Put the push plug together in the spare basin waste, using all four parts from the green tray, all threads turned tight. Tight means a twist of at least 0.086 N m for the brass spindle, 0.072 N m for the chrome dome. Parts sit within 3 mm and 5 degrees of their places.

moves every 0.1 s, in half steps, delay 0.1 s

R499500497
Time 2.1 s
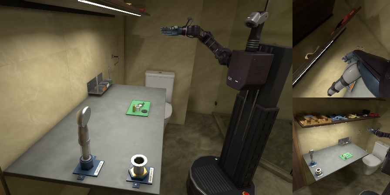C523 R532508573410502456456506590081t513490603i518589604m503590605r489590602l476588586e619523622

B501502500
B505506501
B511513502
B517520503
R495500488 B522526503
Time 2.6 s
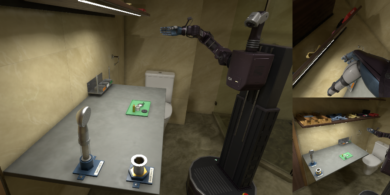C523 R530508568411502455456507589081t513490603i518589604m503590605r489590602l476588586e616523616

B528532504
B532537505
B536543505
B539547506
B543551506
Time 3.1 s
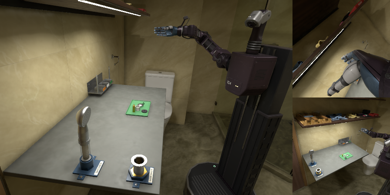C523 R517508541411502454454506589081t513490603i518589604m503590605r489590602l476588586e603523592

B545553507
B546555507
B548557507
B548558507
B548557507
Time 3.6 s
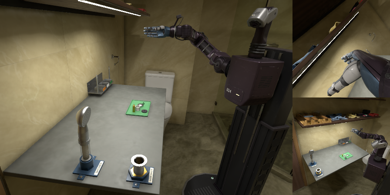C523 R500508504412502452452506587081t513490603i518589604m503590605r489590602l476588586e585523557

B547557508
B546554507
B543551507
B541548506
B537544506
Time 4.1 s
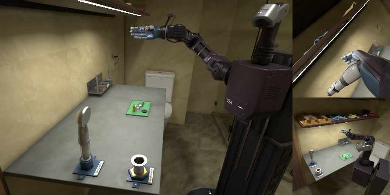C523 R485508467414502450450507586081t513490603i518589604m503590605r489590602l476588586e568523523

B532539505
B528534504
B524528503
B518521503
B513515502
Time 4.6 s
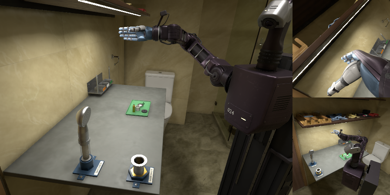C523 R476508445414502448449506586081t513490603i518589604m503590605r489590602l476588586e559524502

B507508501
hold
hold
R504498501
hold
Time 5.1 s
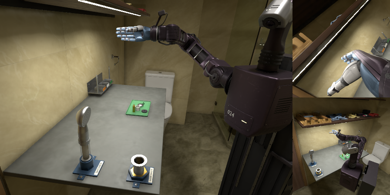C523 R476508443414502448448507585081t513490603i518589604m503590605r489590602l476588586e558523500

hold
hold
hold
hold
E493500
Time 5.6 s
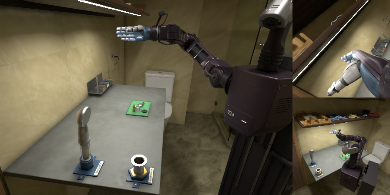C523 R476508443415502448448506585081t513490603i518589604m503590605r489590602l476588586e558523500

E472500
E441500
E406500
E377500
E357500
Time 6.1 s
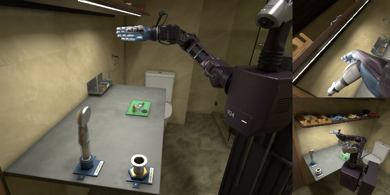C523 R476508443414502448448506585081t513490603i518589604m503590605r489590602l476588586e558523500

E350500
E357500
E377500
E406500
E443500
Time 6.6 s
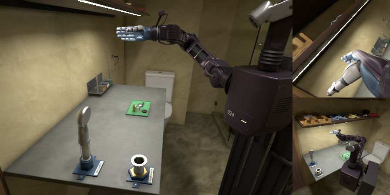C523 R476508443414502448448506585081t513490603i518589604m503590605r489590602l476588586e558523500

hold
hold
hold
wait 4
Rr500499500
Ri501500500m501500500r500483501l501493503
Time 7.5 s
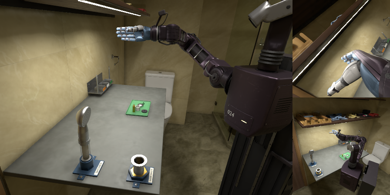C523 R476508443415502448448506585081t513490603i518589604m503590605r489590602l476588586e558523500

Ri502500500r501456489l503469505
Rm502500500r502446464l506449489
Rr502463455l505453465
Rr501486465l504475460
Rl501495474
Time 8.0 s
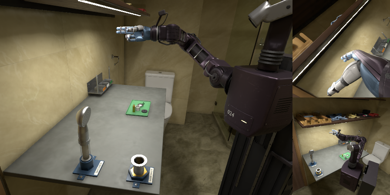C523 R476508443414502448448506585081t513490603i520589604m505590605r491534561l483532560e558523500

Rr500500496l500500493
Rr500500498l500500498
R500502496499500498500
R499510494495498496500l500500499
R495520491490494490500l500501499e502504504
R494534489483490482500e505506504
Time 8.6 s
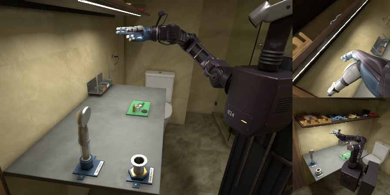C523 R475510442416503447447511584081t513489603i520589604m505590605r491534556l482532551e558523500

R495544487478488476500e506504503
R498554483472486470500e506506503
R497560479465486465500e507504505
R501566477455486459500e507504505
R506568474446486455500e510506506
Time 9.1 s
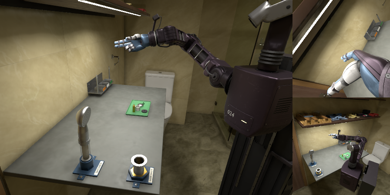C523 R475522438423508437445542572081t513489603i520589604m505590605r491534556l482533550e560524500

R512566473436488450500e513506507
R516560471428492448500e513508507
R519550472420498446500e513508507
R517540473409504442500e514508508
R514526479402512442500e514510508
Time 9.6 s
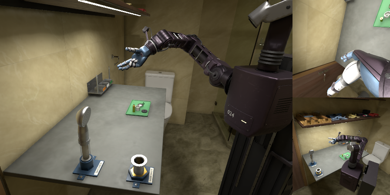C523 R478537432429497429472593524081t513489603i520589604m505590605r491534556l482533550e563525502

R505512488398518442500e514512508
R495502503392526440500e516512509
R483494519388534440500e516512509
R471492539386544441500e516514509
R461498558387552443500e516516509
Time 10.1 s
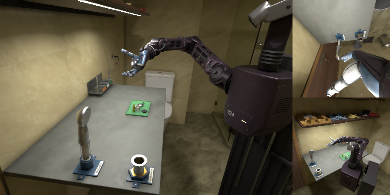C523 R475538435408483464515569429081t513489603i520589604m505590605r491534556l482533550e567527504

R455506579385558444500e516518509
R455520597388564445500
R458538614391570446500
R466558626395574446500
R480578630402576449500e515518508
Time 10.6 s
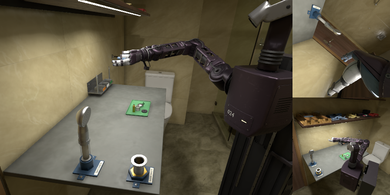C523 R465544461403519516481485403081t513489603i520589604m505590605r491534556l482533550e571531506

R497592625410578451500e515520508
R513604616416578450500e513520507
R530610605423576451500e512514505
R544614590429574454500e512514505
R555608572439570458500e512514505
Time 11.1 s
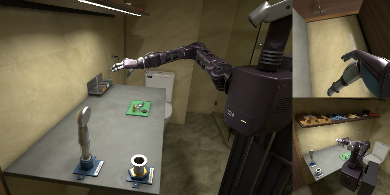C523 R470575493448580532415455474081t513489603i520589604m505590605r491534556l482533550e574535508

R561600558446564459500e509514504
R562592543452558462500e506514503
R561580528460550465500e505508502
R555566518468542470500e505506502
R550552512474536473500e504510503
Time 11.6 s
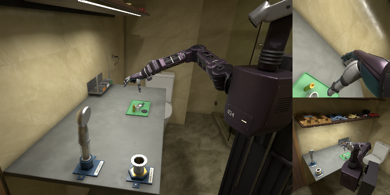C523 R485597503485598512406482528081t513489603i520589604m505590605r491534556l482533550e576538508

R540536506481528481500
R529526503485520485500
R516516500492510490500
R506506499
hold
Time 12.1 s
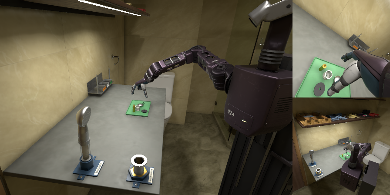C523 R493604504500600500412500547081t513489603i520589604m505590605r491534556l482533550e577539509

hold
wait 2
R500498496
R499498494
hold
hold
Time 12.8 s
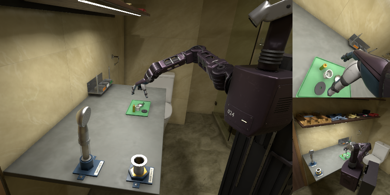C523 R493604504500600500411500546081t513489603i520589604m505590605r491534556l482533550e577539509

hold
R503508501t500511501i500485501m500488500
R505516502500502500500
R505518502t500513501i500487500m500488500
R503512501t500511500i500491500m500488500
R502508499t500505500i500495500m500495500
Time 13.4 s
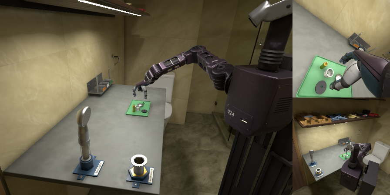C523 R494607505500600500412500547058t513503605i520573605m505575605r491534556l482533550e577539509

Rt500505500i500496500m500495500
Rt500504500
R499500498t501518498i500493499m500491498r500500498l501500498
Rt500506500i500497500m500497500r500500499l501500500
Rt501519497i499491499m500489498r500500498l500500498
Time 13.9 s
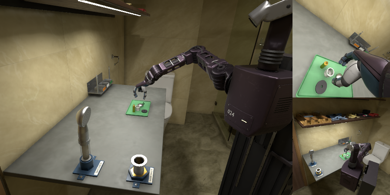C523 R494608505500600500412500547036t513517604i520565605m505566605r491534555l482533549e576539509

Rt499493501i500504501m500503501r500500501l500500501
hold
Rm500506501
Rt500494500
R499502498
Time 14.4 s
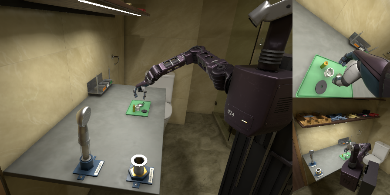C523 R494608505500600500412500547045t512511605i520568606m505569605r491534556l482533550e576539509

R496518500
R492536502
R488552502
R488556502
R491554500
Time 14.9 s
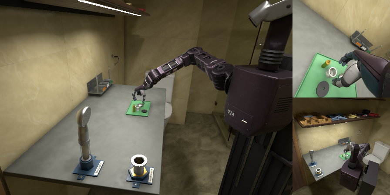C523 R491619506500600500412500547046t512510605i520569606m505569605r491534556l482533550e571542508

R496544500
R497532499
R499522498
R501512497
hold
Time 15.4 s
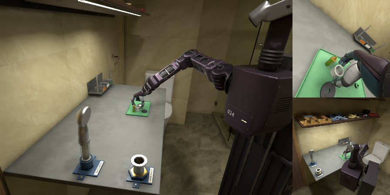C523 R491625506500600500412500547046t512510605i520569606m505569605r491534556l482533550e568545508

hold
Rt500506500i500496500m500495500
Rt500513500i500488500m500488500
Rm500488500
Rt500503499i500498499m500499499
Rt501507499i500497499m500497499r500500499l500500499
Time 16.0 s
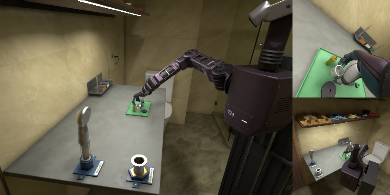C523 R491625506500600500412500547027t512519605i520559606m505559606r491534556l482533550e568545508

Rt501512497i500495498m500496498r500500497l500500498
Ri499493499m500494499l501500498
Rt501511497m500494498l501500498
Ri499493499r500500498l501501498
Rr500500498
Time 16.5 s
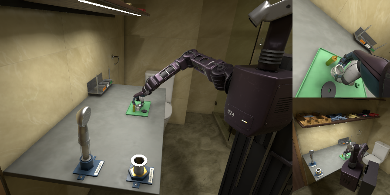C523 R491625506500600500412500547026t513521604i520559605m505559605r492534553l482533548e568545508

Rr500500498l500500498
hold
R500492500r500500498l500500498
R500478500500498500500
R500456496500492500500
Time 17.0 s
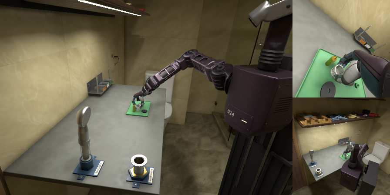C523 R491624506500600500412500547025t513521604i520559605m506559605r492534550l482534545e568544508

R499434489500482500500t500511498r500501498l500501498
R494420472500472500500e529480503
R487420443500466500500e517492502
R480436413500462500500
R475460391500460500500
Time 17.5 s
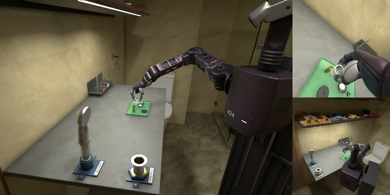C523 R488605493500600500402500521025t512521604i520559605m506559605r492534548l482535543e573541508

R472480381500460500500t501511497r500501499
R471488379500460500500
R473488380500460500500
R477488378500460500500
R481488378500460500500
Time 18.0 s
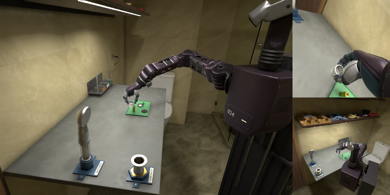C523 R481602463500600501401500486025t512521604i520559605m506559605r492535547l482535543e560547506

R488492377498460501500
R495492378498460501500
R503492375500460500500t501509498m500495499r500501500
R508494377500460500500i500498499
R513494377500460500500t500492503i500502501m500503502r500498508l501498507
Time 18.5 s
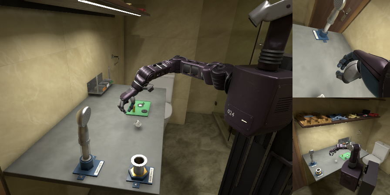C523 R481600436500600500410500456008t513532602i519552604m505553603r492536547l482535543e544555498

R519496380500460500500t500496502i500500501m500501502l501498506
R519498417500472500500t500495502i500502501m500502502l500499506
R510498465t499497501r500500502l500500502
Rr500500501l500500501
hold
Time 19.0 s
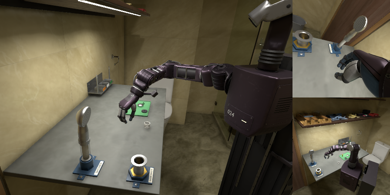C523 R483600419500600501421500439017t513525604i519554605m506555605r492534555l482533550e536560491

R500500500t500499500
hold
Rt500499500i501501500m500501500
R507494505499500507500t500487500i501513500m500513500
R513488516497500520500t500486500i500514500m500514500
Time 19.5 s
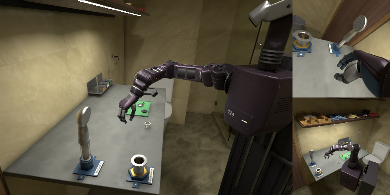C523 R483600420499600500420499439022t512522605i520557605m506557605r492533555l482533550e537560492

R521486525497498531500i500512500
R524488528498496538500
R524490528500496541500
R523490526500496541500
R523492526501496540500
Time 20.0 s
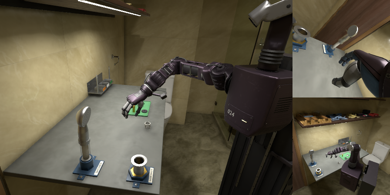C523 R488596427464593499427471438046t512510604i520569605m506569605r492533555l482533550e550554501

R525494530503496539500
R530498538508496539500
R538502552512496534500
R541508558515496515500
R537516560515496490500
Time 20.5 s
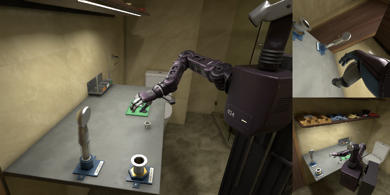C523 R494596439442581504438459433046t512510604i520569605m506569605r492533555l482533550e564543507

R528520551511496469500
R521520543506496460500
R515520533502498458500
R514520529499498457500
R513520527498496458500
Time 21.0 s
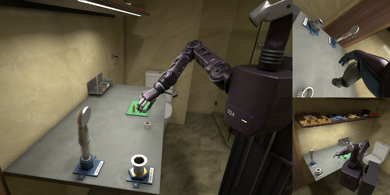C523 R501602449470595506431482430046t512510604i520569605m506569605r492533555l482533550e568529505

R513522527496496459500
R512528523493496463500
R511536521492496465500
R510536515494496476500
R507528508
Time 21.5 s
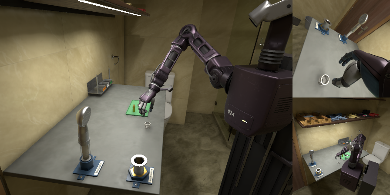C523 R504609455499600500431499427046t512510604i520569605m506569605r492533555l482533550e553512492

R504518503
R505510502
hold
R501502497
hold
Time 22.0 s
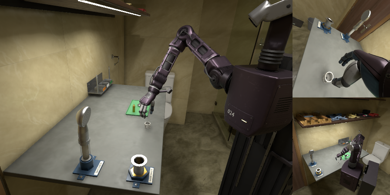C523 R505612456499600500431499427046t512510604i520569605m506569605r492533555l482533550e553514493

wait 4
R502500499
hold
hold
R501498497
R501486497
R501472497
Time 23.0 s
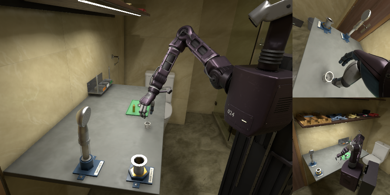C523 R505612456499600500431499427046t512510604i520569605m506569605r492533555l482533550e553513492

R504452498
R503440496
R501438497
R501446497501500497500
R502468499
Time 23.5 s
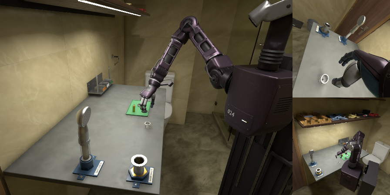C523 R505599456499600500431499427046t512510604i520569605m506569605r492533555l482533550e555499482

R500488500
hold
hold
hold
hold
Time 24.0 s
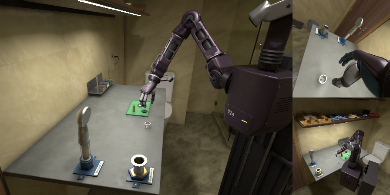C523 R505596456500600500431500427046t512510604i520569605m506569605r492533555l482533550e555497480

R498498501499502503500
R494496510501506506500
R488492520503512510500e521506518
R486490528505516513500e530508525
R485490535506518515500
R484490541506522515500
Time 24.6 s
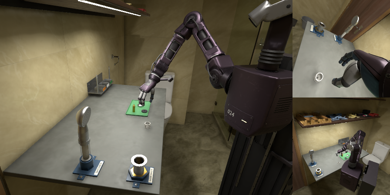C523 R502595461493600502425496434046t512510604i520569605m506569605r492533555l482533550e561499486

R487494543507524512500
R491498542506524511500
R494504540505524509500e554554553
R498508533503522505500e552564554
R503510521502518499500e544570547
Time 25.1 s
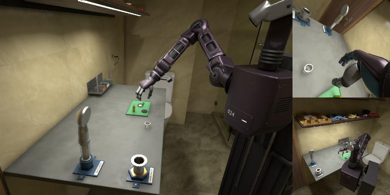C523 R500595472485599508414491450046t512510604i520569605m506569605r492533555l482533550e574511498

R505512509501512497500e536572542
R505514497499506494500e529576537
R507514487498498492500e518572529
R505512477497492490500e511570524
R505508468497488490500e503566519
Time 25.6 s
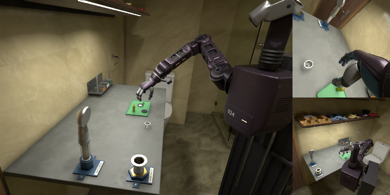C523 R502598473490599508411495455046t512510604i520569605m506569605r492533555l482533550e581529507

R506504460494482489500e496562514
R508500457495478491500e491556509
R507496455495476491500e485550506
R507494455496476493500e484544504
R506494460497476495500e486536503
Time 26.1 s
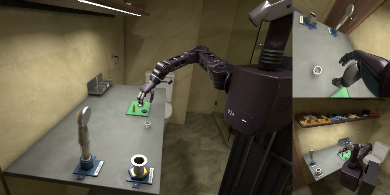C523 R504598463497600502420499440046t512510604i520569605m506569605r492533555l482533550e578542509

R504492466498478496500e485528501
R505490472498482496500e489520501
R505492479498488496500e491514500
R503496485499492498500
hold
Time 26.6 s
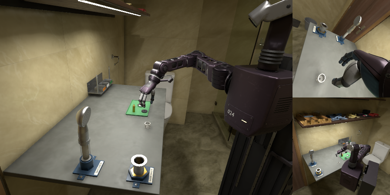C523 R505596456500600500430500428046t512510604i520569605m506569605r492533555l482533550e575547509

hold
hold
R499512498
R499528498498500501500
R501544497
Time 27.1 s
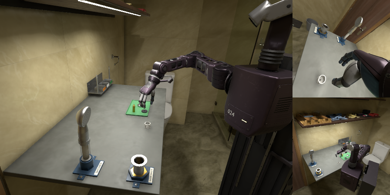C523 R505599456500600500431500428046t512510604i520569605m506569605r492533555l482533550e575547509

R501552497
R501550497
R499544498
R499530498
R501520497
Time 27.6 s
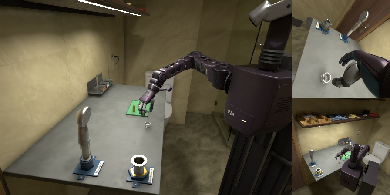C523 R505611456500600499431499428046t512510604i520569605m506569605r492533555l482533550e573547509

R501510497
R501504497
R501502497
hold
hold
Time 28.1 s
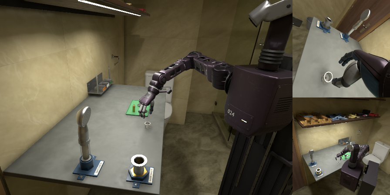C523 R505612456500600500431499428046t512510604i520569605m506569605r492533555l482533550e572548509

hold
R504516500500498500500
R506534503
R509546504
R509548504
R505544502
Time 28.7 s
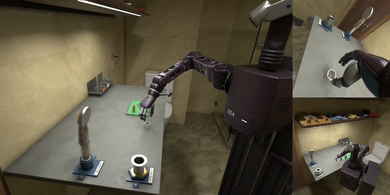C523 R506620457500600499431499427046t512510604i520569605m506569605r492533555l482533550e571548508

R502536499
R501526497
R503518496
hold
hold
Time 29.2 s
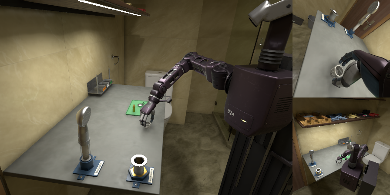C523 R507626457500600500431499427046t512510604i520569605m506569605r492533555l482533550e568549508

hold
Rt500513500i500488500m500488500
R499500498
Rt500512500i500488500m500488500
Rt500504499i500498500m500498499
Rt501508498i499498499m500497498r500501498l500500499
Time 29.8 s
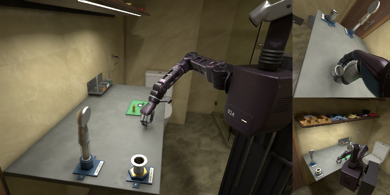C523 R507626457500600500431499427027t512519605i520558606m506559606r492533555l482533550e568549508

Rt501512497i499497499m499496498r500500497l500500498
Rl501500498
Ri499494499m500493498r500500498l501500498
Rr500500498l501501498
Rr500500498l500500498
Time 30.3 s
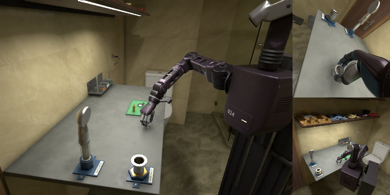C523 R507626457500600500431499427025t513521604i520559605m505560605r492534552l483533547e568549508

Rt500511497r500500498l500500498
R501496497t500509498i500495499m499494499r500500498l500500498
R501486497t500508498i500496499m499495499r500500498
R501470497l500501498
R500450496500496500500r499501499e523498505
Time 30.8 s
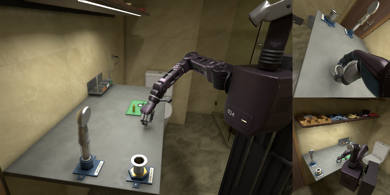C523 R507623457500600500431499427026t512520604i520558605m505559606r492534549l482534544e569548508

R496432489500492500500e520502503
R488420470500490500500
R477420446500490500500t500510498r500501499l500501499
R466438421502488499500i499496499m500494498
R458460407502488499500t500511498r500501499
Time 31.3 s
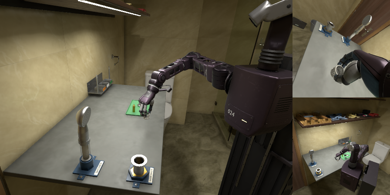C523 R503606448500600500438500422026t512520604i520558605m505559605r492535548l482535543e567549508

R455476397500488500500t501511498i499495499r500501499
R458482393498488501500
R463486390498486501500
R469486389500486500500t501512497
R480488388500488500500
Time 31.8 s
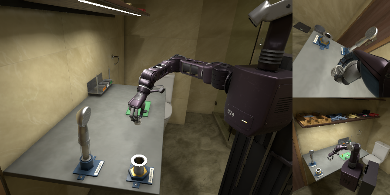C523 R492601419501600500448500415025t512521604i520558605m505559605r492536547l482535543e542553496

R488490386498488501500e417502431
R500492386498488501500
R508494386499488503500
R520498391501488502500
R526500397500488500500
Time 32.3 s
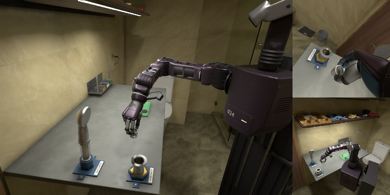C523 R493600391500600500457500410025t512521604i520558605m505559605r492536547l482535543e523554478

R527502408498490501500
R525508420498490501500
R519516439498492501500
R515522456500494500500
R509522475
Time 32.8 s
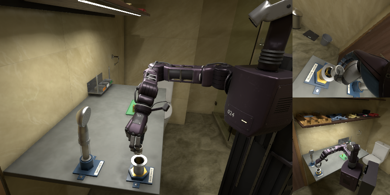C523 R497603375500600500463500407025t512521604i520558605m505559605r492536547l482535543e515557464

R506518490
R504512498e500498500
Re500496500
R502502499
hold
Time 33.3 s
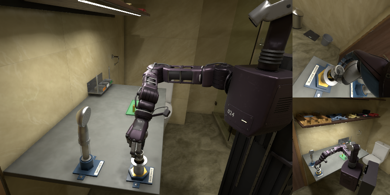C523 R498606374500600500464500407025t512521604i520558605m505559605r492536547l482535543e514558462

hold
hold
R505508502
R506514503
R506516503
R503510501
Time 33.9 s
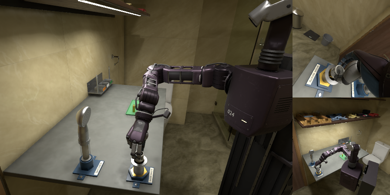C523 R498608375500600500464500407025t512521604i520558605m505559605r492536547l482535543e515559463

R502508499
R501508497t500511497
R504510498
R504510498
R502510499
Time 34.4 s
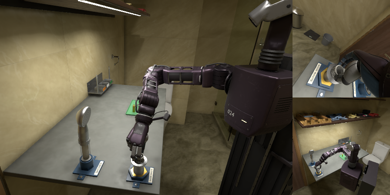C523 R499611375500600500463500407025t512521604i520558605m505559605r492536547l482535543e515560463

R502510499
R502510499
R502510499
R502506499
hold
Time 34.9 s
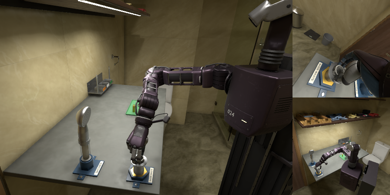C523 R499613375500600500463500407025t512521604i520558605m505559605r492536547l482535543e515562463

hold
R501500497t500506499i500497499m500497499
R501498497500502500500t501500500i500499500m500499500
Rt500498500i500502500m500502500
R502498499500500500500t500496500i500505500m500504500
Rm500504500
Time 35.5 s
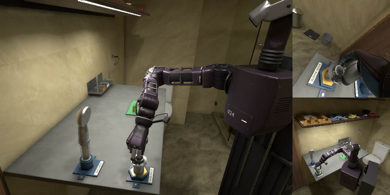C523 R498613375500600500463500407029t512518604i520559605m505560605r492536547l482535543e515562463

R502494499
R501484502499500503500t501498500r500498502l500499501
R499470510497500504500t501502500m500499500r500498509l500498507
R491464534494504510500t501507499i500498500m500497499r500499507
R485466560490506519500t501502500m501497500r500500506
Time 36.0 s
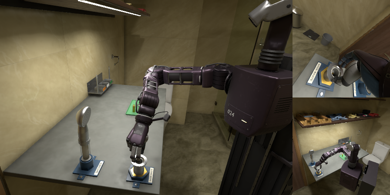C523 R497608378497600498462497407032t512518604i520563605m505563605r492534553l482533548e516560467

R480474579486508528500t501503500m500498499
R478484585486508533500t500498500i500501500m500501500
R478490585488510536500t500498500i500499500m500500501
R478492585491510537500m500500501
R477494588495510537500i500499500m500499500
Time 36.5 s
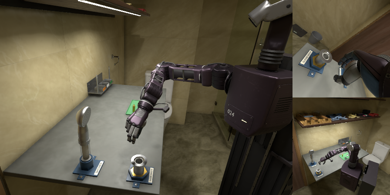C523 R491604396472595489459478412030t513518604i520561605m505562606r492534555l482533550e532559488

R475494591498510538500
R472494599501512536500
R475496605506512531500
R477498608509514525500
R480498609511516517500
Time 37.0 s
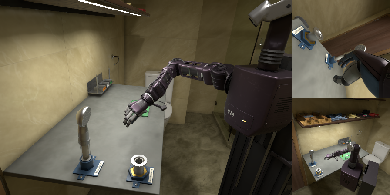C523 R483602425442582495459466416030t513518604i520560605m505560605r492534555l482533550e550554501

R482498610513516507500
R487500610511516496500
R492502614510516485500
R495504612509514479500e543464513
R499502598505512477500e527458504
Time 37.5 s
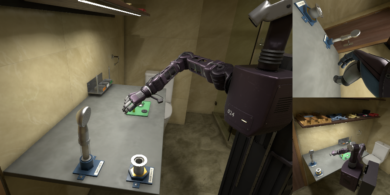C523 R480602451445583509448474419030t513518604i520560605m505560605r492534555l482533550e564545507

R503502580502510474500e512450498
R504504573502510474500e504456495
R503504569499510473500e506480499
R504504571495508473500
R506506574492508468500
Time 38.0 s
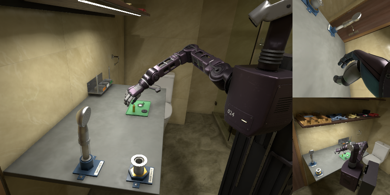C523 R482604474468594513436489424030t513518604i520560605m505560605r492534555l482533550e566538507

R507506580489508467500
R508510582488508466500
R508512582486508466500
R509516570487508473500
R507524555490508482500
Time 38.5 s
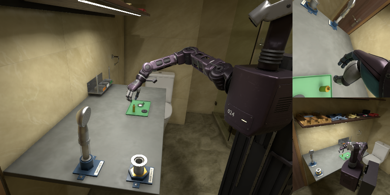C523 R484606492493600503430498429030t513518604i520560605m505560605r492534555l482533550e564543507

R506526536494504489500
R502524517
R500516504
R502510499
R501504497
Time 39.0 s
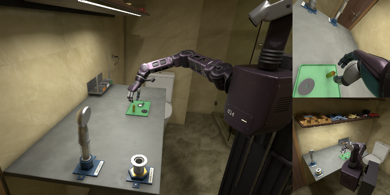C523 R485612499500600499428499430030t513518604i520560605m505560605r492534555l482533550e561546506

R501502497
hold
hold
hold
R499516498
R498532496
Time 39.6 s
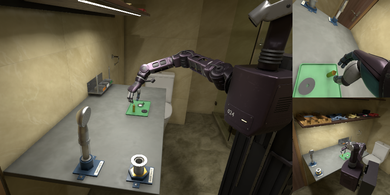C523 R485613499500600500428499430030t513518604i520560605m505560605r492534555l482533550e561546506

R498540496
R499534498
R501526497
R501518497
R501508497
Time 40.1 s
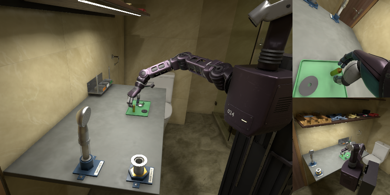C523 R485621499500600500428500430030t513518604i520560605m505560605r492534555l482533550e558549505

hold
hold
Rt500504500i500496500m500495500
hold
Ri500496500m500495500
Rt500503500i500496500m500495500
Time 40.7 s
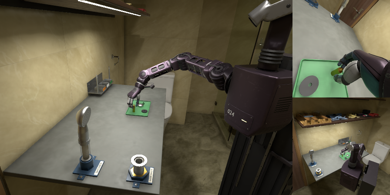C523 R485621499500600500428500430022t513521604i520556605m505555605r492534555l482533550e558549505

Rt500503500i500496500m500495500
Ri500496500m500495500
Rt500503500i500496500m500495500
Rt500503500i500496500m500495500
Rt500503500i500496500
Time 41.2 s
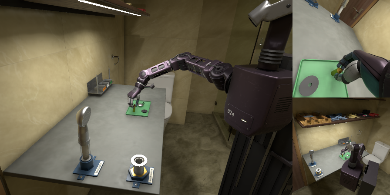C523 R485621499500600500428500430013t513525604i520551605m505549605r492534555l482533550e558549505

Rt500501500i500496500m500500499
Rt500504499i499499499m500498498
R501500497t501509498i499497499m500496498r500500498l501500498
Rt501512497i499496498m500494498
Rr500500497
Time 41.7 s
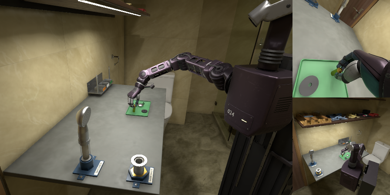C523 R485621499500600500428499430009t513527604i520549605m505548605r492534554l482533548e558549505

Ri499494498m500493498l501500498
Rm500493497r500500498
Rr500500498l500500498
Rt500513496i499493498m499492497r500500498l500500498
R501492497t501515495m499491496r500500498
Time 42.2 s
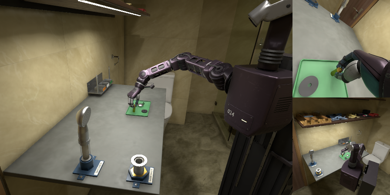C523 R485621499500600500428499430009t513527604i520549605m505548605r492534551l482533545e558549505

R501478497t501516494i499492497r500500498l500500498
R500460487500492500500t501514495i499494497r500500498l500501498
R496446468500482500500t500511497i499495498m500493497
R493446440500472500500i498494498r500501498
R489454417500466500500t501513496m499492496l500501499
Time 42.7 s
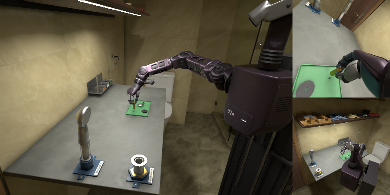C523 R484612493500600500436500423009t513527604i520549605m506548606r492534548l482534543e559547505

R484466399500462500500t501511497i498495499m499493497
R484474391500460500500i499495498r499501499
R484476391499460498500
R486478391499460498500m500494497r499501500
R488478390499460498500
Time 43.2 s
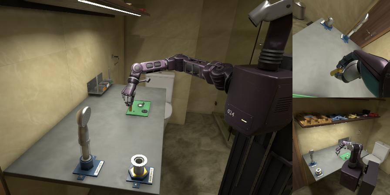C523 R480605467500600500466500406009t513527604i520549605m505547606r491535547l482535542e550553501

R493480390500460500500
R497480390500460500500
R501482390499462498500
R506484390501462497500e442516452
R511486391501462497500e444502451
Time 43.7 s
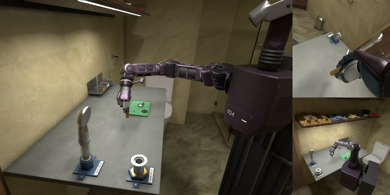C523 R480601440502600500500500400009t513527604i520549605m505547606r491535547l482535542e536560491

R518488390500460500500e445490450
R522490390500460500500e445484446
R526490393502460499500e449474444
R531490394501460497500t500511496r500501499e451470440
R536492394501460497500t500512496m499493497e452470433
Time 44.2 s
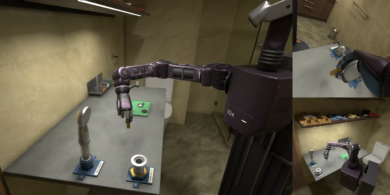C523 R485598413502600502535501406009t513527604i520549605m505547606r491536547l482535542e522555477

R538494395502460499500t500511496m499494497e453466426
R538496398500462500500t500513495i499494498m499493496
R538496399500462500500t501514495i499493498m500492496
R536498403502464499500t500513496i499494498m500493497
R532500412502468499500t500510497i499495498m500494497
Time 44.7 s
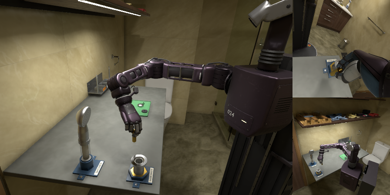C523 R494598385502600505566502425008t513527604i521549605m505547605r491536547l482535542e512551456

R529508427500472500500t500512496i498494498m500493497
R524518444500478500500t500511496
R517522464500484500500
R508520482t500510497i499495498m500494497
R504514495
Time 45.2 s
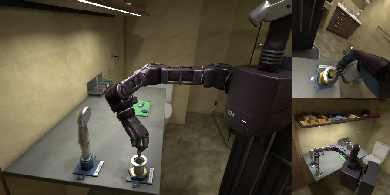C523 R498602375502600505576502435008t513527604i520549605m505547605r491536547l482535542e509555443

R504508498t500511497
R502504499
hold
hold
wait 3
R504498498490500503500e501496515
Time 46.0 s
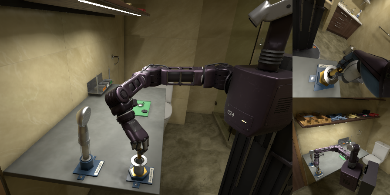C523 R498603375502600505576502435009t513527604i520549605m505547605r491536547l482535542e509555443

R505498497484500504500e503494521
R504498498486500503500e502492517
hold
hold
hold
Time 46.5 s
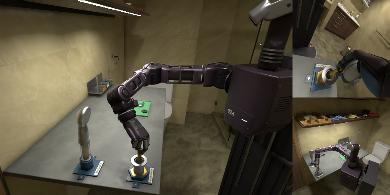C523 R498603374500600497576498435009t513527604i520549605m505547605r491536547l482535542e509554446

hold
hold
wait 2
R504512500501500502500e499500498
R504526500e499506498
R504532500e501510502
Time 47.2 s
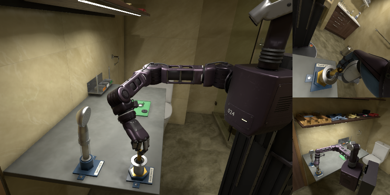C523 R498606374499600497576499435009t513527604i520549605m505547605r491536547l482535542e509554446

R502530499
R502520499
R502514499
R504508498
R504506498
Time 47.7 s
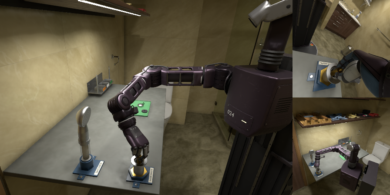C523 R498611374499600497576499435009t513527604i520549605m505547605r491536547l482535542e509557446

R504506498
R502504499
R502502499
hold
hold
R502502499498546501500t501514496m499492496
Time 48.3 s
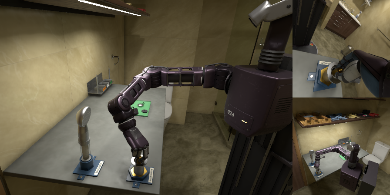C523 R498612374499600497576499435009t513527604i520549605m505547605r491536547l482535542e509558446

R502502499498590501500t501516495i499494498m499491495e514482568
R503500501498606501500t501517494
R502500499498602501500t501516494i499493498
R504500498497594499500
R504498498497586499500
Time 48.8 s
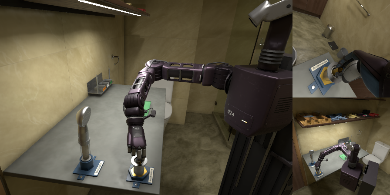C523 R498612375497600499499499400007t512528604i521549605m505547605r491536547l482535542e512550459

R506498499497580499500e504478511
R505498497497578499500
R505498497497580499500
R503498496498582501500
R503498496500582500500t504515495m500490495e489524467
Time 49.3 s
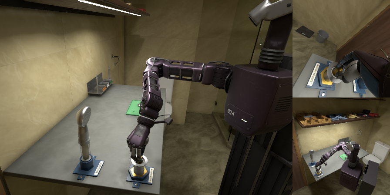C523 R498612375497600501441499419007t512528604i521549605m505547605r491536547l482535542e513552459

R503498496500584500500
R503498496500594500500e480492429
R504500495499602498500
R504502495502610499500e488374354
R502500499502614499500t502514495m499491496e511354332
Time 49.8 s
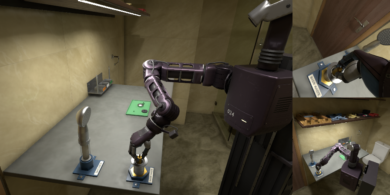C523 R498612375500600501400500498008t512528604i521549605m505548605r491536547l482535542e508544439

R499498503504592503500t501506498i499497499m500495498e523390367
R502498499503552501500t501499500i500501500m500500499e518454429
R501498502502520499500t501497500i500503500m500502500e511478469
R501500502502508499500t501495500i500504500m500504500
R502498499500478500500t501494500i500506500m500508500r500500501l500500502e508474498
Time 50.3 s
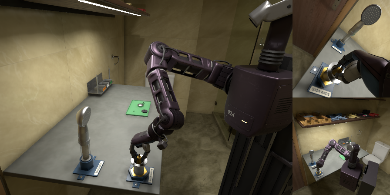C523 R498612375500600502405499532015t513524604i521552605m505551605r491536547l482535542e512529420

R504498498500436500500i499505500r500498505l500499502
R506496499501406497500t500499501i499503500r500499504l500498505e496486573
R507498501500398496500m500501500r500498506l500499503e488526611
R503498501501398493500e489552627
R500498500503400489500r500499504l501500501e496558618
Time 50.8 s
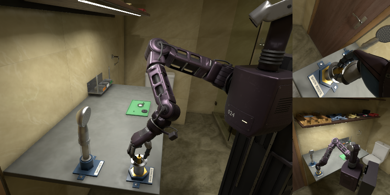C523 R499612375502600503408503462022t513522605i520556605m505556605r491534553l481533547e511530439

R497496499508404489500r500500502l501500501e504538587
R499496498510408490500e505522552
R500496496508412493500r500500501l500500501e504514528
R502498495503414496500l500500501e503510521
R502500499497414499500l500500501e502518520
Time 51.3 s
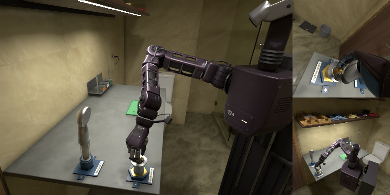C523 R499612375504599512463512408022t513522605i520556605m505556605r491534555l482533548e511536451

R500500500492416502500l500500501e500546525
R500500500488414500500l500500501
R501502502487410498500
R503500501489404497500t500506500i500495500m500495500l500500501
R502500499491400496500
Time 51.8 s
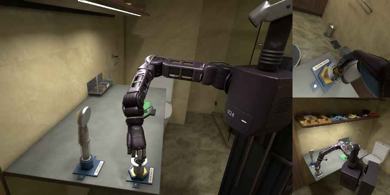C523 R498612375499600503537503407020t513523605i520556605m505555605r491534556l482533549e511550454

R504500498495418496500t500506500i500495500m500495500
R504500498498456496500t500505500i500495500m500495500
Rt500501500m500499500
Rt500508498i499497499m500498499r500500499
Rt501515495i499495498m500495497r500500497l501500498
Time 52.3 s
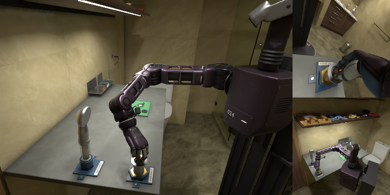C523 R498611375501600500569499427010t513527605i520550606m505551606r491534556l482533550e509555447

Rt502519492i498494497m500492496
Rt502518493
Rt501513496i499494498m499492497r500500498l501500498
Rr500500498
Rr500500498l500500498
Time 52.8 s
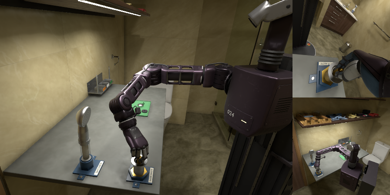C523 R498612375500600500568500427008t513529605i520549605m505550605r492533551l483533546e509555447

R504498498i499495498m500493497r500500498l500500498
hold
Rt501514495r500500498l500500498
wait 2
R504498498498544501500r500501499l500501499e507488533
R504498498498586501500
R504498500498604501500
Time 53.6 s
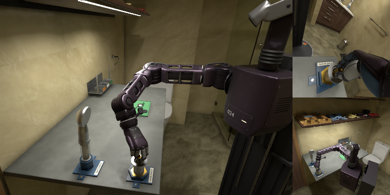C523 R498612375500600500546500411008t513529605i520549605m505550605r492534548l482534544e511552453

R504498500498596501500t501516494i499494498m500492496r500501499l500501499e512444534
R505496497498582501500t502518493i499493498m500491496
R505496497499574498500m500490496e507462512
R505496497498572496500r500501499
R504498498499574498500
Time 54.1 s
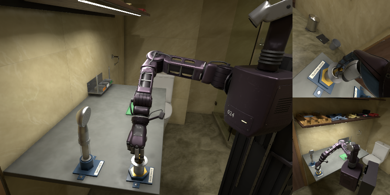C523 R499612375501600500469500405008t513529604i520549605m506551605r492535547l482535543e513543459

R504498498498576501500
R503498496498578501500
R501496497498582501500
R501496497500584500500e486514458
R503498496500594500500e481488431
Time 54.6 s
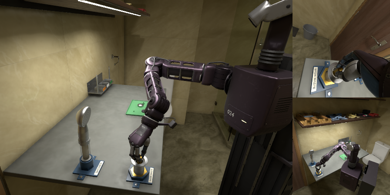C523 R499612375501600499420500440008t513529604i520549605m506551605r492536547l482535543e511549455

R503498496502606499500e479456400
R503498496502612499500e490414369
R502498499502614499500t502516494e509388349
R501496502503588501500t501507498i499497499m499495498e520410378
R501496502503548501500t500499500i500501500m500501500
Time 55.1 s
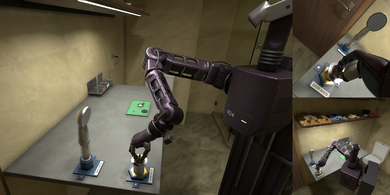C523 R499612374500600498403500523008t512529604i520549605m506551606r492536547l482535543e510531426

R501496502503520501500t500497500i500503500m500503500e509480470
R501498502502510499500t500496500i500505500m501505500e508482477
R504498500502478499500t500494500i500506500m500505500r500499502l500500501e509472495
R504498498502436499500t500496500m500503500r500499505l501498505
R504498500502406499500m499501500r500499504l500499504
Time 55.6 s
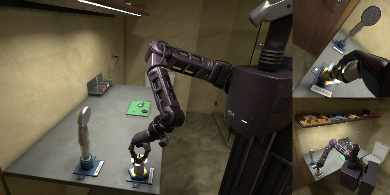C523 R499612374500600499401500514021t512523605i520556605m506557606r492535549l482535544e512526424

R504500503501398497500l501498504e490528610
R503498501503396494500i499500500m500499500r500500502l500499502e490556624
R498498501506398490500l501499502e497556616
R497498499508404489500e505534579
R501498497509410491500r500500502l500500502e505522547
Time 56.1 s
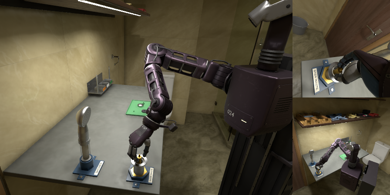C523 R499612375506600507431509428021t512523605i520557605m506556606r492534553l482533549e511534448

R502498495508412493500e504504525
R501498497505412497500
R499500498498414501500r500500501e500516513
R500498500490414503500e498556526
R501502502487410500500e499592535
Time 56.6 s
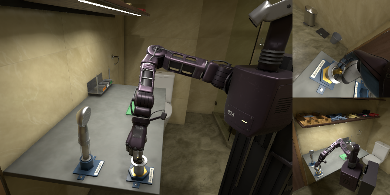C523 R499611375500600509499509400021t512523605i520557605m506556606r492534555l482533550e511539453

R502502504486406499500t500502500i500498500m499497500r500500501
R501502502489400497500t500505500i500495500m499494500
R502502499491398496500
R503500496494422497500t500505500i500495500m500494500
R504500498497462499500t500505500i500495500m500499499
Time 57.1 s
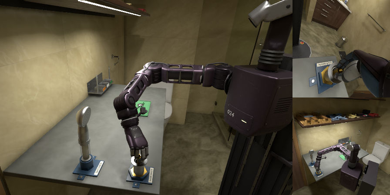C523 R498611375500600499568499426012t513526605i520551605m505550606r492534556l482533550e510555449

Rt500502499i500498500m500498499
Rt500508498i500497499m500496498r500500499l500500499
Rt501514494i499495497m500492496r500500497l501500498
Rt502518493i499493497m500490496
Rl501500498
R504498498500514500500t501512496i499496499m500493497r500500498l501500498
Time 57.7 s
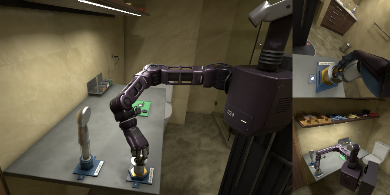C523 R498612375500600499569500427008t513528604i520549605m505550605r492534553l483533548e509555448

R504498498500552500500r500500498e509482541
R502498499500588500500r500500498l500500498
R503498501500602500500r499500498l500500498
R504498498498596501500t501514495i499495498m499491496r499500498
R506498499497586499500t501516495i499494498m499490496r500500498l500501498
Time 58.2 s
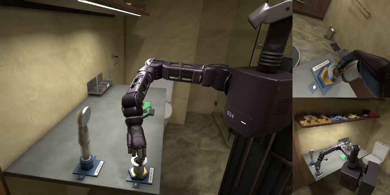C523 R498612375500600501502501400009t513528604i519549605m505550605r492534550l483533545e512548458

R506498499497576499500t502517494i499493498r500501498e506476515
R506498499499574498500
R504498498500576500500l500501499
R503498496498576501500m499489495r500501499
R501498497499578503500
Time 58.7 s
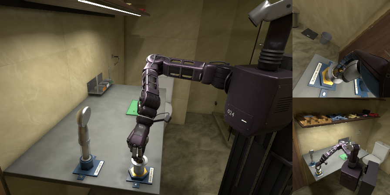C523 R499612375501600500446500416008t512529604i520548605m505550606r492535548l482534543e513548459

R501498497499582503500e487520464
R501498497500588500500e483500443
R503498496500598500500
R503498496502608499500
R504500498502612499500e496380350
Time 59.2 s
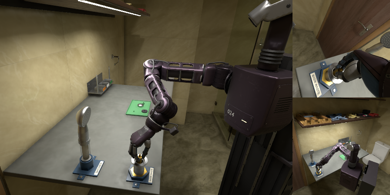C523 R499612375501600498402501479007t512529604i520548605m504550606r492536548l482534543e509548444

R502498499503606501500t501512496i499496498m500492497e513366345
R501496502504572503500t500503499i500499499m500497499e520418395
R503496501503536501500t500498500i500501500m500501500e513464449
R502498504502514499500t500496500i500503500m500503500
R503498501502500499500t500495500i500506500m500505500e508480485
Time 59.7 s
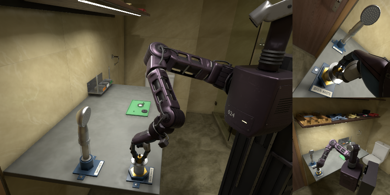C523 R499612375500600499405500532012t512527604i520550605m504552606r492536548l482534543e511529422

R502498499502462499500t500494500i500507500m501505499r500499504l500499501e508470510
R504498498502422499500t500497500i499506500m501503499r500499503l500499504
R504498500501400497500i500502500r500498504e493508591
R503498501500396496500r500499504e488542620
R500498500502398492500e494558622
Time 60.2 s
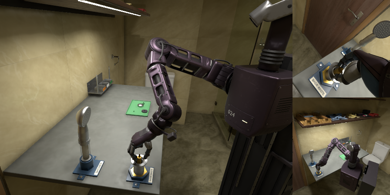C523 R499612374503600501404503473021t512522604i520557605m505556605r492534552l482533547e511529436

R500498500506400490500r500501503l500500501e502546599
R499498498509404491500r500500502l500500501e506526561
R500498496510408492500l500500501e505512538
R500498496506412494500l500500501
R501498497502414499500l501499502e502500508
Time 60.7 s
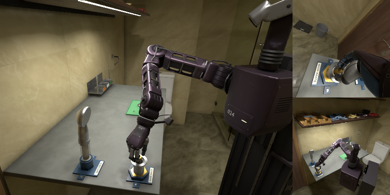C523 R499611375505599512462513408021t512523604i520557605m505556605r492533555l482533548e511535450

R500498500495414503500e500536525
R501500502489412501500l500500501e499572535
R500502504487408500500e497592524
R501504502487402498500t500504500i500496500m500496500
R502504499489398497500
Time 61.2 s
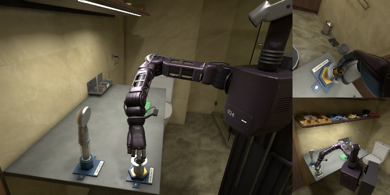C523 R498612375499600503539503408018t512524604i520555605m505555605r492533555l482533550e511550454

R503500496493406495500i500496500
R504500498496440497500t500503500i500496500m500496500
Rt500501500i500496500m500496500
Rt500499500i500496500m500496500
R502498499t500501500i500499500m501500500
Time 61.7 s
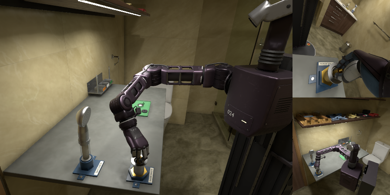C523 R499612375500600500568500427012t512526604i520549605m505550605r492533555l482533550e509556448

R502498499500500500500t501507498i499498499m500498499r500500499
Rt501511497i499497499m500496498r500500497l501500498
R502500499t501509498
R504500498501526502500t501510497i499496498m500495497
R504498498501570502500t501510497i499495498m500494497r500500498l500500498e510476547
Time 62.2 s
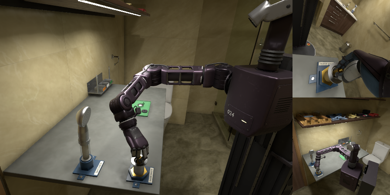C523 R498612375500600500564500423009t513527604i520549605m505550605r492533553l482533548e510555449

R504498498498598501500t501512496i499495498r500500498
R503498501498602501500t501513496m499493498r500500498l500500498
R504498500497592499500t501514495i499494498m499492497r500500498l501501498e511444528
R506498499497582499500t502516495i499493498r500500498e508460519
R506498499497574499500m500491496r500500498l500501498
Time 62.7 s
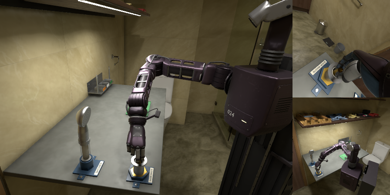C523 R498612375500600501490501401008t512529604i520548605m505550605r492533550l483534545e513545459

R505498497498574501500r499501498
R504498498498576501500
R503498496498578501500
R503496496500580500500
R503498496500582500500r500501499l500501499e486514458
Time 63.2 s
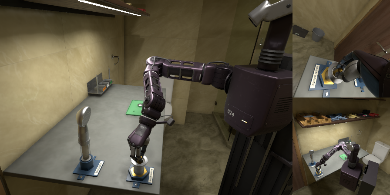C523 R499612375501600500431500428008t512529604i520548605m505551605r491534548l482534544e512550458

R503498496500590500500
R503498496500602500500
R504498495502612499500e483420373
R502500499503614501500e502350337
R498498501504596503500t502507498i499496499m500494498r500501500e518368358
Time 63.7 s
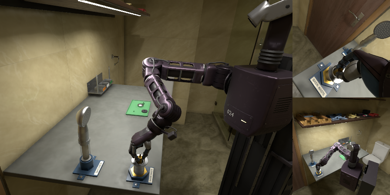C523 R499612374501600498400501506008t511529604i520548605m506551605r492535547l482535543e509538433

R501496502504556503500t500499500i500499500m500499500r500499500e519438421
R502496504503524501500t500497500i500502500m500502500r500499500e510474465
R502498504502510499500t500496500i500504500m500504500r500499500
R502498499502486499500t500496500i500505500m500504500r500501500e508476493
R504500498502444499500m500503500r500501500e507468521
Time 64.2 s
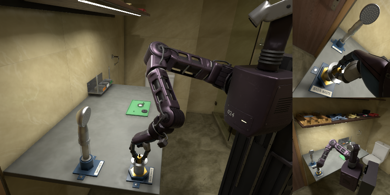C523 R499612375500600500403501525017t511524604i520553605m506555606r492535547l482535543e512528422

R504498500502410499500i500503500e500482562
R505498502501398497500t501499500r500499503l500499501e489522609
R503498501501398493500l500498504e489552622
R500498500504398491500r500499506l500499503e497556616
R498498496506400490500e504538587
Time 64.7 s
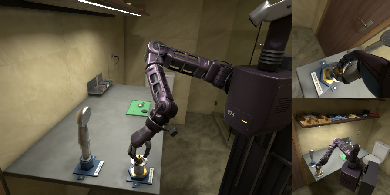C523 R499612375505600503414506449020t512523604i520555605m506557606r492534550l482534546e511533444

R498498496509408491500l500500501e505522552
R500498496508412493500r500500502l500500501e504510528
R501498497505414497500
R502498499500414500500i499501500r500500502l500500501e501512515
R500498500492412502500l500500501e499544523
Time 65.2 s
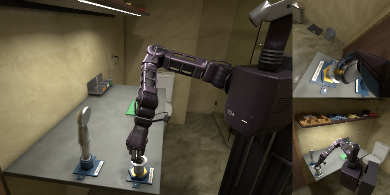C523 R499611375503599512474513404020t512523604i520556605m506556605r492534554l481534547e511535451

R501502502487410500500l500500501e497582529
R501502502486406499500l501499503
R501502502487402498500t500505500i500495500m500494500
R502502499491398496500
R504502498494416497500i500495500m500494500
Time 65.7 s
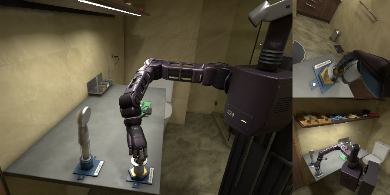C523 R498612375499600501552501415014t512526604i520553605m506553606r492534556l482533550e510553451

R504500498497454499500t500504500i500495500m500494500
Rt500501500i500498500m500499500
Rt501508498i500497499m499496498r500500499l500500499
R502500499t501514495i499495498m499494496r500500497l500500498
Rt502518493i499493497m499491495l501500498
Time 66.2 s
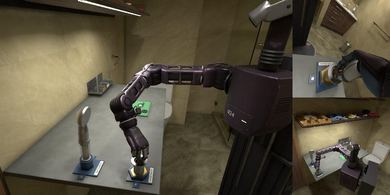C523 R499612375500600500568500427009t513527604i520549605m505550606r492534555l482533549e509555448

R502500499500500500500l501500498
Rt500512496i499495498m500493497r500500498l501500498
Rr500500498
R504498498500508500500r500500498l500500498
R504498498500544500500r500500498l500500498
R504498498500582500500e514474559
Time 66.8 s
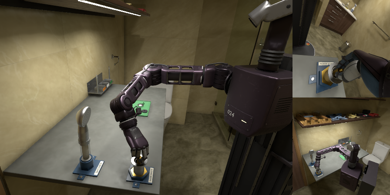C523 R498612375500600500560500420009t513528604i520549605m505550605r492533551l483533546e510555450

R503498501498600501500r500500498l500500498
R502498499498600501500t501514496m499492497r500501498l500501498
R504498498497588499500t502515495i499494498m499490496
R505498497497578499500t502517494i499493497e507472517
R506498499499574498500r499501499l500501499
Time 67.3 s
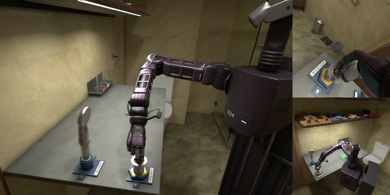C523 R499612375500600500479500402008t512529604i520548604m504550606r492534548l482534543e513545459

R505498497499576498500i499493498m500489495
R503498496500576500500i499494498
R503496496498580501500
R501496497498582501500r500501499
R501496497500586500500e484506450
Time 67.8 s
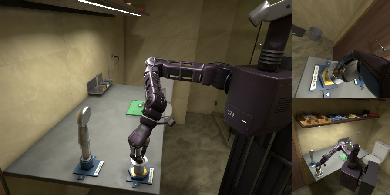C523 R499612375501600499422500437007t512529604i520547604m505550606r491535547l482535543e512551457

R503498496502594499500
R503498496502604499500
R504498498502612499500e492386352
R503498501503610501500t502513496i499496499m500491496e510358339
R501496502504580503500t501505499i499498500m500496499e519408385
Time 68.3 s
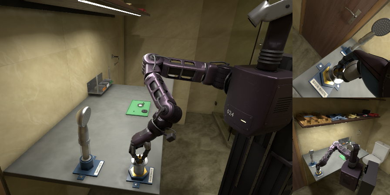C523 R499612374501600498401501513007t512529604i520548605m505551606r491536547l482535543e509535430

R503496501503542501500t500499500i500501500m500501500e516458441
R502498504502518499500t500497500i500503500m500503500
R502498504502506499500t500495500i500505500m500504500e508482482
R503498501502470499500t501494500i500506500m500505499r500498502l500498502e507472505
R504498498502428499500t501496500i500506500m500503499r500498505l500499504
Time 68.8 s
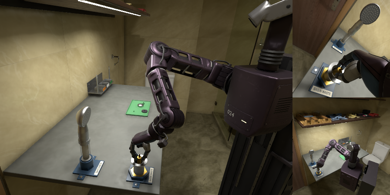C523 R499612375500600499403500526017t512524604i520553605m505555606r491535547l482534543e512527422

R504498500501404497500i500503500r500499504e495500583
R504500503502398495500r500500503l500500502e489536613
R503498501503398494500r500500502l500500501e492556623
R500498500504400491500l500500501e500550605
R499498498509404491500r500500502e506526570
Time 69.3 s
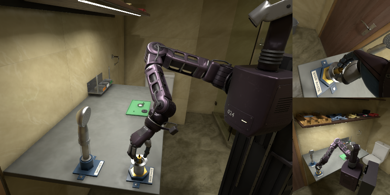C523 R499612375505600504417506444021t512522604i520556605m505557605r492534552l481533547e511534446

R498498496509410491500l501500501e505514538
R500498496506412494500r500500502l501500501e504510523
R501498497504414498500l500500501e501520518
R500500500496412502500r500500502l500500501
R501500502492412502500l500500501
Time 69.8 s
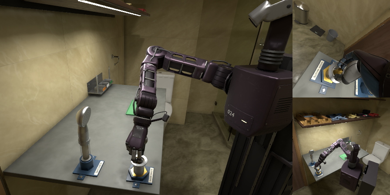C523 R499612375503599512480512403021t512522604i520556605m505557605r492534555l482533548e511538452

R500502500487408500500e499576523
R503502501487404498500t500504500i500496500m501496500l501499501
R501504502488400495500t500505500
R502500499491402496500i500496500m500496500
R503500496495432498500t500504500i500495500m500495500
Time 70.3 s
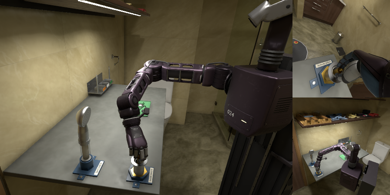C523 R498612375500600500558500419014t512526604i520552605m506553605r492534556l482532550e510554450

Rt500504500m500495500
R504500500t500499500i500495500m500495500
Rt500504499i499499500m500499500
Rt501511497i499497499m499497498r500500498l500501499
Rt502515495i499497498m499496497l500500498
Ri499496498r500500497
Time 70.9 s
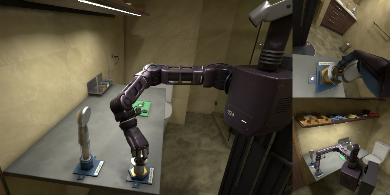C523 R498612375500600499568500427010t512527605i520549605m505550605r492534555l482533549e509555448

Rt502514496i499494498m500494498l501500498
R504498498500504500500r500500498l501501498
R504498498500538500500i499493498m500493497r500500498
R504500498500580500500t502514495r500500498l500500498e513472557
R504500500500602500500t502515495r500500498l500500498
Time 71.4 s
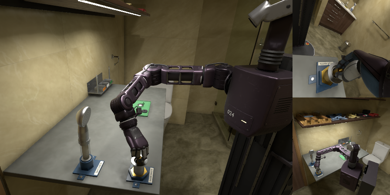C523 R498612375500600500555500417008t512528605i520548605m505549605r492534552l483534546e511553453

R504498500498600501500t502516494i498493498m500493497r500500498
R504498498497588499500t503517493i498492497m500491496r500500498l500501498
R506498499497578499500r500501498e507472517
R506498499497574499500t503517494
R505498497498576501500r500501499l500501499
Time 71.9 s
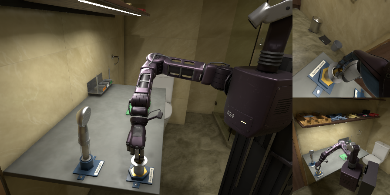C523 R499612375500600500480501402008t512529604i520548605m505550605r492534549l482534543e513545459

R503498496500578500500
R503496496500578500500
R503498496498580501500r500501499
R501498497498584501500e486510453
R503498496500594500500
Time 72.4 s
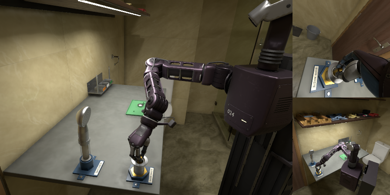C523 R499612375501600499423500436008t512529604i520548605m505550605r492535548l482535543e511551455

R503498496502606499500
R504498495502610499500e490390360
R502498499503610501500t503515495i498493497m500492496e509356340
R499496503504584503500t502506498i499497499m500496498e520398378
R501496502503546501500t500499500i500501500m499500500e516454434
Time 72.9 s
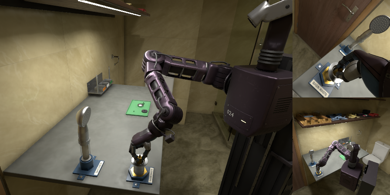C523 R499612374500600498402501520008t511529604i520549605m505551605r492536547l482535543e510532425

R501498502503518501500t500497500i500502500m500502500
Rt500495500i500504500m500504500e507484480
R502498499502474499500t501494500i500506500m501505500r500500501l500499503e507474501
R504498498502432499500t501496500i499506500r500499505
R504498500501404497500i500504500m500502500l500498505e496494580
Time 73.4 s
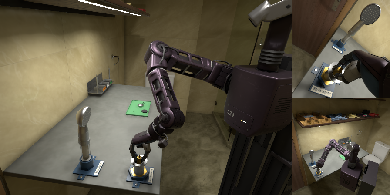C523 R499612374500600500402501521019t512523604i520554605m505556605r492535548l482534544e512526424

R504498503500398496500i500501500r500499503e489532618
R501498502502398495500m500499500r500500502l500500503e492554623
R500498500505400493500l500500501e499548607
R499498498509402491500r500500502l500500501e505532577
R500498496510408490500l500500501e505518547
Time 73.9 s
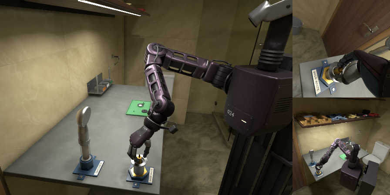C523 R499612375506600506427508432021t512522604i520556605m505556605r492534553l482533548e511535448

R500498496508412493500r500500502e504508523
R501498497504412498500r500499502l501500501e502518520
R500498500496414502500
R501500502491414500500
R501502502488410500500e498572517
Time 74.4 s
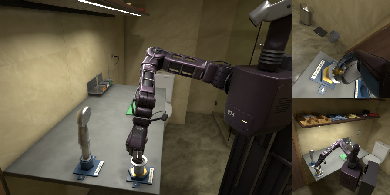C523 R499612375502599511486511402021t512522604i520556605m505556605r492533556l482533550e511540453

R503504501486404499500t500503500i500496500m500496500
R503502501487398498500t500504500i500495500m500495500
R500500500491400496500t500504500i500494500m500494500
R503500496495430496500t500504500i500494500m500494500
R503500496499466498500t500504500i500495500m500500499
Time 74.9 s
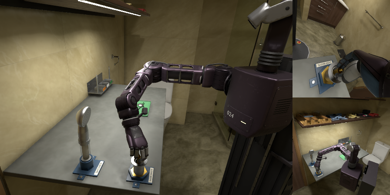C523 R498612375500600500563500422013t512526604i520551606m505551606r492533556l482533550e509555448

Rt500502499i499499499m500499499
R503500501t501509497i499497498m500496498r500501499l500500499
Rt501515495i498494497m499492497r500500497l500500498
Rt501512496i499495498m500493497
Rl500500498
R502498499500518500500t501512496r500500498l500500498
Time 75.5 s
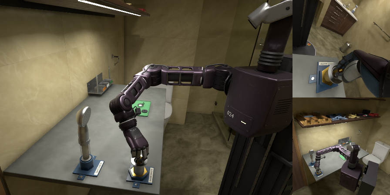C523 R498612375500600500569500427009t513528604i520548605m505550605r492533553l482533548e509556447

R502498499498558501500i499495498r500500498
R504498500498592501500t501513496r500500498l501500498e514470563
R504498500498602501500m499493497r500500498
R504498498498594501500t502515495i499494499m499491497r499500498l500501498
R504498498497586499500i499493498m499490496r499500498l500500498
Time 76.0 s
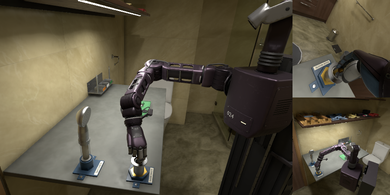C523 R498612375500600500516500401008t512528604i520548604m506550605r492533550l483533545e512548458

R506498499499578498500t502515495r500501498l500500498e506482515
R506498499499576498500l500501499
R504498498500576500500
R504498498498578501500
R503498496498580501500t503516494i498494498r499501499l500501499
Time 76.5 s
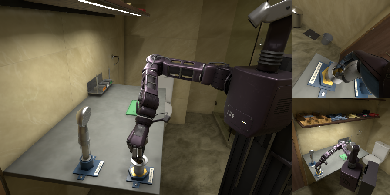C523 R499612375501600500450501414008t512528604i520548605m506550605r492534548l482535543e513549459

R503498496498582501500e486516462
R503498496500590500500e482490437
R503498496502600499500e479456407
R504498495502608499500e485424376
R504500498502612499500e502396353
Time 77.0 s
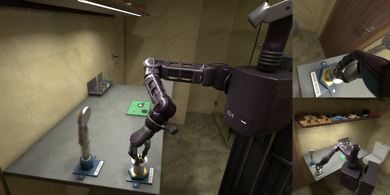C523 R499612375501600499404501473008t512528604i520548605m506550605r491535547l482535543e509544442

R503498501503602501500t502509497i499496498m499494497r500501500e517402363
R503496501503564501500t500501500i500499500m500499500r500501500e518438413
R503496501503530501500t500498500i500502500m500501500r500499500e511472458
R502498504502512499500t500496500i500504500m500504500r500499500e508482477
R503498501502492499500t500495500i500505500m500504500e509476488
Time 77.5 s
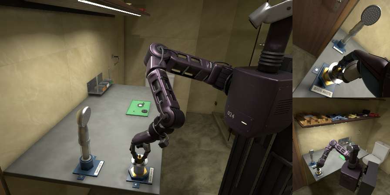C523 R499612375500600499405500532012t512527604i520550605m505552606r491535547l482535542e512529422

R504498498502452499500t500496500i500503500e506474519
R504498498502416499500t500499500m500502500
R505500502501400497500t501500500i500502500r500499502l500499503e490516599
R504498503502396495500r500499505l500499502e488548625
R500498500504396491500i500502500l501498505e494560619
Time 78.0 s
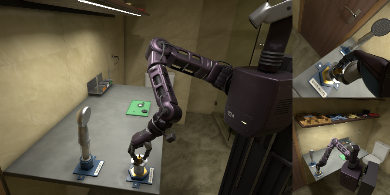C523 R499612375503600501405503469020t512523604i520555605m505556606r492534549l482534544e511530438

R499498498506402490500l500499503e502546592
R501498497509408491500r500500502e506518553
R501498497510412492500t500499501r500500502l500500501e505508529
R500496496507412496500l500500501
R501498497499412498500r500500502l500500501e500514513
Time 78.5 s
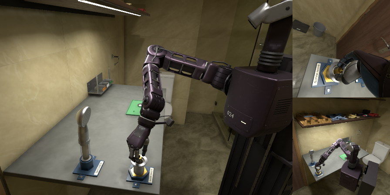C523 R499612375506599512457513411021t512522605i520556605m505556606r492533554l482533548e512535450

R500498500494412501500l500500501e499546528
R501502502489412501500l500500501
R502502504487408500500
R501502502487406498500t500507500i500495500m500494500l501499501
R500502500489400497500
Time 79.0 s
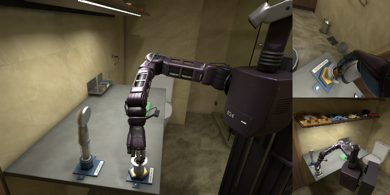C523 R498612375499600504532504405019t512523605i520555605m505555606r492533555l482533549e511549454

R501500497493410495500i500495500m500494500l501500501
R504500498496444497500t500506500i500494500m500499500
Rt500506498i500498499m500497498
Rt501514495i499496498m500495497r500501498l500500498
Rt502520492i498494497m500491496r500500497
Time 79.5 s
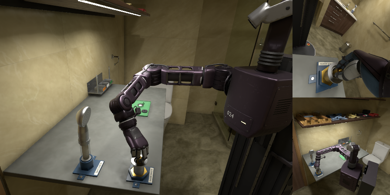C523 R498612375500600500568499427010t512528605i520550605m505551605r492534555l482533550e509555448

Ri498493497
Ri499492497m499491496r500500498l501500498
Rr500500498
R504498498500528500500r500500498l501500498e503488519
R504500498500568500500i498493498r500500498l500500498
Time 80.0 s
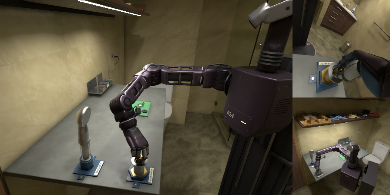C523 R498612375500600500567500426008t512529604i520549605m505551605r492534552l483533547e510554449

R504498500498592501500
R504498500498594501500r500500498l500500498e515456549
R504498498498586501500
R505498497497578499500
R505498497497570499500e506476511
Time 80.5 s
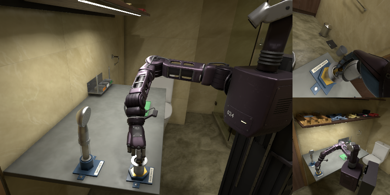C523 R498612375499600501499501400008t512530604i520549605m504551605r492533549l482533544e512544458

R505498497499568498500m500491496r500501499l500501499
R504498498499570498500
R503498496500572500500
R503498496498572501500
R501498497498572501500r499501499l500501500e491522475
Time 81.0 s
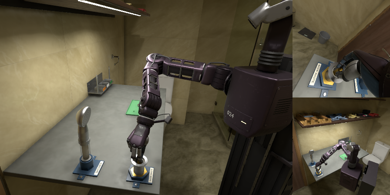C523 R499612375500600500443500418008t512530604i520549605m504551605r492534548l482534543e512548458

R501498497500578500500e486506458
R501498497502586499500e482488434
R503498496502580499500e485470422
R502498499500566500500e490458432
R503498501501556502500t507517493m500488495r500501499e495456432
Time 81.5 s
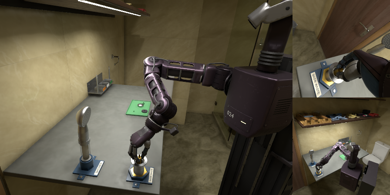C523 R499612374500600499404500474007t508530604i520548605m505552606r491535547l482535543e509544444

R503498501503554501500e498458430
R502498499502552499500e502462433
R502498499502552499500t509517494e508456434
R503498501502552499500e511458432
R503498501502550499500e515460435
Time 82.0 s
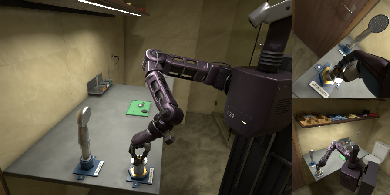C523 R499612374500600499401500514007t509531604i520548605m505552606r491536547l482535543e510534428

R503498501500538500500
Rt511517494m499487494
hold
hold
Rt499514495m500486494
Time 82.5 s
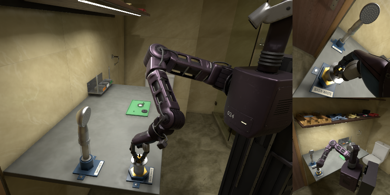C523 R499612375500600499406500534000t519535603i519545604m505550605r491536547l482535543e511531422

Rt494509496m500494498
Rt495506497m500497499e503492494
R504500498502504499500t494501499i500500499m500501500r500500501l500500501
R504500498502506499500t493491502i501506501m500506501r500499503l500499503e506488485
R504500498500508500500t493485502i501509501m501509501r500499505l500499504e506488485
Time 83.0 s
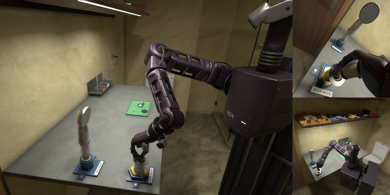C523 R499612375500600500407500536000t519538602i519547604m505547604r491536547l482535543e512530421

R504500500500508500500t494485502i501510502m500509501e506488485
R503500501500508500500t494487502i501509502e506488485
R502498499500502500500i500503500r500500502l500500501e508482486
R502496499500478500500t499499500l500500501e509476500
R504496498500452500500t501508499i500493499m500496500r500499504l501499503
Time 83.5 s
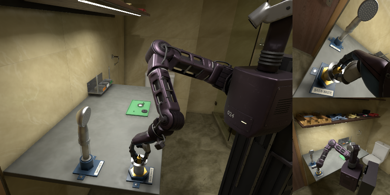C523 R499612375500600499408500539024t512521605i520557605m505557605r491535552l481534547e514525418

R504496500500436500500i500496500r500499503
R504498500500440500500t501506500i500496500m500495500
R502498499500462500500t500503500i500498500m500495500e493508538
Rt500503500i500501500m501500500
R504500498500498500500i499500500m500499500
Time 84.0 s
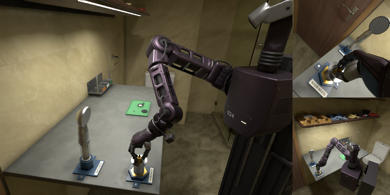C523 R499612375500600500400500498011t513528605i520553605m505552606r491534555l482533550e513525427

Rt500505498i499497499m500497498r500500499l500500499
Rt501510496i499493498m500493497r500500497l500500498
Rt502513495i499491497m500491496l501500498
Rl501500498
R502498499500512500500i499493498r500500498l501501498
R501498497500530500500t501510497i499495499m499494498r500500498
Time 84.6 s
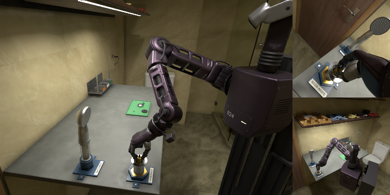C523 R499612375500600500400500499009t513530604i520552605m506552605r492534553l483533548e513525426

R503498496501544502500r500500498l500500498
R504500498501550502500r500500498l500500498e507498458
R502500499500540500500r500500498e510490460
Rt504512496i499495498m500493497r500500498l500500498
Rt504510497i499496499r500501498
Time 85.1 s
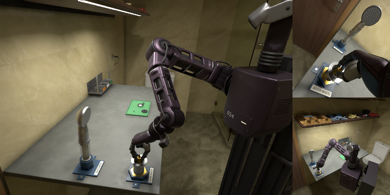C523 R499612374500600500405500532009t511530604i520551605m505552605r492534550l482534545e514525418

Rl500501498
Rt504512496i499495498
Rt505514495i499494498m500493497r500501499
Rt505515494i499493497m500492496
Rl500501500
R501500502r500501499
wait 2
Ri498494498
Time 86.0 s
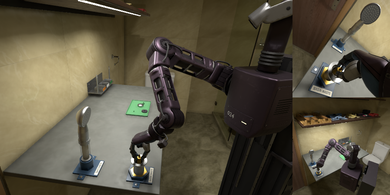C523 R499612375500600500405500532008t512530604i520551605m505551605r492536547l482535543e514525419

R500498500500502500500t502507498i499497499m500496499
R500496500500504500500t500499500i500501500m500501500
Rt500498500i500502500m500503500
R502496499501498502500t500500499i500501500m500501500
R504490498t500499500i500502500m500502500
R504482498t500495500i500505500m500505500r500500501
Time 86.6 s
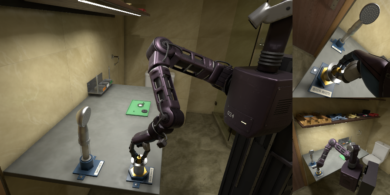C523 R499611375500600500405500532013t512527604i520553605m505553605r492536547l482535543e514524419

R502472499t501491500i500507500m500507500l500500502
R502464499t501492500r500498505l500498504
R502462499r500499503l501498505
R502466499t500498501r500497504l500499503
R502478499i499501501r500499504l500500502e510478501
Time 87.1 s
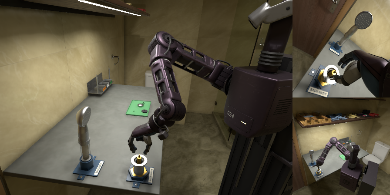C523 R499603375500600500405500532028t512519604i521560605m505560605r492534551l482533547e515519421

R504486498e511478494
R504494498r500501503l500500501e508486493
Rl501499502e504494498
hold
hold
hold
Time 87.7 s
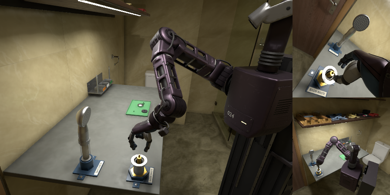C523 R499602375500600500405500532029t512518605i520561606m505560605r492534555l482533550e517516421

Rt500497501i500504501m500497499
Rt500488501i498513501m499486489
Rt500478500i496523500m499480475
Rt501475498i496524498m500480463
Rt501481497i495516496
Rm501497485
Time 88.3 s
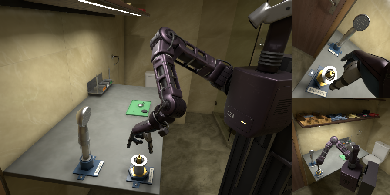C523 R499602375500600500405500532057t513492604i514586605m505536567r492534555l482533550e517516421

Rt500496499m501499495
Rm500501496
hold
hold
R499488510498498501500t500507501i499495499
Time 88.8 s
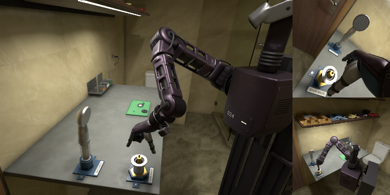C523 R499602375500600500405500532059t513489603i513586605m505537563r492534555l482533550e517516421

R493478524497494504500t500511498i499488491
R487480551495486512500t500512495i500488491
R482488571493478517500t500512488i501490487
R478496585494472522500t500509489i500497494e504496600
R477500588496470525500t500504493i500498495e507508608
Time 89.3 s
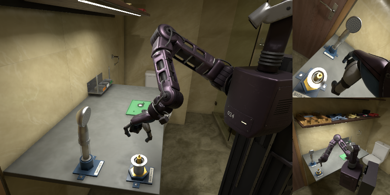C523 R494598388490599495402491519034t513507595i513570593m505537563r492534555l482533550e518514438

R478502585498470526500t500502499i500499500e505536627
R477502583503472526500t500504500i501495498m500500499r500500499l500500499e511566646
R476502586507472526500t500501499i500499500m500499500r499500500l500500501e528582656
R476504590510472526500i500501499l500500501e551590657
R480504593514470526500r500500501l500500501e576594652
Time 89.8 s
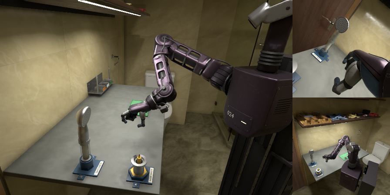C523 R487599411470595493405470493030t513510592i513568591m505536562r491534555l482533550e523529473

R481506595519472522500e597598641
R486508596523472517500e615600624
R490512599526472513500e627598604
R494514601525470509500e633592580
R501516602526472502500e623570558
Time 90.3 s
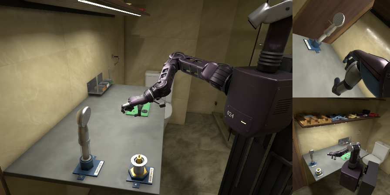C523 R483602439458591502416463460031t513509591i513570591m505536563r492534556l482533551e552552502

R506518604527472495500e608542539
R511522603526472488500e584512525
R516522601523470483500e566494516
R520522596519470481500e550482512
R525524591515470478500e536480508
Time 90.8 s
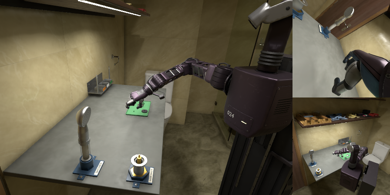C523 R486607462467594509425480437031t513509591i513570591m505536563r492534556l482533551e573556509

R527524588512470475500e525488504
R531526586508470473500e513496502
R532526583504470473500e504506500
R532526583499470473500e490510499
R531526581496468472500e477510496
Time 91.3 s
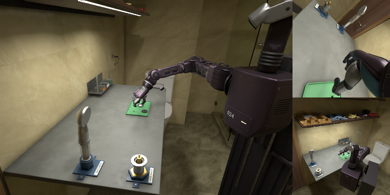C523 R494613485486599507441497419031t513509591i513570591m505536563r492534556l482533551e576555509

R530530577494470476500
R527530570494472481500
R523534554494476485500
R517534539497482490500
R509528520498490496500
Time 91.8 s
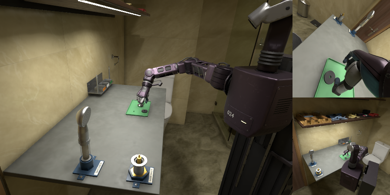C523 R501621501499600500461499408031t513509591i513570591m505536563r492534556l482533551e568556508

R505520509
R502512499
R501508497502500499500
hold
hold
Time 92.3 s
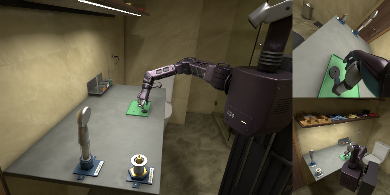C523 R501625502500600499462499407031t513509591i513570591m505536563r492534556l482533551e566556507

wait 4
R500498496
hold
hold
hold
R503514496
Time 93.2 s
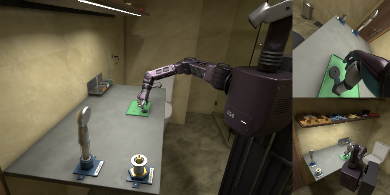C523 R501625502500600500462500407031t513509591i513570591m505536563r492534556l482533551e566556507

R503528496
R502534495
R500530496
R501522497
R501516497
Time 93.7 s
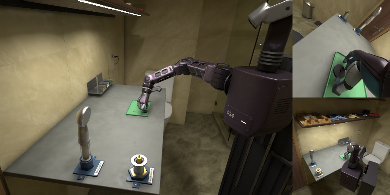C523 R501632501500600500462500407031t513509591i513570591m505536563r492534556l482533551e563556506

hold
Rt499500500
Rt501509499i501488500
Rt501511499
Ri501488500
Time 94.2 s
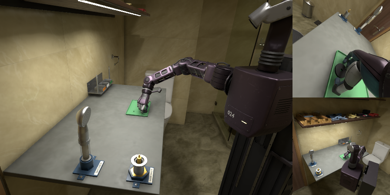C523 R501633501500600500462500407023t513514591i514563591m505536563r492534556l482533551e562556506

R502504499t501508500i501495500
Rt499499500i500499500r500500499l500500499
Rt500501499i501496499m500500498r500500497l500500498
Rm500500497l501500498
Rt500502499i501495499l501500498
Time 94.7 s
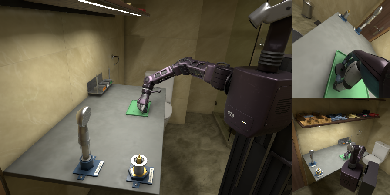C523 R501633501499600499462499407021t514516590i514562590m505536560r492534553l482533549e562556506

Rt500503500i500495500m500500497r500500498l501500498
hold
hold
R502490499m500500497r500500498l500500498
R501476497
R495456482t500504499i501494499r500500498
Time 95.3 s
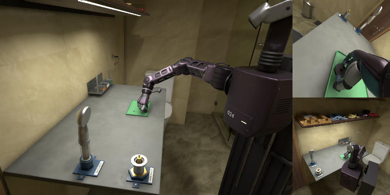C523 R501631501500600500462500407020t513516591i514560591m505536556r492534551l483533546e563556506

R487444464t501505499m500501498r500501498l500501499
R476444436l500501499
R466452412
R458462398t500505498r499501499l500501499
R456466394
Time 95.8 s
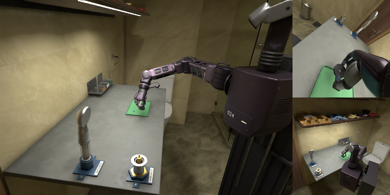C523 R495619485500600500462500407020t514516591i514560592m505537554r492535549l482534544e564555507

R458470393
R459470391
R464472388
R469474389499498503500
R474474386
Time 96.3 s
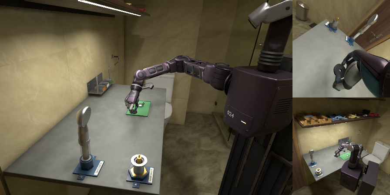C523 R484611455500600500463500407019t514517591i514560592m505537554r491535548l482535544e551553502

R481474385
R491476384
R499476382
R507480383498500501500
R514480383e449476457
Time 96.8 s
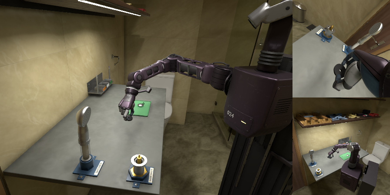C523 R483606429500600500463500407019t514517591i514560592m505537554r491535548l482535544e538550494

R523484383e447472454
R530484383e451470452
R535488385
R537486389
R539486392
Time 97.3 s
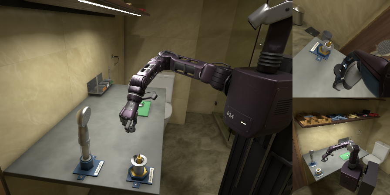C523 R489603401500600500463500407019t514517591i514560592m505537554r491535548l482535544e525544480

R538490395
R534494404497500499500
R531498415e466490437
R526508436e474496448
R520516453e481504460
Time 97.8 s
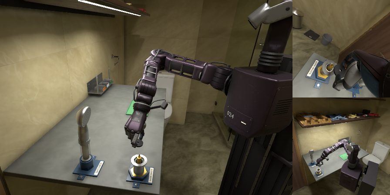C523 R497602378500600500463500407019t514517591i514560592m505537554r491535548l482535544e515541464

R512522473e488510474
R505518488
R501512497t499504499i501493497
R502506499
hold
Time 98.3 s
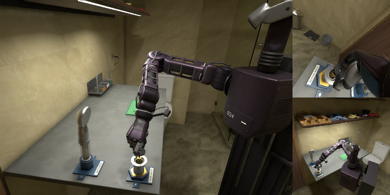C523 R498606375500600500463500407020t514516591i514560592m505537554r491535548l482535544e513543460

R504502498
hold
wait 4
R503500501
hold
hold
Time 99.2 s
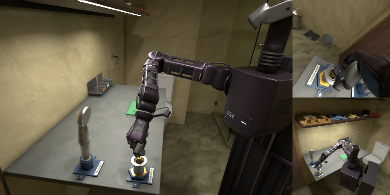C523 R499607375500600499463500407020t513516591i514560592m505537554r491535548l482535544e513543460

hold
R501500497498498492500
R499500498493498483500
R496500500490500478500
R496498500490500478500
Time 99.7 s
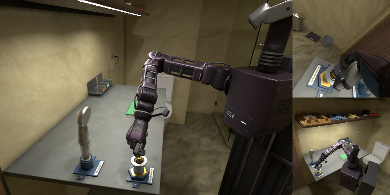C523 R499607375508600497464500407020t513516591i514560592m505537554r491535548l482535544e514544461

R497498499494500485500
hold
hold
hold
hold
hold
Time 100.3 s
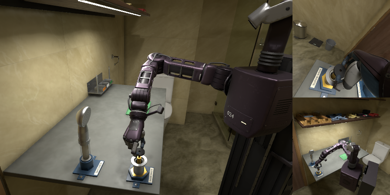C523 R498607375516598493464499407020t513516591i514560592m505537554r491535548l482535544e514545462

hold
R504506498504500498500
R504512498505500497500
R503514496
R501510497502500499500
R502508499
R502506499
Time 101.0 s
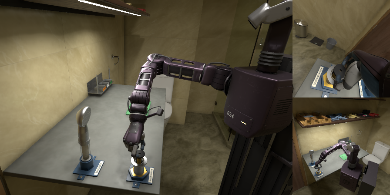C523 R498609374518598495464502407020t513516591i514560592m505537554r491535548l482535544e513546460

R504508498
R504510498
R504512498
R502512499
hold
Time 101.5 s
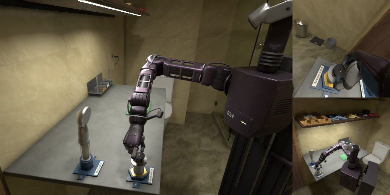C523 R498612374518598495464502407020t513516591i514560592m505537554r491535548l482535544e513548460

R502502499
Rt501504498i501495498
hold
hold
R502498499500502500500t500502499i500497499
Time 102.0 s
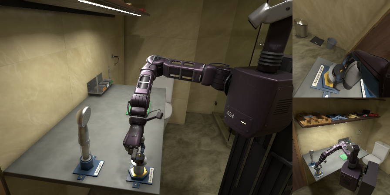C523 R498612374518598495464502407020t514516591i514560591m505537554r491535548l482535544e513548460

Rt499500500i500499500
R502496499t499498500i500502500
R504496498500498500500t499495500i500504500
R504496498500500500500t498492500i499509500m500500502r500500502l500500501
Rt500497500i499506500m500499505r500500503l500500502
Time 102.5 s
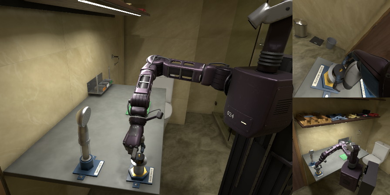C523 R498612374518598495463502407026t513512591i514564591m505537555r491535549l482535544e513547460

R502490499t500494503i499509504m500500505l500499503
R502482499500498500500t500496503m500500505r500500503l500500503
R502472499m500500504l501498503
R502466499
R502462499r500500502l501499502
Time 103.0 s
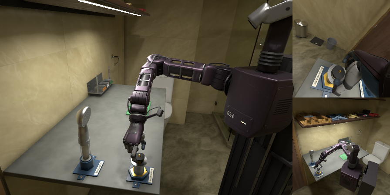C523 R498607374518598495464502407036t513506594i513573595m505537562r491535553l482533549e513545461

R502466499
R502476499
R501486497r500499501l500500501
hold
hold
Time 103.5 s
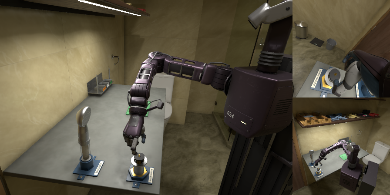C523 R498602374518598495464502407036t512506594i513573595m505536562r491534555l482533550e514543461

Rr500499501
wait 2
Ri500500501m500500501
Rt501497505i501504506m500501510
Rt502491509i503511509m499510528
Rt502486509i504514508m499535540
Rt500487504i505511503m500546533
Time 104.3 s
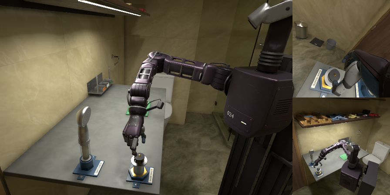C523 R498602374519598495464502407047t514500601i514581603m504539581r491533556l482533550e514543461

Rt499493501i505505501m501543516
Rt499497499m501525502
Rm501511499
hold
hold
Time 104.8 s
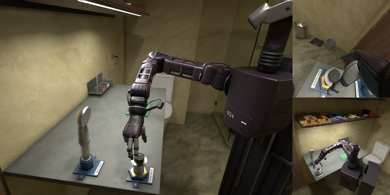C523 R498602374519598495464502407081t513490603i520587605m505588605r491533556l482533550e514543461

hold
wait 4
R501486511497502504500t499515502i500491501m500491500e508488514
R497476524493504508500i500488501m500488500
R492472548488508516500t500509501i500490500m500488500
R488478570487512523500t500504500m500495500
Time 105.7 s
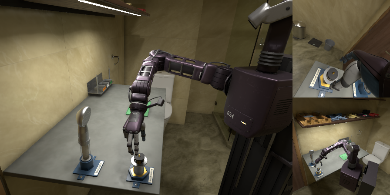C523 R497598379513599490461496408061t512503605i520575607m505578605r491533556l482533550e517542468

R486482583488516527500t500503500i500502499m500495500
R485484586489518531500i500498500
R484488584490518533500t500504500i500499500r500500499l500500499
R482490585493518533500t500501500i500497500r500501500l500500499
R482490587496518534500t500504500i500500499m500497500
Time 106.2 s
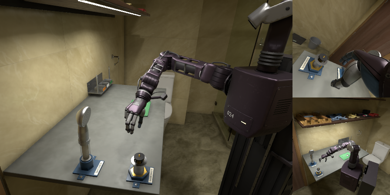C523 R491595401484597481451476416055t512506605i520574606m505574605r492534555l482533550e534547490

R483488589498518533500t501511499i500496500m500493499r500500498l500500498
R482490592499520532500t500502500i500500499m500498500r500499500l500500501
R480492597503522530500t500496500m500502500
R480494602505524529500i500501500r500500501
R482496605507526526500
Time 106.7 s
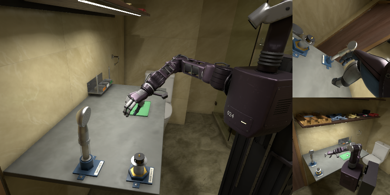C523 R485592426455588487446462425053t513507605i520573605m505572605r492533555l482533550e554553503

R486500608509526520500
R490504610509526513500e577518520
R493510609510526506500e570518516
R495512608509526500500e561510512
R500518609507526492500e555500509
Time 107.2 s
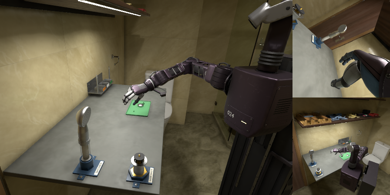C523 R482594457446584507432462437055t512506605i520573605m505573605r492534555l482533550e573556509

R505522609504524486500
R508526607501524481500
R512530610498524476500
R515532608495524473500e523476504
R519534606491524471500
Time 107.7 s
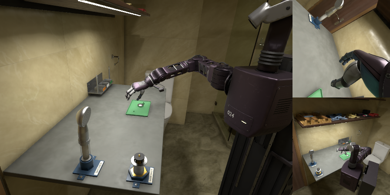C523 R486601483463592514417474451055t512506605i520573605m505573605r492534555l482533550e582552510

R519536601488524470500
R520534599488522470500e500494500
R519534594486522471500e493506499
R519534592485520472500e485514501
R518536583485518476500
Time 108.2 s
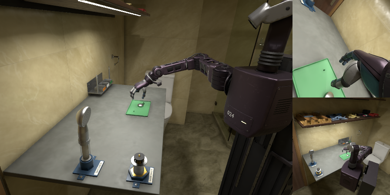C523 R492611510491600505404493472055t512506605i520573605m505573605r492534555l482533550e582551510

R515536574488516482500
R511536553492514486500
R508536536495512491500
R505530518
R503520505
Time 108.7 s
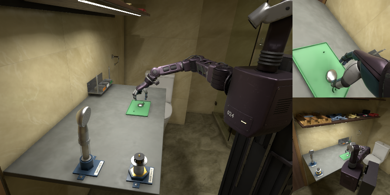C523 R495620521500600499402500481055t512506605i520573605m505573605r492534555l482533550e577553509

R500512500
R499506498
hold
R500500496
hold
R501500497
hold
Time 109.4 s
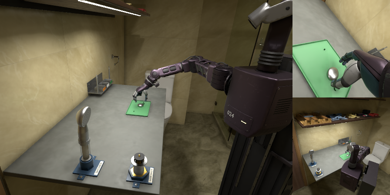C523 R495621521500600500402500481055t512506605i520573605m505573605r492534555l482533550e577554509

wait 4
R500498496
hold
R498498496
hold
hold
hold
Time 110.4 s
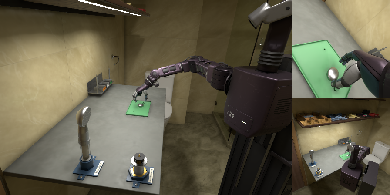C523 R494621521500600500402500481055t512506605i520573605m505573605r492534555l482533550e576554509

R501514497
R503528496
R501534497
R501530497
R501524497
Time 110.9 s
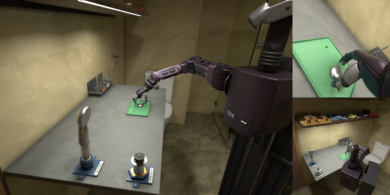C523 R494627521500600499402500481055t512506605i520573605m505573605r492534555l482533550e574555509

R501516497
R501508497
hold
hold
Rt500505500i500494500m500494500
Rt500511500i500488500m500488500
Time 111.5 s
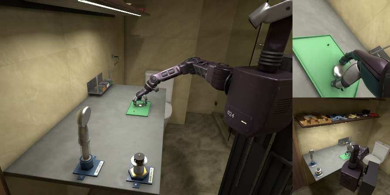C523 R494629521499600500402499481055t512506605i520573605m505573605r492534555l482533550e573556509

Ri500488500
Rt500510500i500495500m500493500
Rt500505500i500495500m500501500
Rt501503499i500498499m500499499l501500499
Rt501507499i499496499m500496499r500500498l501500498
Rt501511498i499494499m500494499
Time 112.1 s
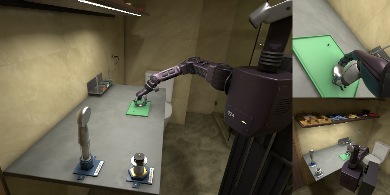C523 R495629521500600500402500481038t512512605i520563605m505563605r492534555l482533550e573556509

Ri499495499r500500497l501500498
Rt501513498i500494499m500494499l501500498
Rr500500498
Rt500513498m500494499r500500498l500500498
Rr500500498l500500498
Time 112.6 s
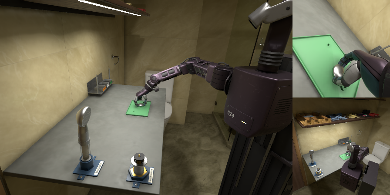C523 R494629521500600500402500481034t513514604i520560605m505561605r492533552l483533547e573556509

hold
R501492497r500500498l500500498
R500476496500498500500
R496458484500488500500
R493444465500476500500m500493498r500501498l500501499
R488444440500466500500
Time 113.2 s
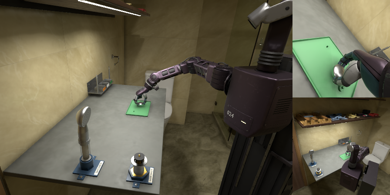C523 R494624519500600500403500476034t512514604i520560605m505561605r492533549l482533544e575554509

R481454419500462500500
R479466407500460500500
R477474403499458498500
R479476402499458498500t501512498r500501499l500501499
R477478403500458500500
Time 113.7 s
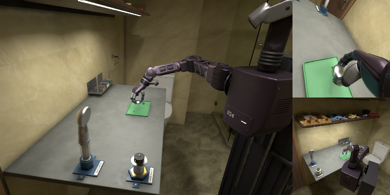C523 R489614496500600500419500442034t512514604i520560605m505561605r492534548l482534543e570553508

R479478402500460500500
R479478400500458500500
R483478402500460500500r499501500
R486478403498458501500
R488480402498458501500
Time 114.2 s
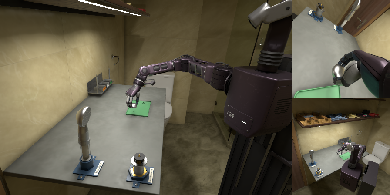C523 R484609474500600500441500419034t512514604i520560605m505561605r492535547l482535543e559553505

R491482400500460500500
R496482400499460498500
R500482400499458498500
R504484398500458500500
R507486400500460500500
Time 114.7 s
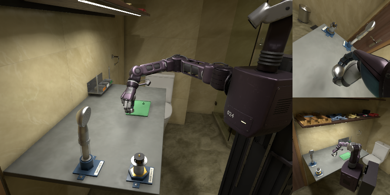C523 R483604447500600500478500402034t512514604i520560605m505561605r491536547l482535543e545552498

R511486398500460500500
R514486401500458500500
R517488402500458500500
R520490403500460500500
R524490402498460501500
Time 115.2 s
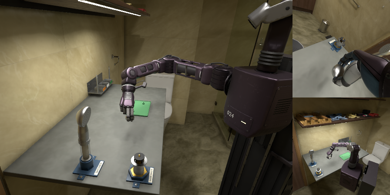C523 R486602425500600500510500401034t512514604i520560605m505561605r491536547l482535543e530552487

R526490402498458501500
R527492403500460500500
R527492403500460500500
R529490402500460500500
R529492402500458500500
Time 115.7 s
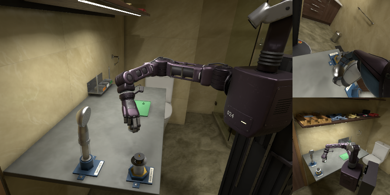C523 R492600401500600500545500410034t512514604i520560605m505561605r491536547l482535543e518553470

R528494405500460500500
R527496408500460500500
R525502420500466500500
R521512434498472501500
R515520457498482501500
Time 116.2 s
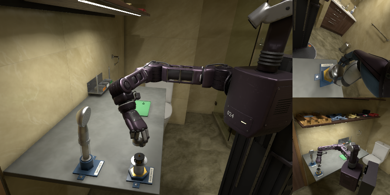C523 R498599379500600500571500430034t512514604i520560605m505561605r491536547l482535543e510555449

R509520479500490500500
R503516494e496460489
R502510499t502512498m500492497
hold
R504502498
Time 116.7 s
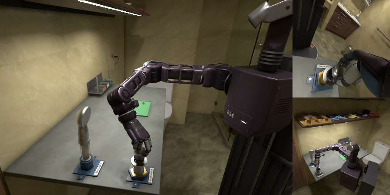C523 R499604374500600500576500435034t513514604i520560605m506561605r491536547l482535543e509551445

R502500499
hold
hold
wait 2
Rt499512499
R504498500
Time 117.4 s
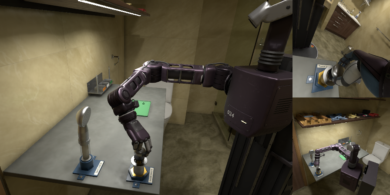C523 R499604374500600500576499435034t514514604i520560605m506560605r491536547l482535543e509551446

R505498502
hold
hold
hold
R501508497
R499514498
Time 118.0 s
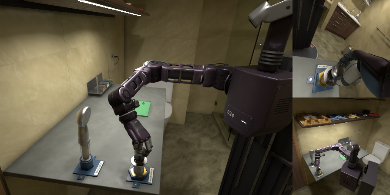C523 R499604375500600500576499435034t513514605i520560605m506560605r491536547l482535543e509551446

R499514498
R502510499
R504508498
R504506498
R502504499
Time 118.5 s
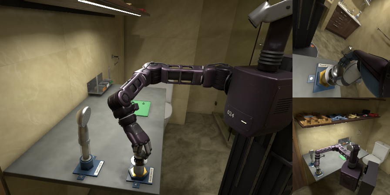C523 R499607375500600500576499435034t512514605i520560605m506560605r491536547l482535543e509553445

R502504499
hold
hold
R502502499500546500500
R502502499500592500500
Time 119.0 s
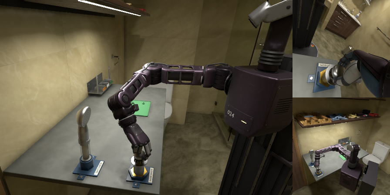C523 R499608374500600500562500421034t513514605i520560605m506560604r491536547l482535543e509553447

R501500502498614501500
R503500501498608501500e518432549
R502500499498594501500
R503500501497578499500
R505500502497572499500e507474508
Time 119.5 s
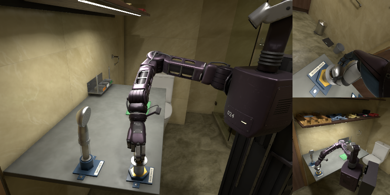C523 R498608374500600500490500400033t512514605i521560605m506561604r491536547l482535543e513540458

R505500502499572498500
R504500500500574500500t503512498i499495500m499492498
R502500499500578500500
R502500499498582501500
R502500499498588501500e486516458
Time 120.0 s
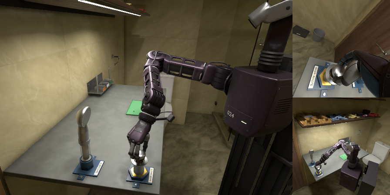C523 R498608375501600500432500427033t514515605i520561606m505561605r491536547l482535543e512544457

R504500500500596500500t500510498e482494434
R504500500500608500500e484460399
R504500500500618500500e494428371
R503500501502620499500e511408353
R504500503503596501500t499505499i499497499m500496499e521424379
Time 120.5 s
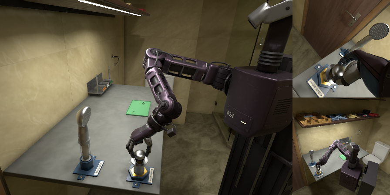C523 R498608375501600499402501519033t514515604i520561606m505561605r491536547l482535543e510532432

R504498503503558501500t500500501i499500500m500499500e520452423
R505498502500502500500t500498500i500502500m500502500e517460473
R505500502500446500500t500496500i500504500m500504500e513460516
R505498502501410497500t500493499i500509499m500508500r500500501l500500501e504480562
R506498499503396496500t499494499i500509499m501509500r501497503l500498504e488526607
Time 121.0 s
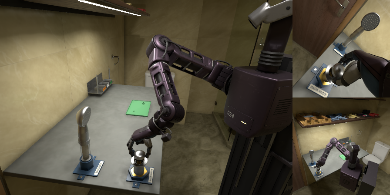C523 R499608375501600500400501501042t514511605i520566605m504566605r491536547l482535543e514522428

R504496498502396495500t499497500m501506501r500498505l500499503e484560629
R500498500504398491500i500501500m501501500r500499503l501499505e493564620
R498498501508400489500m500499500r500500502e505532584
R501498497510406490500r500500502l501499503e506514545
R502494495508410493500i500499500e504516532
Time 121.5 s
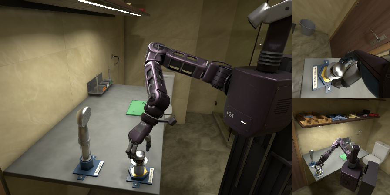C523 R499608376506599508435510425050t513508605i520571605m505571605r492534552l482533548e512532450

R502496495504412495500t500501500r500500502l500500501
R500498500497412499500r500500502l500500501
R500500500492410502500
R500500500488408502500r500500502
R501502502486402499500
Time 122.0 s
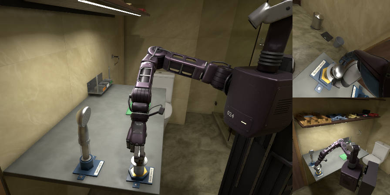C523 R499608375500600508505508400049t513508605i520571605m505571605r492533555l482533550e512540455

R503502501487398498500t500511500i500489500m500489500
R502502499491398496500t500504500i500497500m500498500
R503500496494416497500t500503500i500496500m500497500
R504500498497454499500t500504500i500495500
R504500500500486500500t499499500i500495500
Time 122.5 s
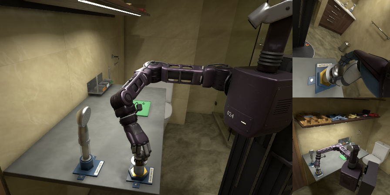C523 R499608375500600499570499429040t513513605i520564605m505566605r492533556l482533550e509553448

Ri500495500
Rt500503499i499500500m500498500
R501500497501500502500t501510499i499499500m500496500r500501498l500500499
Ri499498499m500496499r500500497l501500498
R502498499500508500500i500496499
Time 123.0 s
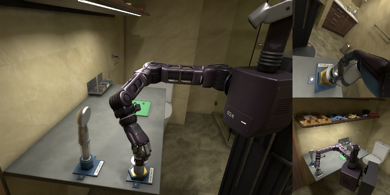C523 R499608375500600499571500429036t513515605i520562605m505565605r492534554l482533549e509553447

R502498499500546500500t500509499i500494499m500495499r500500498l501500498
R504498498500586500500t500508499r500500498l500500498
R504498500498604501500i499495500r500500498e518448558
R504498500498602501500t500509499m500494499r500500498l500500498
R504498500498590501500t501511498i499494499r500500498
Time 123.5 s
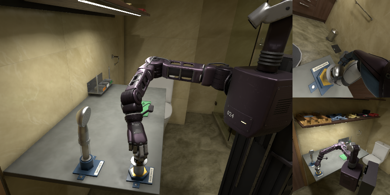C523 R499608375500600500505500400036t512515605i520562606m505565605r492534551l482533546e512544457

R506498499497578499500t501512498m500493498r500500498l500501498e509458509
R506498499499572498500r500500498e505492509
R504498500500574500500r500501498l500501498
R502498499500578500500t502511498
R501496497498580501500
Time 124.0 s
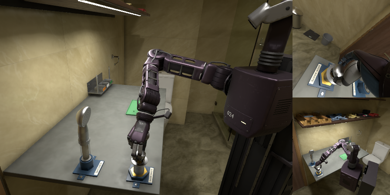C523 R499608375501600500449501414035t511515605i520561605m505565605r492534548l482534544e513542459

R501498497498584501500
R501498497501588502500t502512498r499501499l500501499e483512448
R503498496502598499500e481478419
R503498496502610499500e485444385
R502498499503614501500e500410363
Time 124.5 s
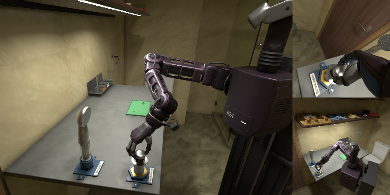C523 R499608375502600499403501477035t512515605i520562605m505565605r491535547l482535543e509541444

R503498501503616501500t501510498m500494499r500501500e519400351
R501496502504584503500t501504500i500498500m500497500e523428392
R503496501503542501500t500499500i500501500m500501500r500499500e519458442
R502498504503482501500t500497500i500503500m500503500r500499500e516460487
R504498503502432499500t500495500i500505500m500505500e511462528
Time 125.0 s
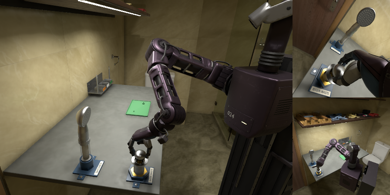C523 R499608375500600499404500529039t512514605i521564605m505567605r491535547l482535543e513524422

R505498502503402496500t500494500i499507500m500506500r500500503l500498502e498492576
R506498499502396495500i499506500m500504500r500499503l500498505e485538618
R502498499503396494500i499505500m500501500r500499506l500499503e485568631
R498498501504398491500i500501500m500499500l501500502e496560609
R498498501508404489500i500499500l501500501e505530572
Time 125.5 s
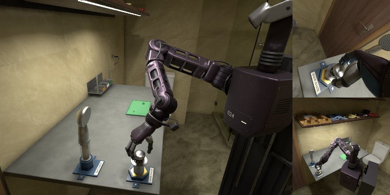C523 R499608375505600504416506445051t512508605i520572606m505571605r491534553l482533546e512531446

R501498497509408491500r500500502e506514540
R502498495506412494500r500500502l500500501e502518524
R501498497504412498500l500500501
R500500500498412501500l500500501
R500500500490410503500l500500501
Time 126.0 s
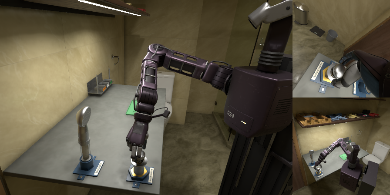C523 R499608375503599512479512403050t512508605i520571606m505571605r491534555l482533548e512535453

R501502502487406500500l500500501
R501502502486404499500t500503500i500497500m500496500l500500502
R501502502489400497500t500504500i500495500m500494500
R502502499493398495500t501505500i500498500m500497500l501500501
R504500498496426497500t500504500i500495500m500495500
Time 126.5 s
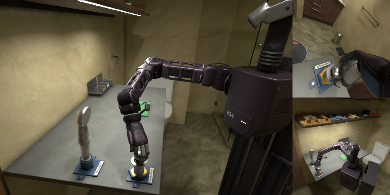C523 R499608375500600501560501420043t512511605i520567606m505567605r491534555l482533550e510551450

R504500498497466499500t500504500i500495500m500500499
Rt500504500m500501500
Rt500504500i500495500m500502500
Rt501503500i500498500m500497500
Rt501507499i500496499m500494499r500500498l500500499
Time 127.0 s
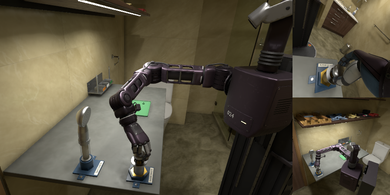C523 R499608375500600499571499429037t512514605i520563606m505566605r491534555l482533550e509553448

Rt501511498i499494499m500493499l500500498
R502500499500516500500r500500497
R502500499500558500500t501513498i499492499m500493499l501500498
R502498499501594502500r500500498l501500498
R504498500500604500500r500500498e519440556
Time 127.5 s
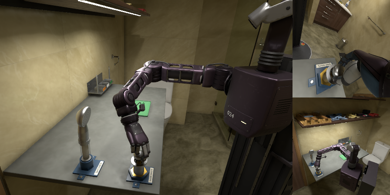C523 R499608375500600500542501409034t513516605i520562606m505564605r492533552l483533547e511551455

R504498498498598501500r500500498l500500498
R504498500497586499500
R506498499497576499500r500500498l500500498e508470511
R506498499499574498500
R504498500500576500500
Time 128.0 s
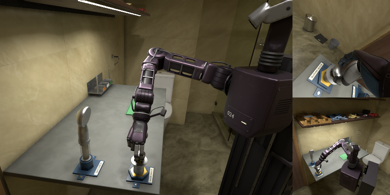C523 R499608375501600500470500405034t512516605i520562606m506564606r492533550l482533544e513539459

R502498499500580500500r500501498l500501499
R501498497498582501500
R501498497499584503500
R504498498501590502500e482508442
R504498498502602499500e481470408
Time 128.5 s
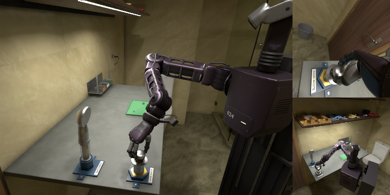C523 R499608375500600499415500448034t512516605i520562606m506564606r492534548l482534544e511545453

R504498498502612499500e488434379
R504500498502616499500e505408358
R503498501503610501500t501508499i500495499m500495499r500501500l500501499e520410361
R503496501503572501500t500502500i500498500m500498500l500501500e523438405
R503498501503526501500t500499500i500501500m500501500r500499500l500500501e519460451
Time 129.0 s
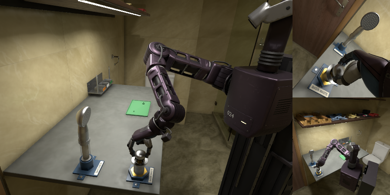C523 R499608374500600499405500532035t512515605i520563606m506564606r492535548l482535543e512527424

R504498503502466499500t500497500i500503500m500503500r500499500l500499501e515458499
R504498503502420499500t500494500i500506500m500505500
R505498502503398496500t500492499i500508499m500508499r500500502l501499502e493504592
R504498500502394495500t500495499m500504499r500501504l501499503e485546627
R500498500502398492500t500498500i500502500m500501500r500500504e489568627
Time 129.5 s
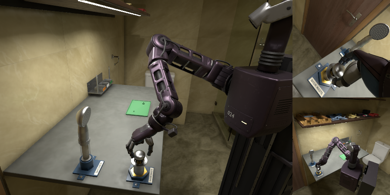C523 R499608375503600501404503473051t512508604i520571605m506572605r492534550l482533545e512526437

R498498501506398490500e500548596
R499498498510402490500i500498500r500500502l500500501e504526562
R500496496510408492500l500500501e503520535
R500498496506412494500r500500502l500500501e501520522
R500500500502414499500l500500501
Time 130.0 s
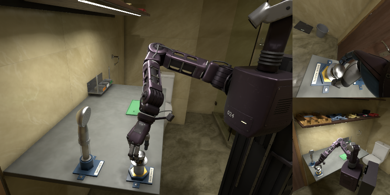C523 R499608375506599512456513411049t512508605i520570605m506571606r492534553l482533548e512534452

R500500500494412501500r500500502l500500501
R501502502489410501500l500500501
R501502502487406500500l500500502
R501502502486402499500t500506500i500492500m500493500
R500502500489396497500t500501499i500498500m500499499
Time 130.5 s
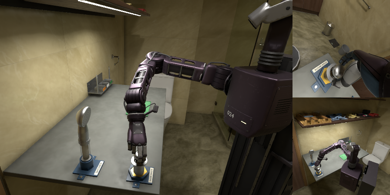C523 R499608375499600504533504406048t512509605i520569605m506570606r492534555l482533550e511547454

R502500499493404495500t501506499i500497500m499497499r500500499l500500499
R504500498496438497500t500504500m500494500r499500500l501500500
Rm500495500
Rt500504500m500496500r500500501l500500501
Rt500501500i500499500m500499500
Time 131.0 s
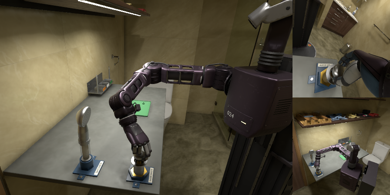C523 R499608375500600499571499429038t512514605i520566605m505564605r491534555l482533550e509553448

Rt501505499i500497500m500497499r500500499l500500499
Rt501510499i499495500m500495499r500500497l500500498
Rt501511498i499495499m500494498l501500498
R504498498500528500500t501512498i499495499m500492498l501500498
R504498498500570500500i500495499r500500498l501500498
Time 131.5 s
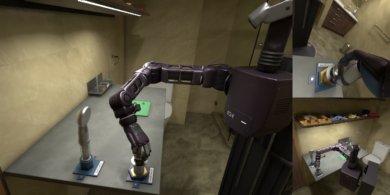C523 R499608375500600500566500425034t513516604i520562605m505563605r492534553l482533548e510553449

R504498500500598500500t500509499i500496500r500500498
R504498500498606501500t500511498r500500498l500500498e518438549
R504498498498596501500i499496500r500500498l500500498
R504496500498582501500r500500498
R506498499499574498500i499495499r500500498l500500498e507474508
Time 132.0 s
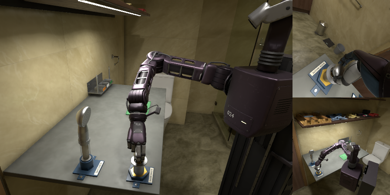C523 R499608375500600500491500400034t513517604i520562605m506564605r492534550l482533545e513540458

R506498499499574498500
R504496498500578500500
R501496497499580503500r500501499l500501499
R501496497499582503500
R501496497498586501500
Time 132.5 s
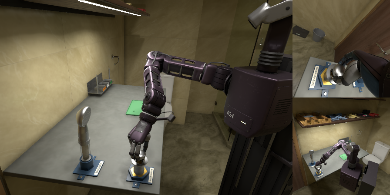C523 R499608375500600499426500432034t512517604i520562605m506563605r492534548l482534543e512544457

R503498496500594500500e481496433
R503498496502606499500r499501499l500501499e482454400
R504498498502612499500e493422370
R502498499504616500500e510404356
R501496502503600501500t501506499i500497500m500495499e523414371
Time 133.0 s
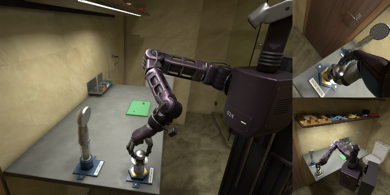C523 R499608375501600498400501509034t512517604i520562605m506564605r491535547l482535543e510533432

R501496502503560501500t500501500i500499500m500499500r501500501l500499501e522448420
R504496503503508501500t500498500i500502500m500502500e519458467
R504498503502450499500t500496500i500504500m500504500e513462511
R504498503502412499500t500492500i500507500m500507500r500499501l500500501
R504498500503398496500i500507500m500507500r499500502l501499503e488520602
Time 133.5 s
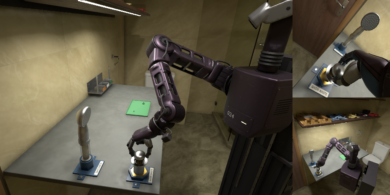C523 R499608375500600499400501503042t513513605i520567605m506568605r492535548l481534544e514522427

R504498498503396494500t500496500m500504500r499499505e483560628
R500498500504396491500i500501500m500501500l501498503e491570626
R498498501506400490500m500498500r500500503l501499502
R499498498509406491500r500500502l500500501e506516549
R500496496510410492500i500499500r500500502l500500501e503518530
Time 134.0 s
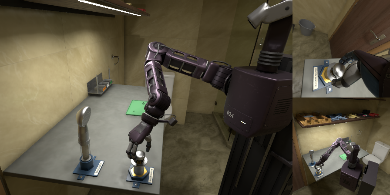C523 R499608375506599509440511421049t513508605i520571605m506571605r492534553l482532548e512531450

R501498497507412496500l500500501
R500500500500412500500r500500502l500500502
R501500502492412502500
R501502502488410502500
R501502502486406499500
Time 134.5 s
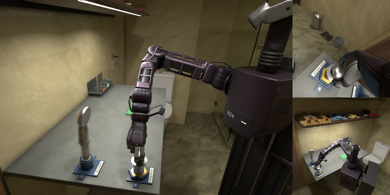C523 R499608375500600508504508400049t513509605i520570605m506570605r492534556l482532550e512540455

R501502502487400498500t500510500i500490500m500489500
R502502499491396496500t500504500i500498500m500498500
R502500499494412497500i500498500m500497500
R503500496496450497500t500504500i500495500
Rt500503500i500496500m500497500
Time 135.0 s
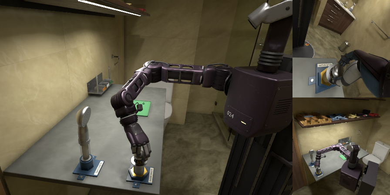C523 R499608375501600499571499429039t513513605i520564606m506566606r492534556l482532550e509553448

Rt500508499i499495499m500495499r500500498l500501499
Rt501512498i499496499m500493498l501500498
Rr500500497
Rt501513497i500494499m500493498l501501498
R504498500501504502500t501512498r500500498l501500498
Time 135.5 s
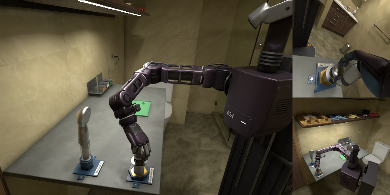C523 R499608375500600499571499429035t513515604i520562605m505564605r492534553l483533548e509553447

R504498500501540502500t501508499i500496500m500495500r500500498e506486531
R504498500500582500500m500495499r500500498l500500498
R503498501500604500500t501510498r500500498l500500498e518456558
R503498501498604501500t501511498i499496499m500494498r500500498
R504498498497592499500t502512498i499495499r500500498l500501498
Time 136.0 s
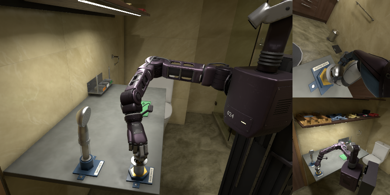C523 R499608375499600501516501401035t512515604i520562606m506565605r492534550l482533545e512545457

R506498499497580499500m499492498r500501498e509454513
R506498499499574498500i499494499e504484507
R506498499500574500500r500501499l500501499
R504498498498578501500r500501499
R501498497498580501500
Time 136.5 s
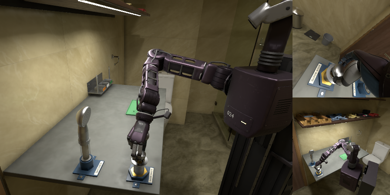C523 R499608375501600500450501413035t513515604i520562605m505564605r492535548l482535543e513542459

R501498497498584501500
R503498496501588502500e483514452
R503498496500596500500e482482421
R503498496502608499500e484448388
R504498498502614499500e498414367
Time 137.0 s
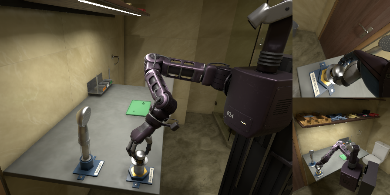C523 R499609375501600499401501485035t513515604i520562605m505564605r492535548l482535543e509541444

R502498499503616501500t500510499m501494499r500501499e516402354
R501496502504590503500t500504500i500497500m500497500e524426385
R503496501503548501500t500499500i500501500m500501500r500499500e518458433
R503498501503488501500t500497500i500503500m499502500r500499501e515460482
R503498501500436500500t500495500i500504500m500504500e512462523
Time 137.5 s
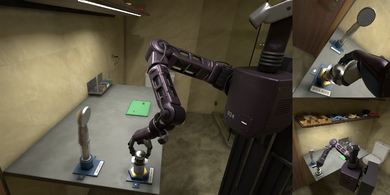C523 R499608375500600499404500529038t513514605i520564606m505566605r492535547l482535543e513525422

R504498500501404497500t500494500i499507500m500506500r500500502l500499502e500486571
R506498499502396495500i499506500m501506500r500499503l500498504e485534615
R503498501503398494500i499505500l500499503e485566627
R498498501504398491500i500501500m501500500r500499505e496560609
R497498499506402490500i501499500m500498500l500500501e504532575
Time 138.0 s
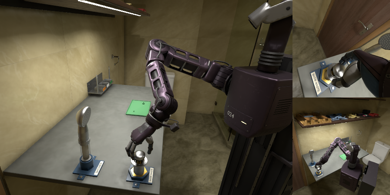C523 R499608375505600504416506446051t513509605i519572606m505572605r492534551l482533546e512531446

R501498497509408491500r500500504l500500501e505516543
R500498496508410493500l500500501e502518529
R501498497505412497500l500500501
R500500500498412501500l500500501
R500500500490412503500l500500501
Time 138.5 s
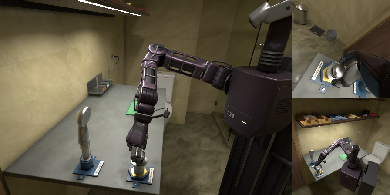C523 R499608375502599511486511402049t513508605i520571606m505570606r492534555l482533548e512535453

R501502502487410500500l501499503
R502502504486404499500t500502500i500498500m500497500
R501502502489398497500t500507500i500492500m500492500
R502502499491396496500t500505500i499498500m500497500l500501500
R503500496495424496500t500505500i500495500m500494500
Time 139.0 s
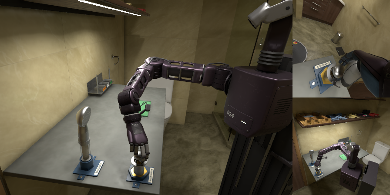C523 R499608375499600501558501419040t513513605i520566606m505566606r492534555l482533550e510551451

R504500498499462498500t500504500i500494500m500500499
Rt500499500i500495500
Rt500501500i500499500m500498500l500499500
Rt501506499i499499499m500495499r500500499
Rt501508499i499498499m500494499r500500497l500500498
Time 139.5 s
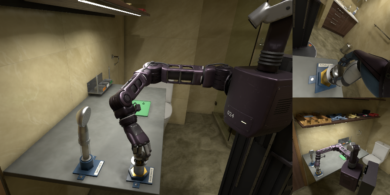C523 R499608375500600500571500429038t512513605i520563606m505565605r492534555l482533550e509553447

Rt500505499i500499499m500496499l501500498
R502498499498514501500t500507499i500497499m500495499
R502498499498554501500t500508499i500496500m500494499r500500498l501500498
R502498499500590500500r500500498
R503498501500604500500t500509499r500500498l500500498e517446552
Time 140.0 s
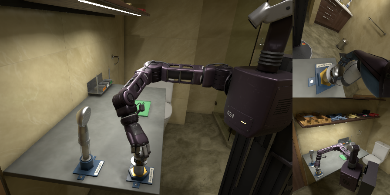C523 R499608375500600500545500411036t513515604i520562605m505564605r492534551l483533547e511551454

R504498500498600501500t500510498i500495499m500493498r499500498l500500498
R504498500498586501500t500511498m500492498r499500498
R506498499497578499500i499494499r500500498l500500498e508462507
R506498499499574498500r500501498l500501498e504498511
R504498500500578500500i499495499
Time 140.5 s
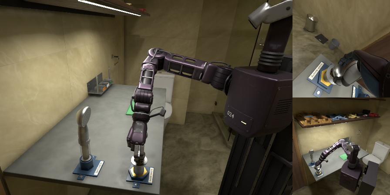C523 R499608375501600500472500404035t512515604i520562605m505564605r492534549l482533544e513540459

R504498498498580501500
R501498497498580501500
R501498497498584501500e487516464
R503498496500590500500t501511498r500501499l500501499
R505498497502600499500e482472412
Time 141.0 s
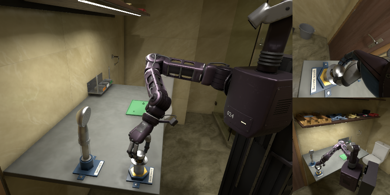C523 R499609375501600499416500446035t512515604i520562605m505564605r492535548l482534543e511545453

R504498498502612499500e487436380
R502498499503616501500e503404355
R502498499503612501500t501508499i500496500m500494499e520408357
R503496501503576501500t500503500i500499500m500498500e523436401
R503496501503530501500t500499500i500501500m500501500e517460452
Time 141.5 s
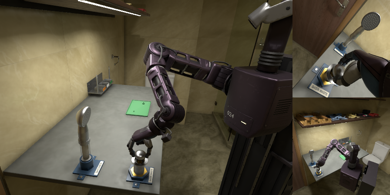C523 R499608374500600499405501531036t513515604i520562605m506565605r492536547l482535542e512528424

R502498504503470501500t500497500i500503500m500503500e514460497
R504498503502426499500t500495500i500505500m500505500
R507498501501402497500t500494500i500507500m500506500r500500503l501498502e495498587
R506498499502394495500i500505500m500503500r500499503l500498504e485542622
R502498499502396492500t500498500i500504500r500498506l500499503e488568628
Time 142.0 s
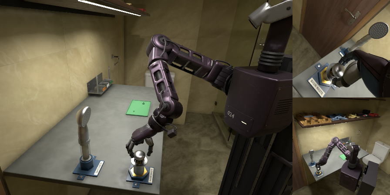C523 R500608375502600501403502475049t512509604i520570605m506571605r492535549l482533544e512526436

R498500501506398490500i500501500r500500504l500500505e498550606
R497498499509404491500i500499500r500500503e506522565
R500498496509408491500r500500503e505514538
R500498496506412494500e502518524
R501498497502412499500l500500501
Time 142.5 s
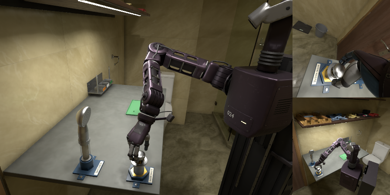C523 R499608375505599511461513409049t512509604i520571605m506571605r492534555l482533549e512534452

R501500502496412502500
R501500502490410503500
R501502502487406500500
R501502502487400498500t500506500i500494500m500494500
R500502500490398494500t500502500i500499500m500499500
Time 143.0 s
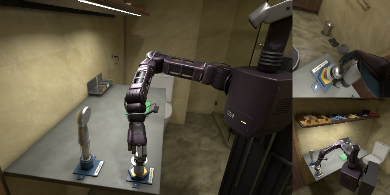C523 R499608375499600504531505405048t512509604i520569606m506570606r492534555l482533550e511546454

R504502498493402495500t500507500i500497500m500497500r500500499l500500499
R503500496496434497500t500504500i500495500r500500501l501500500
R504500498498472501500t500504500i500495500m500499500
Rt500499500i500495500r500500501l500500501
Rt500502500i500499500m500498500
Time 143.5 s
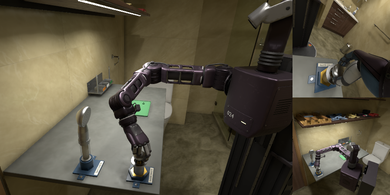C523 R499608375500600499571499430039t513514605i520563606m505567606r492534556l482533550e509553448

Rt500507499i499497499m500496499r500500498l500500499
Rt500506499i499498499m500497499l500500498
Rt500506499i500497499m500497499r500500497
R502498499500524500500i500496500l500500498e502490517
R502498499500568500500t500507499i500495500m500497500r500500498l501500498
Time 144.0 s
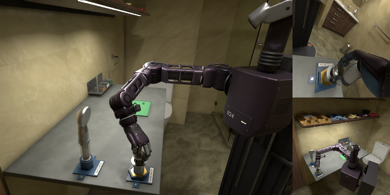C523 R499608375500600500567500426036t513516604i520563605m506565605r492534553l482533548e509552448

R504498498500596500500t500508499m500496500r500500498e516464559
R504498500498602501500i499494499r500500498l501501498
R504498498498592501500t501510499i499493499m500495499r500500498l500500498
R504498498497582499500t501511498m499494498r500500498
R506498499497574499500r500500498l500500498e507468510
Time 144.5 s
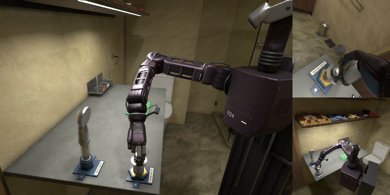C523 R499609375500600500488500401034t512517604i521562605m505564605r492534550l482533545e513541458

R506498499499572498500r499500498
R504496498500576500500r499501498
R501496497500580500500
R501496497498580501500
R501496497498584501500
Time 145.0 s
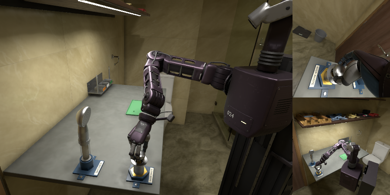C523 R499609375501600500435500424033t512517604i521562605m504565605r491535548l482534544e512544458

R503496496500590500500m501494499r500501499l500501499e483506443
R504498498500604500500e482468405
R504498498502612499500e489432376
R502498499502616499500e505410358
R500498500503608501500t501507499i499496499m500495499r500501500e521408363
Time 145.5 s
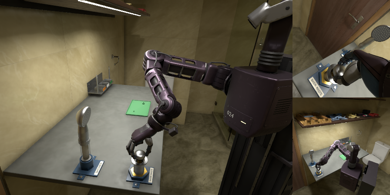C523 R499609374501600498400501502033t512517604i521562605m505565605r491535547l482535543e509535434

R501496502503574501500t500502500i500499500m500499500r500501500e523438403
R504496503503526501500t500499500i500501500m500501500r500499500e517460456
R502498504502466499500t500497500i500503500m500504500r500499500e514460501
R504498503502422499500t500494500i500506500m500505500
R505498502503400496500t500492500i499508500m500507500r500500502l500499501e494502590
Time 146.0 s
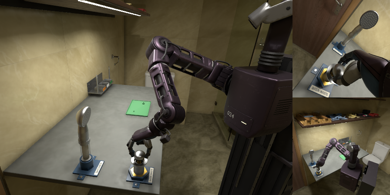C523 R499608375500600499400500509040t513514604i521566606m505568605r492535547l482535543e514522425

R507498501502396495500t500494500i499506500m500502500r500499505l500499504e485546622
R502498499502396492500i499502500e488570628
R498498501506398490500l501498503e499548603
R497498499509404491500r500500502l501499504e506524561
R500496496510408492500r500500502e505516538
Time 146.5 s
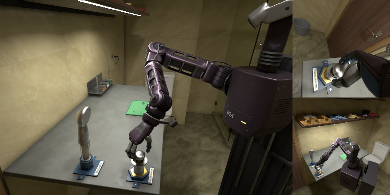C523 R499608375506600507429509430050t513508604i520571606m505570605r492534552l482532547e512532449

R502498495506412494500e502518524
R502498499503412496500r500500502
R500498500496412500500
R500500500490412503500
R501502502487408500500
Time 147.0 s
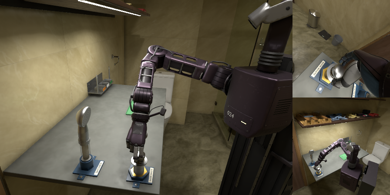C523 R499608375500600508505508400050t513508604i520571606m505570605r492534555l482533550e512538454

R501502502486404499500t500507500i500494500m500493500
R501502502489400497500t500503500i500499500m500499500
R502502499493406495500t500507499i500497499m500497499r500500499l500500499
R504500498496438497500t500504500i500495500m500495500r500500501l500500501
Rt500504500i500495500m500495500
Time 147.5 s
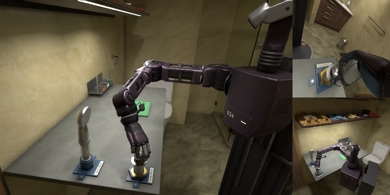C523 R499608375501600500567499425040t513514604i520566605m505566605r492534555l482533549e509553449

Rt500499500i500495500m500496500r500500501l500500501
R502500499500500500500t500501500i500499500m500499500
R502500499t500505499i500498499m500497499r500500499l500500499
Rt500511499i499496500m500495499r500500497l500500498
Rt500512498i499495499m500494498l501500498
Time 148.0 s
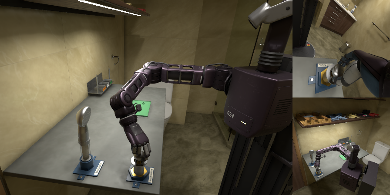C523 R499608375501600499568499427035t513515604i520562605m505564605r492534555l482533550e509553448

R504498498501526502500l501500498e503486519
R504498498501568502500t501512498i500494499m500492498r500500498l501501498
R504498498498594501500r500500498e517460557
R503498501498596501500r500500498l500500498
R504498500498588501500
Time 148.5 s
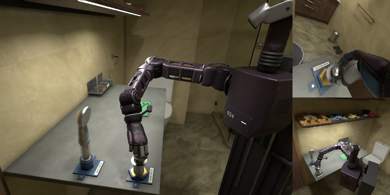C523 R499609375500600500521501402033t513516604i520561605m506563605r492534551l483533547e512546457

R504496498497580499500r500500498l500500498
R506498499497568499500e506466506
R504498500499560498500
R504498498500554500500r500501498l500501498
R502498499500552500500
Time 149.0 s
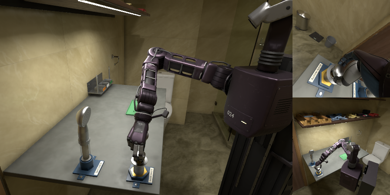C523 R499609375501600500459500409033t511516604i520561605m506563605r492534549l482534544e513539459

R502498499501550502500
R502498499501550502500
R502498499501552502500t504511498r499501499l500501499
R502498499500552500500
R502498499500550500500t506511498e491504475
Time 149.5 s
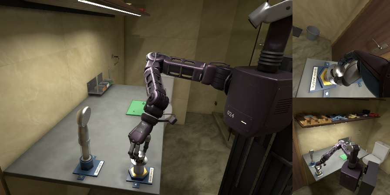C523 R499609375500600500427500431033t510516604i521561605m506564605r491535547l482535543e512544456

R502498499500550500500e491492462
R502498499500550500500
R503498501500552500500e491482455
R501500502500552500500e493468442
R503502501502550499500t500510499i499498500m499490498r500501500e496456438
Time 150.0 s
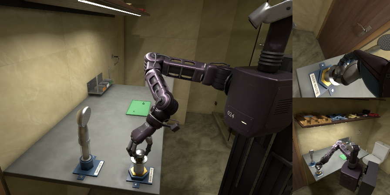C523 R499608375500600499404499473026t516521604i520557605m506563605r491536547l482535543e510541446

R502502499502550499500t498506499e500458436
R503502501502552499500t498507499i500498500e503458435
R503502505502542499500t499506499m498492499e505466447
R504502507t498504499i500501500m499494499
Rt498499500i500502500m499495499
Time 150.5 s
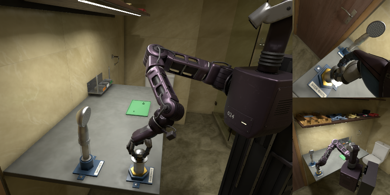C523 R499608374499600499400499503022t515524604i520555605m506563605r491536547l482535543e510532433

R505502509502502499500t498497500i500503500m499495499r500499501l500499501
Rt498496500i500503500m498496499r500499502l501499502
Rr500499503l501499503
Rt498499500m499497499r500500501l500500501
R506502503501504497500t500501500i500499500m500498500r500500499l500500499e500496496
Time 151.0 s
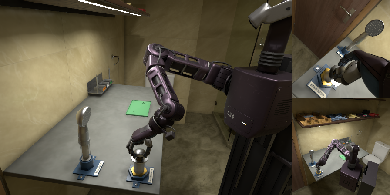C523 R499608374499600500400499504029t515520604i520559605m507564606r491535550l482534545e510532432

R505502504501506497500i500499500m501500500e503490489
R504502503499508498500t500498500i500502500m500502500e504486486
R504502503500508500500t500496500i500505500m500504499e504490486
R504502500500508500500t498488500i500512500m499507499r500500502l500500502e500500491
R504500498502502499500t497487500m498507499l500499503e498506501
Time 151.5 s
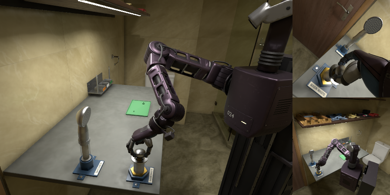C523 R499609375499600500401499510037t516516604i520563605m508569605r492535548l482534544e511530430

R504498498501468497500t497491501i500507501m498502500r500499505
R502498499501432497500t498506500i500495500m498493500r500499506l501499505
R503498501500408500500t499508500i500492500m499488500
R504496500499408503500t500506500i500493500m500489500e506514586
R504496500499440503500t500504500i500496500m500495500l500500501
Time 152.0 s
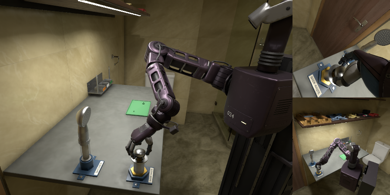C523 R499608375500600500409500458036t513515604i520563605m505563605r492534555l482533550e511531444

Rt500501500i500501500m500501500
R503500496t499506499i500499500m500499499r500500499l500500499
Rt499510499i500497500m500496499r500500497l501500498
Rt500510498i500496499m500496499
Rt500508499l501500498
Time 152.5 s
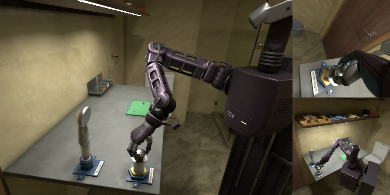C523 R499608375500600500414500449031t514517604i520559605m505562605r492534553l483533548e512532446

Rt500508498r500500498l500500498
R499500498500508500500t499509498i500499500m500496499r500500498l500500498
R499500498500526500500t499511498i500497500m500493499r500500498l500500498
R499500498500542500500r500500498l500500498
R499500498500548500500t500511498i500497500r500500498
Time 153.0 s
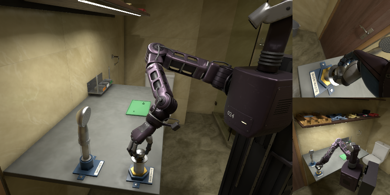C523 R499608375500600500406500466028t513519604i520556604m506562605r492534550l482533545e511533443

R500500500500548500500m499492498r500500498l500501498e495500462
R501500502500548500500t500510498i500498500m499491498r500501498e499484453
R501500502500550500500m499492498e505470438
R502502504502550499500t501507499l500501499e510462435
R503500505502540499500t501504499i500501500m498493498r500501499e511468449
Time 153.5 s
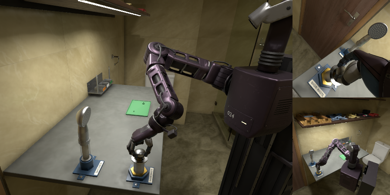C523 R499608374500600499400500503025t513521604i520554604m507563606r492535548l482534543e511529431

Rt501502500i500503501m498493499l500501500
Rt500499501i500504501m498494499r500501501l500500501
R505502509t500497501m498495499r500500502l500500502
Rr500499503l501499503
R506502506502502499500m499496499r500500502l500500501
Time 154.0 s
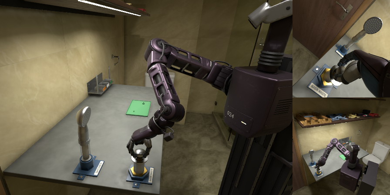C523 R499608374499600499401500511027t515521604i520558605m507564606r492535550l482534545e512527427

R506502506502506499500t500501500m500498500r500500499e502494492
R506502506502508499500t500501500m500501500l500500499e506486485
R505502504500510500500t500498500i500503500m500502500l500500499e506486485
R504500503499510498500t499495500i500505500m499504500e508486485
R503500501499508498500t498487500i500513500m499508499r500500502l500500501
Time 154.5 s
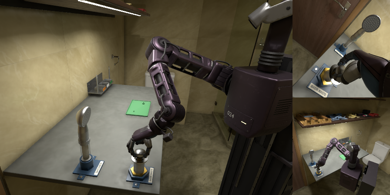C523 R499608375500600499402500517033t515519604i520561605m508568607r492535549l482534544e513524425

R504500498500500500500t497486499i500513499m498507498r500498503l501498502
R504500498502464499500t498492500i500507500m498501499r500499505l501498503
R504498498502422499500t499506500i500495500m499492499r500499505l501499505e494508572
R504498500500398500500t499511500i500488500m499488500l500500504e487536614
R505498502498398501500i500489500m500488500e489562627
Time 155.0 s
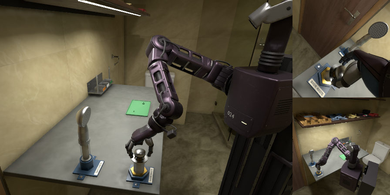C523 R499608375501600500406501467036t513515604i520563605m505565605r492534555l482532550e512526436

R501498502499434503500t500504500i500498500m500498500
R500498500499472503500t500508499i499498500m500498499r500500498l500501498e500524538
Rt498512497i499497499m500497498l501500498
Rt499512498m500496499r500500497l501500498
Rt499512497i500496499m500495499l501500498
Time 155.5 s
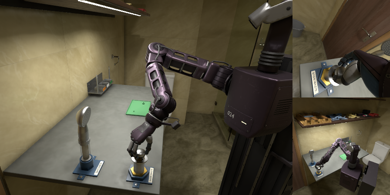C523 R499608375500600500415500448029t515518604i519559604m505562604r492534553l483533548e512532447

Rt499511498i500497500r500500498
Rm500494499r500500498l500500498
R499500498500510500500r500500498l500500498
R499500498500528500500r500500498
R499500498500542500500r500500498l500500498
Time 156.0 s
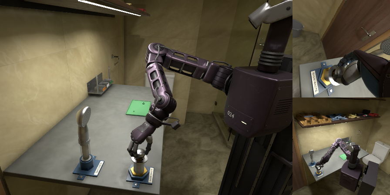C523 R499608375500600500411500455027t515519604i519556605m506562605r492533550l483533545e511533446

R499500498500548500500t499512498i500498500m499492499r500500498e493502463
R500500500500548500500t499511498l500501498
R500500500500550500500t500509498i500499500m499493499r499501499e499486448
R499502503502550499500t499505499i500501500m499494498e505470438
R500502504502548499500t500503499i500502500m499495498l500501500e511456437
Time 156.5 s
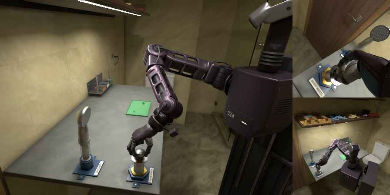C523 R499608374500600499400500498026t513521604i519555605m506564606r492534548l482534543e510531434

R502500504502538499500t501502500i500503501m499495499r500501501l500500501e511466449
R503500505500522500500t502501500i500503501m499495499r500501502l500500502
Rt501500500i500503500l500499503
Rt500499500m498496499r500500503
R506500506502502499500t499499500l500499502
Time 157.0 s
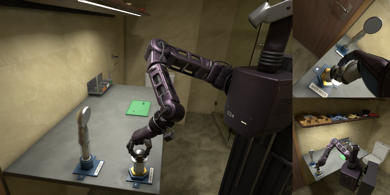C523 R499608374500600499401500511028t515521604i519559605m507565606r492535550l482534546e512527428

Rt499501500i500499500m498494499r500499502
Rt499505499i500497500m498490498
Rm499491498r500500499l500501499
R505502504500504500500t500501500i500500499m500497500r500501499l500500499e503494494
R505502504502508499500t500498500i500503500m500502500e505490488
R505500504502510499500t500495500i500505500m500504500e503492489
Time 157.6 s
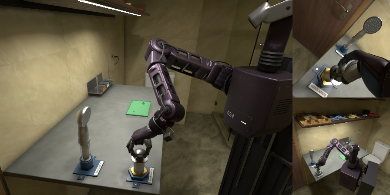C523 R499608374499600499401499513027t515522604i520558605m507565606r492535551l482533546e512526426

R504500503502510499500t499494500i500507500m499505499l500500501
R503500501500508500500t498487500i500509500m499507499r500500502
R504500498500502500500t498490500m499505499r500499503
R504500498499466498500t498493500i500505501m499500500l501500501
R504500498501428497500m499497500r500499502l501500501
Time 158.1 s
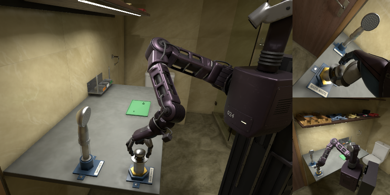C523 R499609375500600500401500511049t514509604i520569605m506573605r492534554l482533547e512525427

R504498500500404496500e495522599
R503496501500400496500t499506500i500494500m500495500r500500501l500500503e495546612
R503498501500402500500i500490500m500489500r500500501l500500502e500554612
R501498502497412506500i500493500
R504498498496442505500t500504500i500495500m500495500
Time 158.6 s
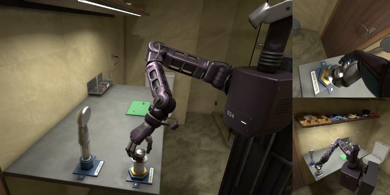C523 R499608375502600501419502441038t513513604i520563606m505564605r492534555l482533550e512533450

R501498497t500501500i500499500m500501500
Rt499507499i500497499m500499499r500500499l500500499
Rt499511499i500496499m500496499r500500497l500500498
Rt499513498i500495499m500495499l501500498
Rt499513498i500495499m500494499l501500498
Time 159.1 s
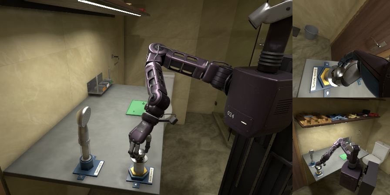C523 R499608375500600500431500428033t514514605i520558605m505561605r492534554l482533548e513533452

Rt499513498r500500498l501501498
R501498497500508500500r500500498
R501498497500526500500m500494498r500500498l500500498
R501500497500538500500r500500498l500500498
R498500496501544502500m499493498r500500498
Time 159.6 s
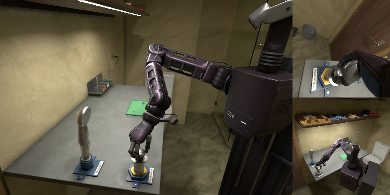C523 R499608375501600499421500439031t512515605i520555604m506562605r492534550l482534545e512535451

R499500498500544500500t503512498r500500498l500500498
R501500497500546500500e492500465
R501500497500546500500
R501500497501546502500t502511498i499496500m500490498r500501499l500501499e493498458
R501500502500544500500t500508499i499497500e499480453
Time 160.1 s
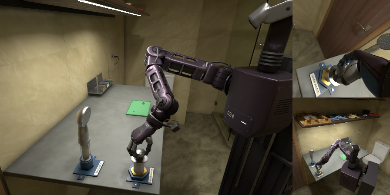C523 R499608374500600499405500469025t515520604i520554604m505562605r492534549l482534544e510536442

R502500504502544499500t499504499i500499500m500492498e503464443
R502502504502546499500t499502499i500501500m499494498r499501499e508458436
R503502505502546499500t499501500i500503501m498494499r499501500l500500501e511458437
R503500505502536499500t499500500i500503501m498494499r500501501e512466450
R506500506502520499500t500499500i500503501m498494499r500500503l500499502
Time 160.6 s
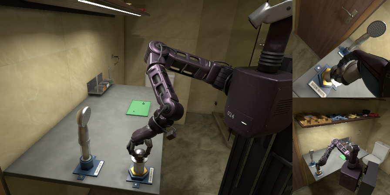C523 R499608374500600499400500507025t514521604i520554605m507563606r491535548l482535543e512527428

Rt499499500i500501500m499494499l501499503
Ri500501500r500499503
Rt499499500m499495499r500499503l501500503
Rt499499500r500500502l500500501
R506502506502504499500t499497500i500503500m499497499r500500502l500500501e503492494
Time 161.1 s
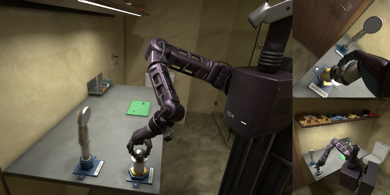C523 R499608374500600499401500512029t514519604i520557605m507564606r492534552l482534547e512526427

R505502504502506499500t499493500i500509500m499502499r500500502l500500501e505488488
R505500504500508500500t499490500i500512500m499505499r500499503l500499502e506486485
R505500502500510500500i500510500m499505499r500500502l500499502e506488485
R504500500500510500500m498503499r500500501l500500501e504492486
R503500496502502499500l500500501
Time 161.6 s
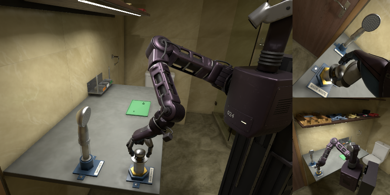C523 R499609375500600499402500518047t512510604i520569605m506570605r492534555l482533549e513524424

R502498499501466497500m499500500
R502498499501426497500e494508572
R503498501500404496500e487536610
R504498500500400496500t500506500i500494500m500494500e489558622
R503498501498402501500i500490500m500489500e499554610
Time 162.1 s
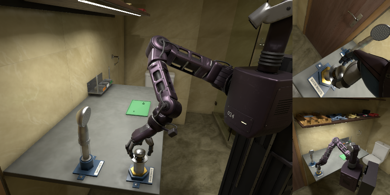C523 R499608375503600501404503471049t512509604i520570605m505570605r492534555l482533550e512529441

R503498501497410506500i500495500m500495500e507542587
R504498498497442506500t500504500i500495500m500495500
R502498499496476502500t500502500i500499500m500500499
Rt499507499i500497499m500497499r500500499l500500499
R499500498t500512498i499496499m500496498r500500497l501500498
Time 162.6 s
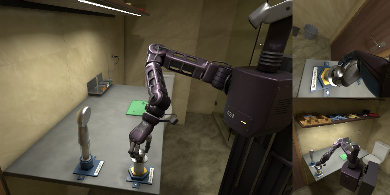C523 R499608375500600500431500428036t514513604i520561605m505562605r492534555l482533550e513534453

hold
Rt499512498i500496499m500494499l501501498
Ri500497500r500500498l501500498
R499498498500510500500r500500498
R499498498500526500500r500500498l500500498
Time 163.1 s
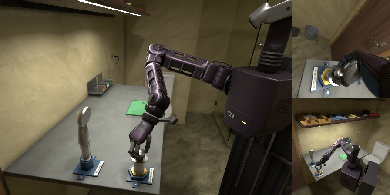C523 R499608375500600499431500428031t515515604i519556604m505561605r492534552l483533547e512534453

R499500498500538500500r500500498l500500498
R499500498500544500500r500500498
R501500497500544500500t501511498m500493498r500500498l500500498
R501500497500546500500t502511499r500501498
R501500497502544499500e493496463
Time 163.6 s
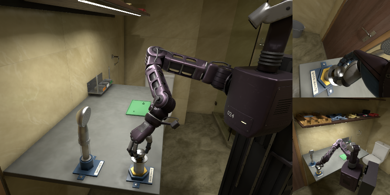C523 R499608375500600499409500458031t512516604i519556605m506562605r492534549l482533544e510537447

R501500497502546499500t504512499i500498500m499491498l500501499
R502500499503544501500t501509498i500497499m499489497r499501499e497478449
R503500501500544500500e502466442
R502500504500544500500t499503499i500499500m499492498l500501500e508454439
R505500504502546499500t499502500i500502501m499493499r500501500e510460440
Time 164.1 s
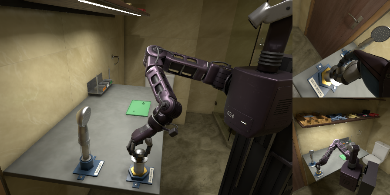C523 R499608374500600499400500492023t515522604i519553604m507562605r491535547l482534543e510531434

R503500505502536499500t499500500i500504501m498494499r500500501l500500501e512468450
R506502506502520499500t500499500m498494499r500500502l500499502
Ri500503501r500499503
Rt499498501m499494499r500499503l501499503
R506500506t498500500i500499500
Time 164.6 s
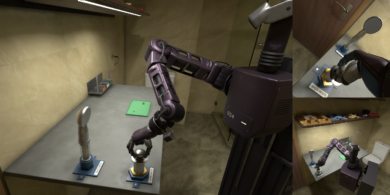C523 R499608374500600499401500512028t515520604i520558605m507564606r491535550l482534545e512527428

Rt499501500m499495499
R506502503502504499500i500499500m499498500r500500499l500500499e502494495
R505502504500506500500t501500500i500501500m500501500e504490486
R505500504500508500500t501497500i500504500m500503500
R505500502502508499500t501495500i500506500m500504500
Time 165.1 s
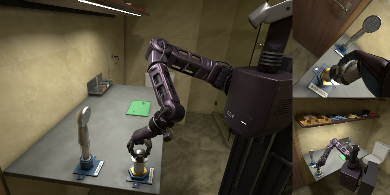C523 R499608375499600499401499516032t515519604i520559606m507567607r491534550l482533545e512525426

R504502500501508497500t499490500i500513500m499507499r500500502l500500501
R504500498500502500500i500512499m498506498r500500503l500499502
R502498499500466500500t498494500i500506499m498503498l501499502
R502498499501428497500i500501500m499498499r500500503l501499502
R504498500502404495500e494524601
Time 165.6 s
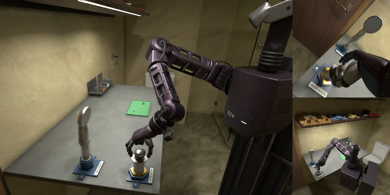C523 R499608375501600500401501488050t513509604i520571605m505572605r492534554l482532548e512525431

R504498500502400495500t499506500i500493500m500495500r500500502l500501502e494544615
R503498501498402501500t500506500i500489500m500488500l500501502e500552609
R503498501496410505500t500505500i500490500
R504500498496442505500t500500501i500495500m500495500
Rt499501500i499500500m500501500
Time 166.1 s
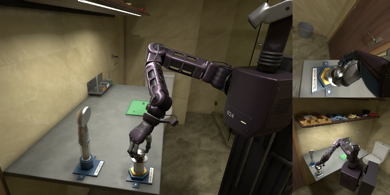C523 R499608375500600500429500429036t514512605i520560605m505562605r492534555l482533550e512533452

R502500499498496501500t499506499i500499499m500499499l500500499
Rt499511498i500497499m500497499r500500497l500500498
Rt500513498i500495499m500495499l501500498
R499498498l501500498
Rt499512498i499496500m500494499r500500498l501500498
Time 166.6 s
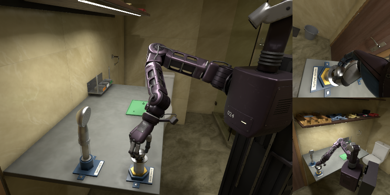C523 R499608375500600499431500428031t515516604i520557604m506561605r492534552l483533548e513533453

R498498496500508500500m499493499r500500498
R498498496500524500500r500500498l500500498
R498500496500538500500r500500498l500500498
R499500498500546500500r500500498
R497500499500546500500t501512498r500500498l500500498
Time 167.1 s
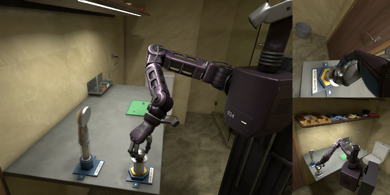C523 R499608375500600499417500444030t512516604i519555605m505562605r492534550l482533545e511535450

R499500498500546500500t503512498r500501498l500501498
R501500497502546499500
R501500497502546499500e495494453
R500500500503544501500i500496499m500489496r500501499l500501499e499476448
R502500504501546502500t499505499i500497500m500492498e503462443
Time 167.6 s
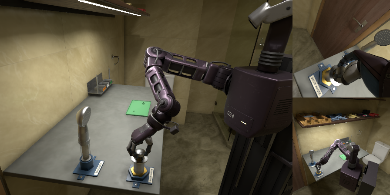C523 R499608374500600499402500480024t515521604i519554604m505562605r492535548l482534543e510535440

R502500504500546500500t498503500i501500500e508458439
R505500504502546499500t499501500i500502501m499494499l500500501e511456437
R503500505502536499500t500500501i500504501r500500502l500500502e512466448
R506500506502520499500t501500500m499494499l501499503
Rt500499500r500499503
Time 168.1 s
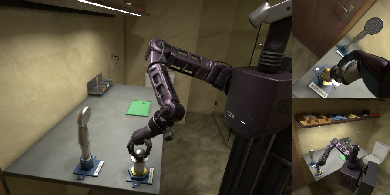C523 R499608374500600499401500511027t514520605i520556605m507563606r492535549l482535544e512526427

Rm498494499r500499503l501499503
Rt499499500m498494499r500499503
R505502504t499499500m498495499
R505502504500504500500t499497500i500503500m499497499r500500502l500500501e502496492
R505502504500508500500t499493500i500509500m499502499l500500501e504490486
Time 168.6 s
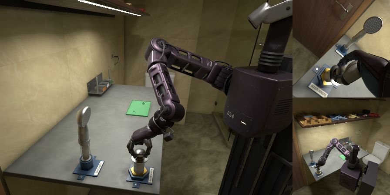C523 R499608374500600499401500512030t513518604i520558606m506564606r492534552l482533547e512526427

R506500503502510499500t500491500i500512500m499505499r500500502l500499502e507486483
R505500502502510499500t500492500m499505499l500499502
R504500500500508500500m499503499r500500502e505492488
R502500499500500500500l500500501
R502498499500466500500r500499501
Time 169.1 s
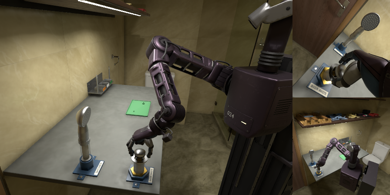C523 R499609375500600499402500518048t513509604i520569606m505571605r492534555l482532550e513523424

R502498499501428497500e493508570
R504498500502404495500m500499500e487534610
R504498500502400495500t500506500i500495500m500494500e489558618
R503498501498402501500i500490500m500489500e498558613
R502498499496412505500i500495500m500493500e506544590
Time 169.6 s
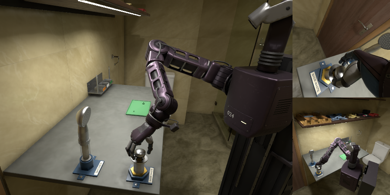C523 R499608375502600501419502441038t513513604i520563606m505564605r492533555l482533550e512532447

R502498499496444505500t500504500i500494500m500495500
R501500497497476504500t499502500i500499500m500500499e503520530
Rt499507499i500496499m500498499r500501499l500500499
Rt499511498i500495499m500496499r500500497l501500498
Rt499512498
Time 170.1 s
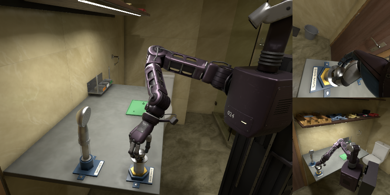C523 R499608375500600500431500428032t515515604i520558605m505561604r492534554l482533549e512536454

R499498498t499513498i500495499m500495499l501500498
Rm500494499r500500498l500500498
R498498496500510500500r500500498l500500498
R498498496500526500500r500500498l500500498
R499500498500538500500r500500498l500500498
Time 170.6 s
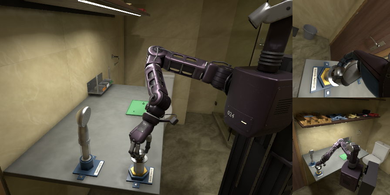C523 R499608375500600500423500436030t514516604i520555604m506561605r492533551l482533546e512537453

R499500498500544500500r500500498
R499500498500546500500t501512498m499493498r499500498l500501498e492502468
R497500499500546500500
R498500501500546500500
R499500503500546500500t500508499i499498500m499491498r500501499l500501499e496488455
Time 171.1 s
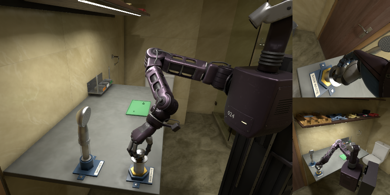C523 R499608375500600499405500469025t515520604i520554604m506562605r491533549l482534544e510538446

R501500502500546500500t499503500i500500501m499494499e500466445
R503500501502546499500r500502500l500501500e503456439
R504500503502546499500t499502500i500502501l500500501e508454436
R504502503502546499500t500501500r500501501l500500502e510456435
R505500504502536499500t500500499i500502500m499494499r500500502e511468449
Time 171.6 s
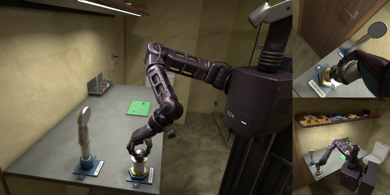C523 R499608374500600499400500503026t514520604i520555605m506563606r492535549l482534544e511529431

R505500504502520499500t500499500r500499502l501499502
Rt499499500m499494499r500499503l501499502
Rm499494499l500499502
Rr500500502l500500502
Rt499499500m499495499
R506502503500506500500t499497500i500504500m499497499r500500502l500500501e502494492
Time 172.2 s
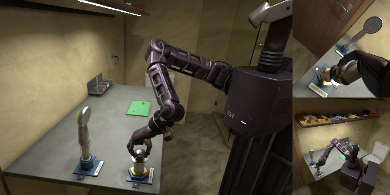C523 R499608374500600499401500511029t513519604i520556605m507564606r492534552l482533547e512527428

R505502504500508500500t499493500i500509500m499502499l500500501e506490485
R505500504502510499500t500491500i500513500m499505499r500500502l500499502
R505500502502510499500t500492500m499505499r500500502
R504500500500510500500m499503499l500500501
R502500499500502500500m499502499
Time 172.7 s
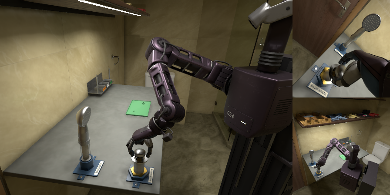C523 R499609375500600500402500518047t513510604i520569605m506570606r492534555l482533550e512526425

R501498497500466500500m499500500
R504498498501426497500
R504498500500404496500m500499500e494520601
R503498501502402495500t500506500i500495500m501494500e494542610
R503498501500402500500t500511500m501489500e499554607
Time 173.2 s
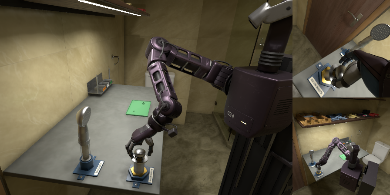C523 R499608375502600500404502471049t513508604i520570605m505570605r492534555l482533550e511529441

R502498499497410506500t500505500i500495500m500493500
R504498498494442506500t500504500i500495500m500495500
R502498499496476502500t499498500i500495500m499500500
Rt498500500i500498500m500499500
Rt498504499m500498499l501500500
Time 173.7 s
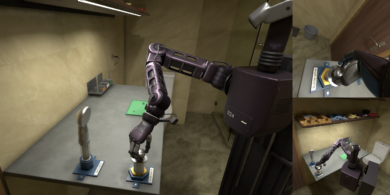C523 R499608375500600500431500428036t515513605i520561605m505562605r492534555l482533550e513533452

Rt499510499i499499500m500496499r500500498l501500498
Rt499513498i499497500m500495499
Ri499497499m500495499r500500497
R499500498501508502500t499513498i500495499m500492498l500500498
R498500496501526502500r500500498
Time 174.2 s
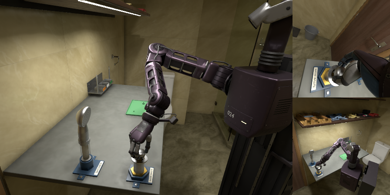C523 R499608375500600499430500428031t515516605i519559605m505561605r492534553l482533548e512534452

R498500496500538500500t498512498r500500498l500500498
R499498498500544500500r500500498l501501498
R499500498500546500500t501512498r500500498
R499500498500546500500r500500498l500501498
R498500501500546500500e494500460
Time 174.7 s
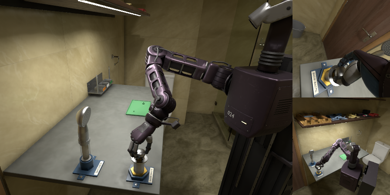C523 R499608374500600499409500458026t514520604i519556604m507561605r492534550l483534545e510536446

R498500505502546499500t500505499i500501500m498493498r500501498
R499500507502546499500t500501500i500502501m498494499l500501499e499478453
R503502505500546500500t499499500i500503501m499495499e503464443
R504502503500546500500t498499500l500500501e508454436
R505502502502546499500i500502500r500500501e512458434
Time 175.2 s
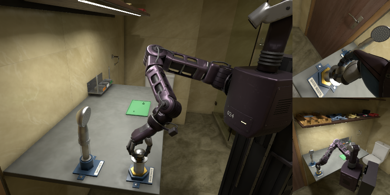C523 R499608375500600499400500495028t515519604i519558605m506563606r492535548l482535543e511530434

R505500502502536499500t499499500m499494499r500500502l500499502e511468449
R506500503502522499500t500501500m498493498
Rt499506499i500498500m499491498
Rt500508498i500497499m499490497r499501499l500500499
Rt500508498i500497499r499501498l500501498
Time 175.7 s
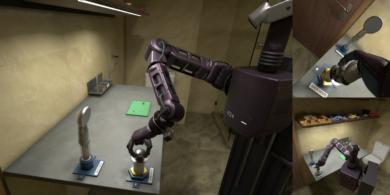C523 R499608374500600499401500512028t514520604i519559605m507564606r492535550l482534545e512526427

Rt500505499m498492498r500500499l500500499
R505500504502504499500t500501500i500500501m499497499e504492491
R505500504502508499500t500498500i500502500m500501500r501500501l500500501e506488485
R505500504500510500500t500496500i500504500m500503500r500500501l500500501e507488483
R505500504500510500500t500494500i500506500m500504500e506490485
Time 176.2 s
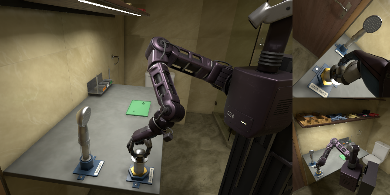C523 R499608375500600499401500516033t514519604i520561605m508568606r492535549l481534545e513524425

R504500503500508500500t499490500i500511500m499507499r500498502l500500501e505490488
R502500499502502499500t499491501i500510501m498506499r500498503l500500502e502496495
R504500498502466499500i500506500m498503499l501499504e496502530
R504500498501428497500i500501500m499499499r500499502
R504498500500404496500t500499500m499497500r500500503l501499503e489532609
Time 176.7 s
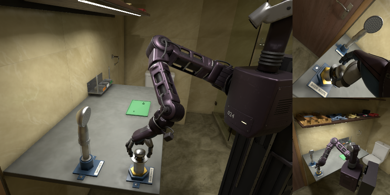C523 R499609375502600500401502488050t513509605i520570605m505572605r492533553l482533549e513524429

R503496501500400496500t500506500i500494500m500494500r500501503e490554624
R501498502498402501500t500510499i500489500m500488500e498560613
R502498499497412506500t500503500i500498500m500499500e506542586
R504498498497442506500t500507499i500496500m500497500r500500498l500500499e506530556
Rt499511498i499497499m500498499l500500498
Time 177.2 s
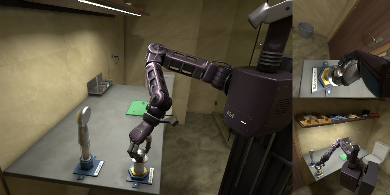C523 R499608375500600500430500428038t515514605i520564605m505566605r492534554l482533549e512534452

hold
Rt499513498i500495499m500495499r500500498l501500498
Ri500496500m500496499r500500498l501500498
Rm500496499r500500498
Rt499510498i500497500m500494499r500500498l500500498
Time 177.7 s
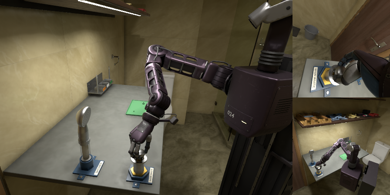C523 R499608375500600500431500428028t514520604i520558605m506564605r492534552l483533546e512535453

Ri500496499m499491498r500500498l500500498
Rr500500498
R502500499500512500500r500500498l500500498
R502500499500528500500m500491498l500501499
R502500499500540500500t501509498m500490498r499501498l500501499
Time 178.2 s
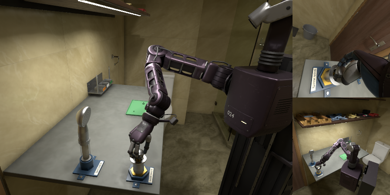C523 R499608375500600500425500434026t513521604i520555604m505564605r492533549l482533544e512536452

R500500500500546500500i499499500
R500500500500546500500m499491497l500501499
R499502503500546500500t500506499m499492498r500501499
R500502504500546500500t499501500i500501500m499494498e493502463
R501502506500546500500t499497501i501502501m498495499r500501500e497480456
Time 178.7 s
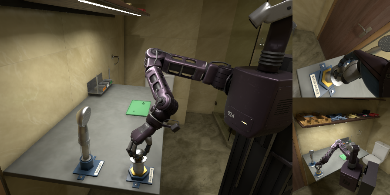C523 R499608374500600499406500466020t515527603i519555604m507563605r492535547l482535543e510538445

R502500508502546499500t499495501i501503501m498495499l500500501e502464444
R501502511502548499500t498493501i501504501m498496500r500500504l500499503e505456443
R502502512502548499500m497494500r500499508l501498507e509456441
R502502512502548499500m496492500e511462437
R505500504502534499500m497489498r500499505l500499504e510470451
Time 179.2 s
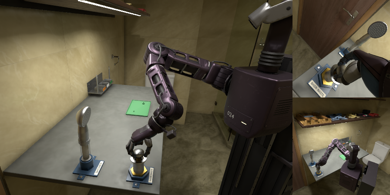C523 R498608374500600499400500505032t513520604i521560605m507568607r492534554l482533549e511528431

Ri499500500m498487497
R507500505502506499500m498485496
Rm498484496
Rm498482495
Rt500490500i499511500m497492496
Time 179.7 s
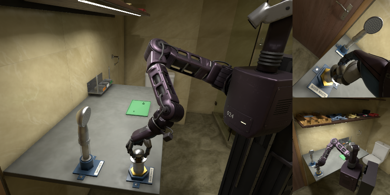C523 R498608374500600499401500511032t513519604i520560605m506567607r492534556l482533550e512527428

R508500507502506499500t500489500i499514500m497494496e502494492
R508500507502508499500i499514499e506488485
R507500505500510500500i500504500m497493497e504494486
R508500502500510500500i501498500
R508500502500510500500m498492498
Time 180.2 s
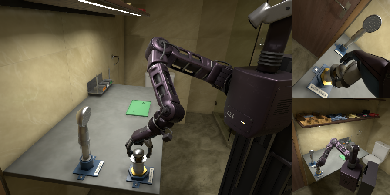C523 R499609375500600499401500517049t513508604i519572605m503567604r492534556l482533550e512525426

R506498499500498500500m500496499
R503498496502460499500m500504501
R501498497501422497500m501505502
R504498500502402495500m501505502e492530607
R504498500500400496500t500509500i500491500m503501501e494548615
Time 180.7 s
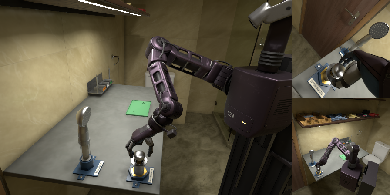C523 R499608375502600501403502476049t513508604i520570605m503569605r492534556l482533550e512527437

R503498501498404501500t500504500i500498500m502498500e501552606
R502498499497416506500t500508500i499497500m501495499r500500498l500500499
R502498499496450505500t500509499i499497500m500494499l501500498
Rr500500497
Rt500510498i500493499m500492499l501501498
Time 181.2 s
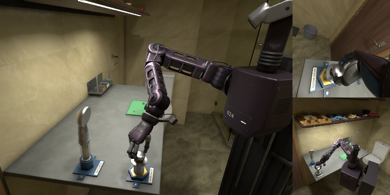C523 R499608375500600500431500428036t513517604i520566605m505566605r492534553l483533548e513533452

R504498498500500500500r500500498l501500498
Rt500506499i500495499m500494499r500500498
Ri500497500r500500498l500500498
Rr500500498l500500498
R504498498500512500500r500500498
R504500498500528500500
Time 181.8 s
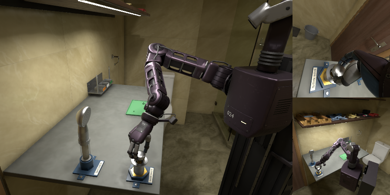C523 R499608375501600500427500432036t513516604i520564605m505565605r492533550l482533545e512534452

R504500498500540500500
R502498499500544500500t501507499r500501499l500501499
R502498499500546500500m500494499
R502498499501544502500t502508499r500501499
R502498499501544502500t503509499i499497500m500493499r500501499l500501499e493500463
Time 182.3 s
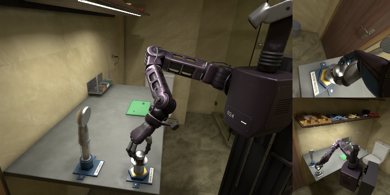C523 R499609375501600500408500460035t511517604i521564605m506565605r492534549l482534544e510536446

R502498499501544502500t504510498i499496499m500493498e496488459
R502498499500546500500m499492498r499501499e500472450
R503500501500546500500e504462441
R501500502500546500500e508460436
R504500503502544499500t501509499i499497500m499490498r500501499e513458436
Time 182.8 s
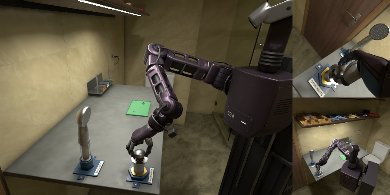C523 R499608375500600499400500497030t514520603i520560604m505565605r491535548l482535543e511530433

R503500501502532499500i499496500
Re505486477
Rt500506499
R505500504500502500500i500499500
hold
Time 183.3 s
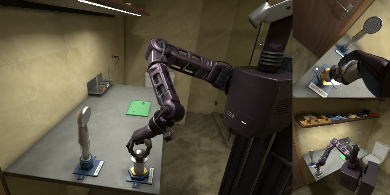C523 R499608374500600499401500512028t514521604i519559605m506564605r492536547l482535543e512526427

hold
R505502504502502499500t500505499m500494499e503494494
R505502504502506499500t500501500i500499500m500498500e505490488
R506502503502508499500t500498500i500502500m500501500e506488485
R505502504499510498500t500496500i500504500m499503500e506490485
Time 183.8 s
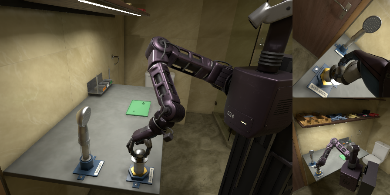C523 R499608374499600500401500516030t514520604i520560605m507566606r492536547l482535543e513524425

R504502503499508498500t500492500i500508500m499506500r500500501l500500501
R504500500500502500500t499490500i500510500m499507499
R504498498502466499500i500507500r500498505l500498504
R504498498501428497500m499500500r500499503l500499503e493508570
R504498500500404496500m500497500r500497504e487536610
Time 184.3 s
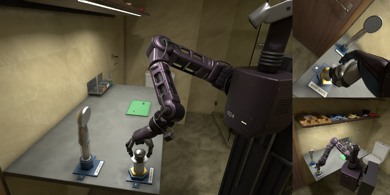C523 R499608375501600500400501496050t513510604i520570605m505574605r492534551l482533546e513524429

R503498501500400496500t499506500i500494500m500494500r500499505l501499504e488562625
R500498500500402500500i500490500m500488500e498556613
R502498499497412506500i500495500m500489500e507540587
R504498498496442505500t500500501i500495500m500495500l500500501
R502498499496474502500t499500500i500499500
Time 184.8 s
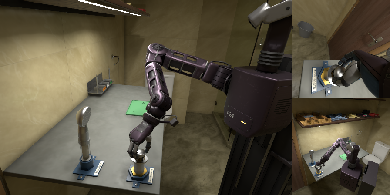C523 R499608375500600500429500429037t514513605i520563605m505562605r492533556l482532550e512534452

Rt499506500i500497500m500499500r500501499l500501499
Rt500511498i500496499m500497499r500500497l500500498
Rt500513498m500496499l501500498
Ri499497499l501500498
Rt499506499i500497500m500493498r500500498l501501498
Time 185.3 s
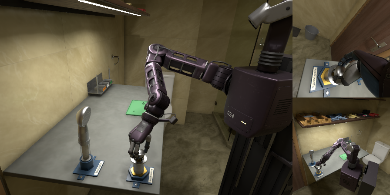C523 R499608375500600499431500428031t514517604i520559605m506563605r492533553l483533548e513534453

Rr500500498
R502498499500508500500m499492498r500500498l500500498
R502498499500522500500t499506499r500500498l500500498
R504500498500536500500
R504500498501544502500t500507499m500492498r500500498l500500498
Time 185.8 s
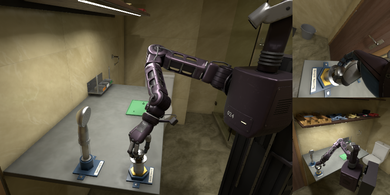C523 R499608375500600499422500437029t513518604i520557605m505563605r492533550l482533545e512535451

R503500501501546502500t501508499i499498500m500491498r500501498l500501498
R501500502500546500500
R502500504500546500500i499498499m499492498e493500463
R502502504502546499500t499502499i500500499m498493498r500501499l500501499
R503502505502546499500t499498500i500501500m498494498e497484456
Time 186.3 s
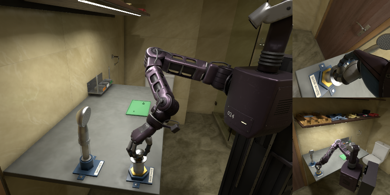C523 R499608374500600499404500471023t514524603i519555604m507564606r492534548l482534543e510537443

R502502508502546499500t500496501i500503501m498494499e503468446
R504500507500546500500t499500500i500501500r499501500l500500501e507454442
R505500504502546499500t500505499i500498500m499491498e510456435
R506500503502540499500t499498500i500502500m499494499r500499504l501499504e511464444
R506500506502524499500t499496501i500503501m498492499r500498508l501498507
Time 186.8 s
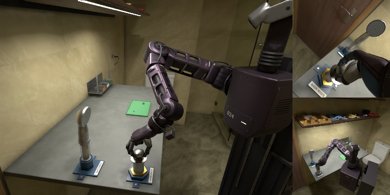C523 R498608374500600499400500507026t514523603i520557605m507567606r491535548l482535544e511528429

Rm498490498
Ri500502501m498488498
Ri500501500m497486497l500500501
R507502505t500495500i500506500m497490497
R507502505502504499500t500490500i499513499m497497497e502494492
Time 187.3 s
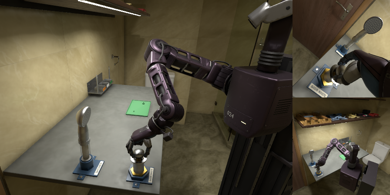C523 R498608374500600499401500511036t513517604i520563606m506567606r491533556l482533550e512527428

R508502507502508499500i499513499m497498497e506490485
R507500505500510500500i500506499e507488483
R507498501500510500500i500499500e507488483
R504498498500510500500m500501500e507486480
Rm501503501e506490485
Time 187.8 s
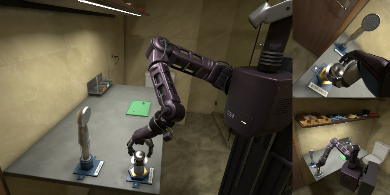C523 R499608375500600499402500518047t513509604i520571605m504566604r491533556l482533550e513524424

R501500497500474500500m501504501
R504498498502434499500m501503501
R505498502503408496500e489524597
R505498502502400495500t500504500i500496500m501497500e487554623
R501498502499402498500t500505500i500489500m501489500e493566625
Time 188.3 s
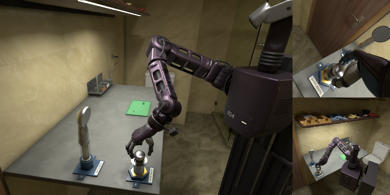C523 R499608375503600502409503458046t513510604i520569605m505569605r491533556l482533550e512528439

R500498500496406505500t500505500i500490500m500490500e504550600
R502498499494436506500t500504500i500502500m500502500
R505500497497470504500t500501500
Rt500504499i500497499m500497499r500500499
R504500498t500507499i500491499m500490498r500500498l500500498
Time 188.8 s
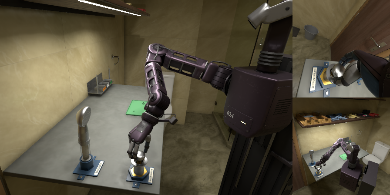C523 R499608375500600500431500428041t513514604i520567605m505568605r491533556l482533550e512534452

Rt501511498i499489499m500488498r500500497
Ri499493499l501500498
Rt500511498r500500498l501500498
R503498501500502500500r500500498
R502498499500516500500r500500498l500500498
R504500498500534500500r500500498l500500498
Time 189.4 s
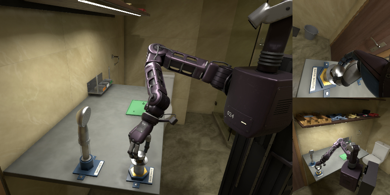C523 R499608375500600500428500431035t513515604i520562605m505564605r492533551l483533547e512534452

R504500498500542500500t500507499i500497500m500494499r500500498
R504500498500544500500r500500498l500500498
R502498499500544500500t503509499m500493499r500501498e493500470
R502500499500544500500t503510499i499497500m500492499l500501498
R502498499500546500500i499496499m499491498
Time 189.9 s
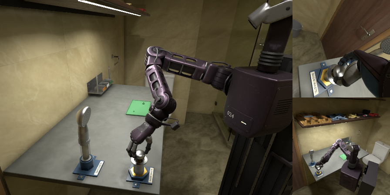C523 R499608375500600499408500462033t513517604i520560605m506564606r492534549l482533544e510536445

R502500499500546500500t501507499i499498499m499492498r500501499e496492455
R503500501500546500500t502508499l500501499e501468447
R503500501502544499500t503509499i500498500m499491498r500501499e507456437
R503500501502544499500t503511498i500496500m499489498e510458435
R503500501502542499500t500508499i500495500r500501499e512462439
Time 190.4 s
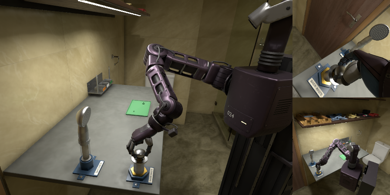C523 R499608375500600499400500496029t514520604i520558605m505564605r492535547l482535543e511529432

R504500503500528500500
Rt499506499
Rt499503499i499500500m499491498
Rt499500499i500501500m499492498
Rt499499500i500502500m499493498r500500501l500500501
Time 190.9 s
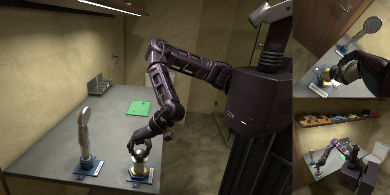C523 R499608374499600499401500512027t514521604i520556605m506564606r492536547l482535542e512527428

R506502503502502499500i500501500m499496499e502496495
R506502503502506499500t500501500i500499500m500500501r500500499l500500499e503492489
R506502503502508499500t500499500i500501500m500502500r500500499l500500499e507486483
R504500503501508497500t500497500i500503500m500503500e508486485
R504500503501508497500t500490500i500512500m500508499r500500501l500500501
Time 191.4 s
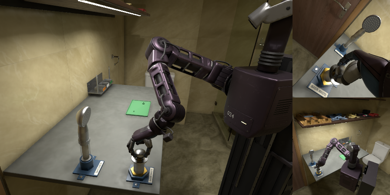C523 R499608375500600500401500517031t514519604i521559605m506567606r492536547l481535542e513524425

R504500503500508500500t500490500i499514500m499508498r500499503l500499503
R503500501500486500500i499513500r500498506l501498505
R503500496499446498500t499496500i499504500m499499499l501499503
R504498498501414497500i500499500m500496500e491516587
R504498500502398495500r500500502l500500501e488548616
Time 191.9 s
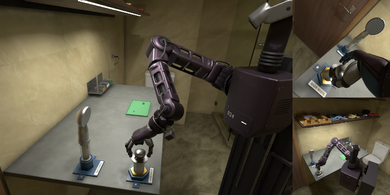C523 R499608375501600500401501488051t513509604i520572605m505572605r492534552l482533546e512525432

R503498501501400497500t500506500i500489500m500490500r500500503l500499504e493560617
R501498502496404502500t500506500i500489500m500489500e505546605
R502498499494426506500t500502500i500499500m499500500e508534573
R504498498496460505500t500507500i500499500m500499500r499500500l500501500e505526538
Rt500512499i500499500m500499500r500500498l501500498
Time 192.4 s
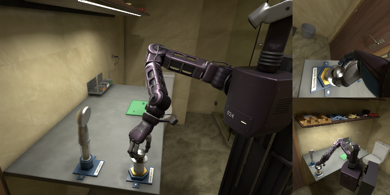C523 R499608375500600500430500429041t513512604i520565605m505566605r492534555l482532550e512535453

Rt500514498i500495499m500495499l501500498
Rt500514498i500495499m500495499r500500497l501500498
Rt500508498i500496499m500493498l501500498
Rt500507499m500491498r500500498
Rr500500498l500500498
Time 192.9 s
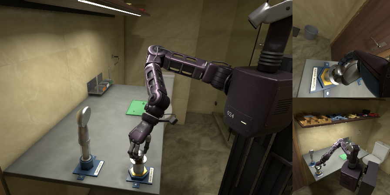C523 R499608375500600500431500428030t514519604i520560605m506565605r492533552l483533547e512536454

R502498499r500500498l500500498
Rr500500498
R502498499500506500500
R502498499500522500500r500501498l500501498
R502500499500536500500
R502500499501542502500
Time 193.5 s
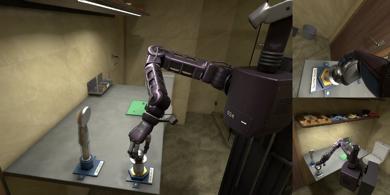C523 R499608375501600499424500435029t514519604i520559604m506564605r492534549l482533544e512537452

R502500499501544502500t500506499r500501499l500501499
R500500500500544500500t500507499m499491498
R501500502500546500500t501508498
R502502504502546499500i499498500r499501499l500501500e494488460
R502502504502546499500t500505499m498493498e498468446
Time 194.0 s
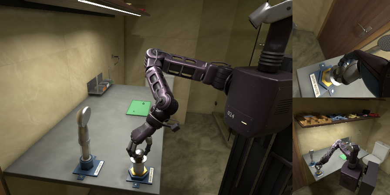C523 R499608374500600499406500467025t514524603i520558604m507564605r492535548l482534543e510538444

R501502506502546499500t500502500e503456439
R503502510502548499500e507458437
R504502511502548499500t499501500i500501501m498494499r500501500e511458437
R502502512502542499500t498492501i501503501m498495500r500499504l501499503e512464446
Ri501503501m498492500r500498508l501498507e508478468
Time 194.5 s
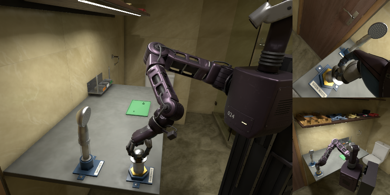C523 R499608374500600499400500505023t514526603i519557605m507567606r491536547l482535543e511528429

R507500508502510499500t498492501m498490499
Rt499497501i500501500m497488498
Rm497486497
Rt500496500i499506500m497490497
R507502505502504499500t500490500i499513500m497496498
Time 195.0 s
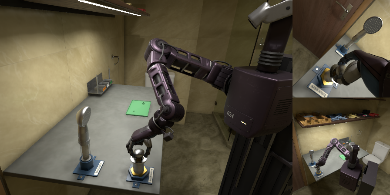C523 R498608374500600499401500511034t512518605i520561605m507567607r491534555l482533550e512527428

R507502505502508499500i499514499m497497497e503492489
R506500503500510500500i500508500e504490486
R505500502500510500500i501500500m498495498
R505500502502510499500i500497500m498494498
Ri500497500m499498499
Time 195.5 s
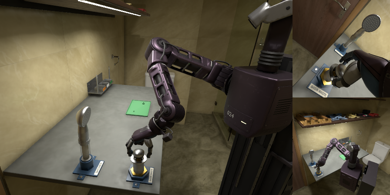C523 R499609375500600499402500518048t512508605i520573605m504566604r491534555l482533550e512526425

R503498496500474500500m501503501
R503498496499434498500m501504501
R504498500500408496500m501503501e494516594
R504498503502400495500t500503500i500496500m501497501e495542612
R503498501500402500500t500511500i500489500m501490500e500548612
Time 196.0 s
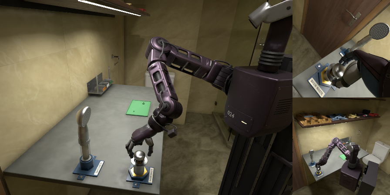C523 R499608375502600500403502474049t512508605i520570605m504570605r491534555l482533550e511529441

R502498499496408505500t500504500i500498500m501498500e507538592
R504498498496436505500t501507499i500498500m500498499r500500498l500500498
R504498498497468504500t501507499i499499500m500499499
Rt501507499r500500497
R504500498t500506499i500495499m500494499l501500498
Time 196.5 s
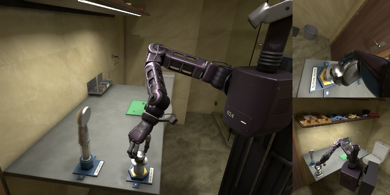C523 R499608375500600500431500428037t513516604i520566606m505566605r491534553l482533548e513533453

Rt500506499i500494499m500493499r500500498
Rr500500498l501500498
Rt500507499r500500498l500500498
R504498498500508500500t500508499r500500498
R504498498500522500500r500500498l500500498
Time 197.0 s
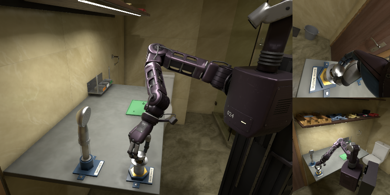C523 R499608375500600499431499428036t513516604i520564605m505565605r492534550l482533546e512534453

R504498498500536500500
R502498499500544500500t502509499r500501498l500501498
R502500499500544500500t503510499m500493499
R502498499500544500500t505511498i499495499m500493498e493500467
R502498499500544500500t503509498i499496499r500501499l500501499
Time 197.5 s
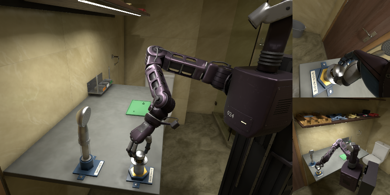C523 R499609375500600499411500454034t511517604i520563605m505565605r492534548l482534543e511536447

R502498499500544500500t503510498m500492498
R502498499500544500500e497486454
R503498501502546499500t502508499i499499501m500493499r500501499e502464442
R503500501503546501500t502509498i499498500m500492498e508454434
R503500501503546501500e510458435
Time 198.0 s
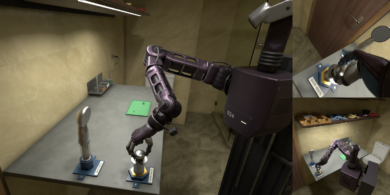C523 R499608375500600499400500490034t511517604i520562605m506565606r492535547l482535542e510531434

R503500501500538500500t504510498e512464446
R503500501500522500500t501509499i500496500m499490498
hold
Rt500507499m499489498
hold
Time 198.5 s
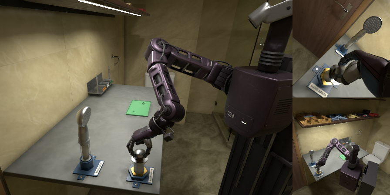C523 R499608374499600499401499512028t514521604i520559605m506564605r492536547l482535542e512526427

Rt500506499i500499500m499491498
R505500502502502499500t500503499m499496499e501498497
R505502502501506497500t500499500i500501500m500501500e505490488
R505502502499508498500t500497500i500503500m500503500e508484485
R505500502500508500500t500495500i500505500m500504500e506488485
R504500503500508500500t499489501i499511500m499508500r500500501l500498502e503494489
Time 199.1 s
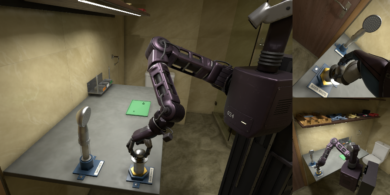C523 R499608375500600499401500516033t514519604i520561605m506567605r492536547l482535542e513524424

Rt499491500i499511499m499508499r500498505l500498504
R504500498502474499500t499493500i500506500m499505500r500499504l500499503
R503498496501434497500m500498500r500499506l501500505e494506560
R504498498500408496500m500496500l501500504e489528604
R503498501502398495500t499505500i500496500r500499504l501500504e489552622
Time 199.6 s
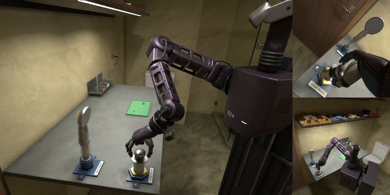C523 R499608375501600500400501491050t513509604i520571605m506573605r492534552l482533547e512525434

R503498501500400500500i500489500m500488500e496558618
R503498501496406505500m500488500l500500501e505546597
R504498498494436506500t500504500i500495500m500493500r500500501e507534562
R502498499497470504500t500499500m499500500
Rt500505499i500499499m500500499
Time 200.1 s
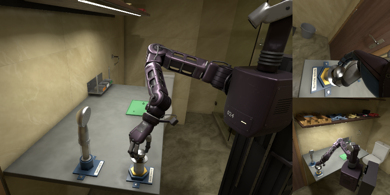C523 R499608375500600500430500429036t513513605i520561605m506562605r492533555l482533550e512535453

Rt500509499i499496499m500497499r500500498l500500498
Rt500512498i499495499m500494498e500510504
Rt500510499r500500497l501500498
Rt500511498i500494499m499492498l501500498
Rr500500498
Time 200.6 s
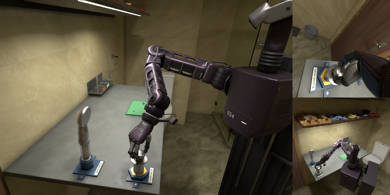C523 R499608375500600500431500428033t513516604i520560605m505563605r492533553l483533548e512536454

R502500499500506500500r500500498l500500498
R502500499500522500500r500500498l500500498
R502500499500536500500
R502500499500544500500m500491498r500500498l500500498
R502500499500546500500e492502468
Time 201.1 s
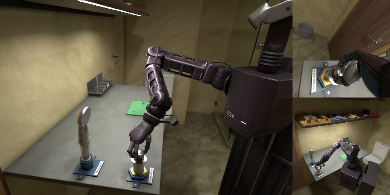C523 R499608375500600500420500440029t513518604i520556604m505563605r492533550l482533545e511538451

R502500499500544500500t500509499i499498500m500490498r500501498l500501498
R501500502500544500500
R502502504500546500500t501508499m499490498e495492457
R503502505502546499500t500505499m499491498r499501499l500501499e499472444
R504502507502546499500t500501499e503460439
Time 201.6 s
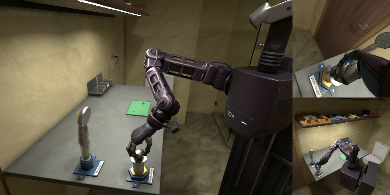C523 R499608374500600499403499474023t514524603i519555604m507564605r492534548l482534543e510536441

R502502508502546499500t499498500i501502500m498492498e506458440
R503504510502548499500t499497501i500502501m497493499r500501500l500500501e509458438
R507502508502540499500r500501501e512464446
R507500505502524499500t500504499i499497499m498491498e508480468
Ri499496499m498489497r500501500e503492489
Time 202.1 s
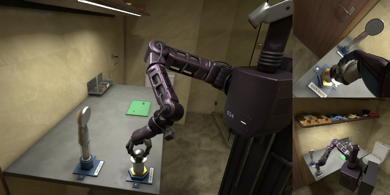C523 R498608374499600499401499511027t513522604i520557605m507567606r491536548l482535544e512527428

Rt500497500i500503500m498492498r500499504l500499504
Rt499495501m498491498
Rt499490501i500509500m498494498
R507498505t499484501i500518500m498503499
R507496505t500494500i499510500m498496498r500500502l500500501e504488495
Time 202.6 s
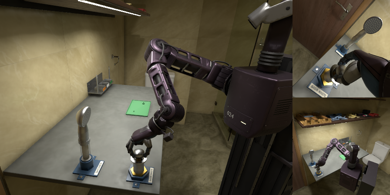C523 R498608374499600499401500512036t513517604i520563605m506568606r491535552l481534547e512527428

Rt500487500i499516499m498508499l500500501e504488495
R501496497t500491500i500507500m500510500
Ri500504500m500511500r500500502l501500501
Rm501505500
hold
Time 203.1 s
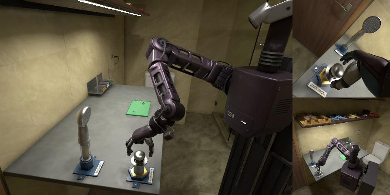C523 R499608375500600500401500512064t512502605i520579605m504578605r492534555l482534549e512525427

Rr500499501
Rl500499501
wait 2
R502484499t500491499i500509500m500509500e510474497
R503468501t501489499m500512500e519454494
R504448500m500510500e523446504
R507436501i500504499e521452518
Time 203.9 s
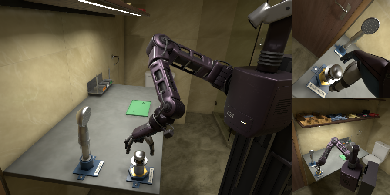C523 R499604375500600499401500512081t513492604i520587605m505587605r492534556l482533550e515518427

R509422504e526450527
R510416506e530446529
R513422507e535444522
R512434505e538444516
R511456503e530462509
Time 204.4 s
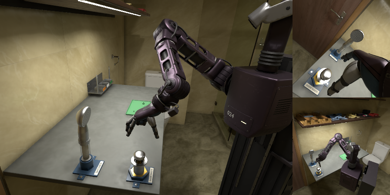C523 R501583377500600499401500512081t513490603i520589604m505589605r492534556l482533550e523505432

R507470501
R504482500
R502490499
R502496499
hold
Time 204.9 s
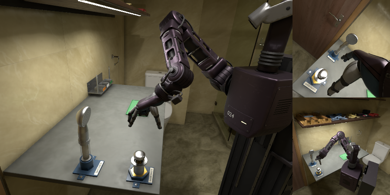C523 R502579377500600499401500512081t513490603i520589604m505589605r492534556l482533550e526502434

hold
hold
hold
hold
hold
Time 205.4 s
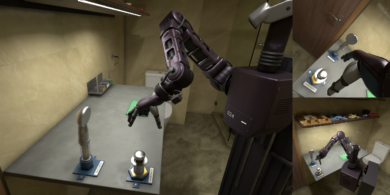C523 R502579377500600499401500512081t513490603i520589604m505589605r492534556l482533550e526502434

hold
hold
hold
hold
hold
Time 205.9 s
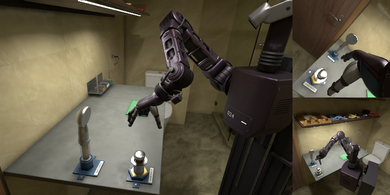C523 R502579377500600499401500512081t513490603i520589604m505589605r492534556l482533550e526502434

done
